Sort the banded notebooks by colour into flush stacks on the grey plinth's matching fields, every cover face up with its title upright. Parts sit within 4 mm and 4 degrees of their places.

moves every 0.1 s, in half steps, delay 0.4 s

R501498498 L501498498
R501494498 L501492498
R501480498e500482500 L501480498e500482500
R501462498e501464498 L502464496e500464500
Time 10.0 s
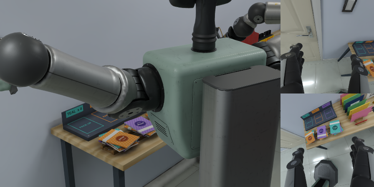C523 R564624637449575542580523556126t500425645i523574647m500574647r477574647e667562573 L387608543448556564578500563126t500576645i523426647m500426647r477426647e444550426

R502452496e501456498 L502452496e503456499
R502452496e501458498 L503450497e503458499
R503454499e501458498 L501454498e500458500
R503462499e500460500 L501462498e497460501
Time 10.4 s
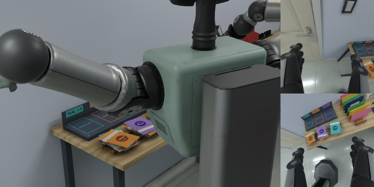C523 R563619637449575542579523556126t500425645i523574647m500574647r477574647e667558573 L386604543448556564578500563126t500576645i523426647m500426647r477426647e445546426

R501476498e501468503 L501474498e496468500
Le496484500
hold
R501498498
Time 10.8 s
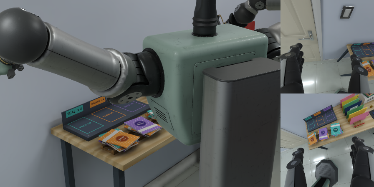C523 R564610637449575542580523556126t500425645i523574647m500574647r477574647e667551573 L387595543448557564578500563126t500576645i523426647m500426647r477426647e445539426

hold
hold
B501499501
B504495503
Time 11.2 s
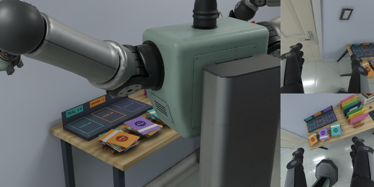C523 R563609637449575542579523556126t500425645i523574647m500574647r477574647e667547573 L387593543448557564578500563126t500576645i523426647m500426647r477426647e444535426

B510487508
B517479513
B523472517
B527467520
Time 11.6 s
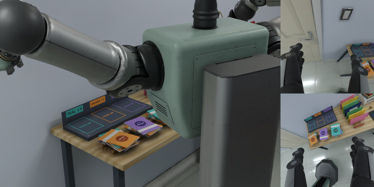C523 R563608638449575542579523556126t500425645i523574647m500574647r477574647e667547574 L387593543448556564578500563126t500576645i523426647m500426647r477426647e445534427

L503500508 B532461524
B536457527
B539453530
B541451531
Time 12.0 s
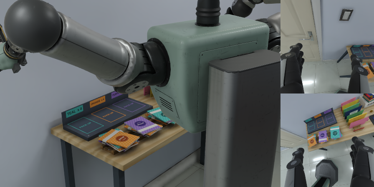C523 R562608652447575539576523560126t500425645i523574647m500574647r477574647e669547594 L391593549445556562575500567126t500576645i523426647m500426647r477426647e454534435

B543448532
B543448532
B544447533
B543449532
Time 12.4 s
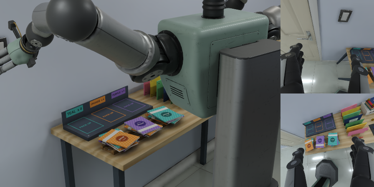C523 R558608677443575534571523567126t500425645i523574647m500574647r477574647e669547629 L396593559440556556568500573126t500576645i523426647m500426647r477426647e470535452

B541452531
B537455528
B533460525
B529465522
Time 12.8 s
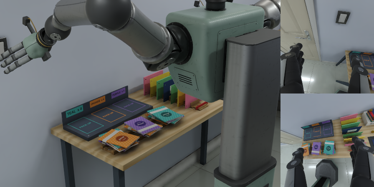C523 R552609706440575528564523573126t500425645i523574647m500574647r477574647e667547668 L402593573434556550561500579126t500576645i523426647m500426647r477426647e485535472

B524471519
B518478514
B512485509
B507492505
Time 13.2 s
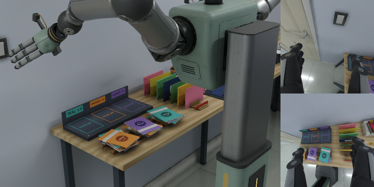C523 R544609728438575523558523578126t500425645i523574647m500574647r477574647e662547699 L405593583431557544554500584126t500576645i523426647m500426647r477426647e497535489

hold
hold
hold
hold
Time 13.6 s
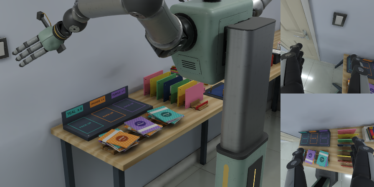C523 R540609736438575521555523580126t500425645i523574647m500574647r477574647e659547710 L406593587429557542552500586126t500576645i523426647m500426647r477426647e501535496

hold
hold
hold
hold
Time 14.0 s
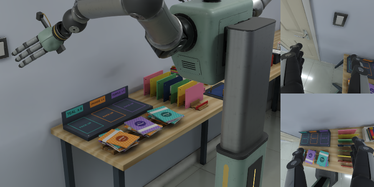C523 R540608735438575522555523580126t500425645i523574647m500574647r477574647e659547711 L406593586429556543552500586126t500576645i523426647m500426647r477426647e500535496

hold
R504504502492510503500t500501500i500499500m500499500r500499500 L498516505507498494500t500498500i500502500m500502500r500502500
R508512508482524507500t500505500i500495500m500495500r500495500 L492538518515496487500t500495500i500505500m500505500r500505500
R510524513469540510500 L491558531518496479500t500495500i500505500m500505500r500505500
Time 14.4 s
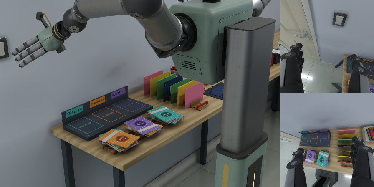C523 R540609736438575522555523580126t500425645i523574647m500574647r477574647e659547711 L406593587429557542552500586126t500576645i523426647m500426647r477426647e500535497

R511532516457552514500t500504500i500496500m500496500r500496500 L490574542520496474500t500499500i500501500m500501500r500501500
R511540514452558514500i500500501m500500501r500500501 L496580553520496474500t500494502i500502501m500502501r500502501
R509544510452558514500t500506502i500497501m500497501r500497501 L504580559518498473500t500499500i500501500m500501500r500501500
R505548504448560514500t500501500i500499500m500499500r500499500 L512578562517500472500t500496502i500503501m500503501r500503501
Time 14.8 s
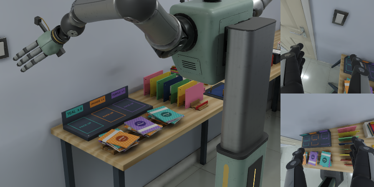C523 R541611737438575522567536565123t500429645i523569647m500569647r477569647e659548711 L405601590434559546549488586123t500572645i523430647m500430647r477430647e493538497

R504550502447562511500t500502501 L517576565514500473500t500493502i500505501m500505501r500505501
R502552496448562510500t500507501i500497500m500497500r500497500 L524572570511502476500t500501499i500500499m500500499r500500499
R497552492450560509500t500499499i500501499m500501499r500501499 L527568571510502478500t500500499i500499500m500499500r500499500
R495554487449560506500t500500499i500501500m500501500r500501500 L533564574508504477500t500497500i500501500m500501500r500501500
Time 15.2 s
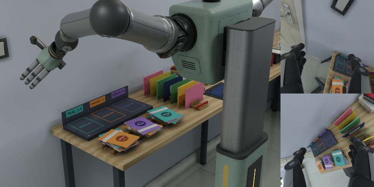C523 R542621740439576521579559514117t500432646i523567648m500567648r477567648e659552713 L404619603446564554543466584119t500569646i523432647m500432647r477432647e476550500

R494556484448562503500t500496498i500502499m500502499r500502499 L541562575505506478500t500502498i500499499m500499499r500499499
R492558483449564501500 L545558575504506480500
R491558481452566500500 L548554574502506481500i500498499m500498499r500498499
R494558480455568498500 L551550573502506481500
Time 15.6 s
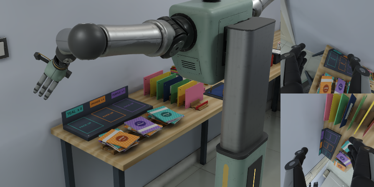C523 R541633738443580517568558455115t500434646i523567647m500567647r477567647e656561720 L410635619459569560536452580117t500567646i523433647m500433647r477433647e461568506

R497556481459568493500 L557548574501508483500
R501554483463572490500e439606528 L562546572498510484500t500501500
R504552486468574488500e438570527 L565542570498510486500
R511548496474576489500e441538524 L568542569498510486500
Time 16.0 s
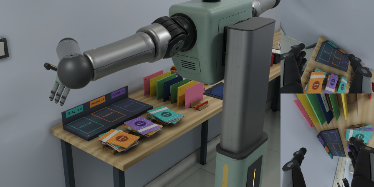C523 R539647735450586513533533411119t500431645i523567647m500567647r477567647e649580728 L420648635472572563531445577119t500569645i523432646m500432646r477432646e451592517

R518542504482576487500e447518525 L571538567495512487500
R522530510490566489500e455496524 L565532555496510489500
R523520517497556492500e464474521 L557524545497508492500
R523514517501548494500e471464520 L557522543496510494500
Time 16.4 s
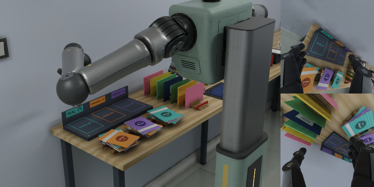C523 R540659732465592515481509402119t500431645i523568646m500568646r477568646e637596733 L433658651485576564530442576120t500570644i523432646m500432646r477432646e447609532

R521508516502538496500e476468514 L568526548494512493500
R517504512502526496500e484478511 L578530552492512492500
R508502506e489490506 L584528553492512494500
L587526550493514497500
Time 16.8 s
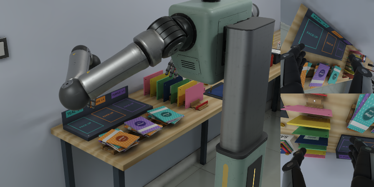C523 R545664736479595524441507419119t500431645i523568646m500568646r477568646e629591738 L447665663496578562531442575120t500570644i523432646m500432646r477432646e445619546

R503500499500500500500 L589524546492516499500
R502498496 L591524541492516499500
L593524537491516500500e513512584
L593524533490516502500e507496587
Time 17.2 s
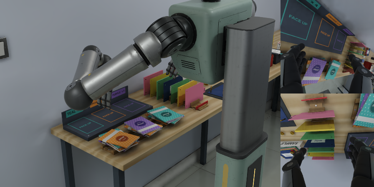C523 R547665738483595527433509427119t500431645i523568646m500568646r477568646e627588739 L465672675505582557535445576120t500570644i523432646m500432646r477432646e447626564

L594522531491518505500e508486589
L595524527490518507500e512482591
L599524522491520511500e515474599
L602524517492522514500e524468605
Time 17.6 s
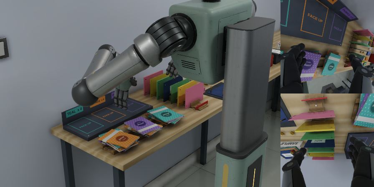C523 R547665738483595527432509427119t500431645i523568646m500568646r477568646e627588739 L485678684512586550544450574120t500570645i523432646m500432646r477432646e449629582

L599522513491522516500e532464604
L594522509492522518500e541458606
L592520506495522522500e550456605
L575516503497520521500e552458591
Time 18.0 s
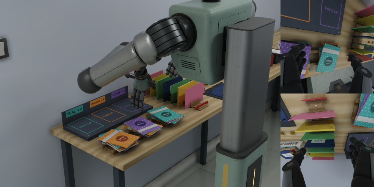C523 R547665738483595527432509427119t500431645i523568646m500568646r477568646e627588739 L507684690513590542559459570120t500570645i523432646m500432646r477432646e453623604

L555510500499516517500e543468565
L532506497500510511500e530476542
L513502495
hold
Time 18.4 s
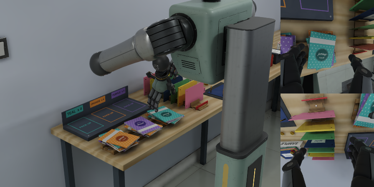C523 R547665738483595527432509427119t500431645i523568646m500568646r477568646e627588739 L525688692507593536573470562120t500570645i523432646m500432646r477432646e460617621

L499498497500500500500
hold
hold
hold
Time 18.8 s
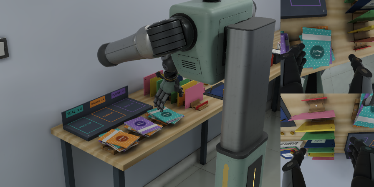C523 R547665738483595527433509427119t500431645i523568646m500568646r477568646e627588739 L531690692503593536578475557120t500570645i523432646m500432646r477432646e467611631

R502498495 L502498496
R502496495
hold
hold
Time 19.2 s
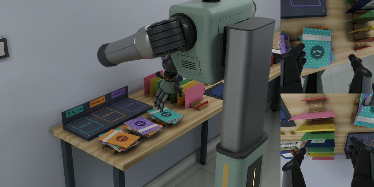C523 R547665738483595527433509427119t500431645i523568646m500568646r477568646e627588739 L531690692503593535578476557120t500570645i523432646m500432646r477432646e467611631

hold
L495504496494500499500e506492507
L490512498485500500500e510480517
L486520498478498501500e518470528
L484524497473498501500e525466533
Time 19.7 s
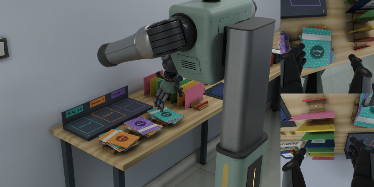C523 R547665738483595527433509427119t500431645i523568646m500568646r477568646e627588739 L532690692503593535578476557120t500570645i523432646m500432646r477432646e467611631

L481526498469496501500e532466536
L481526498469496501500e537470536
L483526499473498501500e535478529
L487526499480498500500e532492521
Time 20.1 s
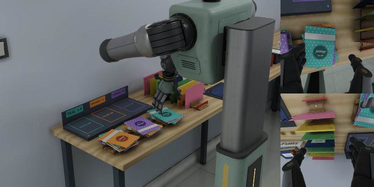C523 R547665738483595527432509427119t500431645i523568646m500568646r477568646e627588739 L529694692503598521578485561120t500570645i523432646m500432646r477432646e470606636

L493524497489498500500
L497524497496500500500
R500498496 L499518497
L502510496
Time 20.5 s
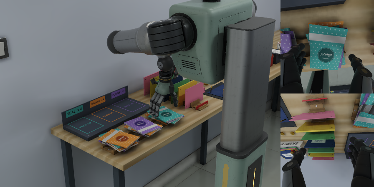C523 R547665738483595527433509427119t500431645i523568646m500568646r477568646e627588739 L526700692503600501577497564120t500570645i523432646m500432646r477432646e478601643

L502504496
hold
hold
Lt500497500i500502500m500502500r500502500
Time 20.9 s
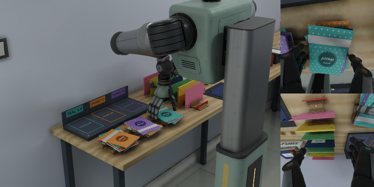C523 R547665738483595527433509427119t500431645i523568646m500568646r477568646e627588739 L526705691503600498577499564120t500570645i523432646m500432646r477432646e480603643

Lt500494500i500506500m500506500r500506500
Lt500491500i500509500m500509500r500509500
Lt500494500i500506500m500506500r500506500
Lt500498502i500499501m500499501r500500501
Lt500495502i500500501m500500501r500500501
Lt500488503i500504502m500504502r500504502
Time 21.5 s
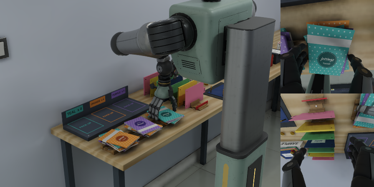C523 R547665738483595527433509427119t500431645i523568646m500568646r477568646e627588739 L526705691503600499577498564110t500565645i523438647m500438647r477438647e480603643

Lt500484502i500509501m500509501r500509501
Lt500488501r500507501
Lt500488500r500507500
Lt500486500i500507500m500507500r500507500
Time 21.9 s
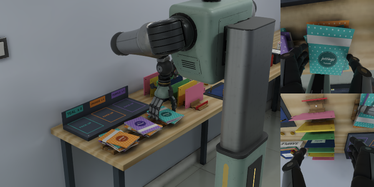C523 R547665738483595527433509427119t500431645i523568646m500568646r477568646e627588739 L526705691503600499577498564104t500561646i523439648m500439648r477439647e480603643

Li500508500r500508500
L501496498t500485501m500508501
L501492498
L502488496
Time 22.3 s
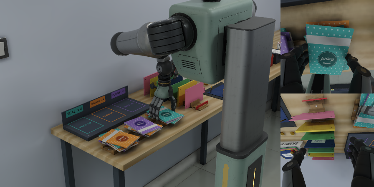C523 R547665738483595527433509427119t500431645i523568646m500568646r477568646e627588739 L526705691503600499577498564100t500559646i523441647m500441647r477441647e479603643

L500482496509500500500
L498476495519500502500
L491466491526500501500
L480458487532500501500
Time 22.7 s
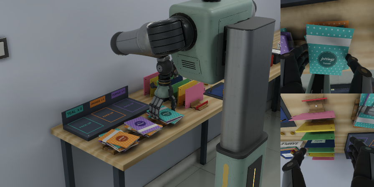C523 R547665738483595527433509427119t500431645i523568646m500568646r477568646e627588739 L526704691503600499577498564100t500559646i523442647m500441647r477441647e479603643

L456458480531498503500
L434462475526496505500
L417472474520494504500
L405482473513494506500
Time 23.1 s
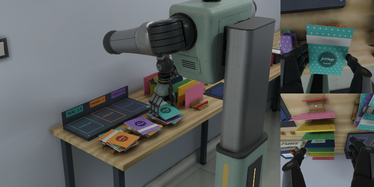C523 R547665738483595527433509427119t500431645i523568646m500568646r477568646e627588739 L523697691502598517577488563100t500559646i523442647m500442647r477441647e468600637

L400490473506494507500
L397492472501492507500
L397494472498492505500
L397498472498492505500
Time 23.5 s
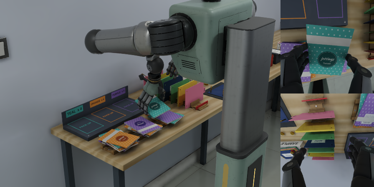C523 R547665738483595527433509427119t500431645i523568646m500568646r477568646e627588739 L506691686496594533575481563100t500559646i523442647m500442647r477441647e453595623

L398498474499492508500
L398498472499492508500
L398500472498492505500
L398500474496494505500
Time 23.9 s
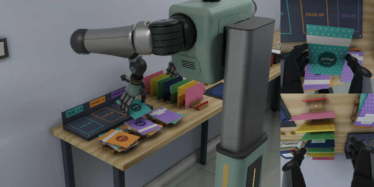C523 R547665738483595527432509427119t500431645i523568646m500568646r477568646e627588739 L483690680490594532572485568100t500559646i523442647m500442647r477441647e443591609

L401502476494494504500
L410508480493494501500
L420514482490494498500
L430518486489494495500
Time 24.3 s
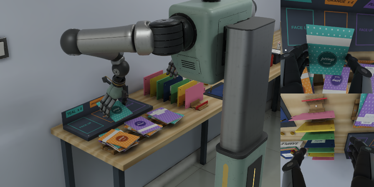C523 R547665738483595527433509427119t500431645i523568646m500568646r477568646e628588739 L460690675484594529569490572100t500559646i523442647m500442647r477441647e437588598

L438524492484496493500
L449532497479498488500
L464536502476498485500
L476536505475498482500
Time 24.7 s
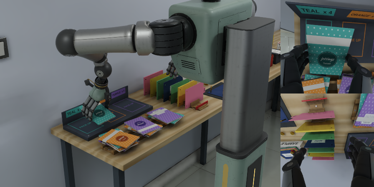C523 R547665738483595527433509427119t500431645i523568646m500568646r477568646e628588739 L444693671484596523566493575100t500559646i523442647m500442647r477441647e436588593

L489524506482498486500
L497514503491498491500
L498506499
L499500497498500499500
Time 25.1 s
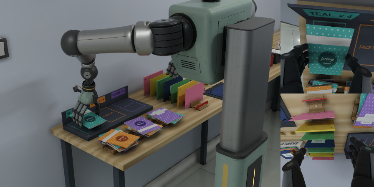C523 R547665738483595527433509427119t500431645i523568646m500568646r477568646e628588739 L433702671496600505565499576100t500559646i523442647m500442647r477441647e440591605

hold
hold
hold
hold
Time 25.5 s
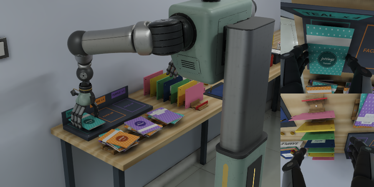C523 R547665738483595527433509427119t500431645i523568646m500568646r477568646e628588739 L433704671500600500564500577100t500559646i523442647m500442647r477441647e443593609

L497502501
L494506504
L493510506503500499500
L492510508
L493510506
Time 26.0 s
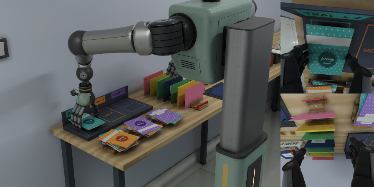C523 R547665738483595527433509427119t500431645i523568646m500568646r477568646e628588739 L433704672500600500564500577100t500559646i523442647m500442647r477441647e443593610

L497510503
L497506501
L499502497
hold
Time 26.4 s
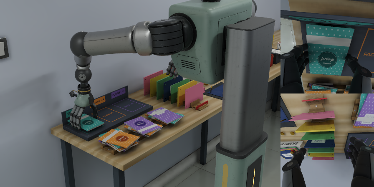C523 R547665738483595527433509427119t500431645i523568646m500568646r477568646e628588739 L431707674501600501564499577100t500559646i523442647m500442647r477441647e445595612

hold
hold
hold
L501500498t500488501i500506501m500505500r500506501
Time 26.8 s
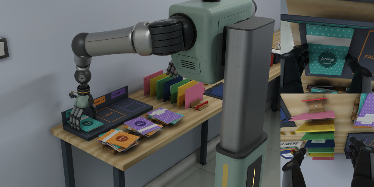C523 R547665738483595527433509427119t500431645i523568646m500568646r477568646e628588739 L431709674501600501564499577100t500559646i523442647m500442647r477441647e446596613

L501502498t500496500i500502500m500502500r500502500
Lt500501500i500499500m500499500r500499500
hold
Lt500501500i500499500m500499500r500499500
L502498496t500501500i500499500m500499500r500499500
L502486496t500503500i500497500m500497500r500497500
L500470496t500508500i500493500m500493500r500494500
L500456496506500505500r500494500
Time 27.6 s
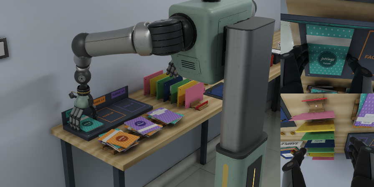C523 R547665738483595527433509427119t500431645i523568646m500568646r477568646e628588739 L430709674501600501564499577104t500561645i523440647m500440647r477440647e446596613

L503448493513500510500
L512444483519500517500
L523448473522502521500
L541460457519504517500
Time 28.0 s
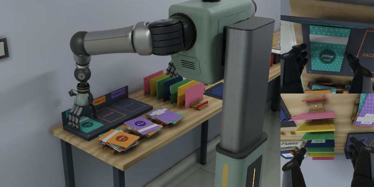C523 R547665738483595527433509427119t500431645i523568646m500568646r477568646e628588739 L431703674499600503564498577116t500567645i523434647m500434647r477434647e443593610

L557476440513506510500
L566486431508506506500
L567494429503506503500
L567498427502506501500e496498461
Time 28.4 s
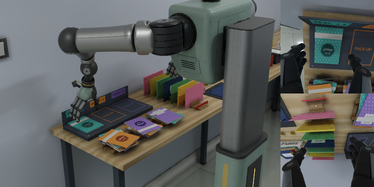C523 R547665738483595527433509427119t500431645i523568646m500568646r477568646e628588739 L433693671487598515565497576119t500569645i523433647m500433647r477433647e437587598

L567500427502506501500
L567500427500508500500
L569500428500508500500
L570500426499506502500
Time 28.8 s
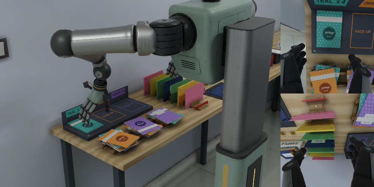C523 R547665738483595527433509427119t500431645i523568646m500568646r477568646e628588739 L449690655483596521568496573119t500570645i523433647m500433647r477433647e433585581

L564500430499506502500
L555500441500506500500e499506487
L545502452
L529500469500502500500
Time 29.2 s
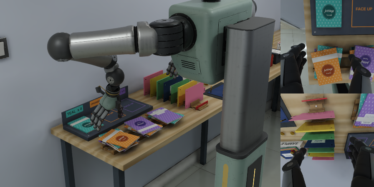C523 R547665738483595527433509427119t500431645i523568646m500568646r477568646e628588739 L465690639482596522572497569119t500570645i523433647m500433647r477433647e433587574

L517500481
L509500491
hold
L501498498
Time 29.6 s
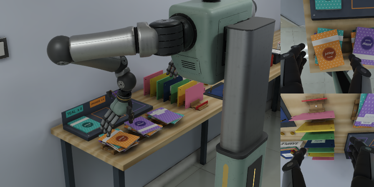C523 R547665738483595527433509427119t500431645i523568646m500568646r477568646e627588739 L474690629483596523574497567119t500570645i523433647m500433647r477433647e433589572

hold
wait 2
L497508501494500495500t500503500i500496500m500497500r500496500
L493518506485500489500
L489526510479498484500
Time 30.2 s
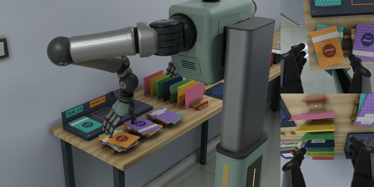C523 R547665738483595527433509427119t500431645i523568646m500568646r477568646e627588739 L475690628483596523574497567119t500570645i523433647m500433647r477433647e433589572

L488532512476496480500m500499500
L489534510478496481500
L491532509483498484500
L496532505489500491500
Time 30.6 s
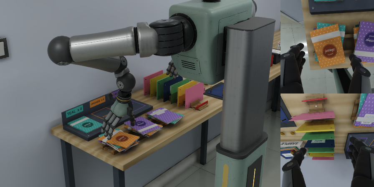C523 R547665738483595527433509427119t500431645i523568646m500568646r477568646e627588739 L474694629490599514574498567125t500572645i523429646m500430647r477429646e433589575

L498530499494500495500
L499520497
L501512498
hold
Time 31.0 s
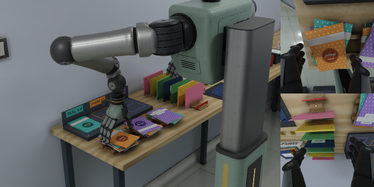C523 R547665738483595527433509427119t500431645i523568646m500568646r477568646e628588739 L472702631502600500573498569126t500573645i523429647m500429647r477429646e434592581

hold
hold
Lt500497500i500504500m500503500r500504500
Lt500493500i500507500m500507500r500507500
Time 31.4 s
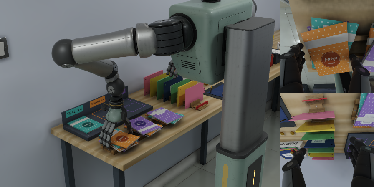C523 R547665738483595527433509427119t500431645i523568646m500568646r477568646e628588739 L472705631503600499572498569126t500573645i523429647m500429647r477429646e434594582

Lt500490500i500510500m500510500r500510500
L501500498t500490500i500510500m500511500r500511500
Lt500498501i500500501m500499500r500500501
Lt500496502i500502501m500499501r500500501
Lt500490503i500506502m500501501r500502501
Lt500487503m500506501r500506501
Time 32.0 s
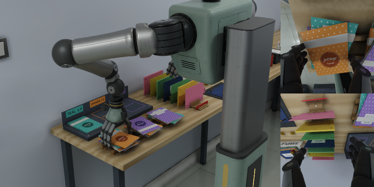C523 R547665738483595527433509427119t500431645i523568646m500568646r477568646e628588739 L472705631503600499572498569108t500565645i523437646m500439647r477439647e434594582

Lt500486502i500510501m500508501r500508501
L499496497t500486501i500512501m500507500r500507500
L501494498i500513501
L501492498m500507500
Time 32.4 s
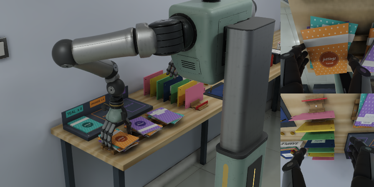C523 R547665738483595527433509427119t500431645i523568646m500568646r477568646e628588739 L472705631503600499572498569107t500563647i523437647m500439648r477440648e434594582

L502486496504500502500t500485501i500514502m500508501
L503478497510500507500
L503468503516500514500
L500456511522500519500e496476489
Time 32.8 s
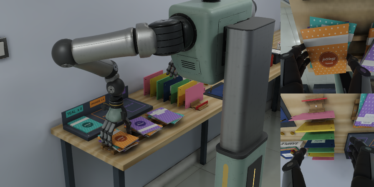C523 R547665738483595527433509427119t500431645i523568646m500568646r477568646e628588739 L472704631503600499573498569103t500562646i523437646m500441647r477445648e434593581

L497454531524502520500e497478503
L494458558523504517500
L488468580518504513500
L488478591516504509500
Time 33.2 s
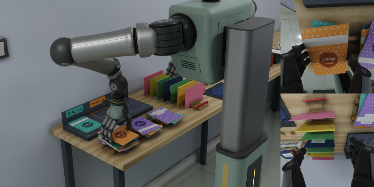C523 R547665738483595527433509427119t500431645i523568646m500568646r477568646e628588739 L472697633494599510573498569103t500562646i523437646m500441647r477445648e433590578

L486486596513504506500
L486492596507504503500
L485496598505504502500
L487500599504506500500
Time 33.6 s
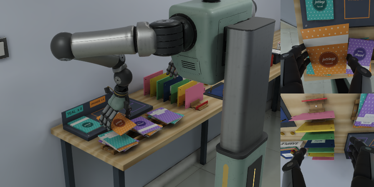C523 R547665738483595527433509427119t500431645i523568646m500568646r477568646e627588739 L469690649484596525575495566103t500562646i523437646m500441647r477445648e434588585

L486504596e523500563
L484506591499504497500
L484510580493504497500
L484516570489502495500
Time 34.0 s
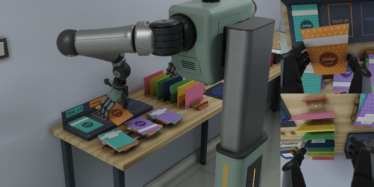C523 R547665738483595527433509427119t500431645i523568646m500568646r477568646e627588739 L466690671484594529577494563103t500562646i523437646m500441647r477445648e437589598

L485522559485502493500
L484526550480502491500
L485530539476500489500
L486534527474500489500
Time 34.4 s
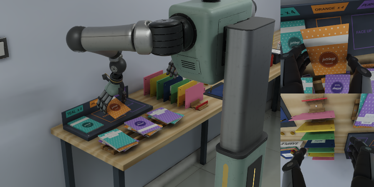C523 R547665738483595527432509427119t500431645i523568646m500568646r477568646e628588739 L462693690488596525579494562103t500562646i523437646m500441647r477445648e444589613

L490528513478500490500
L493516506485498493500
L496506500493498497500
hold
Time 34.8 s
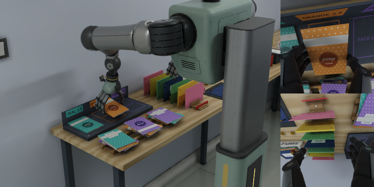C523 R547665738483595527433509427119t500431645i523568646m500568646r477568646e627588739 L460700698495599510579497561103t500562646i523437646m500441647r477445648e453592625

L500498496499500502500
hold
hold
hold
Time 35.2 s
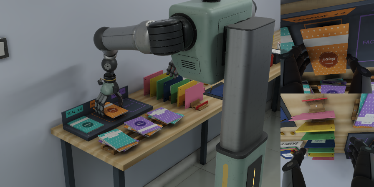C523 R547665738483595527433509427119t500431645i523568646m500568646r477568646e627588739 L459704700500600500579500562103t500562646i523437646m500441647r477445648e464596635

L496502498
L493508501501498498500
L490512502
L488514503501498498500
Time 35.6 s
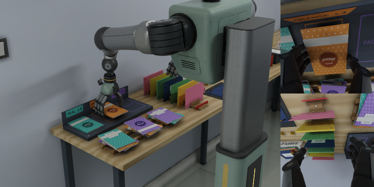C523 R547665738483595527433509427119t500431645i523568646m500568646r477568646e627588739 L459704700500600500579500561103t500562646i523437646m500441647r477445648e465596635

L492512503
L495508502
L498506499
L500504496
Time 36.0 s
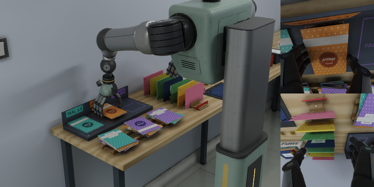C523 R547665738483595527433509427119t500431645i523568646m500568646r477568646e627588739 L457707701501600500578499563103t500562646i523437646m500441647r477445648e468599637

hold
hold
hold
hold
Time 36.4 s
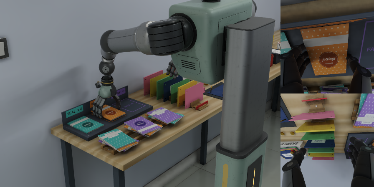C523 R547665738483595527433509427119t500431645i523568646m500568646r477568646e627588739 L456709702501600500578499563103t500562646i523437646m500441647r477445648e470600638

hold
L501498494
hold
L501498494
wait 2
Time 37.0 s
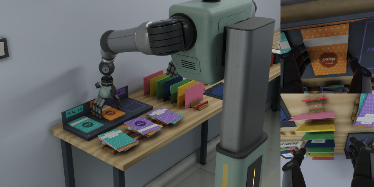C523 R547665738483595527433509427119t500431645i523568646m500568646r477568646e627588739 L456709701501600500578499563103t500562646i523437646m500441647r477445648e470600638

hold
R494498484t500498500i500502500m500502500r500502500e489498506 L501500494t500493501i500507501m500504501r500501500
R485500469497500501500e472492509 Lt500501500i500500501m500500501r500501500
R472502450495498502500e457494514 L500502496i500499500m500499500r500499500
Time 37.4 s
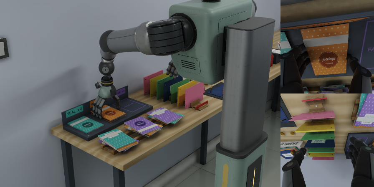C523 R547665738483595527433509427119t500431645i523568646m500568646r477568646e627588739 L456709701501600500578499563103t500562646i523437646m500441647r477445648e469600638

R461504435495496502500e439494519 L502500496
R455504423493496501500e420486521 L503500497500500500500t500501500i500499500m500499500r500498500
R452504415492498503500e409480518 L502498496m500499500r500498500
R452504411492498503500e399470514 L501484494t500505500i500495500m500495500r500494500
R452506411490496502500e395460506 L501468494t500507500m500494500r500490500
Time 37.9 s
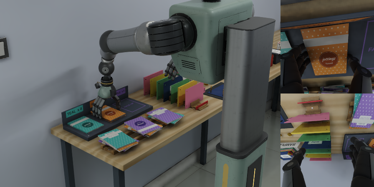C523 R544665732482595525433507426123t500429645i523570646m500570646r477570646e622587741 L455709701501600500578499563105t500563646i523436647m500440648r477445647e469600638

R454506412490496502500e393456500 L501444494505500502500t500505499i500498500r500491499
R454508412490496502500e387454489 L503424493513500506500t500502499i500501500m500497499r500494499
R452512411492496503500e386468480 L502410490517500510500
R451516413492496503500e397498476 L501406487519500511500
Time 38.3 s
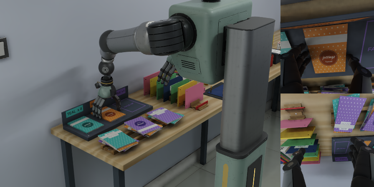C523 R532667713480596519435501424123t500429645i523570646m500570646r477570646e596580745 L455707701501600500578499563111t500566646i523432646m500437647r477441648e467598637

R453520413492496503500e407522472 L500406476519500511500
R457526415490496502500e416530472 L497414457517498510500
R456530417492496503500 L490430434511496509500
R455534419492498503500 L484448418508496508500
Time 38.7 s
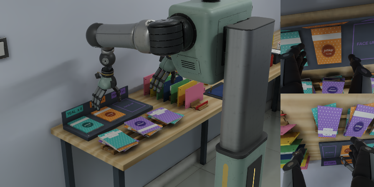C523 R522670694477597513437495423123t500429645i523570646m500570646r477570646e571574740 L455690701495599510578497563118t500569645i523432646m500433647r477433647e452586625

R458544422492498503500 L481468406504496506500
R460548427494496504500 L479478401500496504500
R468546440494496504500 L479484401498494504500
R476538455 L480490402498494504500
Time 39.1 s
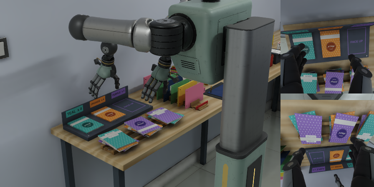C523 R513675679476597507439490422123t500429645i523570646m500570646r477570646e557579735 L454674693488597521577496564119t500569645i523432646m500433646r477433647e443578613

R488524473497500503500e485518485 L481494404498494504500
R494514484e494508495 L480494403496494505500
L480492403496494505500
L480492403497494503500
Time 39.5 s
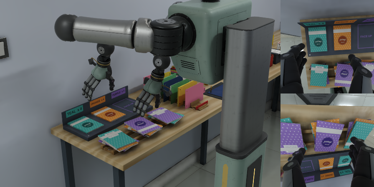C523 R503687662474597501441485421123t500429645i523570646m500570646r477570646e543592724 L448668669482596522574499567119t500569645i523432646m500433646r477433647e434574589

R503498499 L480494403497494503500
L480494403498494505500
L480494403498494505500
L481494406497494503500
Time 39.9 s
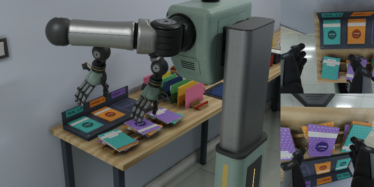C523 R501690659473596500441484421123t500429645i523570646m500570646r477570646e542593723 L443667648478596519571502570119t500569645i523432646m500433646r477433647e432573569

L484494418497496503500e521498419
L487494435498496504500
L494494460
L497496477
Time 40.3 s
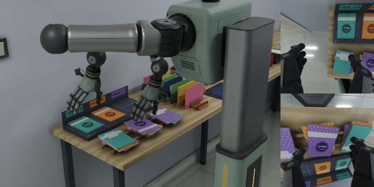C523 R501690659473596500441484421123t500429645i523570646m500570646r477570646e542593723 L438666626474595517568506573119t500569645i523432646m500433646r477433647e435574548

L500498491
hold
L503498499
L503498499
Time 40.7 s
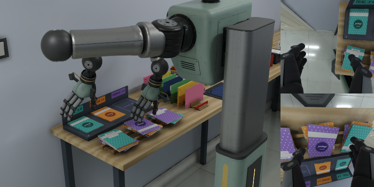C523 R501690659473596500441484421123t500429645i523570646m500570646r477570646e542593723 L435665614472595515566507575119t500569645i523432646m500433646r477433647e439575536

hold
hold
hold
hold
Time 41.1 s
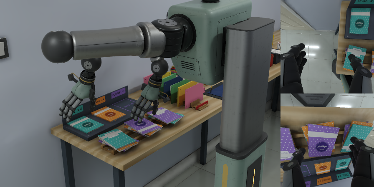C523 R501690659473596500441484421123t500429645i523570646m500570646r477570646e542593723 L435665613472595515566508575119t500569645i523432646m500433646r477433647e439575536

R504500502 L505498504
hold
hold
R502498501 L504498502
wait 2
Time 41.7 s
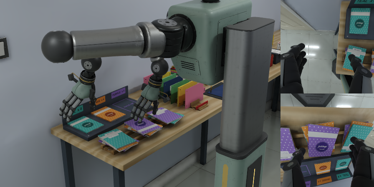C523 R501690659473596500441484421123t500429645i523570646m500570646r477570646e542593723 L435665614472595515566508575119t500569645i523432646m500433646r477433647e438575537

R498508505501500492500
R491518511501500483500
R485526515502498477500
R482532521503500473500
R486534518502500475500
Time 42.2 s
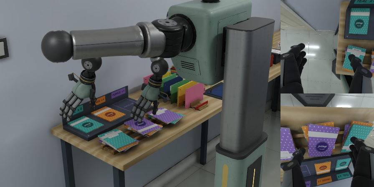C523 R501691660475597501440485421123t500429645i523570646m500570646r477570646e542593723 L435665614472595515566508575119t500569645i523432646m500433646r477433647e438575537

R490532513502500481500
R496530509501500487500 L504496500
R498528504501500494500
R501518503
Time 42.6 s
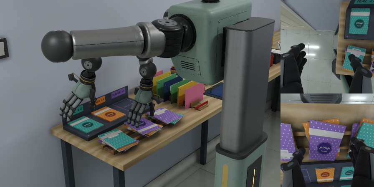C523 R497697663494600502439498421123t500429645i523570646m500570646r477570646e537595718 L435665614472595515566508575119t500569645i523432646m500433646r477433647e438575537

R502510501
R503504499
R503502499
hold
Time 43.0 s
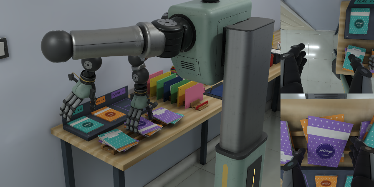C523 R496703665500600503439502421123t500429645i523570646m500570646r477570646e535598715 L435665614472595515566508575119t500569645i523432646m500433646r477433647e438575537

hold
hold
Rt500505500i500496500m500496500r500496500
Rt500508500i500493500m500492500r500492500
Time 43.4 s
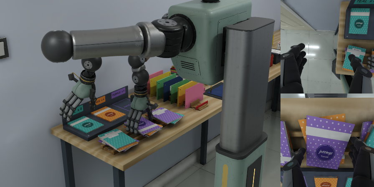C523 R496704665500600503439502421123t500429645i523570646m500570646r477570646e535599714 L435665614472595515566508575119t500569645i523432646m500433646r477433647e438575537

Rt500511500i500490500m500490500r500490500
Rt500510500i500490500m500490500r500490500
Rt500502502i500498501m500500501r500500501
Rt500507503i500495502m500499501r500499501
Rt500513504i500493503m500497502r500497502
hold
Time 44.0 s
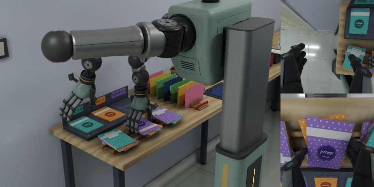C523 R496704665500600503439502421105t500437645i523563646m500560647r477560647e535599714 L435665614472595515566508575119t500569645i523432646m500433646r477433647e438575537

R503498499t500515501i500488502m500492501r500493501
R503498499r500494500
R502496501t500513500
R502492501i500488501
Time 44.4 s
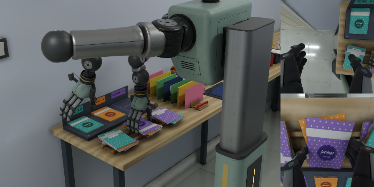C523 R496704665500600503439502421103t500439647i523563647m500560648r477559648e535599714 L435665614472595515566508575119t500569645i523432646m500433646r477433647e438575537

R504484500500500504500t500514501
R504476500499500513500t500515501i500487501m500492500
R505468504500496520500
R505460509502490525500e527470534
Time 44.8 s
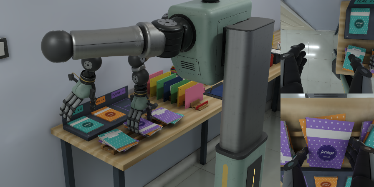C523 R496704665500600503439502421102t500439646i523563647m500559648r477556648e535598714 L435665614472595515566508575119t500569645i523432646m500433646r477433647e438575537

R503462512502482525500
R501468518506472520500
R498476523509468515500
R498482523510466511500
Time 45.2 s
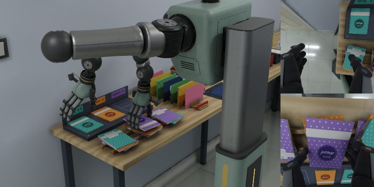C523 R496698665489599503441496419102t500439646i523562647m500559647r477556648e538596718 L435665614472595515566508575119t500569645i523432646m500433646r477433647e438575537

R499486526512464508500
R500488529513460506500
R497488536517452505500e517470516
R495490541523442503500e512466512
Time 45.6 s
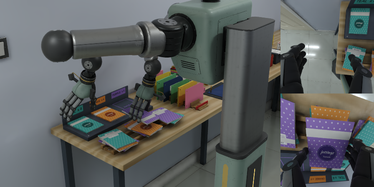C523 R495692669475597504460493409102t500439646i523562647m500559647r477556648e543590725 L435665614472595515566508575119t500569645i523432646m500433646r477433647e438574537

R493492550526434501500e515466511
R492494551527428499500e517466512
R494496552528426497500e510466507 Le497502501
R493498554530426496500
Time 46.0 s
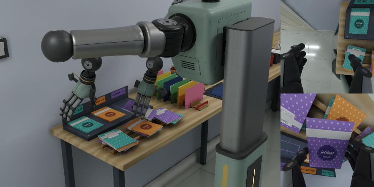C523 R494689678469595506499506400102t500439646i523562647m500559647r477556648e548583729 L435665614472595515566508575119t500569645i523432646m500433646r477433647e438574537

R491498555531426494500e512484508
R491498555532426492500e517496510
R493500554530424491500e524508515
R493500554530424491500e521500512
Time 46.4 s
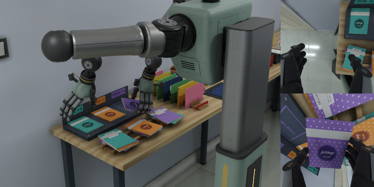C523 R492689689468594509551525418102t500439646i523562647m500559647r477556648e551576731 L435665614472595515566508575119t500569645i523432646m500433646r477433647e438574537

R493500556530426491500e523506512
R492498553530426491500e518508513
R493502554529426489500e520506509
R491502555528424486500e514510508
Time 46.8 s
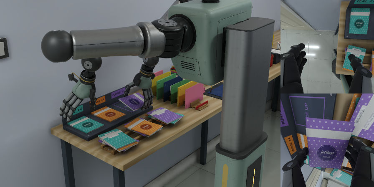C523 R490689701469594513588534465102t500439646i523562647m500559647r477556648e555575733 L435665614472595515566508575119t500569645i523432646m500433646r477433647e438575537

R491504551525430487500t500514501m500491501e509506504
R492506542519440487500e501508503
R494508539515450487500e499512502
R494510532512456488500
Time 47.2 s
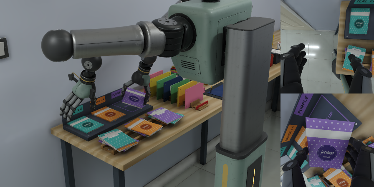C523 R487689714470594515593526525102t500439646i523562647m500559647r477556648e559577736 L435665614472595515566508575119t500569645i523432646m500433646r477433647e438574537

R496512529508462486500
R492512527505464485500e484510493
R492518527501468483500e481522489
R490526526497470481500e469524482
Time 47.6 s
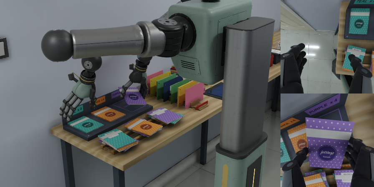C523 R486691722474595515578512562102t500439645i523562647m500559647r477555648e559578736 L435665614472595515566508575119t500569645i523432646m500433646r477433647e438574537

R491532525493476477500e455538473
R492538518487486475500e446546463
R494534508487494479500e447540461
R497520503493498486500
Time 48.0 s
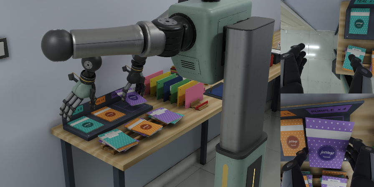C523 R483696728483598510561502580102t500439645i523562647m500559647r477555648e554581733 L435665614472595515566508575119t500569645i523432646m500433646r477433647e438574537

R499508502497500492500
R502502501499500497500
hold
hold
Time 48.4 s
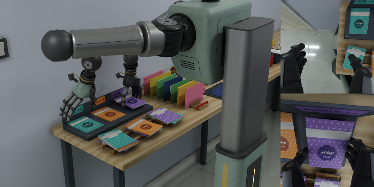C523 R482703731498600501555500583102t500439645i523562647m500559647r477555648e545588726 L435665614472595515566508575119t500569645i523432646m500433646r477433647e438574537

hold
hold
R498500504498498499500
R497504507498496499500
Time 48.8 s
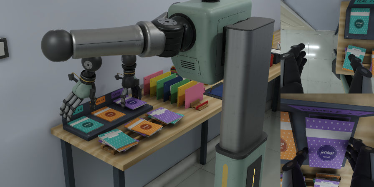C523 R482703731500600501555500583102t500439645i523562647m500559647r477555648e544589725 L435665614472595515566508575119t500569645i523432646m500433646r477433647e438574537

R496508509500496500500
R499508506
R501506503
R502504501
hold
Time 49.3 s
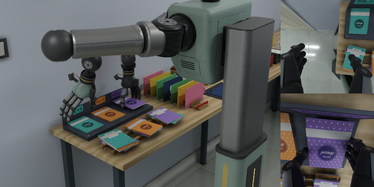C523 R481704732500600500554500584102t500439645i523562647m500559647r477555648e542590724 L435665614472595515566508575119t500569645i523432646m500433646r477433647e438574537

hold
hold
R504500500t500507501i500494501m500495501r500499500
R504502500t500499500i500500501m500500501r500500501
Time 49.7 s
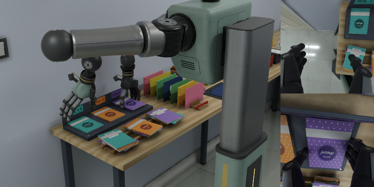C523 R480705733500600500553500585102t500439645i523562647m500559647r477555648e541591723 L435665614472595515566508575119t500569645i523432646m500433646r477433647e438574537

Ri500501500m500501500r500501500
Rm500501500
Rt500499500i500501500m500501500r500502500
R504498500m500501500
R504484502t500495500i500505500m500505500r500507500
R504468502t500494500i500505500m500506500r500511499
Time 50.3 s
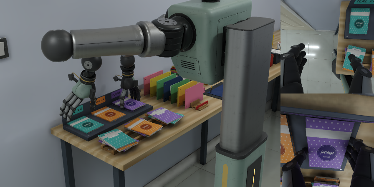C523 R480706732501600501553499585105t500437645i523564647m500560647r477556648e541591723 L435665614472595515566508575119t500569645i523432646m500433646r477433647e438574537

R503456499505500509500i500503500r500509499
R504454495510500517500i500499500
R506456492512506523500m500501500
R504462486511514525500
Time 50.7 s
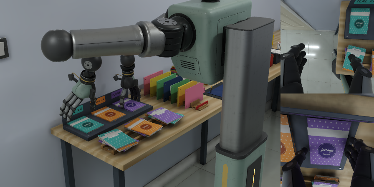C523 R480702733500600500553499585114t500433645i523568647m500564647r477562648e542589724 L435665614472595515566508575119t500569645i523432646m500433646r477433647e438574537

R502472477506524520500
R499482469500532515500
R497490462495536511500
R497492457491542511500
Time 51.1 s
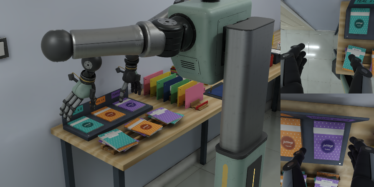C523 R480694731485598509557501582119t500431645i523567647m500567647r477567647e553582732 L435665614472595515566508575119t500569645i523432646m500433646r477433647e438574537

R498492451486552511500
R497494442484560511500
R497496433482566512500
R494498430478570510500
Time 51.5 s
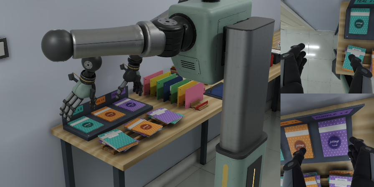C523 R479691723478597512577510563119t500430645i523567647m500567647r477567647e556584734 L435665614472595515566508575119t500569645i523432646m500433646r477433647e438574537

R494498430476574509500
R493498427477574507500
R495498428477572507500
R495498428475572506500e478530479
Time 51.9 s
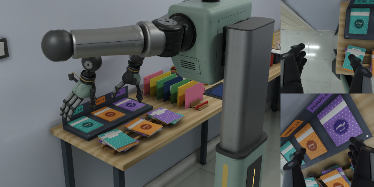C523 R478690709475596510596523518119t500430645i523567647m500567647r477567647e555590733 L435665614472595515566508575119t500569645i523432646m500433646r477433647e438574537

R495498428475574506500e477532477
R495498428475574506500e476534474
R495498428473574506500
R494498430474574504500
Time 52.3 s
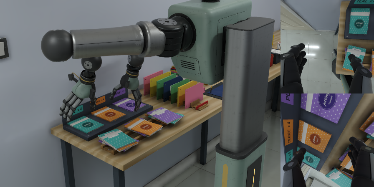C523 R476690693474596507588526461119t500430645i523567647m500567647r477567647e551597729 L435665614472595515566508575119t500569645i523432646m500433646r477433647e438574537

R496498430474574504500
R495498428474572504500
R496498426473574501500e469514466
R494498430473572501500e467506466
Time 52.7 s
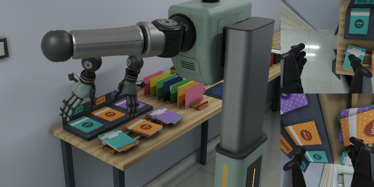C523 R474690677473596504551518416119t500430645i523567647m500567647r477567647e547605723 L435665614472595515566508575119t500569645i523432646m500433646r477433647e438574537

R494498430473572501500e467502466
R495498428471574500500e469508462
R495498428471574500500e467502461
R497498429474572499500e470506460
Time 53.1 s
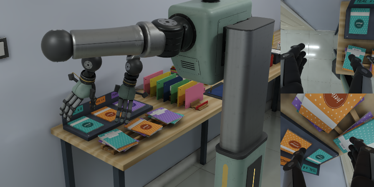C523 R472690661471596500499500400119t500430645i523567647m500567647r477567647e541610715 L435665614472595515566508575119t500569645i523432646m500433646r477433647e438574537

R496496441477560498500e480516462
R498498451478550499500e485512469
R501498468487534501500e487500481
R502498481494520499500e486492487
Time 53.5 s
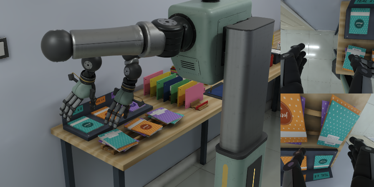C523 R470691646470595497447481417119t500430645i523567647m500567647r477567647e534611707 L435665614472595515566508575119t500569645i523432646m500433646r477433647e438574537

R501498492496510500500e492492494
Re498498499
hold
hold
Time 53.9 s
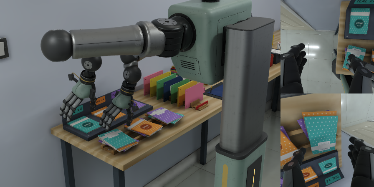C523 R470691638469595495428473436119t500430645i523567647m500567647r477567647e531612703 L435665614472595515566508575119t500569645i523432646m500433646r477433647e438574537

hold
hold
R500508500502500490500
R497520503504500480500e472482465
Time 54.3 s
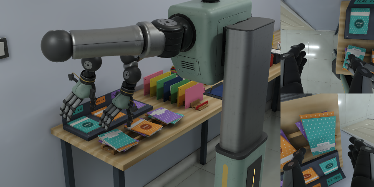C523 R470690637469595495426473439119t500430645i523567647m500567647r477567647e530612702 L435665614472595515566508575119t500569645i523432646m500433646r477433647e438574537

R492528503507500475500e458468451
R491534505509498471500e455466438
R493536506509498471500e458474431
R495534506506500476500e468490433
R498532505503500484500
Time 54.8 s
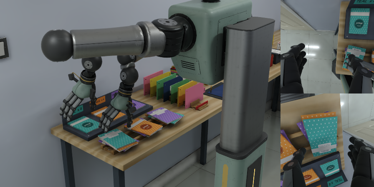C523 R469694638478598497424481438119t500430645i523567647m500567647r477567647e525608696 L435665614472595515566508575119t500569645i523432646m500433646r477433647e438574537

R501528503501500492500
R504520502
R504510502
R502504501
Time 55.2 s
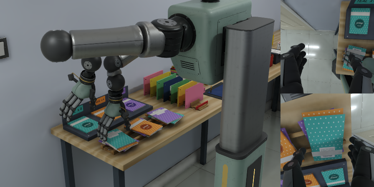C523 R467701639497600502422499438119t500430645i523567647m500567647r477567647e519605685 L435665613472595515566508575119t500569645i523432646m500433646r477433647e438574537

R503502499
hold
hold
hold
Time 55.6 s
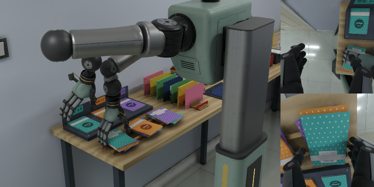C523 R467706640501600503422502438119t500430645i523567647m500567647r477567647e519607681 L435665614472595515566508575119t500569645i523432646m500433646r477433647e438574537

Rt500504500i500496500m500498500r500497500
Rt500508500i500493500m500494500r500494500
Rt500510500i500490500m500491500r500491500
Rt500509500i500495500m500491500r500496500
Ri500495500m500497500r500496500
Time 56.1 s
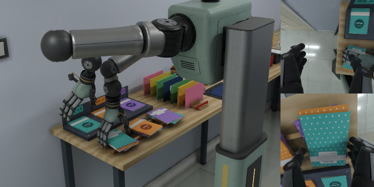C523 R467706639500600503422502438118t500431645i523566647m500567647r477566647e519607681 L435665614472595515566508575119t500569645i523432646m500433646r477433647e438574537

Rt500494500i500501500m500501500r500495500
Rt500494500
Rt500501500i500498500m500499500r500499500
Rt500511501i500493501m500494500r500497501
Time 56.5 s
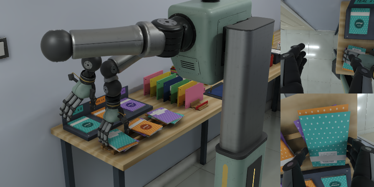C523 R467706639500600503422502438102t500439645i523559647m500559647r477561647e519607681 L435665614472595515566508575119t500569645i523432646m500433646r477433647e438574537

Rt500519502i500490501m500491501r500493501
Rt500518501i500490501m500491501r500491501
Ri500489501m500491501r500490501
hold
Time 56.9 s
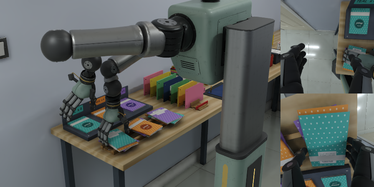C523 R467706639500600503422502438104t500437645i523558647m500558647r477558647e519607681 L435665614472595515566508575119t500569645i523432646m500433646r477433647e438574537

R502496501
R502494501t500515501r500491501
R503492499
R504486500500500504500t500513502i500490501m500492501r500492501 L509498504504500495500
R504478500497500512500i500491501m500493501r500493501 L519498511514500489500
R505470502493500521500t500511501i500492500m500494500r500494500 L533496519524500480500
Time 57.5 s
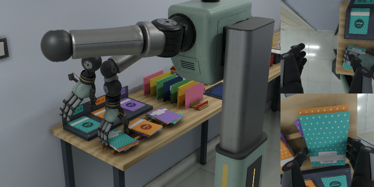C523 R467706639500600503422502438100t500440645i523557647m500557647r477557647e519607681 L435665614472595515566508575119t500569645i523432646m500433646r477433647e438574537

R508462506492500527500 L548496526535500470500
R512456512489500530500 L555496533543500462500
R515456515483498529500i500493501m500495501r500495501 L558494537547500459500
R515458520479496528500t500511501i500494501m500496501r500496501 L559496539548500456500
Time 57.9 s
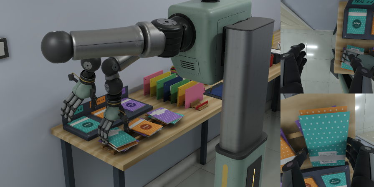C523 R467702639494600501422496437100t500439645i523557647m500557647r477557647e521606689 L438665615478595521566499575119t500569645i523432646m500433646r477433647e441576531

R518462523479496528500t500510501e570500588 L561496540548502456500
R521460531474496528500i500494501 L563496541551502455500
R527456538469494530500 L563498541550502452500
R532452545465490535500i500493501 L561498540549502454500
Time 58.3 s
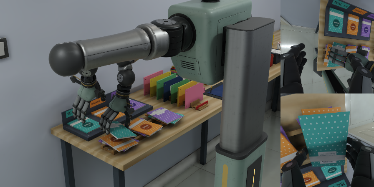C523 R469694642473596491426473438101t500439645i523557646m500557647r477557646e532606708 L449663623502586551560458568119t500569645i523432646m500433646r477433647e451580515

R537448554458488540500 L562498543549504454500
R540446564453488542500t500510502m500494501r500495501e681518561 L564498544546504455500
R542446569450488543500e665512536 L564500544543504458500
R542448569449488545500e642512515 L560500542538504464500
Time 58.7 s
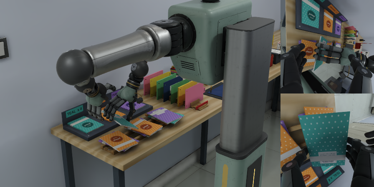C523 R473685648454584471438446443101t500439645i523557646m500557647r477557647e557608729 L462662633528557577540420545119t500569645i523432646m500433646r477433647e453584513

R542452567448488547500t500512501e607516500 L556498540530504472500
R540456562453488542500t500513501r500495500e576518492 L550496540520502480500
R536462553460490537500i500493500 L542498538511502490500
R527472538470494528500 L533498530506500496500
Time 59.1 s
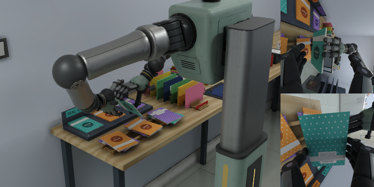C523 R480674659438556445460417460101t500439645i523557647m500557647r477557647e586610738 L473661642541522588516403517119t500569645i523432646m500433646r477433647e447591522

R516484523479496517500i500492501r500494501 L521500518
R509492510490498509500t500512501 L510498507
R504496502496498505500t500511501i500493501r500495501 L505498502
hold
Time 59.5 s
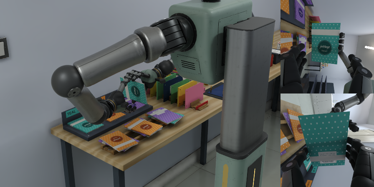C523 R489662673432510427494400493101t500439645i523557646m500557647r477557647e606615736 L484661651546500589500400500119t500569645i523432646m500433646r477433647e443603536

hold
hold
hold
hold
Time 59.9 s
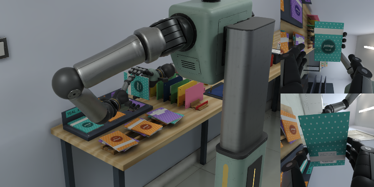C523 R490660675433500425500400500101t500439645i523557647m500557647r477557647e606616735 L487661653545500589500400500119t500569645i523432646m500433646r477433647e443604537

R502498496 L499498497
hold
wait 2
L505498502498504499500
L509498509497510501500
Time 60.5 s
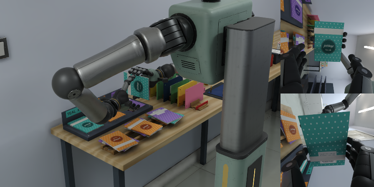C523 R490660675433500425500400500101t500439645i523557646m500557647r477557647e606616735 L486661653545500589500400500119t500569645i523432646m500433646r477433647e443604537

L510498511497514501500
L512498512498516499500
L515496515498518499500
L515496515498520499500
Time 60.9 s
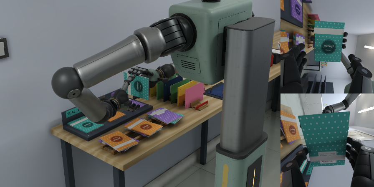C523 R490660675433500425500400500101t500439645i523557646m500557647r477557647e606616735 L487660654548501588500400501119t500569645i523432646m500433646r477433647e442604538

L516498518498518499500
L518500519500514500500
L522498521500510500500
L520498520
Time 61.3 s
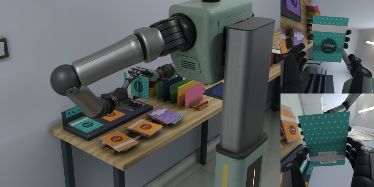C523 R490660675433500425500400500101t500439645i523557646m500557647r477557647e606616735 L490660657560501580499400502119t500569645i523432646m500433646r477433647e440603544

L516498514500502500500
L512498508
hold
hold
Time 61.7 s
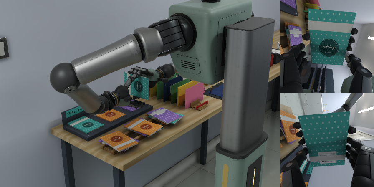C523 R490660675433500425500400500101t500439645i523557646m500557647r477557647e606616735 L494660662565501576499400503119t500569645i523432646m500433646r477433647e438605550

hold
Lt500495500i500504500m500504500r500503500
L503498499t500491500i500507500m500508500r500507500
Lt500489500i500510500m500510500r500510500
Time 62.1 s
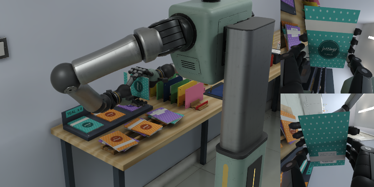C523 R490660675433500425500400500101t500439645i523557646m500557647r477557647e606616735 L495660663566501575499400502119t500569645i523432646m500433646r477433647e438605552

Lt500492500i500505500m500505500r500504500
Lt500504500i500505500m500505500r500504500
Lt500501501i500501500m500502500r500501500
Lt500494502i500504501m500505501r500504501
Lt500486502i500507501m500508501r500507501
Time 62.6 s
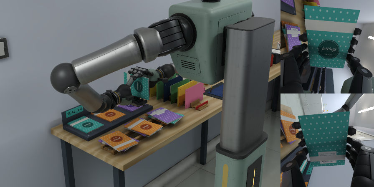C523 R490660675433500425500400500101t500439645i523557647m500557647r477557647e606616735 L495660663566501575499400502103t500562645i523441646m500441646r477441647e438605552

Lt500485502i500508501r500507501
Lt500484501i500511501m500511501r500510500
Lt500484501m500512501
hold
Lt500485501i500509501m500510501
R503500499t500506501i500497500m500498500r500498500 Lt500487502m500509501r500507501
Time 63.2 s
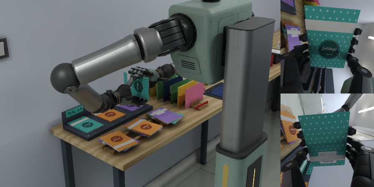C523 R490660675433500425500400500101t500439645i523557646m500557647r477557647e606616735 L495660663566501575499400503100t500561646i523443647m500443647r477444647e438606552

R503502499t500499500i500500501m500500501r500500501 L501500498t500488501i500508500
Ri500501500m500501500r500501500 Lt500489501i500507500m500508500
Rt500499500 Lr500506500
R501500498t500499500i500501500m500501500r500501500 Lt500490501i500506500m500507500
Rt500498500 Li500505501m500506501r500505501
R507498503t500495500i500505500m500505500r500505500 L496498494t500492501r500504501
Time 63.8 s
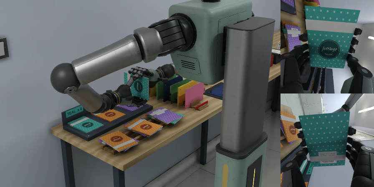C523 R490661675433500425500400500103t500438645i523559647m500559647r477559647e606616735 L495660663566501575499400503100t500562645i523444647m500444647r477444647e438606552

R518496514t500493500i500509500m500508500r500508500 L487498485499500502500t500493501i500504501m500505501
R530496531502500501500i500507500 L473502482494498508500
R543498546505500502500t500497500m500504500 L461510480488496517500t500492501
R550498551513500506500r500501500 L449520486479494528500i500505500e490450487
R547498547524500511500 L439530495471494540500
R541498545537500514500 L433534503466492546500
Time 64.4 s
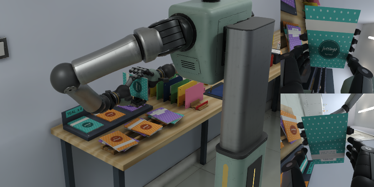C523 R493660678433500425500400500116t500432645i523566647m500565647r477565647e609615736 L492661661566503575500400504101t500562645i523443647m500443646r477443647e438603549

R539500541553498519500 L430538506462490551500
R538500539564494524500 L430538506461490553500
R536498533567490526500e528442506 L430538506461490553500
R534498533572486525500 L427540507460490555500
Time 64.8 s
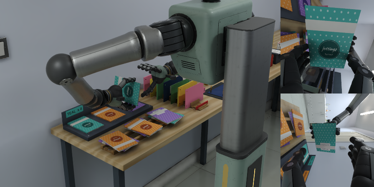C523 R502660688433507426506401486120t500431645i523568646m500568647r477568647e618606737 L481666660558530575522405521101t500562645i523443646m500443646r477443647e436592546

R533500534575482524500t500501500 L428542510459490554500e487476579
R535502535574478522500 L432544511460492550500
R535500535572474519500 L438544512462494542500
R534498533574470520500 L442544512462494536500
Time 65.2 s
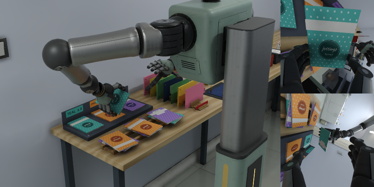C523 R510661697433529431524421443120t500430645i523568646m500568647r477568647e626594738 L465676661533569564551430549101t500562645i523443646m500444646r477443647e433582555

R534500533571466516500 L450542513465494528500
R534500533570462514500 L458544512467496520500
R532500532569460511500 L465546511467498510500
R532500532568456509500 L473548512469500501500
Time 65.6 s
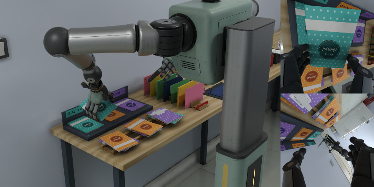C523 R518662706437553443547467418119t500431645i523568646m500568647r477568647e633587737 L450687663503592540566468568101t500562645i523443646m500444646r477444647e432579577

R532500532566452505500 L480544511470500493500
R532500532565450502500e496482505 L488534508478498490500
R533500530564448500500 L496520505487498490500
R531500529562448495500 L500510500494500495500
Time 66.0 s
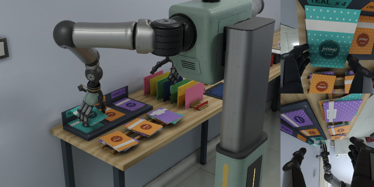C523 R525663714445573460570515431119t500431645i523568646m500568647r477568647e636583735 L440698665492599515567494574101t500562645i523443646m500444647r477444647e437582599

R531500529559446491500 L499504497
R531500529556444488500 L499500497500500500500
R532502532556442483500
R530502531553440480500
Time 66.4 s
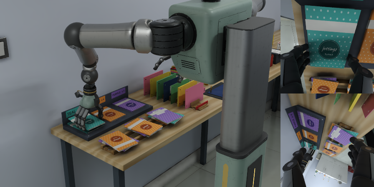C523 R532663721454586477587539469119t500431645i523568646m500568647r477568647e637580735 L438705667499600501567500575101t500562645i523443646m500444647r477444647e441585608

R532504532550440476500
R529502528544446476500
R525502522537454477500e466492513
R519500515528466482500e471490511
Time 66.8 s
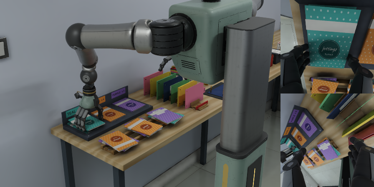C523 R540664730469595503591529531119t500431645i523568646m500568647r477568647e632578737 L438706667500600500567500575101t500562645i523443646m500444647r477444647e442586609

R511500509516480488500
R505500502508490492500
R503500499503496497500
hold
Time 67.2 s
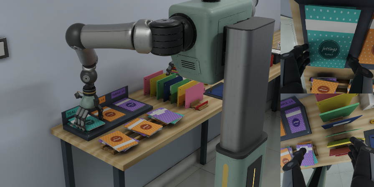C523 R546665737481595523573498568119t500431645i523568646m500568647r477568647e627577739 L438706667500600500567500574101t500562645i523443646m500444647r477444647e442586609

hold
hold
hold
hold
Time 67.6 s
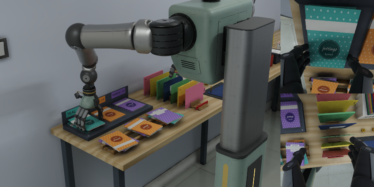C523 R547665738483595527568491573119t500431645i523568646m500568647r477568647e626577740 L438706667500600500567500575101t500562645i523443646m500444647r477444647e442586609

R500496496 L500498496
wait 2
R499498497
hold
L499498497
L497500503501498498500
L495504506
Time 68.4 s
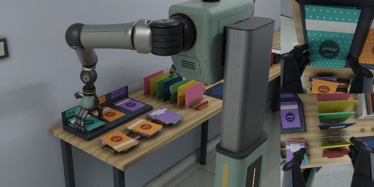C523 R547665738483595527568491573119t500431645i523568646m500568647r477568647e625577740 L438706667500600500567500574101t500562645i523443646m500444647r477444647e442586609

L494506508501498498500
L495508506501498498500
L497506501
L499504497
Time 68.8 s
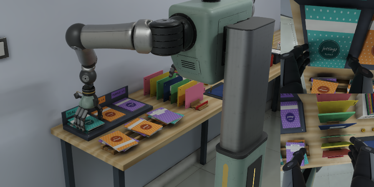C523 R547665738483595527568491573119t500431645i523568646m500568647r477568647e625577740 L437706668501600500566500575101t500562645i523443646m500444647r477444647e442587609

hold
hold
hold
L501498498t500496501i500502500m500502500r500502500
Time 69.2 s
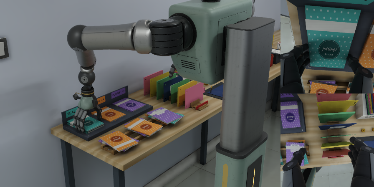C523 R547665738483595527568491573119t500431645i523568646m500568647r477568647e625577740 L437708669501600500565499576101t500562645i523443646m500444647r477444647e443588611

L501500498t500501500i500500501m500500501r500500501
Li500499500m500499500r500499500
Li500499500m500499500r500499500
Lt500501500i500499500m500499500r500499500
L499496497i500499500m500499500r500498500
L500482496t500505500i500495500m500495500r500495500
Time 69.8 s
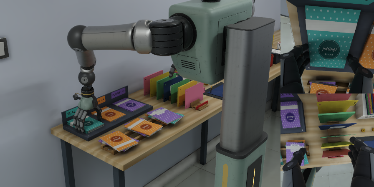C523 R547665738483595527568491573119t500431645i523568646m500568647r477568647e625577740 L437708669501600500565499576103t500563645i523442647m500442647r477443647e443589611

L500468496t500507500i500491500m500491500r500492500
L502458496506500505500t500505500r500492500
L505452494514500513500t500502500
L517452490521500518500
L536454488523502517500
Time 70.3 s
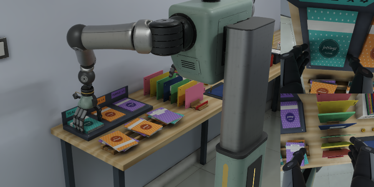C523 R547665738483595527568491573119t500431645i523568646m500568647r477568647e625577740 L436706669501600501565499576109t500566645i523439647m500439647r477439647e443588610

L561466486521504512500
L582480484515504507500
L592490484510506502500
L595494483507506499500e501500512
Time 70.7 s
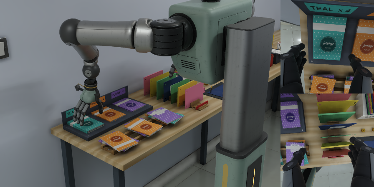C523 R547665738483595527568491573119t500431645i523568646m500568647r477568647e625577740 L440695668489598514566496575119t500569645i523433646m500433647r477432647e437579599

L596498481505506498500
L598500482505506498500
L598500482506506496500
L598500480504506495500
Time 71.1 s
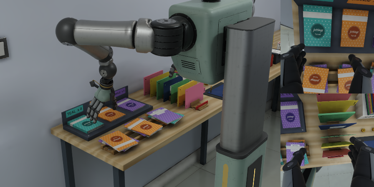C523 R547665738483595527568491573119t500431645i523568646m500568647r477568647e625577740 L459691665487596523569492572119t500570645i523433646m500433647r477432647e436578597

L598502480504506495500
L595502483503506497500
L581500486503506497500
L564498489503504497500e522508538
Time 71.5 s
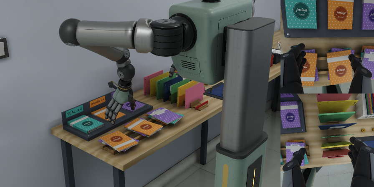C523 R547665738483595527568491573119t500431645i523568646m500568647r477568647e625577740 L478691662490596527571488569119t500570645i523433646m500433647r477432647e438580601

L542500490503502499500
L523500493
L511500494
hold
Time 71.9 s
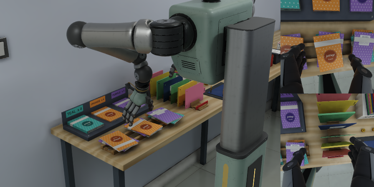C523 R547665738483595527568491573119t500431645i523568646m500568647r477568647e625577740 L499691659494595530574484566119t500570645i523433646m500433647r477432647e444585613

L501498498
hold
hold
hold
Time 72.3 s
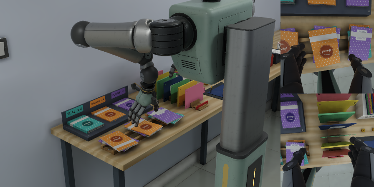C523 R547665738483595527568491573119t500431645i523568646m500568647r477568647e625577740 L502691659494595530574484565119t500570645i523433646m500433647r477432647e445586615

L497508501493500497500t500501500i500498500m500498500r500498500
L496518505483498495500
L493526510473498492500
L491530511469498491500
L493534510471498491500
L494534508475498493500
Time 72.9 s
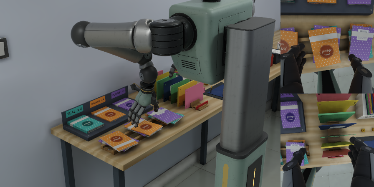C523 R547665738483595527568491573119t500431645i523568646m500568647r477568647e625577740 L502693659496597524573486567122t500570645i523431646m500431647r477431647e446586616

L496532505483498495500
L498528499493498497500
L499522497
L501512498500500500500
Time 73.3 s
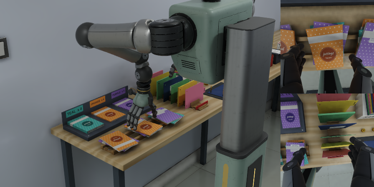C523 R547665738483595527568491573119t500431645i523568646m500568647r477568647e625577740 L500701662502600503572497569123t500571645i523430646m500430647r477430647e450589622

hold
L502500496
hold
hold
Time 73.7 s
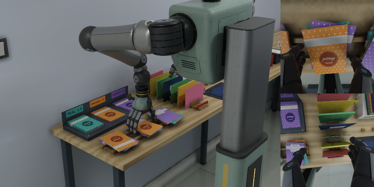C523 R547665738483595527568491573119t500431645i523568646m500568647r477568647e625577740 L500706662504600499571498570123t500571645i523430646m500430647r477430647e452593623

L499500497
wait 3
Lt500495500i500504500m500504500r500503500
Lt500492500i500508500m500507500r500506500
Lt500489500i500510500m500510500r500509500
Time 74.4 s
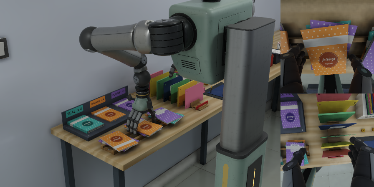C523 R547665738483595527568491573119t500431645i523568646m500568647r477568647e625577740 L500706662504600499571498570123t500571645i523430646m500431647r477430647e452593623

Lt500490500i500506500m500510500r500510500
Lt500499501i500501500m500505500r500504500
Lt500506501i500500501m500504500r500504500
Lt500503501i500502501m500501500r500499500
Lt500494501i500506501m500504500r500502500
Lt500485502i500509501m500507501r500506501
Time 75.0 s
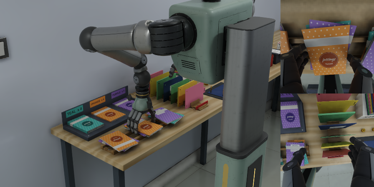C523 R547665738483595527568491573119t500431645i523568646m500568647r477568647e625577740 L500706662504600499571498570104t500562645i523437646m500441647r477440647e452593623

Lt500481502i500510501m500509501r500509501
Lt500484502i500510501m500509501
L501496498t500483501i500512501m500511501r500507500
L501494498
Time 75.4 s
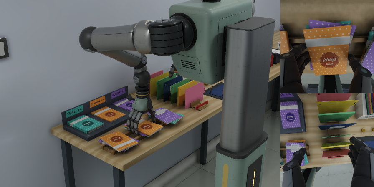C523 R547665738483595527568491573119t500431645i523568646m500568647r477568647e625577740 L500706662504600499571498570106t500566646i523439647m500443647r477441647e452593623

L502492496r500505500
L500486496504500502500
L500478496512500503500
L498468499522500505500t500486502i500511501r500503500
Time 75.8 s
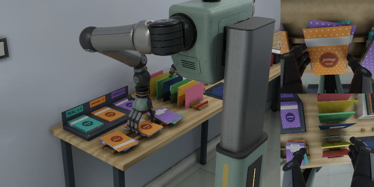C523 R547665738483595527568491573119t500431645i523568646m500568647r477568647e625577740 L500706662504600499572498570101t500562646i523440647m500443647r477446647e452593623

L493458501527500508500m500510501r500502500
L479454513528500510500t500487502i500510501
L463456529530502511500m500509501
L447466546526502511500t500488501i500509501
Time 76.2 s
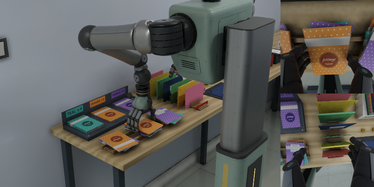C523 R547665738483595527568491573119t500431645i523568646m500568647r477568647e625577740 L500703662502600505572495570101t500562645i523440647m500443647r477446647e449590620

L434476556517502510500m500508501r500501500
L428484564511502509500e492478492
L425492565506502507500
L428500564500502504500
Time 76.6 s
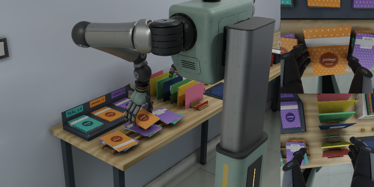C523 R547665738483595527568491573119t500431645i523568646m500568647r477568647e625577740 L494693667494596526573486567101t500563645i523440647m500444647r477446647e444584614

L429506560496502505500t500489502
L435510557493500501500
L443516549487500499500
L453524542482500496500
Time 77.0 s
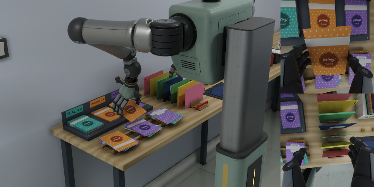C523 R547665738483595527568491573119t500431645i523568646m500568647r477568647e625577740 L480691680489594532574486566101t500563645i523440647m500443647r477446647e443581613

L460532537477500492500
L469536526474500490500
L479536517474500490500
L488528512478500490500
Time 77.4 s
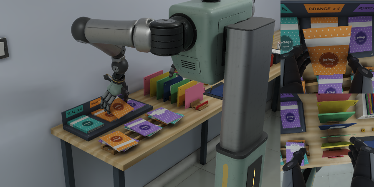C523 R547665738483595527568491573119t500431645i523568646m500568647r477568647e625577740 L464695694489596525575492566102t500563645i523440647m500444647r477446647e449584621

L495516506485498493500
L497508501493498497500
hold
hold
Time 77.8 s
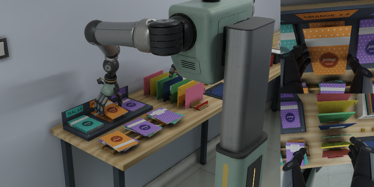C523 R547665738483595527568491573119t500431645i523568646m500568647r477568647e625577740 L458704699497600506575498566102t500563645i523440647m500444647r477446647e461591634

hold
hold
hold
L497502503
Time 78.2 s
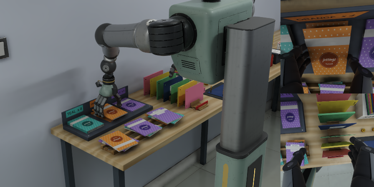C523 R547665738483595527568491573119t500431645i523568646m500568647r477568647e625577740 L457706699500600500575500566102t500563645i523440647m500444647r477446647e465593636

L491504505499500497500
L491506505
L493506506
L499504502
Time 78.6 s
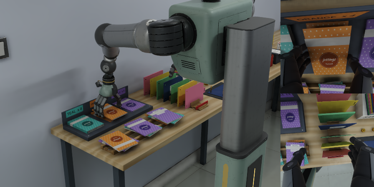C523 R547665738483595527568491573119t500431645i523568646m500568647r477568647e625577740 L457706700500600500575500567102t500563645i523440647m500444647r477446647e466593637

L500502496e510518502
L500500496e508516501
L500500496e509508504
hold
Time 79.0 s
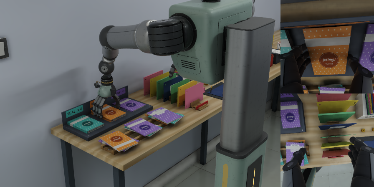C523 R547665738483595527568491573119t500431645i523568646m500568647r477568647e625577740 L456708702501600500575499566102t500563645i523440647m500444647r477446647e470596639

hold
hold
hold
L502500496t500491502i500506501m500506501
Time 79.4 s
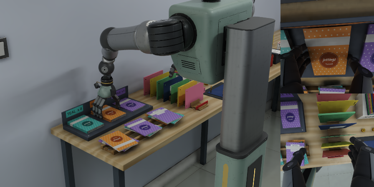C523 R547665738483595527568491573119t500431645i523568646m500568647r477568647e625577740 L455709701501600500575499567102t500563645i523440647m500444647r477446647e470597639

Lt500497500i500502500m500502500r500501500
Lt500501500i500499500m500499500r500499500
hold
L500500496t500501500i500499500m500499500r500499500
L500496496t500501500i500499500m500499500r500498500
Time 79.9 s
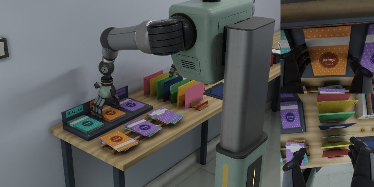C523 R547665738483595527568491573119t500431645i523568646m500568647r477568647e625577740 L455709701501600500575499567103t500563645i523440647m500443647r477445647e470598639

L501480494t500503500i500497500m500497500r500496500
L501464494502500501500t500506500i500494500m500492500r500491500
L500456491509500504500t500505500i500494500m500492500r500490500
L504452491518500508500t500502500m500494500
L507452490524492511500i500499500m500497500
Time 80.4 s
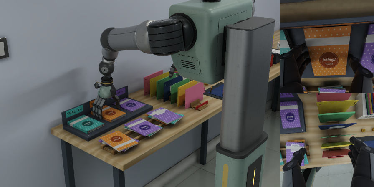C523 R547665738483595527568491573119t500431645i523568646m500568647r477568647e625577740 L456709701501600500575499567106t500565645i523438646m500442647r477444647e469597638

L515458491526484510500r500498500
L525470494523476503500
L531482494517468497500
L532490492512462492500
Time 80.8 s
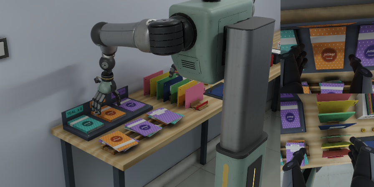C523 R547665738483595527568491573119t500431645i523568646m500568647r477568647e625577740 L456699701496600509574497567119t500570645i523432646m500433647r477434647e456588629

L534492493510458491500
L541492492512450488500
L549494489512440483500
L555496489513430480500
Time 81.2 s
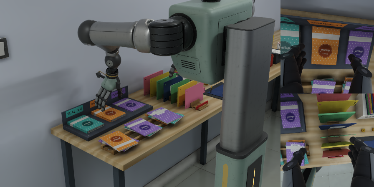C523 R547665738483595527568491573119t500431645i523568646m500568647r477568647e625577740 L461693700491597522558487580119t500569645i523432646m500432647r477432647e450587622

L559498491512426477500
L561498492511426476500
L561498492509424475500
L561498490509422475500
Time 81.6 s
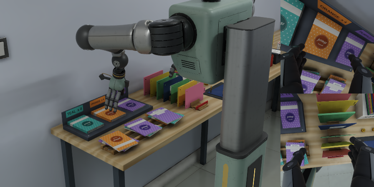C523 R547665738483595527568491573119t500431645i523568646m500568647r477568647e625577740 L470691699491596525519477595119t500570645i523432646m500432647r477432647e449593619

L561500490509424475500
L560500489510424474500
L561498490508422473500e520532509
L560498489507424475500e519512517
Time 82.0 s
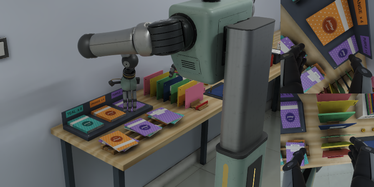C523 R547665738483595527568491573119t500431645i523568646m500568647r477568647e625577740 L483691698493596527460473587119t500570645i523432646m500432647r477432647e452602620

L559500491507424475500e517498521
L557500490506424472500e518502519
L560500489506422472500e519500522
L560500489504422471500e520498524
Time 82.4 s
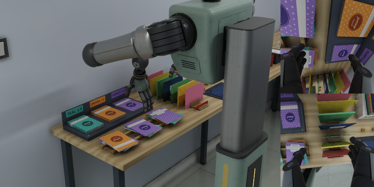C523 R547665738483595527568491573119t500431645i523568646m500568647r477568647e625577740 L496691696496596528414482548119t500570645i523432646m500432647r477432647e456608621

L558498488503424473500e523500523
L558498488503424473500e524494526
L557500490503426473500e523502521
L550500491502434475500e522498521
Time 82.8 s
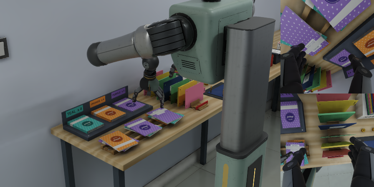C523 R547665738483595527568491573119t500431645i523568646m500568647r477568647e625577740 L509691695498596529400500492119t500570645i523432646m500432647r477432647e459608626

L541498492503444479500e519500517
L527498492502462486500e514506508
L518498495501480492500
L508498497500490496500
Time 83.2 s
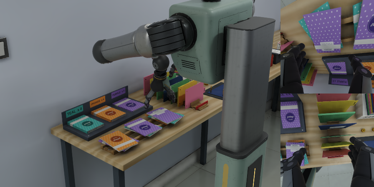C523 R547665738483595527568491573119t500431645i523568646m500568647r477568647e625577740 L520691694500596530418517446119t500570645i523432646m500432647r477432647e463608630

hold
hold
hold
L496508500491498500500t500501500i500499500m500499500r500499500e507484514
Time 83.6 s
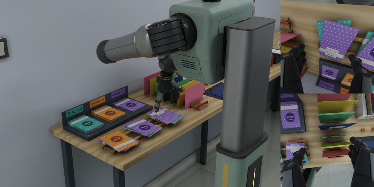C523 R547665738483595527568491573119t500431645i523568646m500568647r477568647e625576740 L527691693502595530441526424119t500570645i523432646m500432647r477432647e467609632

L489520504483498499500e517476525
L487528510475496498500e528480530
L485532509470496500500e543484537
L486532507472496499500e545486536
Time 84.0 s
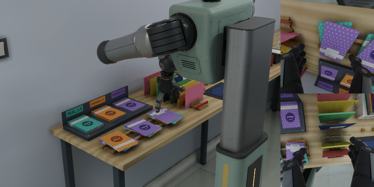C523 R547665738483595527568491573119t500431645i523568646m500568647r477568647e625577740 L527692693502596529442525423120t500570645i523432646m500432647r477432647e467607633

L487532505477496498500e545494531
L492530503487496501500
L498528499494498499500
L499520497
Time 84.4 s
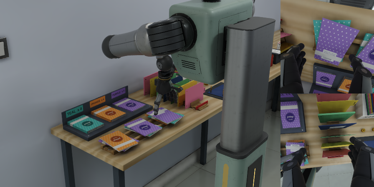C523 R547665738483595527568491573119t500431645i523568646m500568647r477568647e625577740 L525699695503599510444510418122t500571645i523431646m500431647r477431647e475603640

L499512497
hold
hold
L501498498
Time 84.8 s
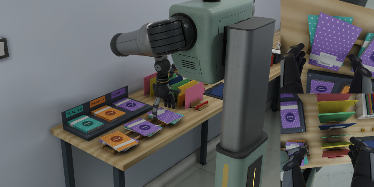C523 R547665738483595527568491573119t500431645i523568646m500568647r477568647e625577740 L523706695504600500446502416122t500571645i523431646m500431647r477431647e480605642

hold
hold
Lt500497500i500502500m500502500r500501500
Lt500494500i500506500m500505500r500505500
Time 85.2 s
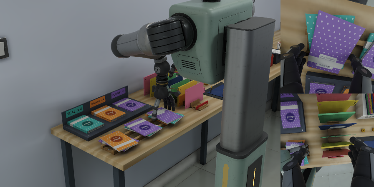C523 R547665738483595527568491573119t500431645i523568646m500568647r477568647e625577740 L523707695504600500445503416122t500571645i523431646m500431647r477431647e480606642

Lt500491500i500509500m500509500r500508500
Lt500489500i500511500m500510500r500510500
Lt500496501i500505500m500505500r500499500
Lt500504500i500505500m500505500
Lt500499502i500502501m500502501r500504501
Lt500490502i500505501m500505501r500509501
Lt500483503i500507501m500507501r500511501
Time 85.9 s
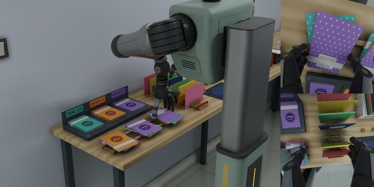C523 R547665738483595527568491573119t500431645i523568646m500568647r477568647e625577740 L523707695504600500445503416105t500563645i523441646m500441647r477437646e480606642

Lm500508501
L500496496t500484501i500509500m500511500r500511501
L500492496
R500498496499500502500 L499490497t500484501r500512501
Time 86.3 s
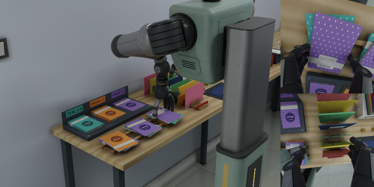C523 R547665738483595527568491573119t500431645i523568646m500568647r477568647e625577740 L523707695504600500445503416103t500563646i523444647m500442647r477439647e480606642

R494496484492500508500 L502484496508500501500r500511501
R487494470484500517500 L502476495517500501500t500487502i500504501m500508501r500509501
R481494454473500527500 L497466492524502500500i500503501r500508501
R473494442464500537500 L494460489528502497500
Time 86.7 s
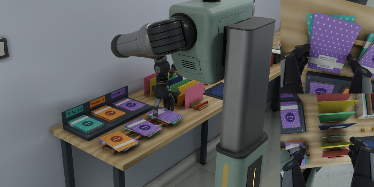C523 R547665738483595527568492573119t500431645i523568646m500568647r477568647e625577740 L523706695504600500445503416102t500563645i523447647m500443647r477439647e480605642

R468492433456500544500 L491458485530500491500t500488501i500503500
R464490429453500547500 L487460481531500485500
R462492428451498546500 L481462478528502482500
R462494428451498546500 L477462477527504479500
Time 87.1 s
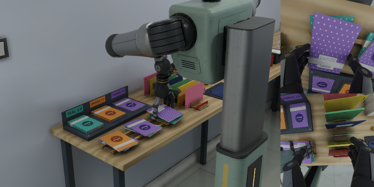C523 R543665730469594512568513572119t500431645i523568646m500568647r477568647e638579735 L523700695504599514445514418102t500563645i523447647m500443647r477440647e469603637

R462496428448498547500 L470458474532504473500
R462496428448498547500 L466456467535504465500t500488502m500507501e421514349
R461496426448496547500 L459452460538506458500e434518324
R463498426449496545500 L451450457541508453500e455520316
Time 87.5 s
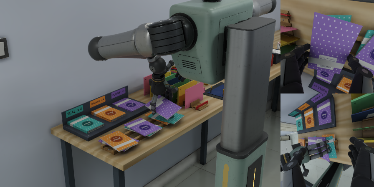C523 R535663715440577481555558560119t500431645i523568647m500568647r477568647e649582727 L520691692514592536448537423102t500563645i523447647m500443647r477440647e452604619

R464500429452496540500 L444448458542508449500i500502500r500507501e477516326
R465500432459496534500 L440448458543508447500
R465500436468498527500 L440450458543508447500
R465498441475498522500 L442452459543508447500
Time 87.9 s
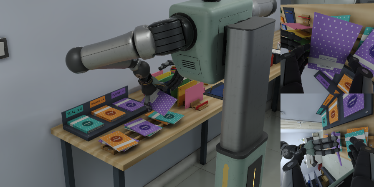C523 R526662699420541456528590532119t500431645i523568647m500568647r477568647e644587731 L511680686536573558459568439102t500563645i523447647m500443647r477440647e438607583

R466496450485498515500 L448458464540508454500
R469498458492500508500 L457466470532508462500
R478500471497500503500 L472478479522506475500
R488500484 L488490488513502486500
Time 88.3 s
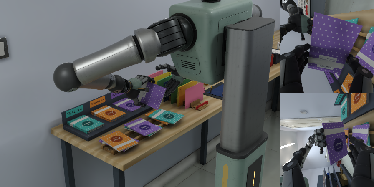C523 R517661685416508447505600506119t500431645i523568647m500568647r477568647e629600736 L498668677559533573487594468102t500563645i523447647m500443647r477439647e439611556

L496494494506500492500
R500498496
hold
hold
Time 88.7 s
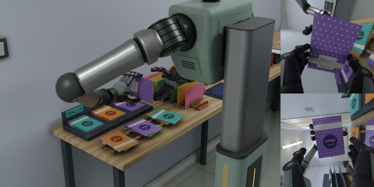C523 R511661677416500446500600500119t500431645i523568647m500568647r477568647e622606736 L489661671567503574508599489102t500563645i523447647m500443647r477439647e442615551

hold
hold
L503498499
R504500500
L502498501
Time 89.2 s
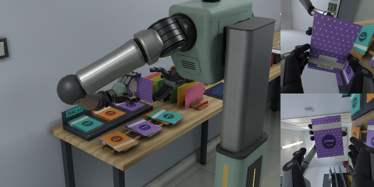C523 R511661676416500446500600500119t500431645i523568647m500568647r477568647e622606736 L489661670567500574511599490102t500563645i523447647m500443647r477439647e442615551

hold
hold
hold
R498500495502496501500
R497500492502492501500
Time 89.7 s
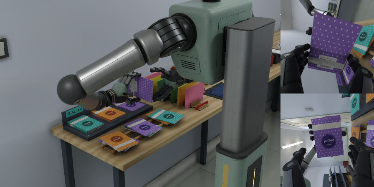C523 R511661677416500446500600500119t500431645i523568647m500568647r477568647e622606736 L489661671567500574511599490102t500563645i523447647m500443647r477439647e442615551

R496500489502488501500
R497500488502486501500
R495502487504484502500
R494504484504482502500
R494502484503484503500
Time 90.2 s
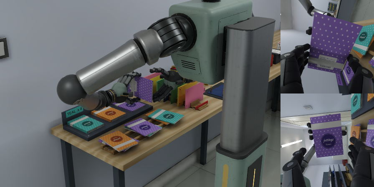C523 R510662676418500442500600501119t500431645i523568647m500568647r477568647e621606737 L489661671567500574511599490102t500563645i523447647m500443647r477439647e442615551

R494502484501484503500
R493502482500484504500
R489502480500486504500 Lr500508501
R486500478501492503500
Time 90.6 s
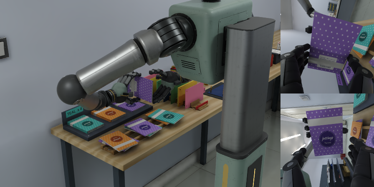C523 R509663672427501432498600503119t500431645i523568647m500568647r477568647e615606738 L489661671567500574511599490102t500563645i523447647m500443647r477439647e442615551

R484500477499496502500
R488500482500498500500
R494498489
hold
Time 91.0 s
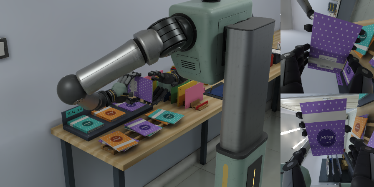C523 R506663668434499425495600503119t500431645i523568647m500568647r477568647e609608739 L489661671567500574511599490102t500563645i523447647m500443647r477440647e442615551

R502498496
hold
hold
hold
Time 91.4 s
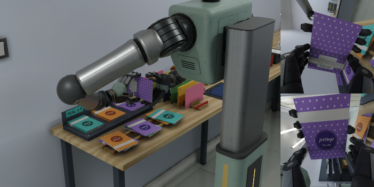C523 R505663666435499424495600503119t500431645i523568647m500568647r477568647e607609739 L489661670567500574511599490102t500563645i523447647m500443647r477440647e442615551

Rt500503500i500496500m500498499r500497500
Rt500507500i500493500m500494499r500493500
Rt500510500i500490500m500491500r500491500
Rt500509500i500495500m500495500r500495500
Rt500504500i500495500m500495500r500496500
Rt500496500i500499500m500500499r500501500
Rt500502502i500496501m500497501r500497501
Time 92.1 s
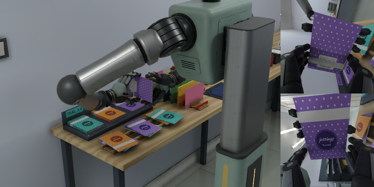C523 R505663666435499424495600503111t500435645i523563647m500564647r477563647e607609739 L489661670567500574511599490102t500563645i523447647m500443647r477440647e442615551

Rt500510503i500494501m500495501r500494501
Rt500518502i500489501m500490501r500489501
hold
Ri500489501m500491501
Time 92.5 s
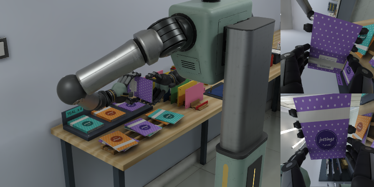C523 R505663666435499424495600503105t500437645i523559647m500559646r477560647e607609739 L489661671567500574510599490102t500563645i523447647m500443647r477440647e442615551

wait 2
R501500498t500515501i500490500 L503500499t500491501m500505500r500506501
L501502498t500497500i500501500m500502500r500502500
Rt500514501i500491500m500493500r500493500 Lt500501500i500499500m500499500r500499500
Rt500513501
Rt500512501i500492501m500494500r500494500 Lt500501500i500499500m500499500r500499500
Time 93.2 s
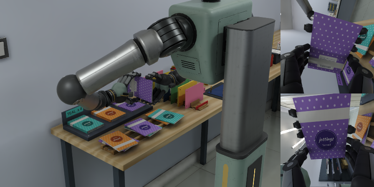C523 R505663666435499424495600503100t500439646i523556647m500557647r477557647e607609738 L489661671567500574511599490102t500563645i523447647m500443647r477440647e442615551

R504498502t500511502i500493501 L502498496t500501500i500499500m500499500r500499500
R509498510t500510502m500495501r500495501 L491498485t500503500i500497500m500497500r500497500
R516500523503500497500t500509501i500494501e511482505 L477496472t500505500i500491500m500493500r500494500
R515506535512502492500t500508501m500496501r500496501e515464511 L459498453498500504500i500489500m500492500r500494500
R507512547524504486500 L446498439494500508500t500502500i500490500
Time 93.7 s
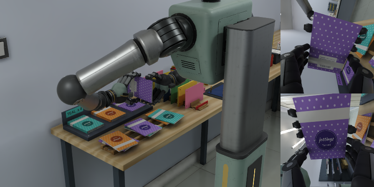C523 R504664666435499424495600502101t500439645i523556646m500557646r477557647e607609738 L489661671567500574511599490106t500565645i523445647m500442647r477438646e442616551

R494520557535506476500t500509501r500495500 L439498431487498518500r500500501e492436448
R485528563544508469500 L435498430477496531500r500501500
R480532565550510466500t500511501i500493500m500494500r500494500 L432498431468494547500
R475534570553512464500i500493501 L431500428459494558500r500501500
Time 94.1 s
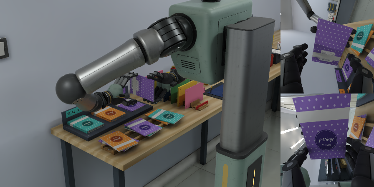C523 R507665672434506425499600509101t500438645i523557647m500557647r477557647e610602740 L483661663567503574509599489117t500570645i523436647m500435647r477432646e442610543

R476534568553512464500m500495501 L434500427454494563500
R475536570555512465500t500510502i500494501r500495501 L432500426453494567500
R475538570555512465500t500509502m500496501 L433500429452496568500
R474540569553512464500e411478502 L432500431452496568500
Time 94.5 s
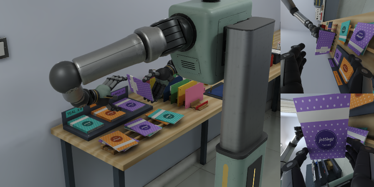C523 R504671685434540436520591536101t500438645i523557647m500557647r477557647e611592742 L470661650561529574488596473119t500569644i523432647m500433647r477432647e442596533

R473540565549510465500t500509501e397484496 L432502432450494568500
R475542557543510467500t500510501m500495500e381484487 L434502436451496566500
R477544551534508467500t500511501e379490477 L442502444459496558500
R479544543527506468500e382494469 L451500452465496550500
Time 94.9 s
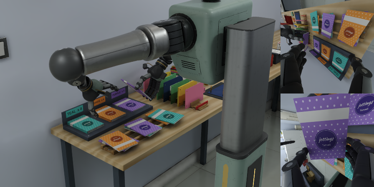C523 R499680701445576466545562564101t500438645i523557647m500557647r477557647e599583744 L455663634532575558450565443119t500570644i523432647m500433647r477432647e446584523

R480542535519504467500e389502464 L470498469476498535500
R484544530510502467500m500495501 L485498485485500519500e481496538
R486540522500502470500t500509501 L494498493491498509500e486492527
R489538515493500471500
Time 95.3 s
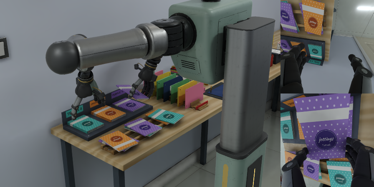C523 R493690717468595499563522575101t500438645i523556647m500557647r477557647e570580740 L439665617485596525434509426119t500570644i523432647m500433647r477433647e441580531

R495528506492500479500
R497512503494500489500
R502504501
hold
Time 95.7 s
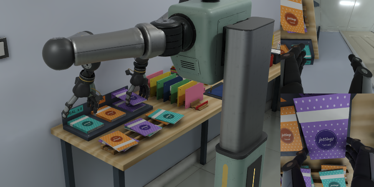C523 R489699724492600504567502574101t500438645i523557647m500557647r477557647e552584731 L435665613472595515434492425119t500570644i523432647m500433647r477433647e439580536

R504500500500500500500
R502500501
hold
hold
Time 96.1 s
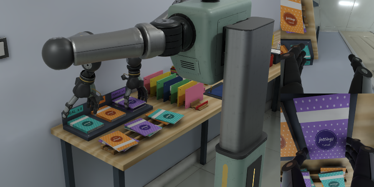C523 R488702724500600500567500574101t500438645i523556647m500557647r477557647e548585729 L435665613472595514435492425119t500570644i523432647m500433647r477433647e439580536

hold
hold
R504496500
L504496502
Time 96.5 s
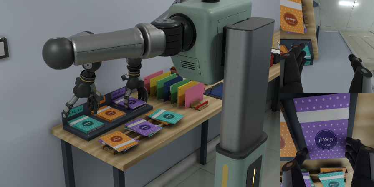C523 R488703725500600500567500574101t500438645i523556647m500557647r477557647e548586729 L435665613473595514435492425119t500570644i523432647m500433647r477433647e439580536

hold
hold
hold
R502502505
R500506509
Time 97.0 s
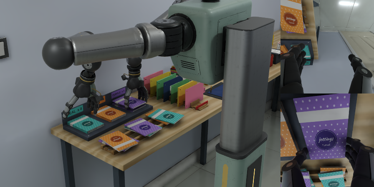C523 R488702725500600500567500574101t500438645i523556647m500557647r477557647e548585729 L435665614473595514435492425119t500570644i523432647m500433647r477433647e439580536

R500510509
R502510505
R503506503
R502502501
R503500499
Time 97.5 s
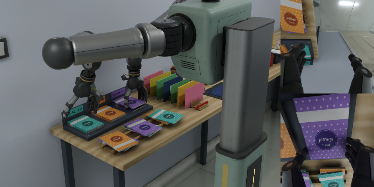C523 R488704726500600500567500574101t500438645i523556647m500557647r477557647e547587728 L435665614473595514435492425119t500570644i523432647m500433647r477433647e439580536

hold
hold
hold
R504500500t500505501i500497500m500498500r500497500
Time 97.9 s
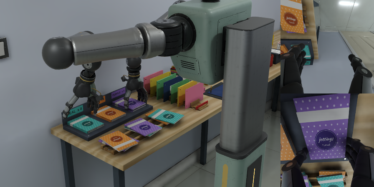C523 R488705726500600500567500574101t500438645i523556647m500557647r477557647e547587728 L435665614473595514435492425119t500570644i523432647m500433647r477433647e439580536

R504502500t500501500i500500501m500500501r500500501
Rt500499500i500501500m500501500r500501500
Ri500501500m500501500r500501500
Rt500499500i500501500m500501500r500501500
R502494501t500499500
R502480501t500495500i500505500m500505500r500505500
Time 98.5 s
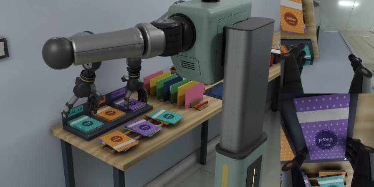C523 R488706726500600500567500574103t500437645i523557647m500558647r477558647e547588728 L435665614473595514435492425119t500570644i523432647m500433647r477433647e439580536

R503466499502500501500t500493500i500508500m500508500r500508500
R503458499507500510500t500495500i500508500m500508500 L504498500
R504454495512500518500t500498500
R511456476513500525500r500502500
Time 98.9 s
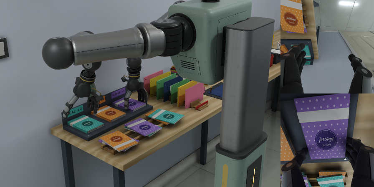C523 R488705726500600500567500574105t500436645i523559647m500559647r477559647e547587728 L435665614473595514435492425119t500570644i523432647m500433647r477433647e439580536

R517464451512500527500
R520476426507500523500
R521486409502498516500
R522494401498496510500
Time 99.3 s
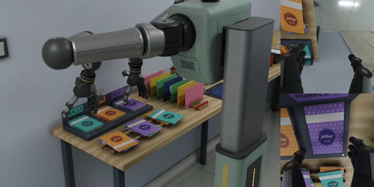C523 R488696726491599507567501574119t500431645i523567647m500567647r477567647e555580734 L435665614473595514435492425119t500570644i523432647m500433647r477433647e439580536

R522496396495496506500
R525498395495498506500
R527500396496498505500
R526500393494496504500
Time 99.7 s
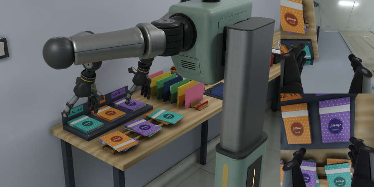C523 R492692709476596511565508575120t500431645i523568647m500568647r477568647e559580736 L435665614472595514435492425119t500570644i523432647m500433647r477433647e439580536

R523500399494496504500
R521498409496498505500
R519498428496498505500
R512500453
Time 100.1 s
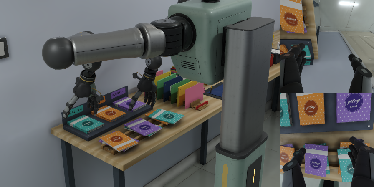C523 R496692688472596508563513576120t500430645i523568647m500568647r477568647e554583733 L435665614473595514435492425119t500570644i523432647m500433647r477433647e439580536

R510500474
R505498489
R504498495
hold
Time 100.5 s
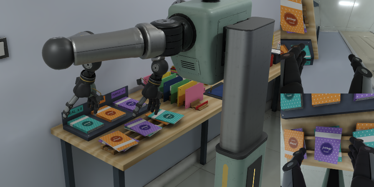C523 R500692668468595503561518577120t500430645i523568647m500568647r477568647e545588726 L435665613473595514435492425119t500570644i523432647m500433647r477433647e439580536

hold
hold
R499508502500500491500
R494518504499500482500
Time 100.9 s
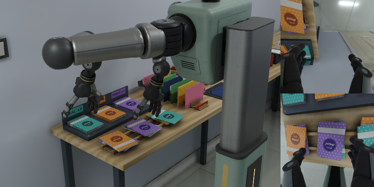C523 R501692665468595503561518577120t500430645i523568647m500568647r477568647e544589725 L435665614473595514435492425119t500570644i523432647m500433647r477433647e439580536

R490528507499498473500
R490532507499498469500
R490534507499500469500
R492534503499500473500
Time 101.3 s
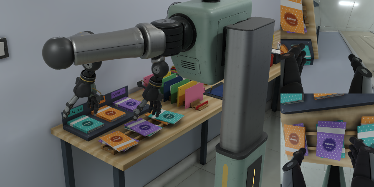C523 R500694665475597503562514577120t500430645i523568647m500568647r477568647e542589724 L435665614472595514435492425119t500570644i523432647m500433647r477433647e439580536

R497534503499498482500
R501530503500500491500
R504522502
R502512501500500500500
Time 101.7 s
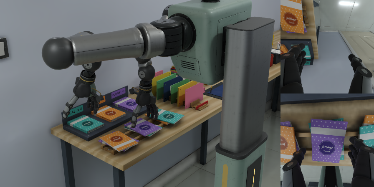C523 R498702667497600502563501577120t500430645i523568647m500568647r477568647e535592717 L435665614473595514435492425119t500570644i523432647m500433647r477433647e439580536

hold
R503502499
hold
hold
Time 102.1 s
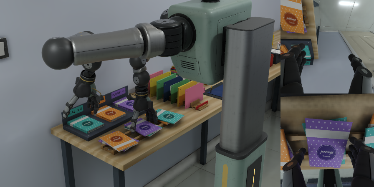C523 R498707667501600501563498577120t500430645i523568647m500568647r477568647e534595715 L435665614472595514435492425119t500570644i523432647m500433647r477433647e438580536

hold
Rt500505500i500497500m500497500r500497500
Rt500508500i500494500m500494500r500494500
Rt500511500i500491500m500491500r500491500
Rt500506500i500498500m500498500r500498500
Rt500502501
Rt500507502i500496501m500499501r500499501
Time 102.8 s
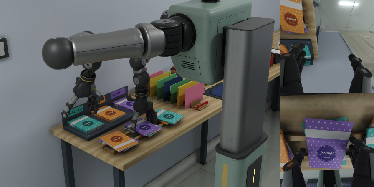C523 R498707667501600501563498577116t500433645i523566647m500566647r477566647e534595715 L435665614473595514435492425119t500570644i523432647m500433647r477433647e439580536

Rt500513503i500491502m500494502r500494502
hold
R504498502t500514501i500488502m500492501r500493501
R504496502
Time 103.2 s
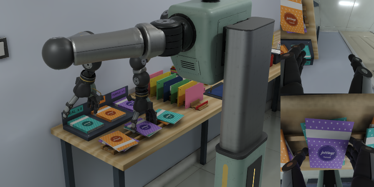C523 R498707667501600501563498577107t500438645i523564647m500562647r477562647e534595715 L435665614473595514435492425119t500570644i523432647m500433647r477433647e439580536

R502494501m500493500r500494500
R503492499
R503486499500500504500r500496500e497484501
R504478502501500512500e509480515
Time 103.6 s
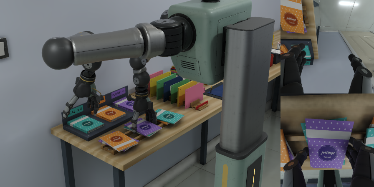C523 R498707667501600501563498577102t500440646i523563647m500560648r477559648e534595715 L435665614473595514435492425119t500570644i523432647m500433647r477433647e438580536

R503468503503500519500
R504458511501500527500
R500452529504500530500
R494454552507500529500
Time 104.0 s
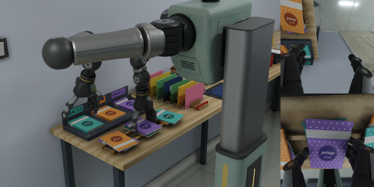C523 R498706667500600501563499577101t500441646i523562647m500560647r477557648e534593715 L435665614473595514435492425119t500570644i523432647m500433647r477433647e438580536

R488464571507498523500
R485476583508498517500
R482484590509500510500
R483490593508500506500
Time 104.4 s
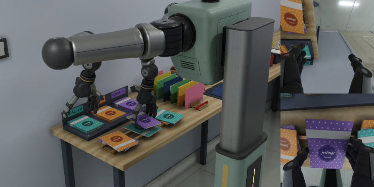C523 R497696672479598504562510578101t500441646i523562647m500560647r477557648e544586725 L435665614473595514435492425119t500570644i523432647m500433647r477433647e438580536

R482496595508498501500
R482500595507498499500e525482513
R479502596506500496500
R481506588504500495500
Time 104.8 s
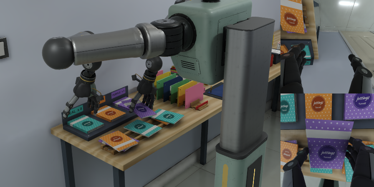C523 R493691690469594510560512579101t500441646i523562647m500560647r477557648e555582733 L435665614473595514435492425119t500570644i523432647m500433647r477433647e439580536

R482508580501500492500
R484512571499498488500
R484516561495498482500
R484522550492500479500
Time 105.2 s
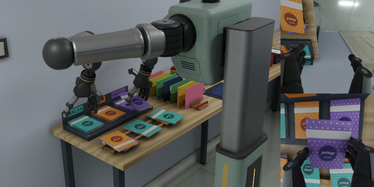C523 R488691711470594514560507580101t500441646i523562647m500560647r477557648e559579736 L435665614473595514435492425119t500570644i523432647m500433647r477433647e439580536

R484526537489500475500
R489528524485500474500
R492520512487500479500
R498512505492500488500
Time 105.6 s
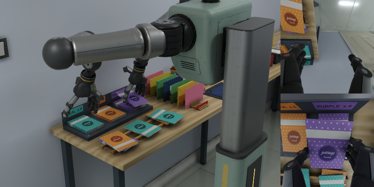C523 R485694725479597512559503580101t500441646i523562647m500560647r477557648e557580735 L435665614472595514435492425119t500570644i523432647m500433647r477433647e439580536

R501506503496500494500
R504502502499500497500
hold
hold
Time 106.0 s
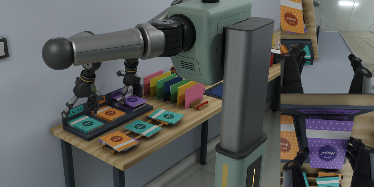C523 R481700731498600501560500580101t500441646i523562647m500560647r477557648e545586726 L435665614473595514435492425119t500570644i523432647m500433647r477433647e439580536

R497504503501496498500
R493508506501494498500
R495510506501494498500e485524485
R497510507500494500500t500512500i500488501m500492501e490526489
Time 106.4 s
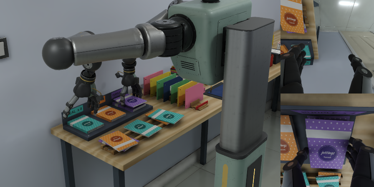C523 R482701731500600500560500580101t500441646i523562647m500560647r477557648e544586725 L435665614472595514435492425119t500570644i523432647m500433647r477433647e439580536

R501510503
R502506501
hold
hold
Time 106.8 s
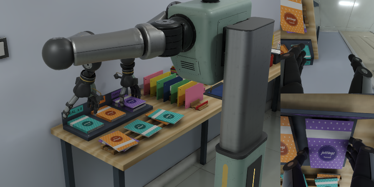C523 R480703732501600501556499583101t500441646i523562647m500560647r477557648e541590723 L435665614473595514435492425119t500570644i523432647m500433647r477433647e439580536

hold
R503500499t500507501i500495501m500497501r500499500 L515500505m500499500r500499500
Rt500499500i500499500m500499500r500499500e495504496 L532502512501500498500e492488523
R504502500i500501500m500501500r500501500 L555506520502500495500e484476541
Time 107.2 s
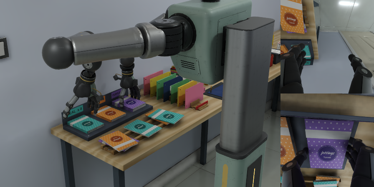C523 R480704732501600501556499583102t500440645i523562647m500559647r477557648e541591723 L435665614473595514435492425119t500570644i523432647m500433647r477433647e439580536

Rt500499500 L571512527503500493500e481476557
Rt500499500i500501500m500501500r500502500 L583520530503500493500e478486574
R503496499i500501500m500502500r500502500 L586528532503500493500e480498583
R502480501t500495500i500504500m500505500r500505500 L586538534504500491500e482514584
R502460501t500493500i500506500m500506500r500507500 L583550530504500491500
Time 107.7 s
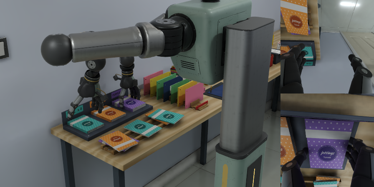C523 R480705732501600501556499583104t500438645i523563646m500560647r477557648e541591722 L444666617475596516434495425120t500570644i523432647m500432646r477431647e436576544

R502434501504500506500i500504500r500507499 L576562527503500493500
R505414498509500515500i500501500 L566568525503500493500
R512402499513500521500i500498500r500503499 L551564518
R521398498514502524500 L538556513502500496500
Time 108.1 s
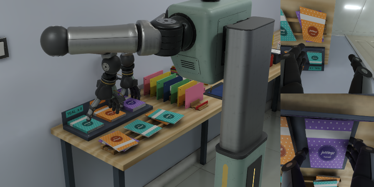C523 R480702732501600501556499583110t500436645i523566646m500564647r477561648e542588724 L462674625481597518435501424120t500570644i523432647m500432646r477431647e432579563

R548412501513504519500 L523538508
R575430505513504515500 L512520503
R592450504509504509500 L506508501
R602466506507506503500
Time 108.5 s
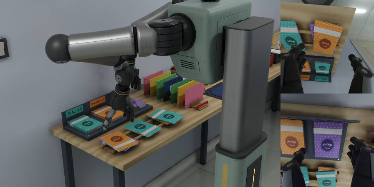C523 R481683732489599508556500583119t500431645i523568646m500567647r477566647e555573734 L474689629485597519435505424120t500570644i523432647m500432646r477431647e433590574

R609478507506508501500
R607484506504506500500
R606488508503506499500
R606490508503508497500
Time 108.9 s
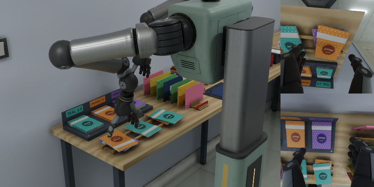C523 R497670734480596517559498581119t500431645i523567646m500567647r477567647e577565741 L477693630486597519435506424120t500570644i523432647m500432646r477431647e433593575

R607492506505508498500
R604490507505506498500e602524493
R592492506503506497500 L501500498
R575494505503506497500
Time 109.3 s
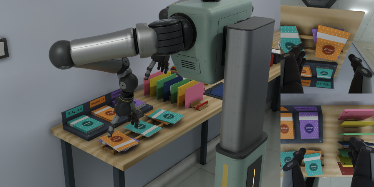C523 R521667736480596522563495577119t500431645i523567646m500567647r477567647e599565744 L477693630486597519435506424120t500570644i523432647m500432646r477431647e433593575

R549494502
R526496501
R512498499
hold
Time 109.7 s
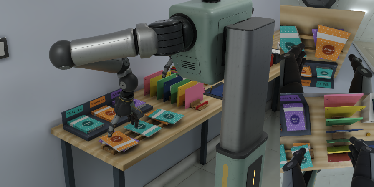C523 R542665737482595526567492574119t500431645i523567646m500567647r477567647e620570741 L477693630486597519435506424120t500570644i523432647m500432646r477431647e433593575

R501498498
hold
R501498498502500501500
hold
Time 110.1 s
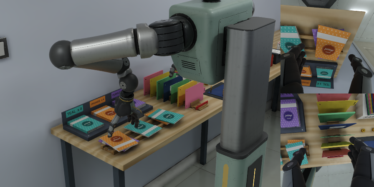C523 R547665738483595526567491573119t500431645i523567646m500567647r477567647e624571740 L477693630486597519435506424120t500570644i523432647m500432646r477431647e433593575

hold
hold
hold
R500498496
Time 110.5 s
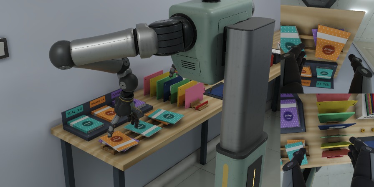C523 R547665738483595527567491573119t500431645i523567646m500567647r477567647e624571740 L477693630486597519435506424120t500570644i523432647m500432646r477431647e433593575

R498498495 L499500497
hold
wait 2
L496508500496500494500
L491520505490500489500
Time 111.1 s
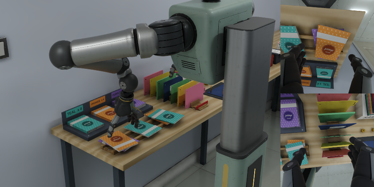C523 R547665738483595527567491573119t500431645i523567646m500567647r477567647e624571740 L476693630486597519435506424120t500570644i523432647m500432646r477431647e433593575

L487530510482498486500
L486536511479496482500
L487536510483496484500
L490534507488498488500
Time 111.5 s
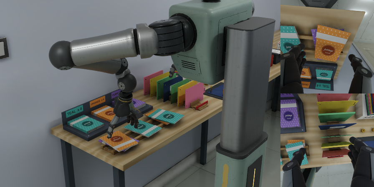C523 R547665738483595527567491573119t500431645i523567646m500567647r477567647e624571740 L475695631490598516435506424120t500570644i523432647m500432646r477431647e433593574

L497530503494500495500
L500526500497500497500
L502518496
L499510497
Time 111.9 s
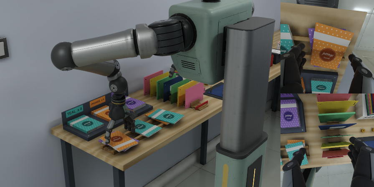C523 R547665738483595527567491573119t500431645i523567646m500567647r477567647e624571740 L473703633501600503437503422120t500570644i523432647m500432646r477431647e434596579

L501504498
L501502498
hold
hold
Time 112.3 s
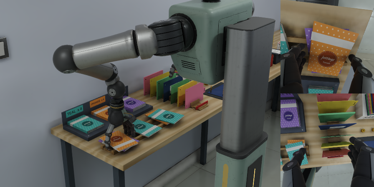C523 R547665738483595527567491573119t500431645i523567646m500567647r477567647e624571740 L473708633503600502438503422120t500570644i523432647m500432646r477431647e435599580

hold
Lt500496500i500503500m500504500r500504500
Lt500492500i500506500m500507500r500507500
Lt500489500i500509500m500510500r500510500
Lt500491500i500509500m500505500r500505500
Lt500500501i500504500m500505500r500499500
Lt500504501i500499500m500501500r500502501
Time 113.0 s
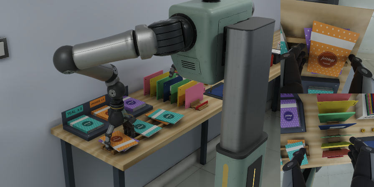C523 R547665738483595527567491573119t500431645i523567646m500567647r477567647e624571740 L473708633503600502437503422119t500569645i523433647m500433647r477432647e435599580

Lt500497502i500501500m500504501r500506501
Lt500489502i500505501m500506501r500509501
Lt500482502i500510501m500510501r500511501
Li500508501
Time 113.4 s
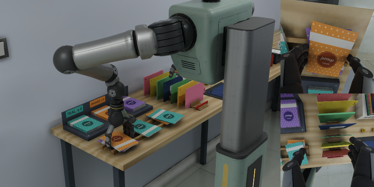C523 R547665738483595527567491573119t500431645i523567646m500567647r477567647e624571740 L473708633503600502438503422105t500563645i523442647m500441646r477437646e435599580

Lt500483501i500508500m500510500r500511501
L501498498
L501494498r500511501
L501492498
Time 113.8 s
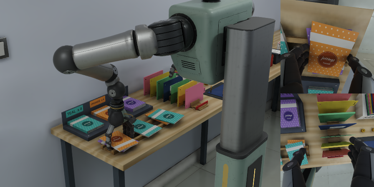C523 R547665738483595527567491573119t500431645i523567646m500567647r477567647e624571740 L473708633503600502438503422102t500562646i523443647m500443647r477440647e435599580

L501486498503500503500t500485502i500504501
L502474496509500509500t500486502i500503501
L501464498514502513500t500490501i500501500m500507501r500509501
L501456503516508514500i500501500
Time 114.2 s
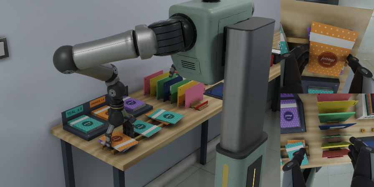C523 R547665738483595527567491573119t500431645i523567646m500567647r477567647e624571740 L473708633503600502437503422101t500562645i523446647m500443646r477440647e435599580

L500458509515518515500
L500464515512526516500r500508501
L497472521509532515500
L497478523505534513500e500482515
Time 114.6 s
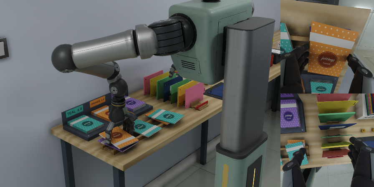C523 R547665738483595527567491573119t500431645i523567646m500567647r477567647e624571740 L473702634496599509436504423102t500562645i523446647m500443646r477440647e434596576

L497482523501536512500
L497484527501538513500
L495488531500546515500
L494488539496556518500
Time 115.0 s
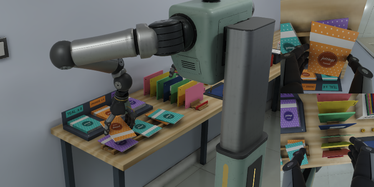C523 R547665738483595527567491573119t500431645i523567646m500567647r477567647e624571740 L472695637488598518423503436102t500562645i523445647m500443646r477440647e433593576

L491490544494564519500
L491492551491568520500e505482542
L490494552490570522500e505480544
L490496552490574522500e508480541
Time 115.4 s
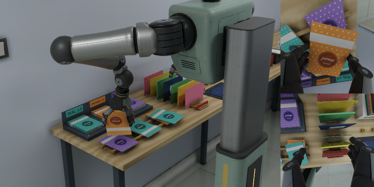C523 R547665738483595527567491573119t500431645i523567646m500567647r477567647e624570740 L471692645484596524406493467102t500562645i523445647m500443646r477440646e434590582

L490498552490574522500e510478542
L491498551488574521500
L490496552489572524500
L490498552489574524500
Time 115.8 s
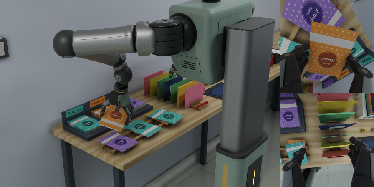C523 R547665738483595527567491573119t500431645i523567646m500567647r477567647e624570740 L468690656483595527404478519102t500562645i523445647m500443646r477440646e435586591

L490498552488572523500
L488498552488572523500e518476548
Re496502500 L489500554488572523500e523476547
L488500552488572523500e524478550
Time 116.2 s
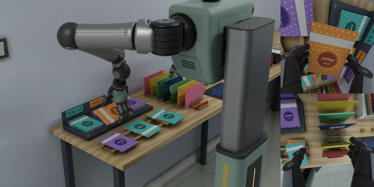C523 R547665738483595527567491573119t500431645i523567646m500567647r477567647e624570740 L466690669483594530435467568102t500562645i523445647m500443646r477440646e438581601

L489502550487566520500e526484544
L490504542487556514500e517506531
L492508534486548511500e515516524
L491508529487540510500
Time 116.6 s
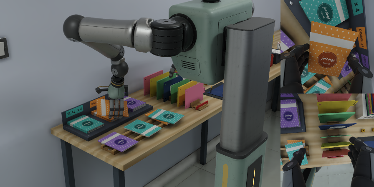C523 R547665738483595527567491573119t500431645i523567646m500567647r477567647e624570740 L464691681484594531486467593102t500562645i523445647m500443646r477440646e443576611

L492510527489536506500
Re497500501 L492512527486534502500e520520529
L493518525482530501500e528528536
L489524526478528499500e541528551
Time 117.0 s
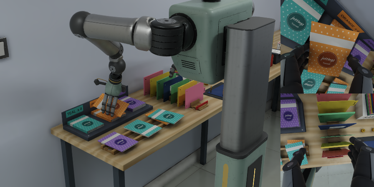C523 R547665738483595527567491573119t500431645i523567646m500567647r477567647e624570740 L462693690486595528528477593102t500562645i523445647m500443646r477440646e447577618

L488528523476520494500
L490530517474512490500
L495526511478504490500e558548552
L498514505487500494500e542542534
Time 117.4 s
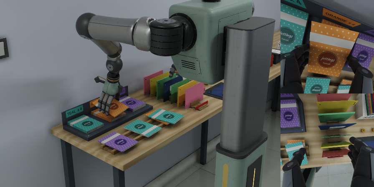C523 R547665738483595527567491573119t500431645i523567646m500567647r477567647e624570740 L460697696491598519551488585102t500562645i523445647m500443646r477440646e453581626

L498506499493500497500e528528521
L499500497
hold
hold
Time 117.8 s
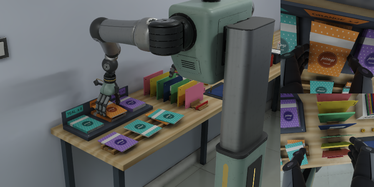C523 R547665738483595527567491573119t500431645i523567646m500567647r477567647e623570740 L458704700499600503558498582102t500562645i523445647m500443646r477440646e464590636

hold
L497502501500496500500
L492506503499492497500
L492508503499492497500
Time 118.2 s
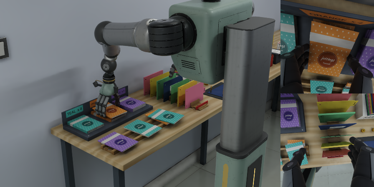C523 R547665738483595527567491573119t500431645i523567646m500567647r477567647e623570740 L458705700500600500558500581102t500562645i523445647m500443646r477440646e465591637

L493508501501494498500
L498506499501496498500
L499502497
Le508514501
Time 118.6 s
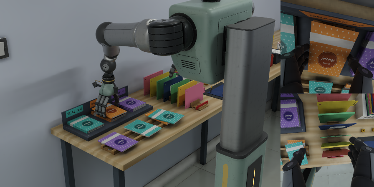C523 R547665738483595527567491573119t500431645i523567646m500567647r477567647e624570740 L457706701501600500555500583102t500562645i523445647m500443646r477440646e467593638

L502498496
hold
hold
hold
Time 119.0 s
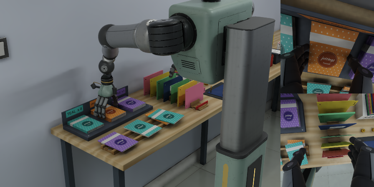C523 R547665738483595527567491573119t500431645i523567646m500567647r477567647e624570740 L456707701502600500553499585102t500562645i523445647m500443646r477440646e468595638

hold
hold
L501498494
hold
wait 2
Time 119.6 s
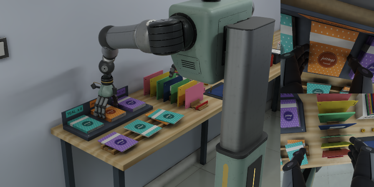C523 R547665738483595527567491573119t500431645i523567646m500567647r477567647e623570740 L456707701502600500553499585102t500562645i523445647m500443646r477440646e468596638

L502498496t500494501i500501500m500504501r500504501
L502500496t500501500i500500501m500500501r500500501
Li500499500m500499500r500499500
Lt500501500i500499500
Lt500501500i500499500m500499500r500499500
L500496496t500501500i500498500m500499500r500499500
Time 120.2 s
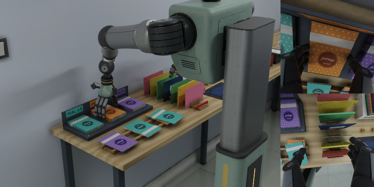C523 R547665738483595527567491573119t500431645i523567646m500567647r477567647e623570740 L456708701502600500553499585102t500563645i523445647m500443647r477440647e468596638

L500482496t500505500i500494500m500495500r500495500
L501468494502500501500t500506500i500489500m500491500r500493500
L501460492507500503500t500504500m500492500r500495500
L502456490514500508500i500494499r500499500
L512454488523502512500m500499500
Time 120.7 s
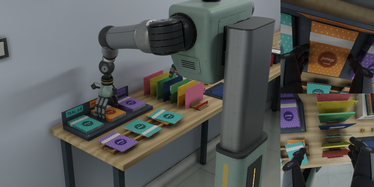C523 R547665738483595527567491573119t500431645i523567646m500567647r477567647e623570740 L456707701502600500553499585107t500565645i523443647m500441647r477437647e468595638

L527456488529502513500
L555464485526504510500
L580480483518506504500
L594492481513508499500
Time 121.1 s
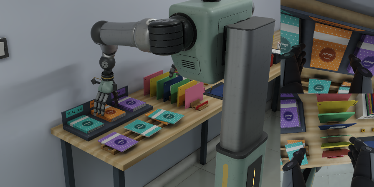C523 R547665738483595527567491573119t500431645i523567646m500567647r477567647e623570740 L456698701497600507553495585120t500569645i523433647m500432647r477432647e456586629

L594498481510508498500
L597500480506508496500t500499500
L599502479503510497500
L597502480503510497500
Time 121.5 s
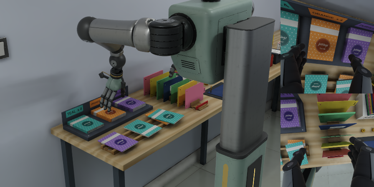C523 R547665738483595527567491573119t500431645i523567646m500567647r477567647e624570740 L469691698491596525556484581120t500570645i523433646m500432647r477433647e450583623

L597502480504508495500
L598504480504508495500
L598504480503508497500
L598502480503508497500
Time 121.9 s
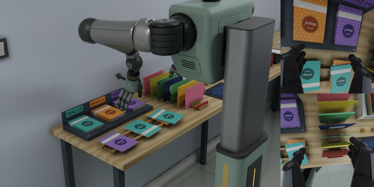C523 R547665738483595527567491573119t500431645i523567646m500567647r477567647e623570740 L491691695495595530561480576119t500569645i523433646m500432647r477433647e453586626

L594502481504508495500
L582502484504508495500
L565502487503506497500
L542502490503504499500
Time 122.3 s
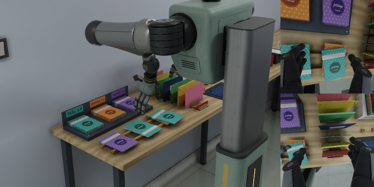C523 R547665738483595527567491573119t500431645i523567646m500567647r477567647e623570740 L510692692498595532564476573119t500569645i523433646m500432647r477433647e458589630

L523500493
L511498496
hold
hold
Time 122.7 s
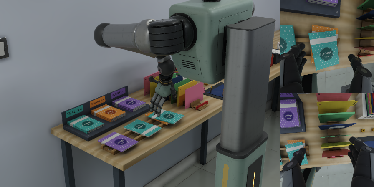C523 R547665738483595527567491573119t500431645i523567646m500567647r477567647e623570740 L529693689503594535568472568119t500569645i523433646m500432647r477433647e466593637

hold
hold
hold
hold
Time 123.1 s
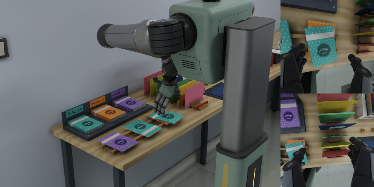C523 R547665738483595527567491573119t500431645i523567646m500567647r477567647e623570740 L531693688503594535568472568119t500569645i523433646m500432647r477433647e467594638

hold
L497506501494500499500
L494514504485500500500
L493518506476498500500
L492522508472498499500
L492524508471498500500
L490524507471498500500
L493524506474498499500
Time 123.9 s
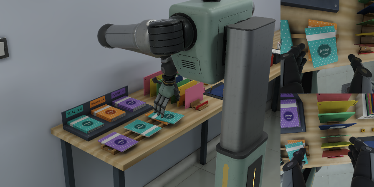C523 R547665738483595527567491573119t500431645i523567646m500567647r477567647e623570740 L530695689503596528568478570119t500569645i523433646m500432647r477433647e470594639

L494526504480498500500
L497526501488498501500
L498524499496500500500
L501516498
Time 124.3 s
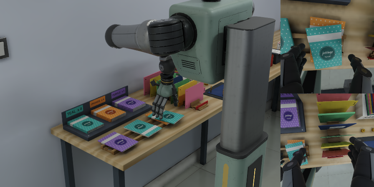C523 R547665738483595527567491573119t500431645i523567646m500567647r477567647e623570740 L528701691504600506567493574119t500569645i523433646m500432647r477433647e478596644

L499510497
hold
hold
hold
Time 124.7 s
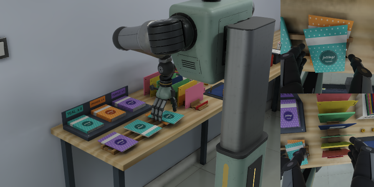C523 R547665738483595527567491573119t500431645i523567646m500567647r477567647e623570740 L528707691504600498566499575119t500569645i523433646m500432647r477433647e482599645

Lt500497500i500504500m500504500r500504500
Lt500493500i500508500m500507500r500507500
Lt500490500i500510500m500510500r500510500
Lt500491500i500505500m500505500r500505500
Lt500504500i500500501m500505500r500505500
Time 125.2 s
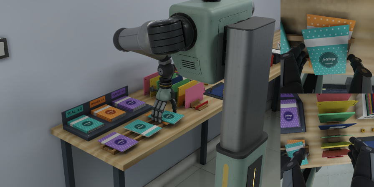C523 R547665738483595527567491573119t500431645i523567646m500567647r477567647e623570740 L528708691504600498567499575118t500568645i523434646m500433647r477434647e482600645

Lt500501501i500504501m500501500r500501500
Lt500494503i500508502m500504501r500504501
Lt500485503i500510501m500506501r500506501
Lt500483502i500510501m500507501r500507501
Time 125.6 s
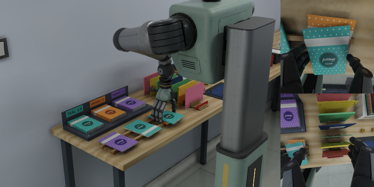C523 R547665738483595527567491573119t500431645i523567646m500567647r477567647e623570740 L528708691504600498567499575104t500563645i523438646m500441647r477441647e482600645

L501498498t500483501i500512501m500509501r500509501
L501494498i500513501m500510501
L501492498i500514501r500507500
L500486496504500500500r500506500
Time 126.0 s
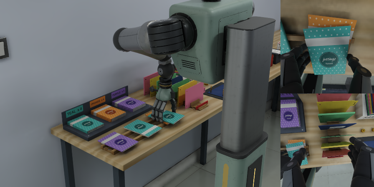C523 R547665738483595527567491573119t500431645i523567646m500567647r477567647e623570740 L528708691504600498567499575102t500562646i523440647m500443647r477445647e482600645

L501478494511500500500t500485501i500512501r500504500
L497470492519500502500
L493460490528500501500t500486501i500511501m500507500r500503500
L477452488531500503500
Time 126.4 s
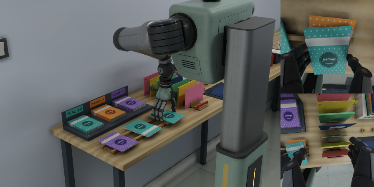C523 R547665738483595527567491573119t500431645i523567646m500567647r477567647e623570740 L528706691504600499566498575101t500563645i523441647m500444647r477447647e481599645

L455452482531502505500t500487502i500510501
L435458480526502505500t500488502m500506501r500502500
L418470477519502506500t500489502
L408480475509502509500i500509501m500505501r500501500
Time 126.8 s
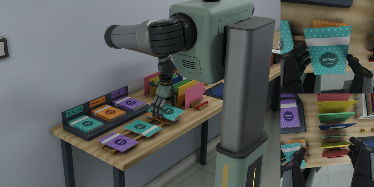C523 R547665738483595527567491573119t500431645i523567646m500567647r477567647e623570740 L525698690502598518566485573101t500563645i523441647m500444647r477446647e470594640

L404486475504502511500t500490502
L404492475500502509500
L402496474499502508500
L401498476498500510500
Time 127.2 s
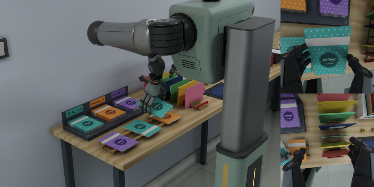C523 R547665738483595527567491573119t500431645i523567646m500567647r477567647e623570740 L511691687498595532568478570102t500563645i523441647m500444647r477446647e458589631

L401498476498500510500
L403496477498502510500t500488502
L402496474496502509500
L404498475497500507500
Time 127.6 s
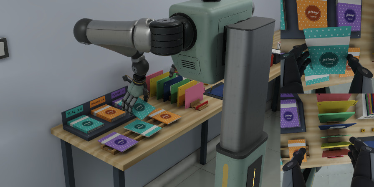C523 R547665738483595527567491573119t500431645i523567646m500567647r477567647e624570740 L486690681490594532571484569102t500563645i523441647m500444647r477446647e446583616

L401502476497500507500
L406504480493502506500e485488469
L416506482492502503500e493486482
L423510486491500500500e494496489
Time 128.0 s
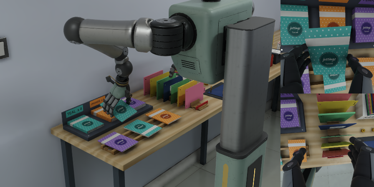C523 R547665738483595527567491573119t500431645i523567646m500567647r477567647e624570740 L465690676485594530572490568102t500563645i523441647m500443647r477446647e439580605

L433514488487500499500
L440518493483502495500e502516510
L450526495481502489500e509534524
L461532500478500486500e517538536
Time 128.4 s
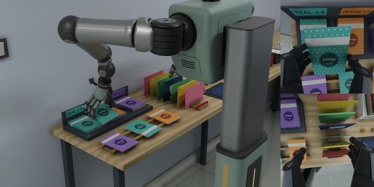C523 R547665738483595527567491573119t500431645i523567646m500567647r477567647e624570740 L446693673483595525573495568102t500563645i523441647m500443647r477446647e437577599

L474536504477498483500e529534563
L486530507481498485500e532528565
L493516506487500490500e526522544
L498506499494500495500
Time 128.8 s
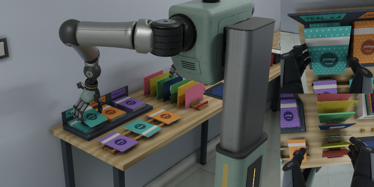C523 R547665738483595527567491573119t500431645i523567646m500567647r477567647e624571740 L434699671490599512574499567102t500563645i523441647m500443647r477446647e439583603

L499502497498500499500
hold
L499498497500500500500
L501498498
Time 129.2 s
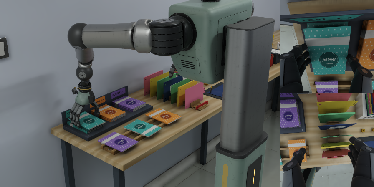C523 R547665738483595527567491573119t500431645i523567646m500567647r477567647e624570740 L432704673500600501574500568102t500563645i523441647m500443647r477446647e444587612

hold
hold
hold
L496500500501500498500
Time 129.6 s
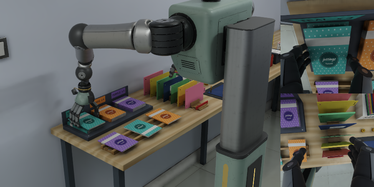C523 R547665738483595527567491573119t500431645i523567646m500567647r477567647e624570740 L432704672500600500574500567102t500563645i523441647m500443647r477446647e444587613

L491504505
L491506505499502497500
L494508504
L497506501
L501502498
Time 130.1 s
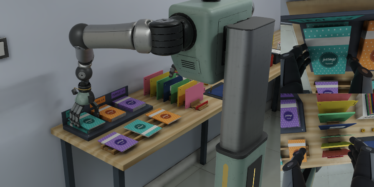C523 R547665738483595527567491573119t500431645i523567646m500567647r477567647e624570740 L432704673500600500574499567102t500563645i523441647m500443647r477446647e445588614

hold
hold
hold
L499500497t500494501i500505501m500503500
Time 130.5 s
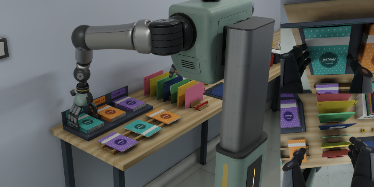C523 R547665738483595527567491573119t500431645i523567646m500567647r477567647e624570740 L430706674501600500574499567102t500563645i523441647m500443647r477446647e446590616

L499502497t500501500i500500501m500500501r500500501
Li500499500m500499500r500499500
Lt500501500r500499500
Li500499500m500499500r500499500
L502496496t500501500i500499500r500498500
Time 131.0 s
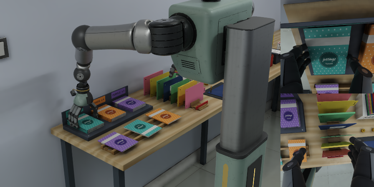C523 R547665738483595527567491573119t500431645i523567646m500567647r477567647e624570740 L430707674501600500574499567102t500563645i523441647m500443647r477446647e446590616

L502482496t500505500i500495500m500495500r500494500
L500466496502500501500t500507500i500493500m500492500r500489500
L501456494508500506500t500504500i500495500
L503452493516500514500t500501500
L510456491521492518500
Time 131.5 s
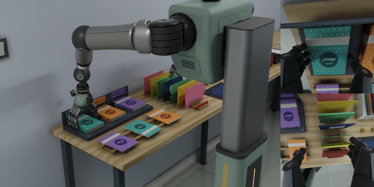C523 R547665738483595527567491573119t500431645i523567646m500567647r477567647e624570740 L431706674501600500574499567106t500565645i523438647m500441647r477444647e446589615

L517464492522484514500m500499500
L523476493518474508500
L527486494514468502500
L529494493512464497500
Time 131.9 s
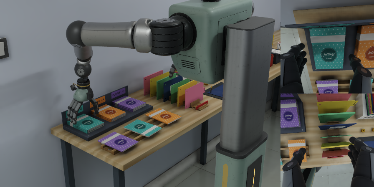C523 R547665738483595527567491573119t500431645i523567646m500567647r477567647e624570740 L431697674494600508574499567118t500570645i523432647m500433647r477433647e440581605

L534496493513458495500
L542496490513450490500
L549496489515440487500
L554500487515432485500
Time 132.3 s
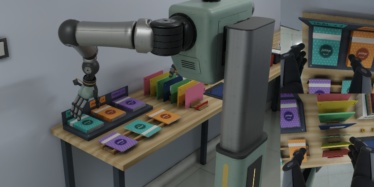C523 R547665738483595527567491573119t500431645i523567646m500567647r477567647e624570740 L435692673486597518558494581119t500570645i523432647m500433647r477433647e437581598

L558502487516428483500
L560502489515426481500
L560502489513424480500e504528502
L558502488513424480500e505524504
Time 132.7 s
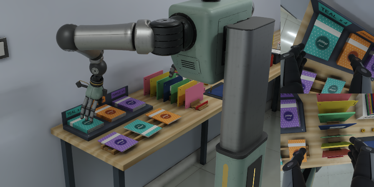C523 R547665738483595527567491573119t500431645i523567646m500567647r477567647e624570740 L445691671485597521520482596119t500570645i523432647m500433647r477433647e436586595

L560504487513422480500
L560504487512422477500
L558502487512424477500
L560502487512424479500
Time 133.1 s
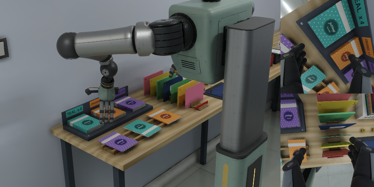C523 R547665738483595527567491573119t500431645i523567646m500567647r477567647e624570740 L457692669487597522463474589119t500570645i523432647m500433647r477433647e437592594

L560504489512424479500
L560504489512424477500
L558502487511424476500e512524512
L558502487509424475500e511506525
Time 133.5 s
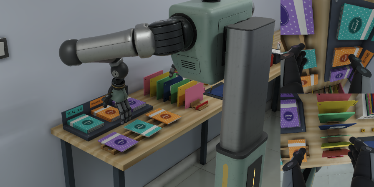C523 R547665738483595527567491573119t500431645i523567646m500567647r477567647e624570740 L470693667489597523416479550119t500570645i523432647m500433647r477433647e438600595

L558502488508424477500e512506527
L558502487508424477500e514500532
L557504486508426477500e512504527
L549502489509434480500e512506523
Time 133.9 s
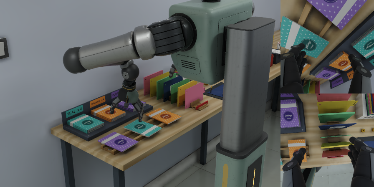C523 R547665738483595527567491573119t500431645i523567646m500567647r477567647e624570740 L483693665492597525400493495119t500570645i523432647m500433647r477433647e441605598

L540502489505446483500e509496524
L526500492503464488500e507494518
L515500496503480493500e505498509
L508500497502490496500e501502503
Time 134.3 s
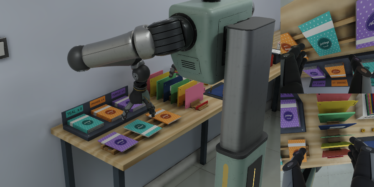C523 R547665738483595527567491573119t500431645i523567646m500567647r477567647e624570740 L496694663494597525419510442119t500570645i523432647m500433647r477433647e444606604

hold
hold
L498508499493498497500
L495520502485496495500e508492521
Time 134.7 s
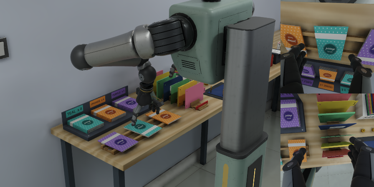C523 R547665738483595527567491573119t500431645i523567646m500567647r477567647e623570740 L501695662495596526436517425119t500570645i523432647m500433647r477433647e445605607

L492530508476494494500e513480539
L491534511473494492500e520490539
L491534509475494491500e522508529
L494532504481496494500e521516522
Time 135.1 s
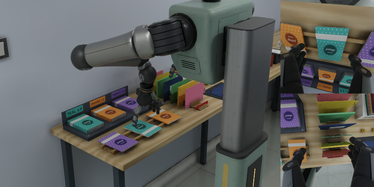C523 R547665738483595527567491573119t500431645i523567646m500567647r477567647e624570740 L501695662496597524437516424119t500570645i523432647m500433647r477433647e445606607

L496530500488498497500e515514515
L500528500
L501520498
L502510496
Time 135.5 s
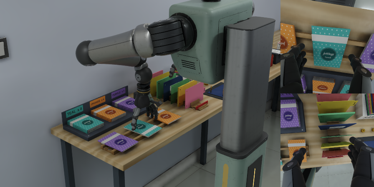C523 R547665738483595527567491573119t500431645i523567646m500567647r477567647e624570740 L500704665502600504442505419119t500570645i523432647m500433647r477433647e450605616

L500506496
L499506497
hold
hold
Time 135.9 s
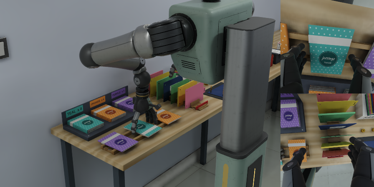C523 R547665738483595527567491573119t500431645i523567646m500567647r477567647e623570740 L499709665503600501442503419119t500570645i523432647m500433647r477433647e451607616

Lt500496500i500503500m500503500r500503500
Lt500493500i500507500m500506500r500507500
Lt500490500i500510500m500509500r500510500
L500504496t500493500i500502500m500502500r500504501
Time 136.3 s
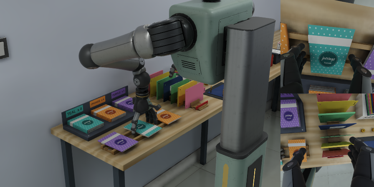C523 R547665738483595527567491573119t500431645i523567646m500567647r477567647e624570740 L499709665504600502442504419119t500570645i523432647m500433647r477433647e451607616

Lt500498501i500500501m500500501r500505502
Lt500493502i500503501m500503501r500509503
Lt500487502i500508501m500508501r500513502
Lt500486502i500508501
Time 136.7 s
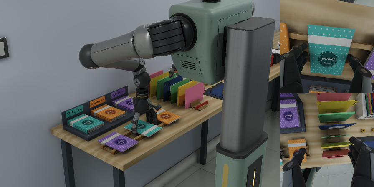C523 R547665738483595527567491573119t500431645i523567646m500567647r477567647e624570740 L500709665504600502442504419105t500562645i523440647m500440647r477434645e451608616

Lt500487501i500507501r500514503
Li500508501m500508501r500512502
Li500509501m500509501
L497502492t500488500m500510501
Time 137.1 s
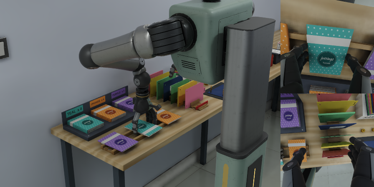C523 R547665738483595527567491573119t500431645i523567646m500567647r477567647e623570740 L500709665504600502442504419101t500558646i523440647m500440647r477436646e451608616

L497500492i500510501r500512502
L496496494
L498488495499498502500
L501476494507498503500t500486501r500507501
L501464494515502505500
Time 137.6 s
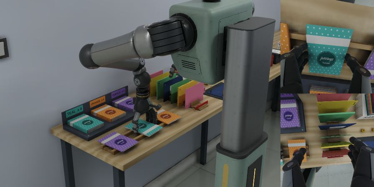C523 R547665738483595527567491573119t500431645i523567646m500567647r477567647e623570740 L500709665504600502442504419100t500558646i523440647m500440647r477438646e451607616

L498456495521508507500
L491454496522516510500
L486458498518524513500
L481468498512528512500
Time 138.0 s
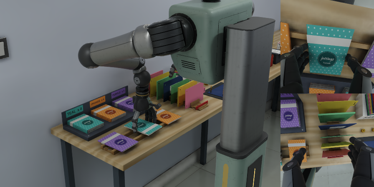C523 R547665738483595527567491573119t500431645i523567646m500567647r477567647e624570740 L499706665502600506442506419100t500559646i523442647m500441647r477441647e449605614

L477474498510532513500
L477480498508534512500
L475484498503534512500e487474485
L472486499502540516500e488474488
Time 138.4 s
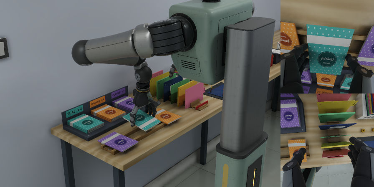C523 R547665738483595527567491573119t500431645i523567646m500567647r477567647e624570740 L497696665496598520431512429100t500559646i523442647m500441647r477441647e444600609

L464486502500550520500e487472485
L459490499497558521500e487470481
L453490501496564524500
L450494500492568527500
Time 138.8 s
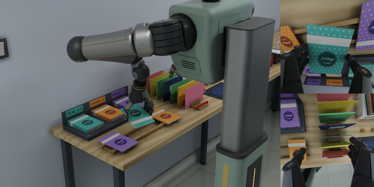C523 R547665738483595527567491573119t500431645i523567646m500567647r477567647e624570740 L491692665492596527414507450100t500559646i523442647m500441647r477441647e441595605

L449496501490570528500
L448496503490570526500
L446496502488572527500t500484501r500505501e495468491
L447498501486572527500e499464497
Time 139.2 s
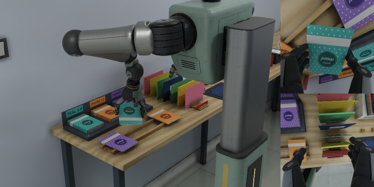C523 R547665738483595527567491573119t500431645i523567646m500567647r477567647e624570740 L482690666489595530401491493100t500559646i523442647m500441647r477441647e439588602

L449498501486570527500
L446498502486570527500
L449498501486570527500
L449496501486572527500e494492484
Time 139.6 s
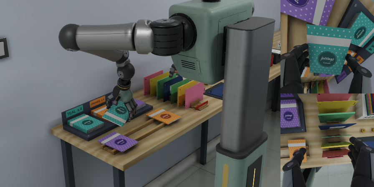C523 R547665738483595527567491573119t500431645i523567646m500567647r477567647e624570740 L472690667486594530412474540100t500559646i523442647m500441647r477440647e437583600

L447498501484572526500e494496484
Re495498502 L449500501483570523500e495504487
L450502504481568522500e498502495
Re496502500 L455504504480562520500e500502500
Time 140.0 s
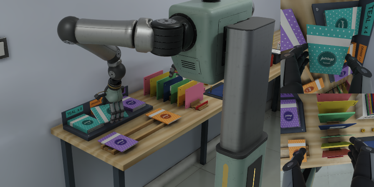C523 R547665738483595527567491573119t500431645i523567646m500567647r477567647e624570740 L459690668482594529458466584100t500559646i523442647m500441647r477440647e437577598

Re497500501 L461504504482556516500e500506500
L466504502484546511500
L471506502486538507500
L472508503485536504500e502512510
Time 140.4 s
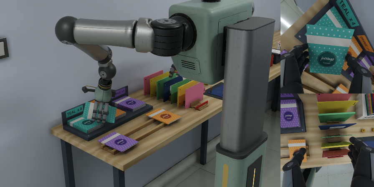C523 R547665738483595527567491573119t500431645i523567646m500567647r477567647e624570740 L447691669481594527511475596100t500559646i523442647m500441647r477440647e436577596

R501498498 L474510504484534502500e503518512
L474516504483530499500
L473518508480526496500
L476522509478522490500e519530546
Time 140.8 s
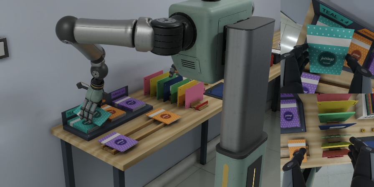C523 R547665738483595527567491573119t500431645i523567646m500567647r477567647e624570740 L440693670482596523545487588100t500559646i523442647m500441647r477440647e436578597

L483526510478514486500e525540553
L489526504481504485500m500509501r500504500
L496514505487500490500
L499506502494500495500
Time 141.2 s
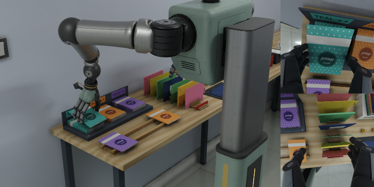C523 R547665738483595527567491573119t500431645i523567646m500567647r477567647e624571740 L434697671489599513564497577100t500559646i523442647m500441647r477440647e439581604

L499500497
L500500496500500500500
hold
hold
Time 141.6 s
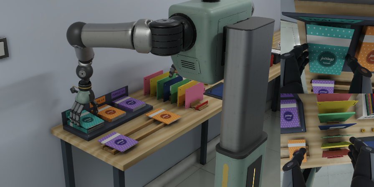C523 R547665738483595527567491573119t500431645i523567646m500567647r477567647e624571740 L432702673499600501567500574100t500559646i523442647m500441647r477440646e444586613

hold
L497500501501496498500
L496502505501494498500
L495506506499494497500
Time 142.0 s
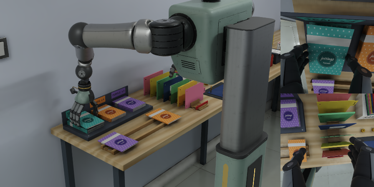C523 R547665738483595527567491573119t500431645i523567646m500567647r477567647e624571740 L432703673500600500567500574100t500559646i523442647m500441647r477440646e444586613

L496508505499494497500
hold
L501502498
L501500498502500501500
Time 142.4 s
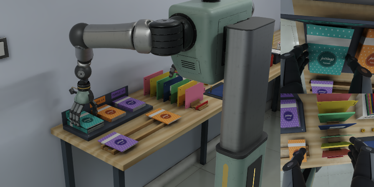C523 R547665738483595527567491573119t500431645i523567646m500567647r477567647e624571740 L431703674501600500564499577100t500559646i523442647m500441647r477440646e445588615

hold
hold
R491498485 Lt500488501i500507501m500507501r500503501
R481500470497500501500 L499500497t500496500i500502500m500502500r500501500
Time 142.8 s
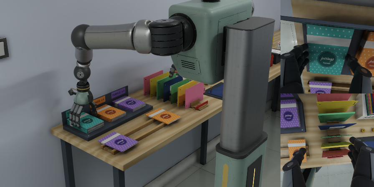C523 R547665738483595527567491573119t500431645i523567646m500567647r477567647e624571740 L431705674501600500563499578100t500559646i523442647m500441647r477440646e446589615

R467502450495500502500 Lt500501500i500499500m500499500r500499500
R458502433494498504500e424484514 L500500496
R449502423492498503500 Lt500501500i500499500m500499500r500499500
R446502419492498503500 L502496496t500501500i500499500m500499500r500499500
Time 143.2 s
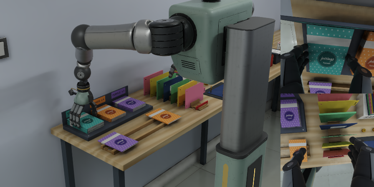C523 R545665735483595526567492573119t500431645i523567646m500567647r477567647e620570741 L431705675501600500563499578101t500559646i523441647m500441647r477440646e446589615

R444504414491498505500 L502482496t500503500i500497500m500497500r500497500
R444504414491498505500 L502464496t500508500i500493500m500493500r500494500
R446502415491498505500e396494489 L502442495506500505500
R444502414491498505500 L503424493511500509500
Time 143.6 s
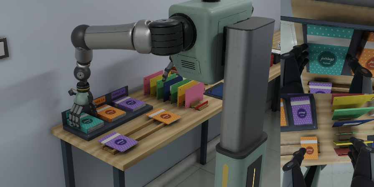C523 R536666722481596522567496574119t500431645i523567646m500567647r477567647e607567743 L431705674501600500563499578104t500561645i523440647m500439647r477439646e446589615

R442502413492498503500 L502410490516500514500m500499500
R442502413492498503500 L504406486519500517500
R445504417493498506500 L506416463516500518500
R445506417493498506500 L507426440512502516500
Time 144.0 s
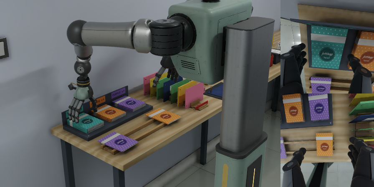C523 R523667704477596516566503575119t500431645i523567646m500567647r477567647e584566743 L431696675499600503563498578117t500568645i523433647m500433647r477433646e443584612

R443510416491498505500e418514459 L508444418508502512500
R445514417491498505500 L509462406502502510500
R445518417491498505500 L508474398499502508500
R446522419493498506500 L508480398499502506500
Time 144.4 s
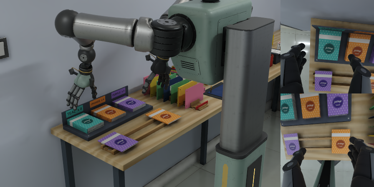C523 R508669683474596510564510576119t500431645i523567646m500567647r477567647e557569734 L431674667484597517564497577119t500569645i523433647m500432647r477432646e435569591

R447526422493498506500 L508486398498502505500
R448530420491498505500 L510490399496502505500
R449536423491498505500 L511492402496500505500
R451542428493498506500 L510492404496500505500
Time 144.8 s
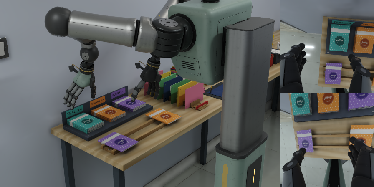C523 R496673665471595504563516576119t500431645i523567646m500567647r477567647e541574724 L432668646478596518565500576119t500569645i523433647m500432647r477432646e433565570

R453546429493498506500 L509492416496502505500e517502422
R456548432493498506500 L508494433e517504442
R464546443 L506494457497500503500e512508459
R473538457496500505500 L503496477e506508476
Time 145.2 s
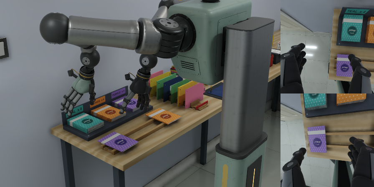C523 R484681648468595498561522576119t500431645i523567646m500567647r477567647e530584712 L434666624474595516565505576119t500569645i523433647m500432647r477432646e435566549

R482524472 L504498491e502500495
R491512485 Le500500500
R498504495
R502500496
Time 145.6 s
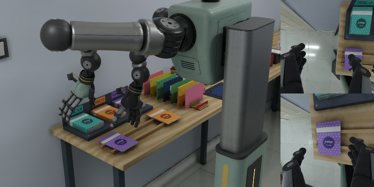C523 R475690636466594495560526576119t500431645i523567646m500567647r477567647e525591704 L435665614472595515566507575119t500569645i523433647m500432647r477432646e438567540

L503498499
hold
hold
hold
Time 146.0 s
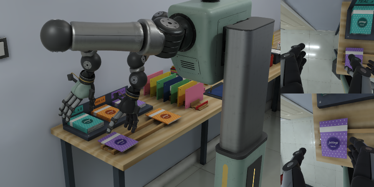C523 R473693633464593494560528575119t500431645i523567646m500567647r477567647e523595700 L435665613472595515566508575119t500569645i523433647m500432647r477432646e438567539

hold
R504498502
R505498502 L505496502
hold
R504498502
hold
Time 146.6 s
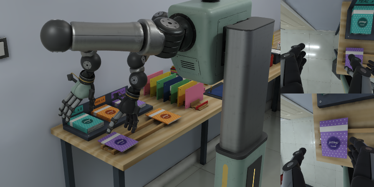C523 R473693632464593494560528575119t500431645i523567646m500567647r477567647e523595700 L435665613472595515566508575119t500569645i523433647m500432647r477432646e438567539

hold
R499506502501498494500
R496514505502498486500
R493520506505500478500
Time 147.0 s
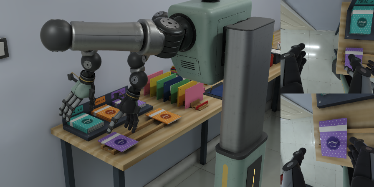C523 R473693633464593494560528575119t500431645i523567646m500567647r477567647e523595700 L435665614472595515566508575119t500569645i523433647m500432647r477432646e438567539

R492524508508500473500
R490526509507498470500
R490528509507498470500
R492528508507500475500e483524440
R496528505504500482500e491530452
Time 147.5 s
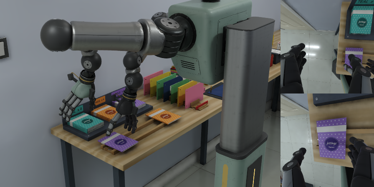C523 R472697634477597496562518576119t500431645i523567646m500567647r477567647e520595694 L435665614472595515566508575119t500569645i523433647m500432647r477432646e438567539

R498528504503500488500e498528464
R501524503
R504516500
R504510502
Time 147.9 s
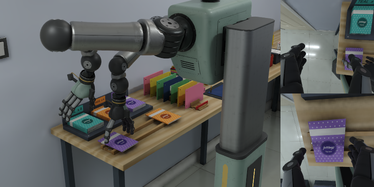C523 R470703636496600500564503577119t500431645i523567646m500567647r477567647e517598684 L435665613472595515566508575119t500569645i523433647m500432647r477432646e438567539

hold
R504506502
Ri500500501
hold
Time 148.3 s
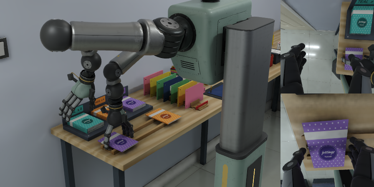C523 R470708636501600502564498577119t500431645i523568646m500567647r477567647e517602679 L435665614472595515566508575119t500569645i523433647m500432647r477432646e438567539

Ri500499502 L504498502
hold
Rt500502500i500497501r500498500
Rt500506500i500494500m500496499r500495500
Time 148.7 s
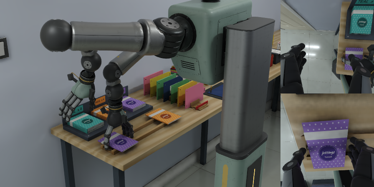C523 R470708636502600503564497577119t500431645i523568646m500567647r477567647e516603678 L435665613472595515566508575119t500569645i523433647m500432647r477432646e438567539

Rt500509500i500490500m500493500r500492500
Rt500510500i500488500m500490499r500495500
Ri500493501m500496500r500496500
Rt500500499i500491502m500496500r500495500
Rt500495500i500495502m500499500r500500499
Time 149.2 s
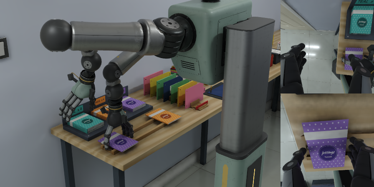C523 R470708636502600504564496577113t500434645i523567646m500565647r477564647e516603678 L435665614472595515566508575119t500569645i523433647m500432647r477432646e438567539

Rt500502502i500491503m500495501r500498501
Rt500511503i500488503m500493501r500497501
Rt500518502i500483503m500489501r500491501
Rr500491501
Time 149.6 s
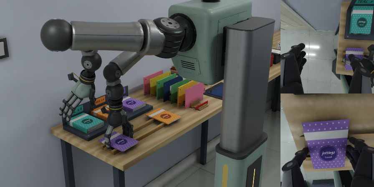C523 R470708637502600504564496577103t500438644i523566645m500559646r477559647e516603678 L435665614472595515566508575119t500569645i523433647m500432647r477432646e438567539

R501502498t500514501m500489501
Rm500488501r500491501
R500498496r500490501
R502494496
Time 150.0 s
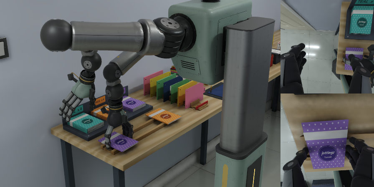C523 R470708637502600504564496577100t500440646i523565645m500558647r477558647e516603678 L435665614472595515566508575119t500569645i523433647m500432647r477432646e438567539

R503482499493498510500i500491501m500487501
R504468502492500518500t500514501i500495501m500488501
R507452510493500525500
R510440517494500532500
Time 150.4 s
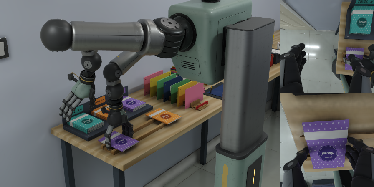C523 R470708637502600503564496577100t500440646i523559646m500558647r477558647e516602679 L435665614472595515566508575119t500569645i523433647m500432647r477432646e438567539

R512438542496502533500
R515442564498502530500t500513501i500497500m500490501r500493501
R519456585501502522500m500491501
R520472598505502513500t500512501i500498500
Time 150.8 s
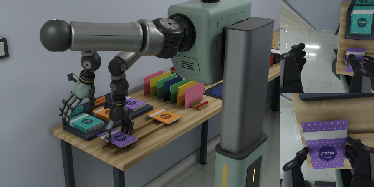C523 R470700638487599499563509577100t500439646i523558647m500557647r477557647e521597694 L435665614472595515566508575119t500569645i523433647m500432647r477432646e438567539

R517484604508502508500
R518492607507502503500
R518496607509502500500r500493501
R518500607510502498500t500511502
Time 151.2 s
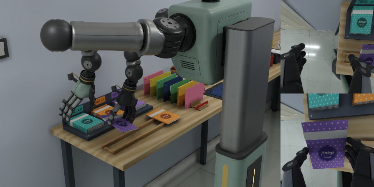C523 R473689653468595499561522576100t500439646i523558647m500557647r477557647e532591714 L435665614472595515566508575119t500569645i523433647m500432647r477432646e438567539

R517500608509504500500t500511501i500498500
R518500607507504499500
R520500607508502497500
R516500606508502497500
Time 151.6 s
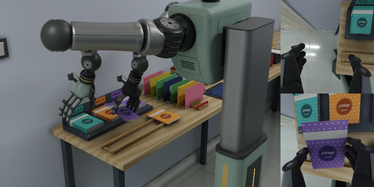C523 R476688676466594506562518577100t500439645i523558647m500557647r477557647e544586725 L435665614472595515566508575119t500569645i523433647m500432647r477432646e438567539

R516504601506504496500e537488521
R514508592505502494500e526488516
R511510584502502490500e514492508
R508514576498502486500
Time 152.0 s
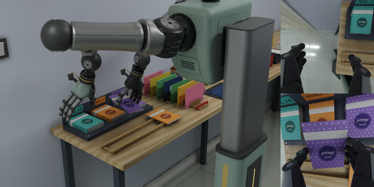C523 R480688700468594512564512576100t500439645i523558646m500557647r477557647e555584733 L435665614472595515566508575119t500569645i523433647m500432647r477432646e438567539

R502520564493502482500
R500528555491500476500
R498534539488500473500
R494534524485500474500
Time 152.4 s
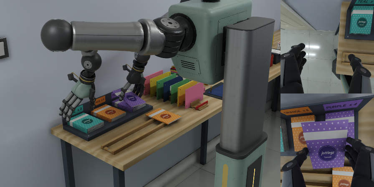C523 R482690720474595514566507575100t500439645i523558646m500557647r477557647e559582735 L435665614472595515566508575119t500569645i523433647m500432647r477432646e438567539

R495524511487500481500
R498512504492500488500
R502504501
hold
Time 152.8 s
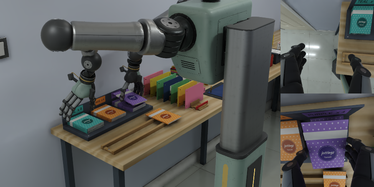C523 R482697730492600506567501574100t500439645i523558646m500557647r477557647e549586729 L435665614472595515566508575119t500569645i523433647m500432647r477432646e438567539

R504498502500500500500
hold
hold
Ri500499500r500494501
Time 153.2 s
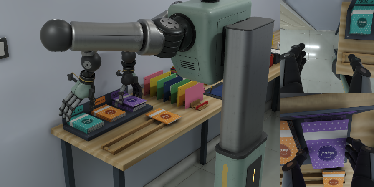C523 R481700731500600500567500574100t500439645i523558646m500557647r477557647e545588726 L435665614472595515566508575119t500569645i523433647m500432647r477432646e438567539

R502498501
R500502504500498500500
R497504507
R497506507500498500500
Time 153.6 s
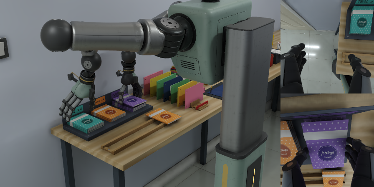C523 R481700731500600500567500574100t500439645i523558646m500557647r477557647e545588726 L435665614472595515566508575119t500569645i523433647m500432647r477432646e438567539

R497506507
R500506504
hold
R503500499
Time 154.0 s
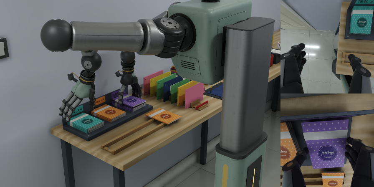C523 R480700733500600500566500575100t500439645i523559646m500557647r477557647e544589725 L435665614472595515566508575119t500569645i523433647m500432647r477432646e438567539

hold
hold
hold
R504500500t500506501i500499500m500495500r500496500
R504502500t500499500i500500501m500500501r500500501
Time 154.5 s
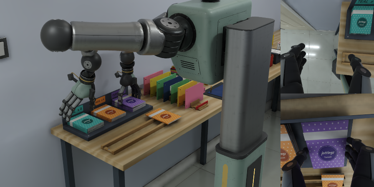C523 R480702733500600500566500575100t500439645i523559646m500557647r477557647e542590724 L435665614472595515566508575119t500569645i523433647m500432647r477432646e438567539

Ri500501500m500501500r500501500
Ri500501500r500501500
Rt500499500i500501500m500501500r500501500
R503496499i500502500m500501500r500501500
R503482499t500495500i500506500m500505500r500505500
R502466501502500501500t500493500i500508500m500508500r500508500
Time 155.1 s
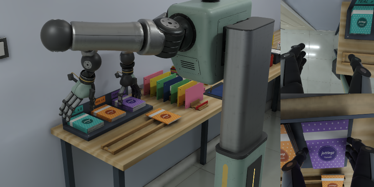C523 R480702733500600500566500575104t500438645i523559646m500559647r477558647e542590724 L435665614472595515566508575119t500569645i523433647m500432647r477432646e438567539

R504456502507498510500t500494500i500506500
R508454497512500518500t500497500r500504499
R522458486514502524500
R539468471515502526500
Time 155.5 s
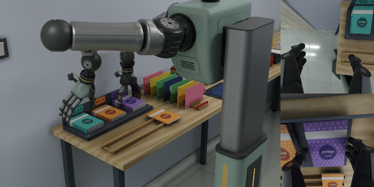C523 R480699733500600501566499575112t500434645i523565647m500563647r477563647e543588725 L435665614472595515566508575119t500569645i523433647m500432647r477432646e438567539

R557478455512502523500
R572490442506502516500
R579500436500502509500
R582504434500502504500
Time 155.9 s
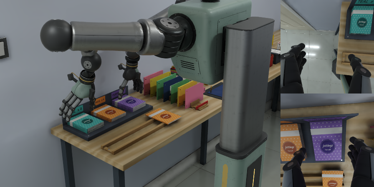C523 R483691731484598511566502575119t500431645i523568646m500567647r477567647e557581735 L435665614472595515566508575119t500569645i523433647m500432647r477432646e438567539

R583506432498504504500e534506508
R583508432
R585508433499502502500
R582508434499502502500
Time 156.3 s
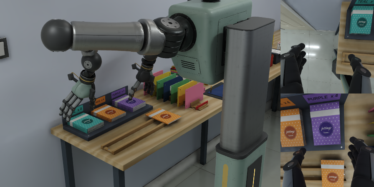C523 R500690717476596515567505574119t500430645i523568646m500567647r477567646e570581740 L435665614472595515566508575119t500569645i523433647m500432647r477432646e438567539

R574508441497504501500
R560506454
R538502469
R521500483
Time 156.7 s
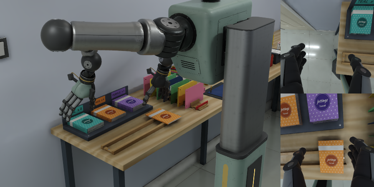C523 R515692705474596515568507573119t500430645i523568646m500567647r477567646e575583741 L435665614472595515566508575119t500569645i523433647m500432647r477432646e438567539

R510502491500500500500
R505502498
hold
R503498499
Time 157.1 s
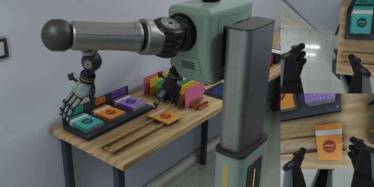C523 R526693695474596514569508572119t500430645i523568646m500567647r477567646e578587742 L435665614472595515566508575119t500569645i523433647m500432647r477432646e438567539

R503498499
hold
R502500501
R499508502497500492500e484494497
R497520503492500483500e472494494
R493528506488500477500
R490534507488500473500
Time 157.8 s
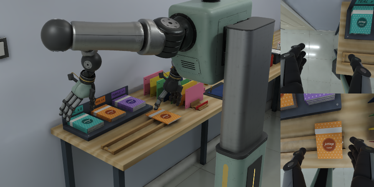C523 R526693695474596514569508572119t500430645i523568646m500567647r477567646e578587742 L435665614472595515566508575119t500569645i523433647m500432647r477432646e438567539

R493534506488498473500
R496534505490498478500
R498532504495500487500
R502530501498500495500
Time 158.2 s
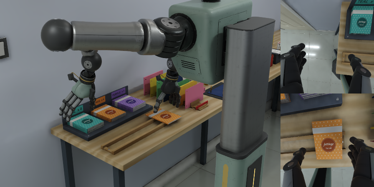C523 R525698696487599508570503571119t500430645i523568646m500567647r477567646e571587740 L435665614472595515566508575119t500569645i523433647m500432647r477432646e438567539

R503520499
R502512501500500500500
hold
hold
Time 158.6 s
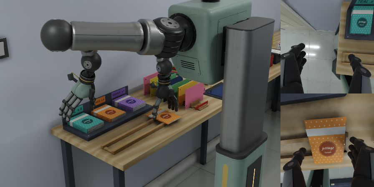C523 R524706697501600502570497572119t500430645i523568646m500567647r477567646e566591737 L435665614472595515566508575119t500569645i523433647m500432647r477432646e438567539

hold
Ri500498501
hold
R501500498
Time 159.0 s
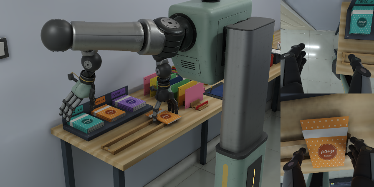C523 R524708697502600502570497572119t500431645i523569646m500567647r477567646e565592737 L435665614472595515566508575119t500569645i523433647m500432647r477432646e438567539

R501502498
Ri500497501
hold
Ri500496501
Rt500502500i500498501m500499500r500498500
Rt500505500i500499500m500495500r500494500
Rt500509500m500492500r500491500
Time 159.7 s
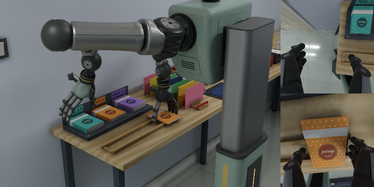C523 R524709697502600502570497572119t500431645i523569646m500567647r477567646e565593737 L435665614472595515566508575119t500569645i523433647m500432647r477432646e438567539

Rt500510500m500490500r500495500
Rt500508500m500496500r500495500
Rt500503500m500496500r500496500
Rt500499501i500494502m500498501r500496501
Rt500506502i500491503m500494501r500494501
Rt500513502i500488503m500492501r500492501
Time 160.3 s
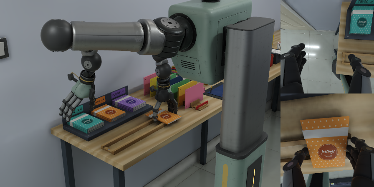C523 R524709697502600502570497572102t500439645i523570646m500559647r477560646e565593737 L435665614472595515566508575119t500569645i523433647m500432647r477432646e438567539

R501498498t500514502i500490503m500494501
R501496498t500515501i500488502m500492500r500491500
R501494498i500489502m500491501r500490501
R501490498499500502500
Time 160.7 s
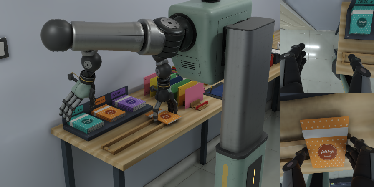C523 R524709697502600502570497572101t500439646i523568646m500558647r477557647e565592737 L435665614472595515566508575119t500569645i523433647m500432647r477432646e438567539

R501480498501500507500t500514501i500493501m500488501r500488501
R501468498505500513500i500500499r500487501
R496452498509500519500
R487440501511500525500
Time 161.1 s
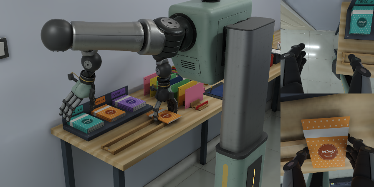C523 R524707697502600502570497571100t500441646i523561648m500558647r477558646e565592737 L435665614472595515566508575119t500569645i523433647m500432647r477432646e438567539

R462438501510498526500i500495501m500490501r500489501
R438446501508498526500
R420460502506498520500e473480492
R410474501504498515500e458488486
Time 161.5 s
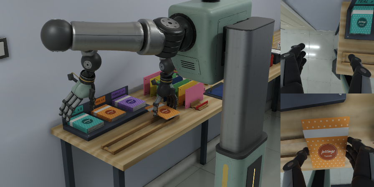C523 R522698697488599508570503572100t500440646i523560647m500558647r477558646e570587740 L435665614472595515566508575119t500569645i523433647m500432647r477432646e438567539

R403484503503498512500e452498479
R403492503500498509500e451500478
R404498503499498506500
R404500503498498504500
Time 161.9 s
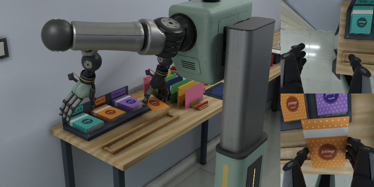C523 R505689698472595513568510573100t500440646i523559647m500558647r477558646e565583738 L435665614472595515566508575119t500569645i523433647m500432647r477432646e438567539

R406504504498498499500
R414510506497498497500
R426514504495498491500
R433518507495498487500t500513501i500498501
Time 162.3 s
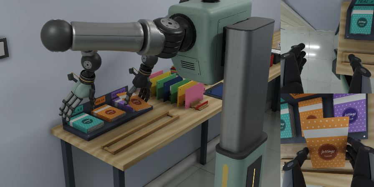C523 R483688698468594512566513574100t500440646i523559647m500558647r477558646e554583733 L435665614472595515566508575119t500569645i523433647m500432647r477432646e438567539

R444522508495498482500
R455526508493498477500
R472530509491498472500
R483530510492500473500
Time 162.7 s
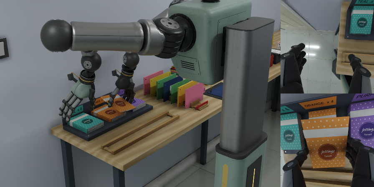C523 R466691700475596509566510575100t500440646i523559648m500558647r477558646e541586724 L435665614472595515566508575119t500569645i523433647m500432647r477432646e438567539

R492522508494500480500
R498508505496500489500
R503502503500502496500
R504500502
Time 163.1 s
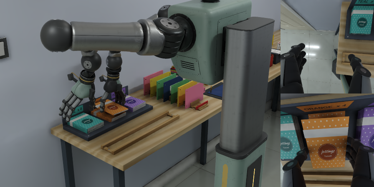C523 R458698701495600502566502575100t500440646i523559648m500558647r477558646e528592708 L435665614472595515566508575119t500569645i523433647m500432647r477432646e438567539

hold
hold
hold
R499502506500498500500
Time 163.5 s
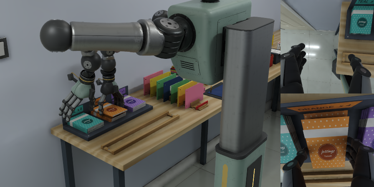C523 R458700701500600500567500574100t500440646i523559648m500558647r477558646e524594702 L435665614472595515566508575119t500569645i523433647m500432647r477432646e438567539

R494504513
R494506513
R496508509
R502508505502498501500
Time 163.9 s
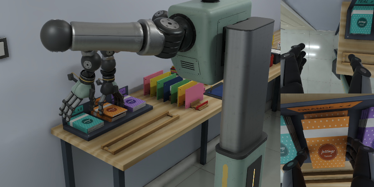C523 R457700702500600500567500575100t500440646i523559648m500558647r477558646e524594701 L435665614472595515566508575119t500569645i523433647m500432647r477432646e438567539

R504504502
R504500500500500500500
hold
hold
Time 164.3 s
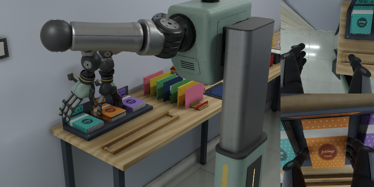C523 R455702704500600500566500575100t500440646i523559648m500558647r477557646e522596698 L435665614472595515566508575119t500569645i523433647m500432647r477432646e438567539

hold
hold
hold
R506498501
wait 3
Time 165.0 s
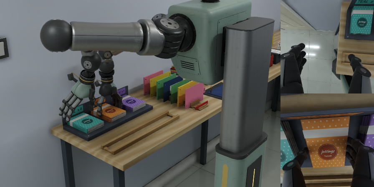C523 R455702704500600501566499575100t500440646i523559648m500558647r477557646e522597697 L435665614472595515566508575119t500569645i523433647m500432647r477432646e438567539

Rt500507501i500499500m500495501r500494501
R505500498t500499500i500500501m500500501r500500501
Ri500501500m500501500r500501500
Ri500501500
Rt500499500i500501500m500501500r500501500
R504496500i500502500m500501500r500501500
R504480500t500495500i500505500m500505500r500505500
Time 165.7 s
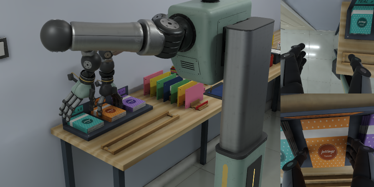C523 R456703704500600501566499575103t500438646i523560648m500559647r477559647e522597698 L435665614472595515566508575119t500569645i523433647m500432647r477432646e438567539

R504462500501500503500t500493500i500508499m500507500r500508500
R505438502503500508500i500507499
R506418501505500518500
R512404503506500525500i500501499
R523402503508500527500i500499499
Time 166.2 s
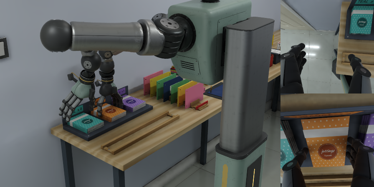C523 R456700704500600501566500575109t500436646i523564648m500562647r477562647e523594700 L435665614472595515566508575119t500569645i523433647m500432647r477432646e438567539

R550416511508500521500t500500499
R575434518509500515500
R592456525508500508500
R597472528507500503500
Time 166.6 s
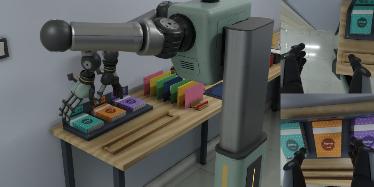C523 R456685705488599505566504575119t500431646i523569647m500567647r477568646e531583714 L435665614472595515566508575119t500569645i523433647m500432647r477432646e438567539

R601482529506500501500
R603488530505502498500
R603492530503502497500e576484532
R602492532505500498500
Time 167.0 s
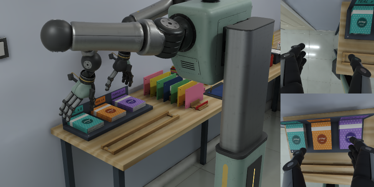C523 R473670710476596512565507576118t500431645i523567647m500567647r477568646e553572732 L435665614472595515566508575119t500569645i523433647m500432647r477432646e438567539

R602492532506500496500
R604494531506502496500
R600492531506502496500
R603494530504500495500
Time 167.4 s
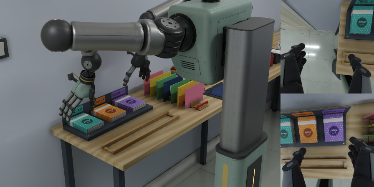C523 R495667716476596516566503575119t500431645i523567646m500567647r477568646e572568740 L435665614472595515566508575119t500569645i523433647m500432647r477432646e438567539

R600492531505500498500
R598492531505502498500e599500498
R587494526506502496500
R568494519
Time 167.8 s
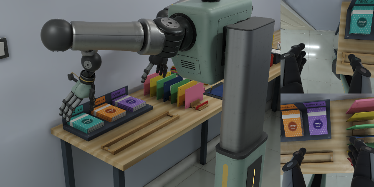C523 R517666723479595521566498575119t500431645i523567646m500567647r477568646e592568744 L435665614472595515566508575119t500569645i523433647m500432647r477432646e438567539

R544496513
R525498509501500498500
R512500503
hold
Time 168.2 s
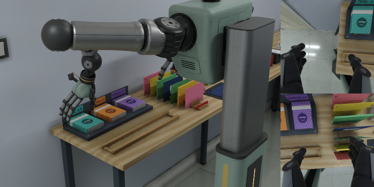C523 R537665730480595524567495574119t500431645i523567646m500567647r477568646e613569743 L435665614472595515566508575119t500569645i523433647m500432647r477432646e438567539

hold
R503498499
hold
hold
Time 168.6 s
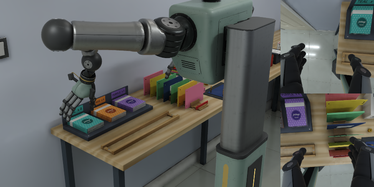C523 R541665731481595525567494574119t500431645i523567646m500567647r477568646e617570742 L435665614472595515566508575119t500569645i523433647m500432647r477432646e438567539

hold
R501498498
R499498497
R497498497
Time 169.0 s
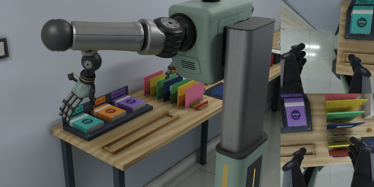C523 R542665731481595525567494574119t500431645i523567646m500567647r477568646e617570742 L435665614472595515566508575119t500569645i523433647m500432647r477432646e438567539

hold
hold
hold
hold
hold
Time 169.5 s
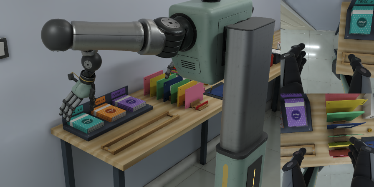C523 R541665731481595525567494574119t500431645i523567646m500567647r477568646e616570742 L435665614472595515566508575119t500569645i523433647m500432647r477432646e438567539

hold
hold
hold
hold
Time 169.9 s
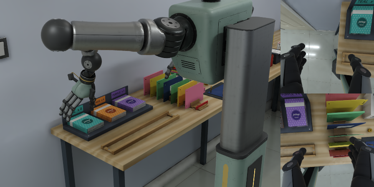C523 R541665731481595525567494574119t500431645i523567646m500567647r477568646e616570742 L435665614472595515566508575119t500569645i523433647m500432647r477432646e438567539

hold
hold
hold
hold
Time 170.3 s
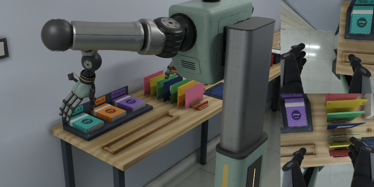C523 R541665731481595525567494574119t500431645i523567646m500567647r477568646e616570742 L435665614472595515566508575119t500569645i523433647m500432647r477432646e438567539

done
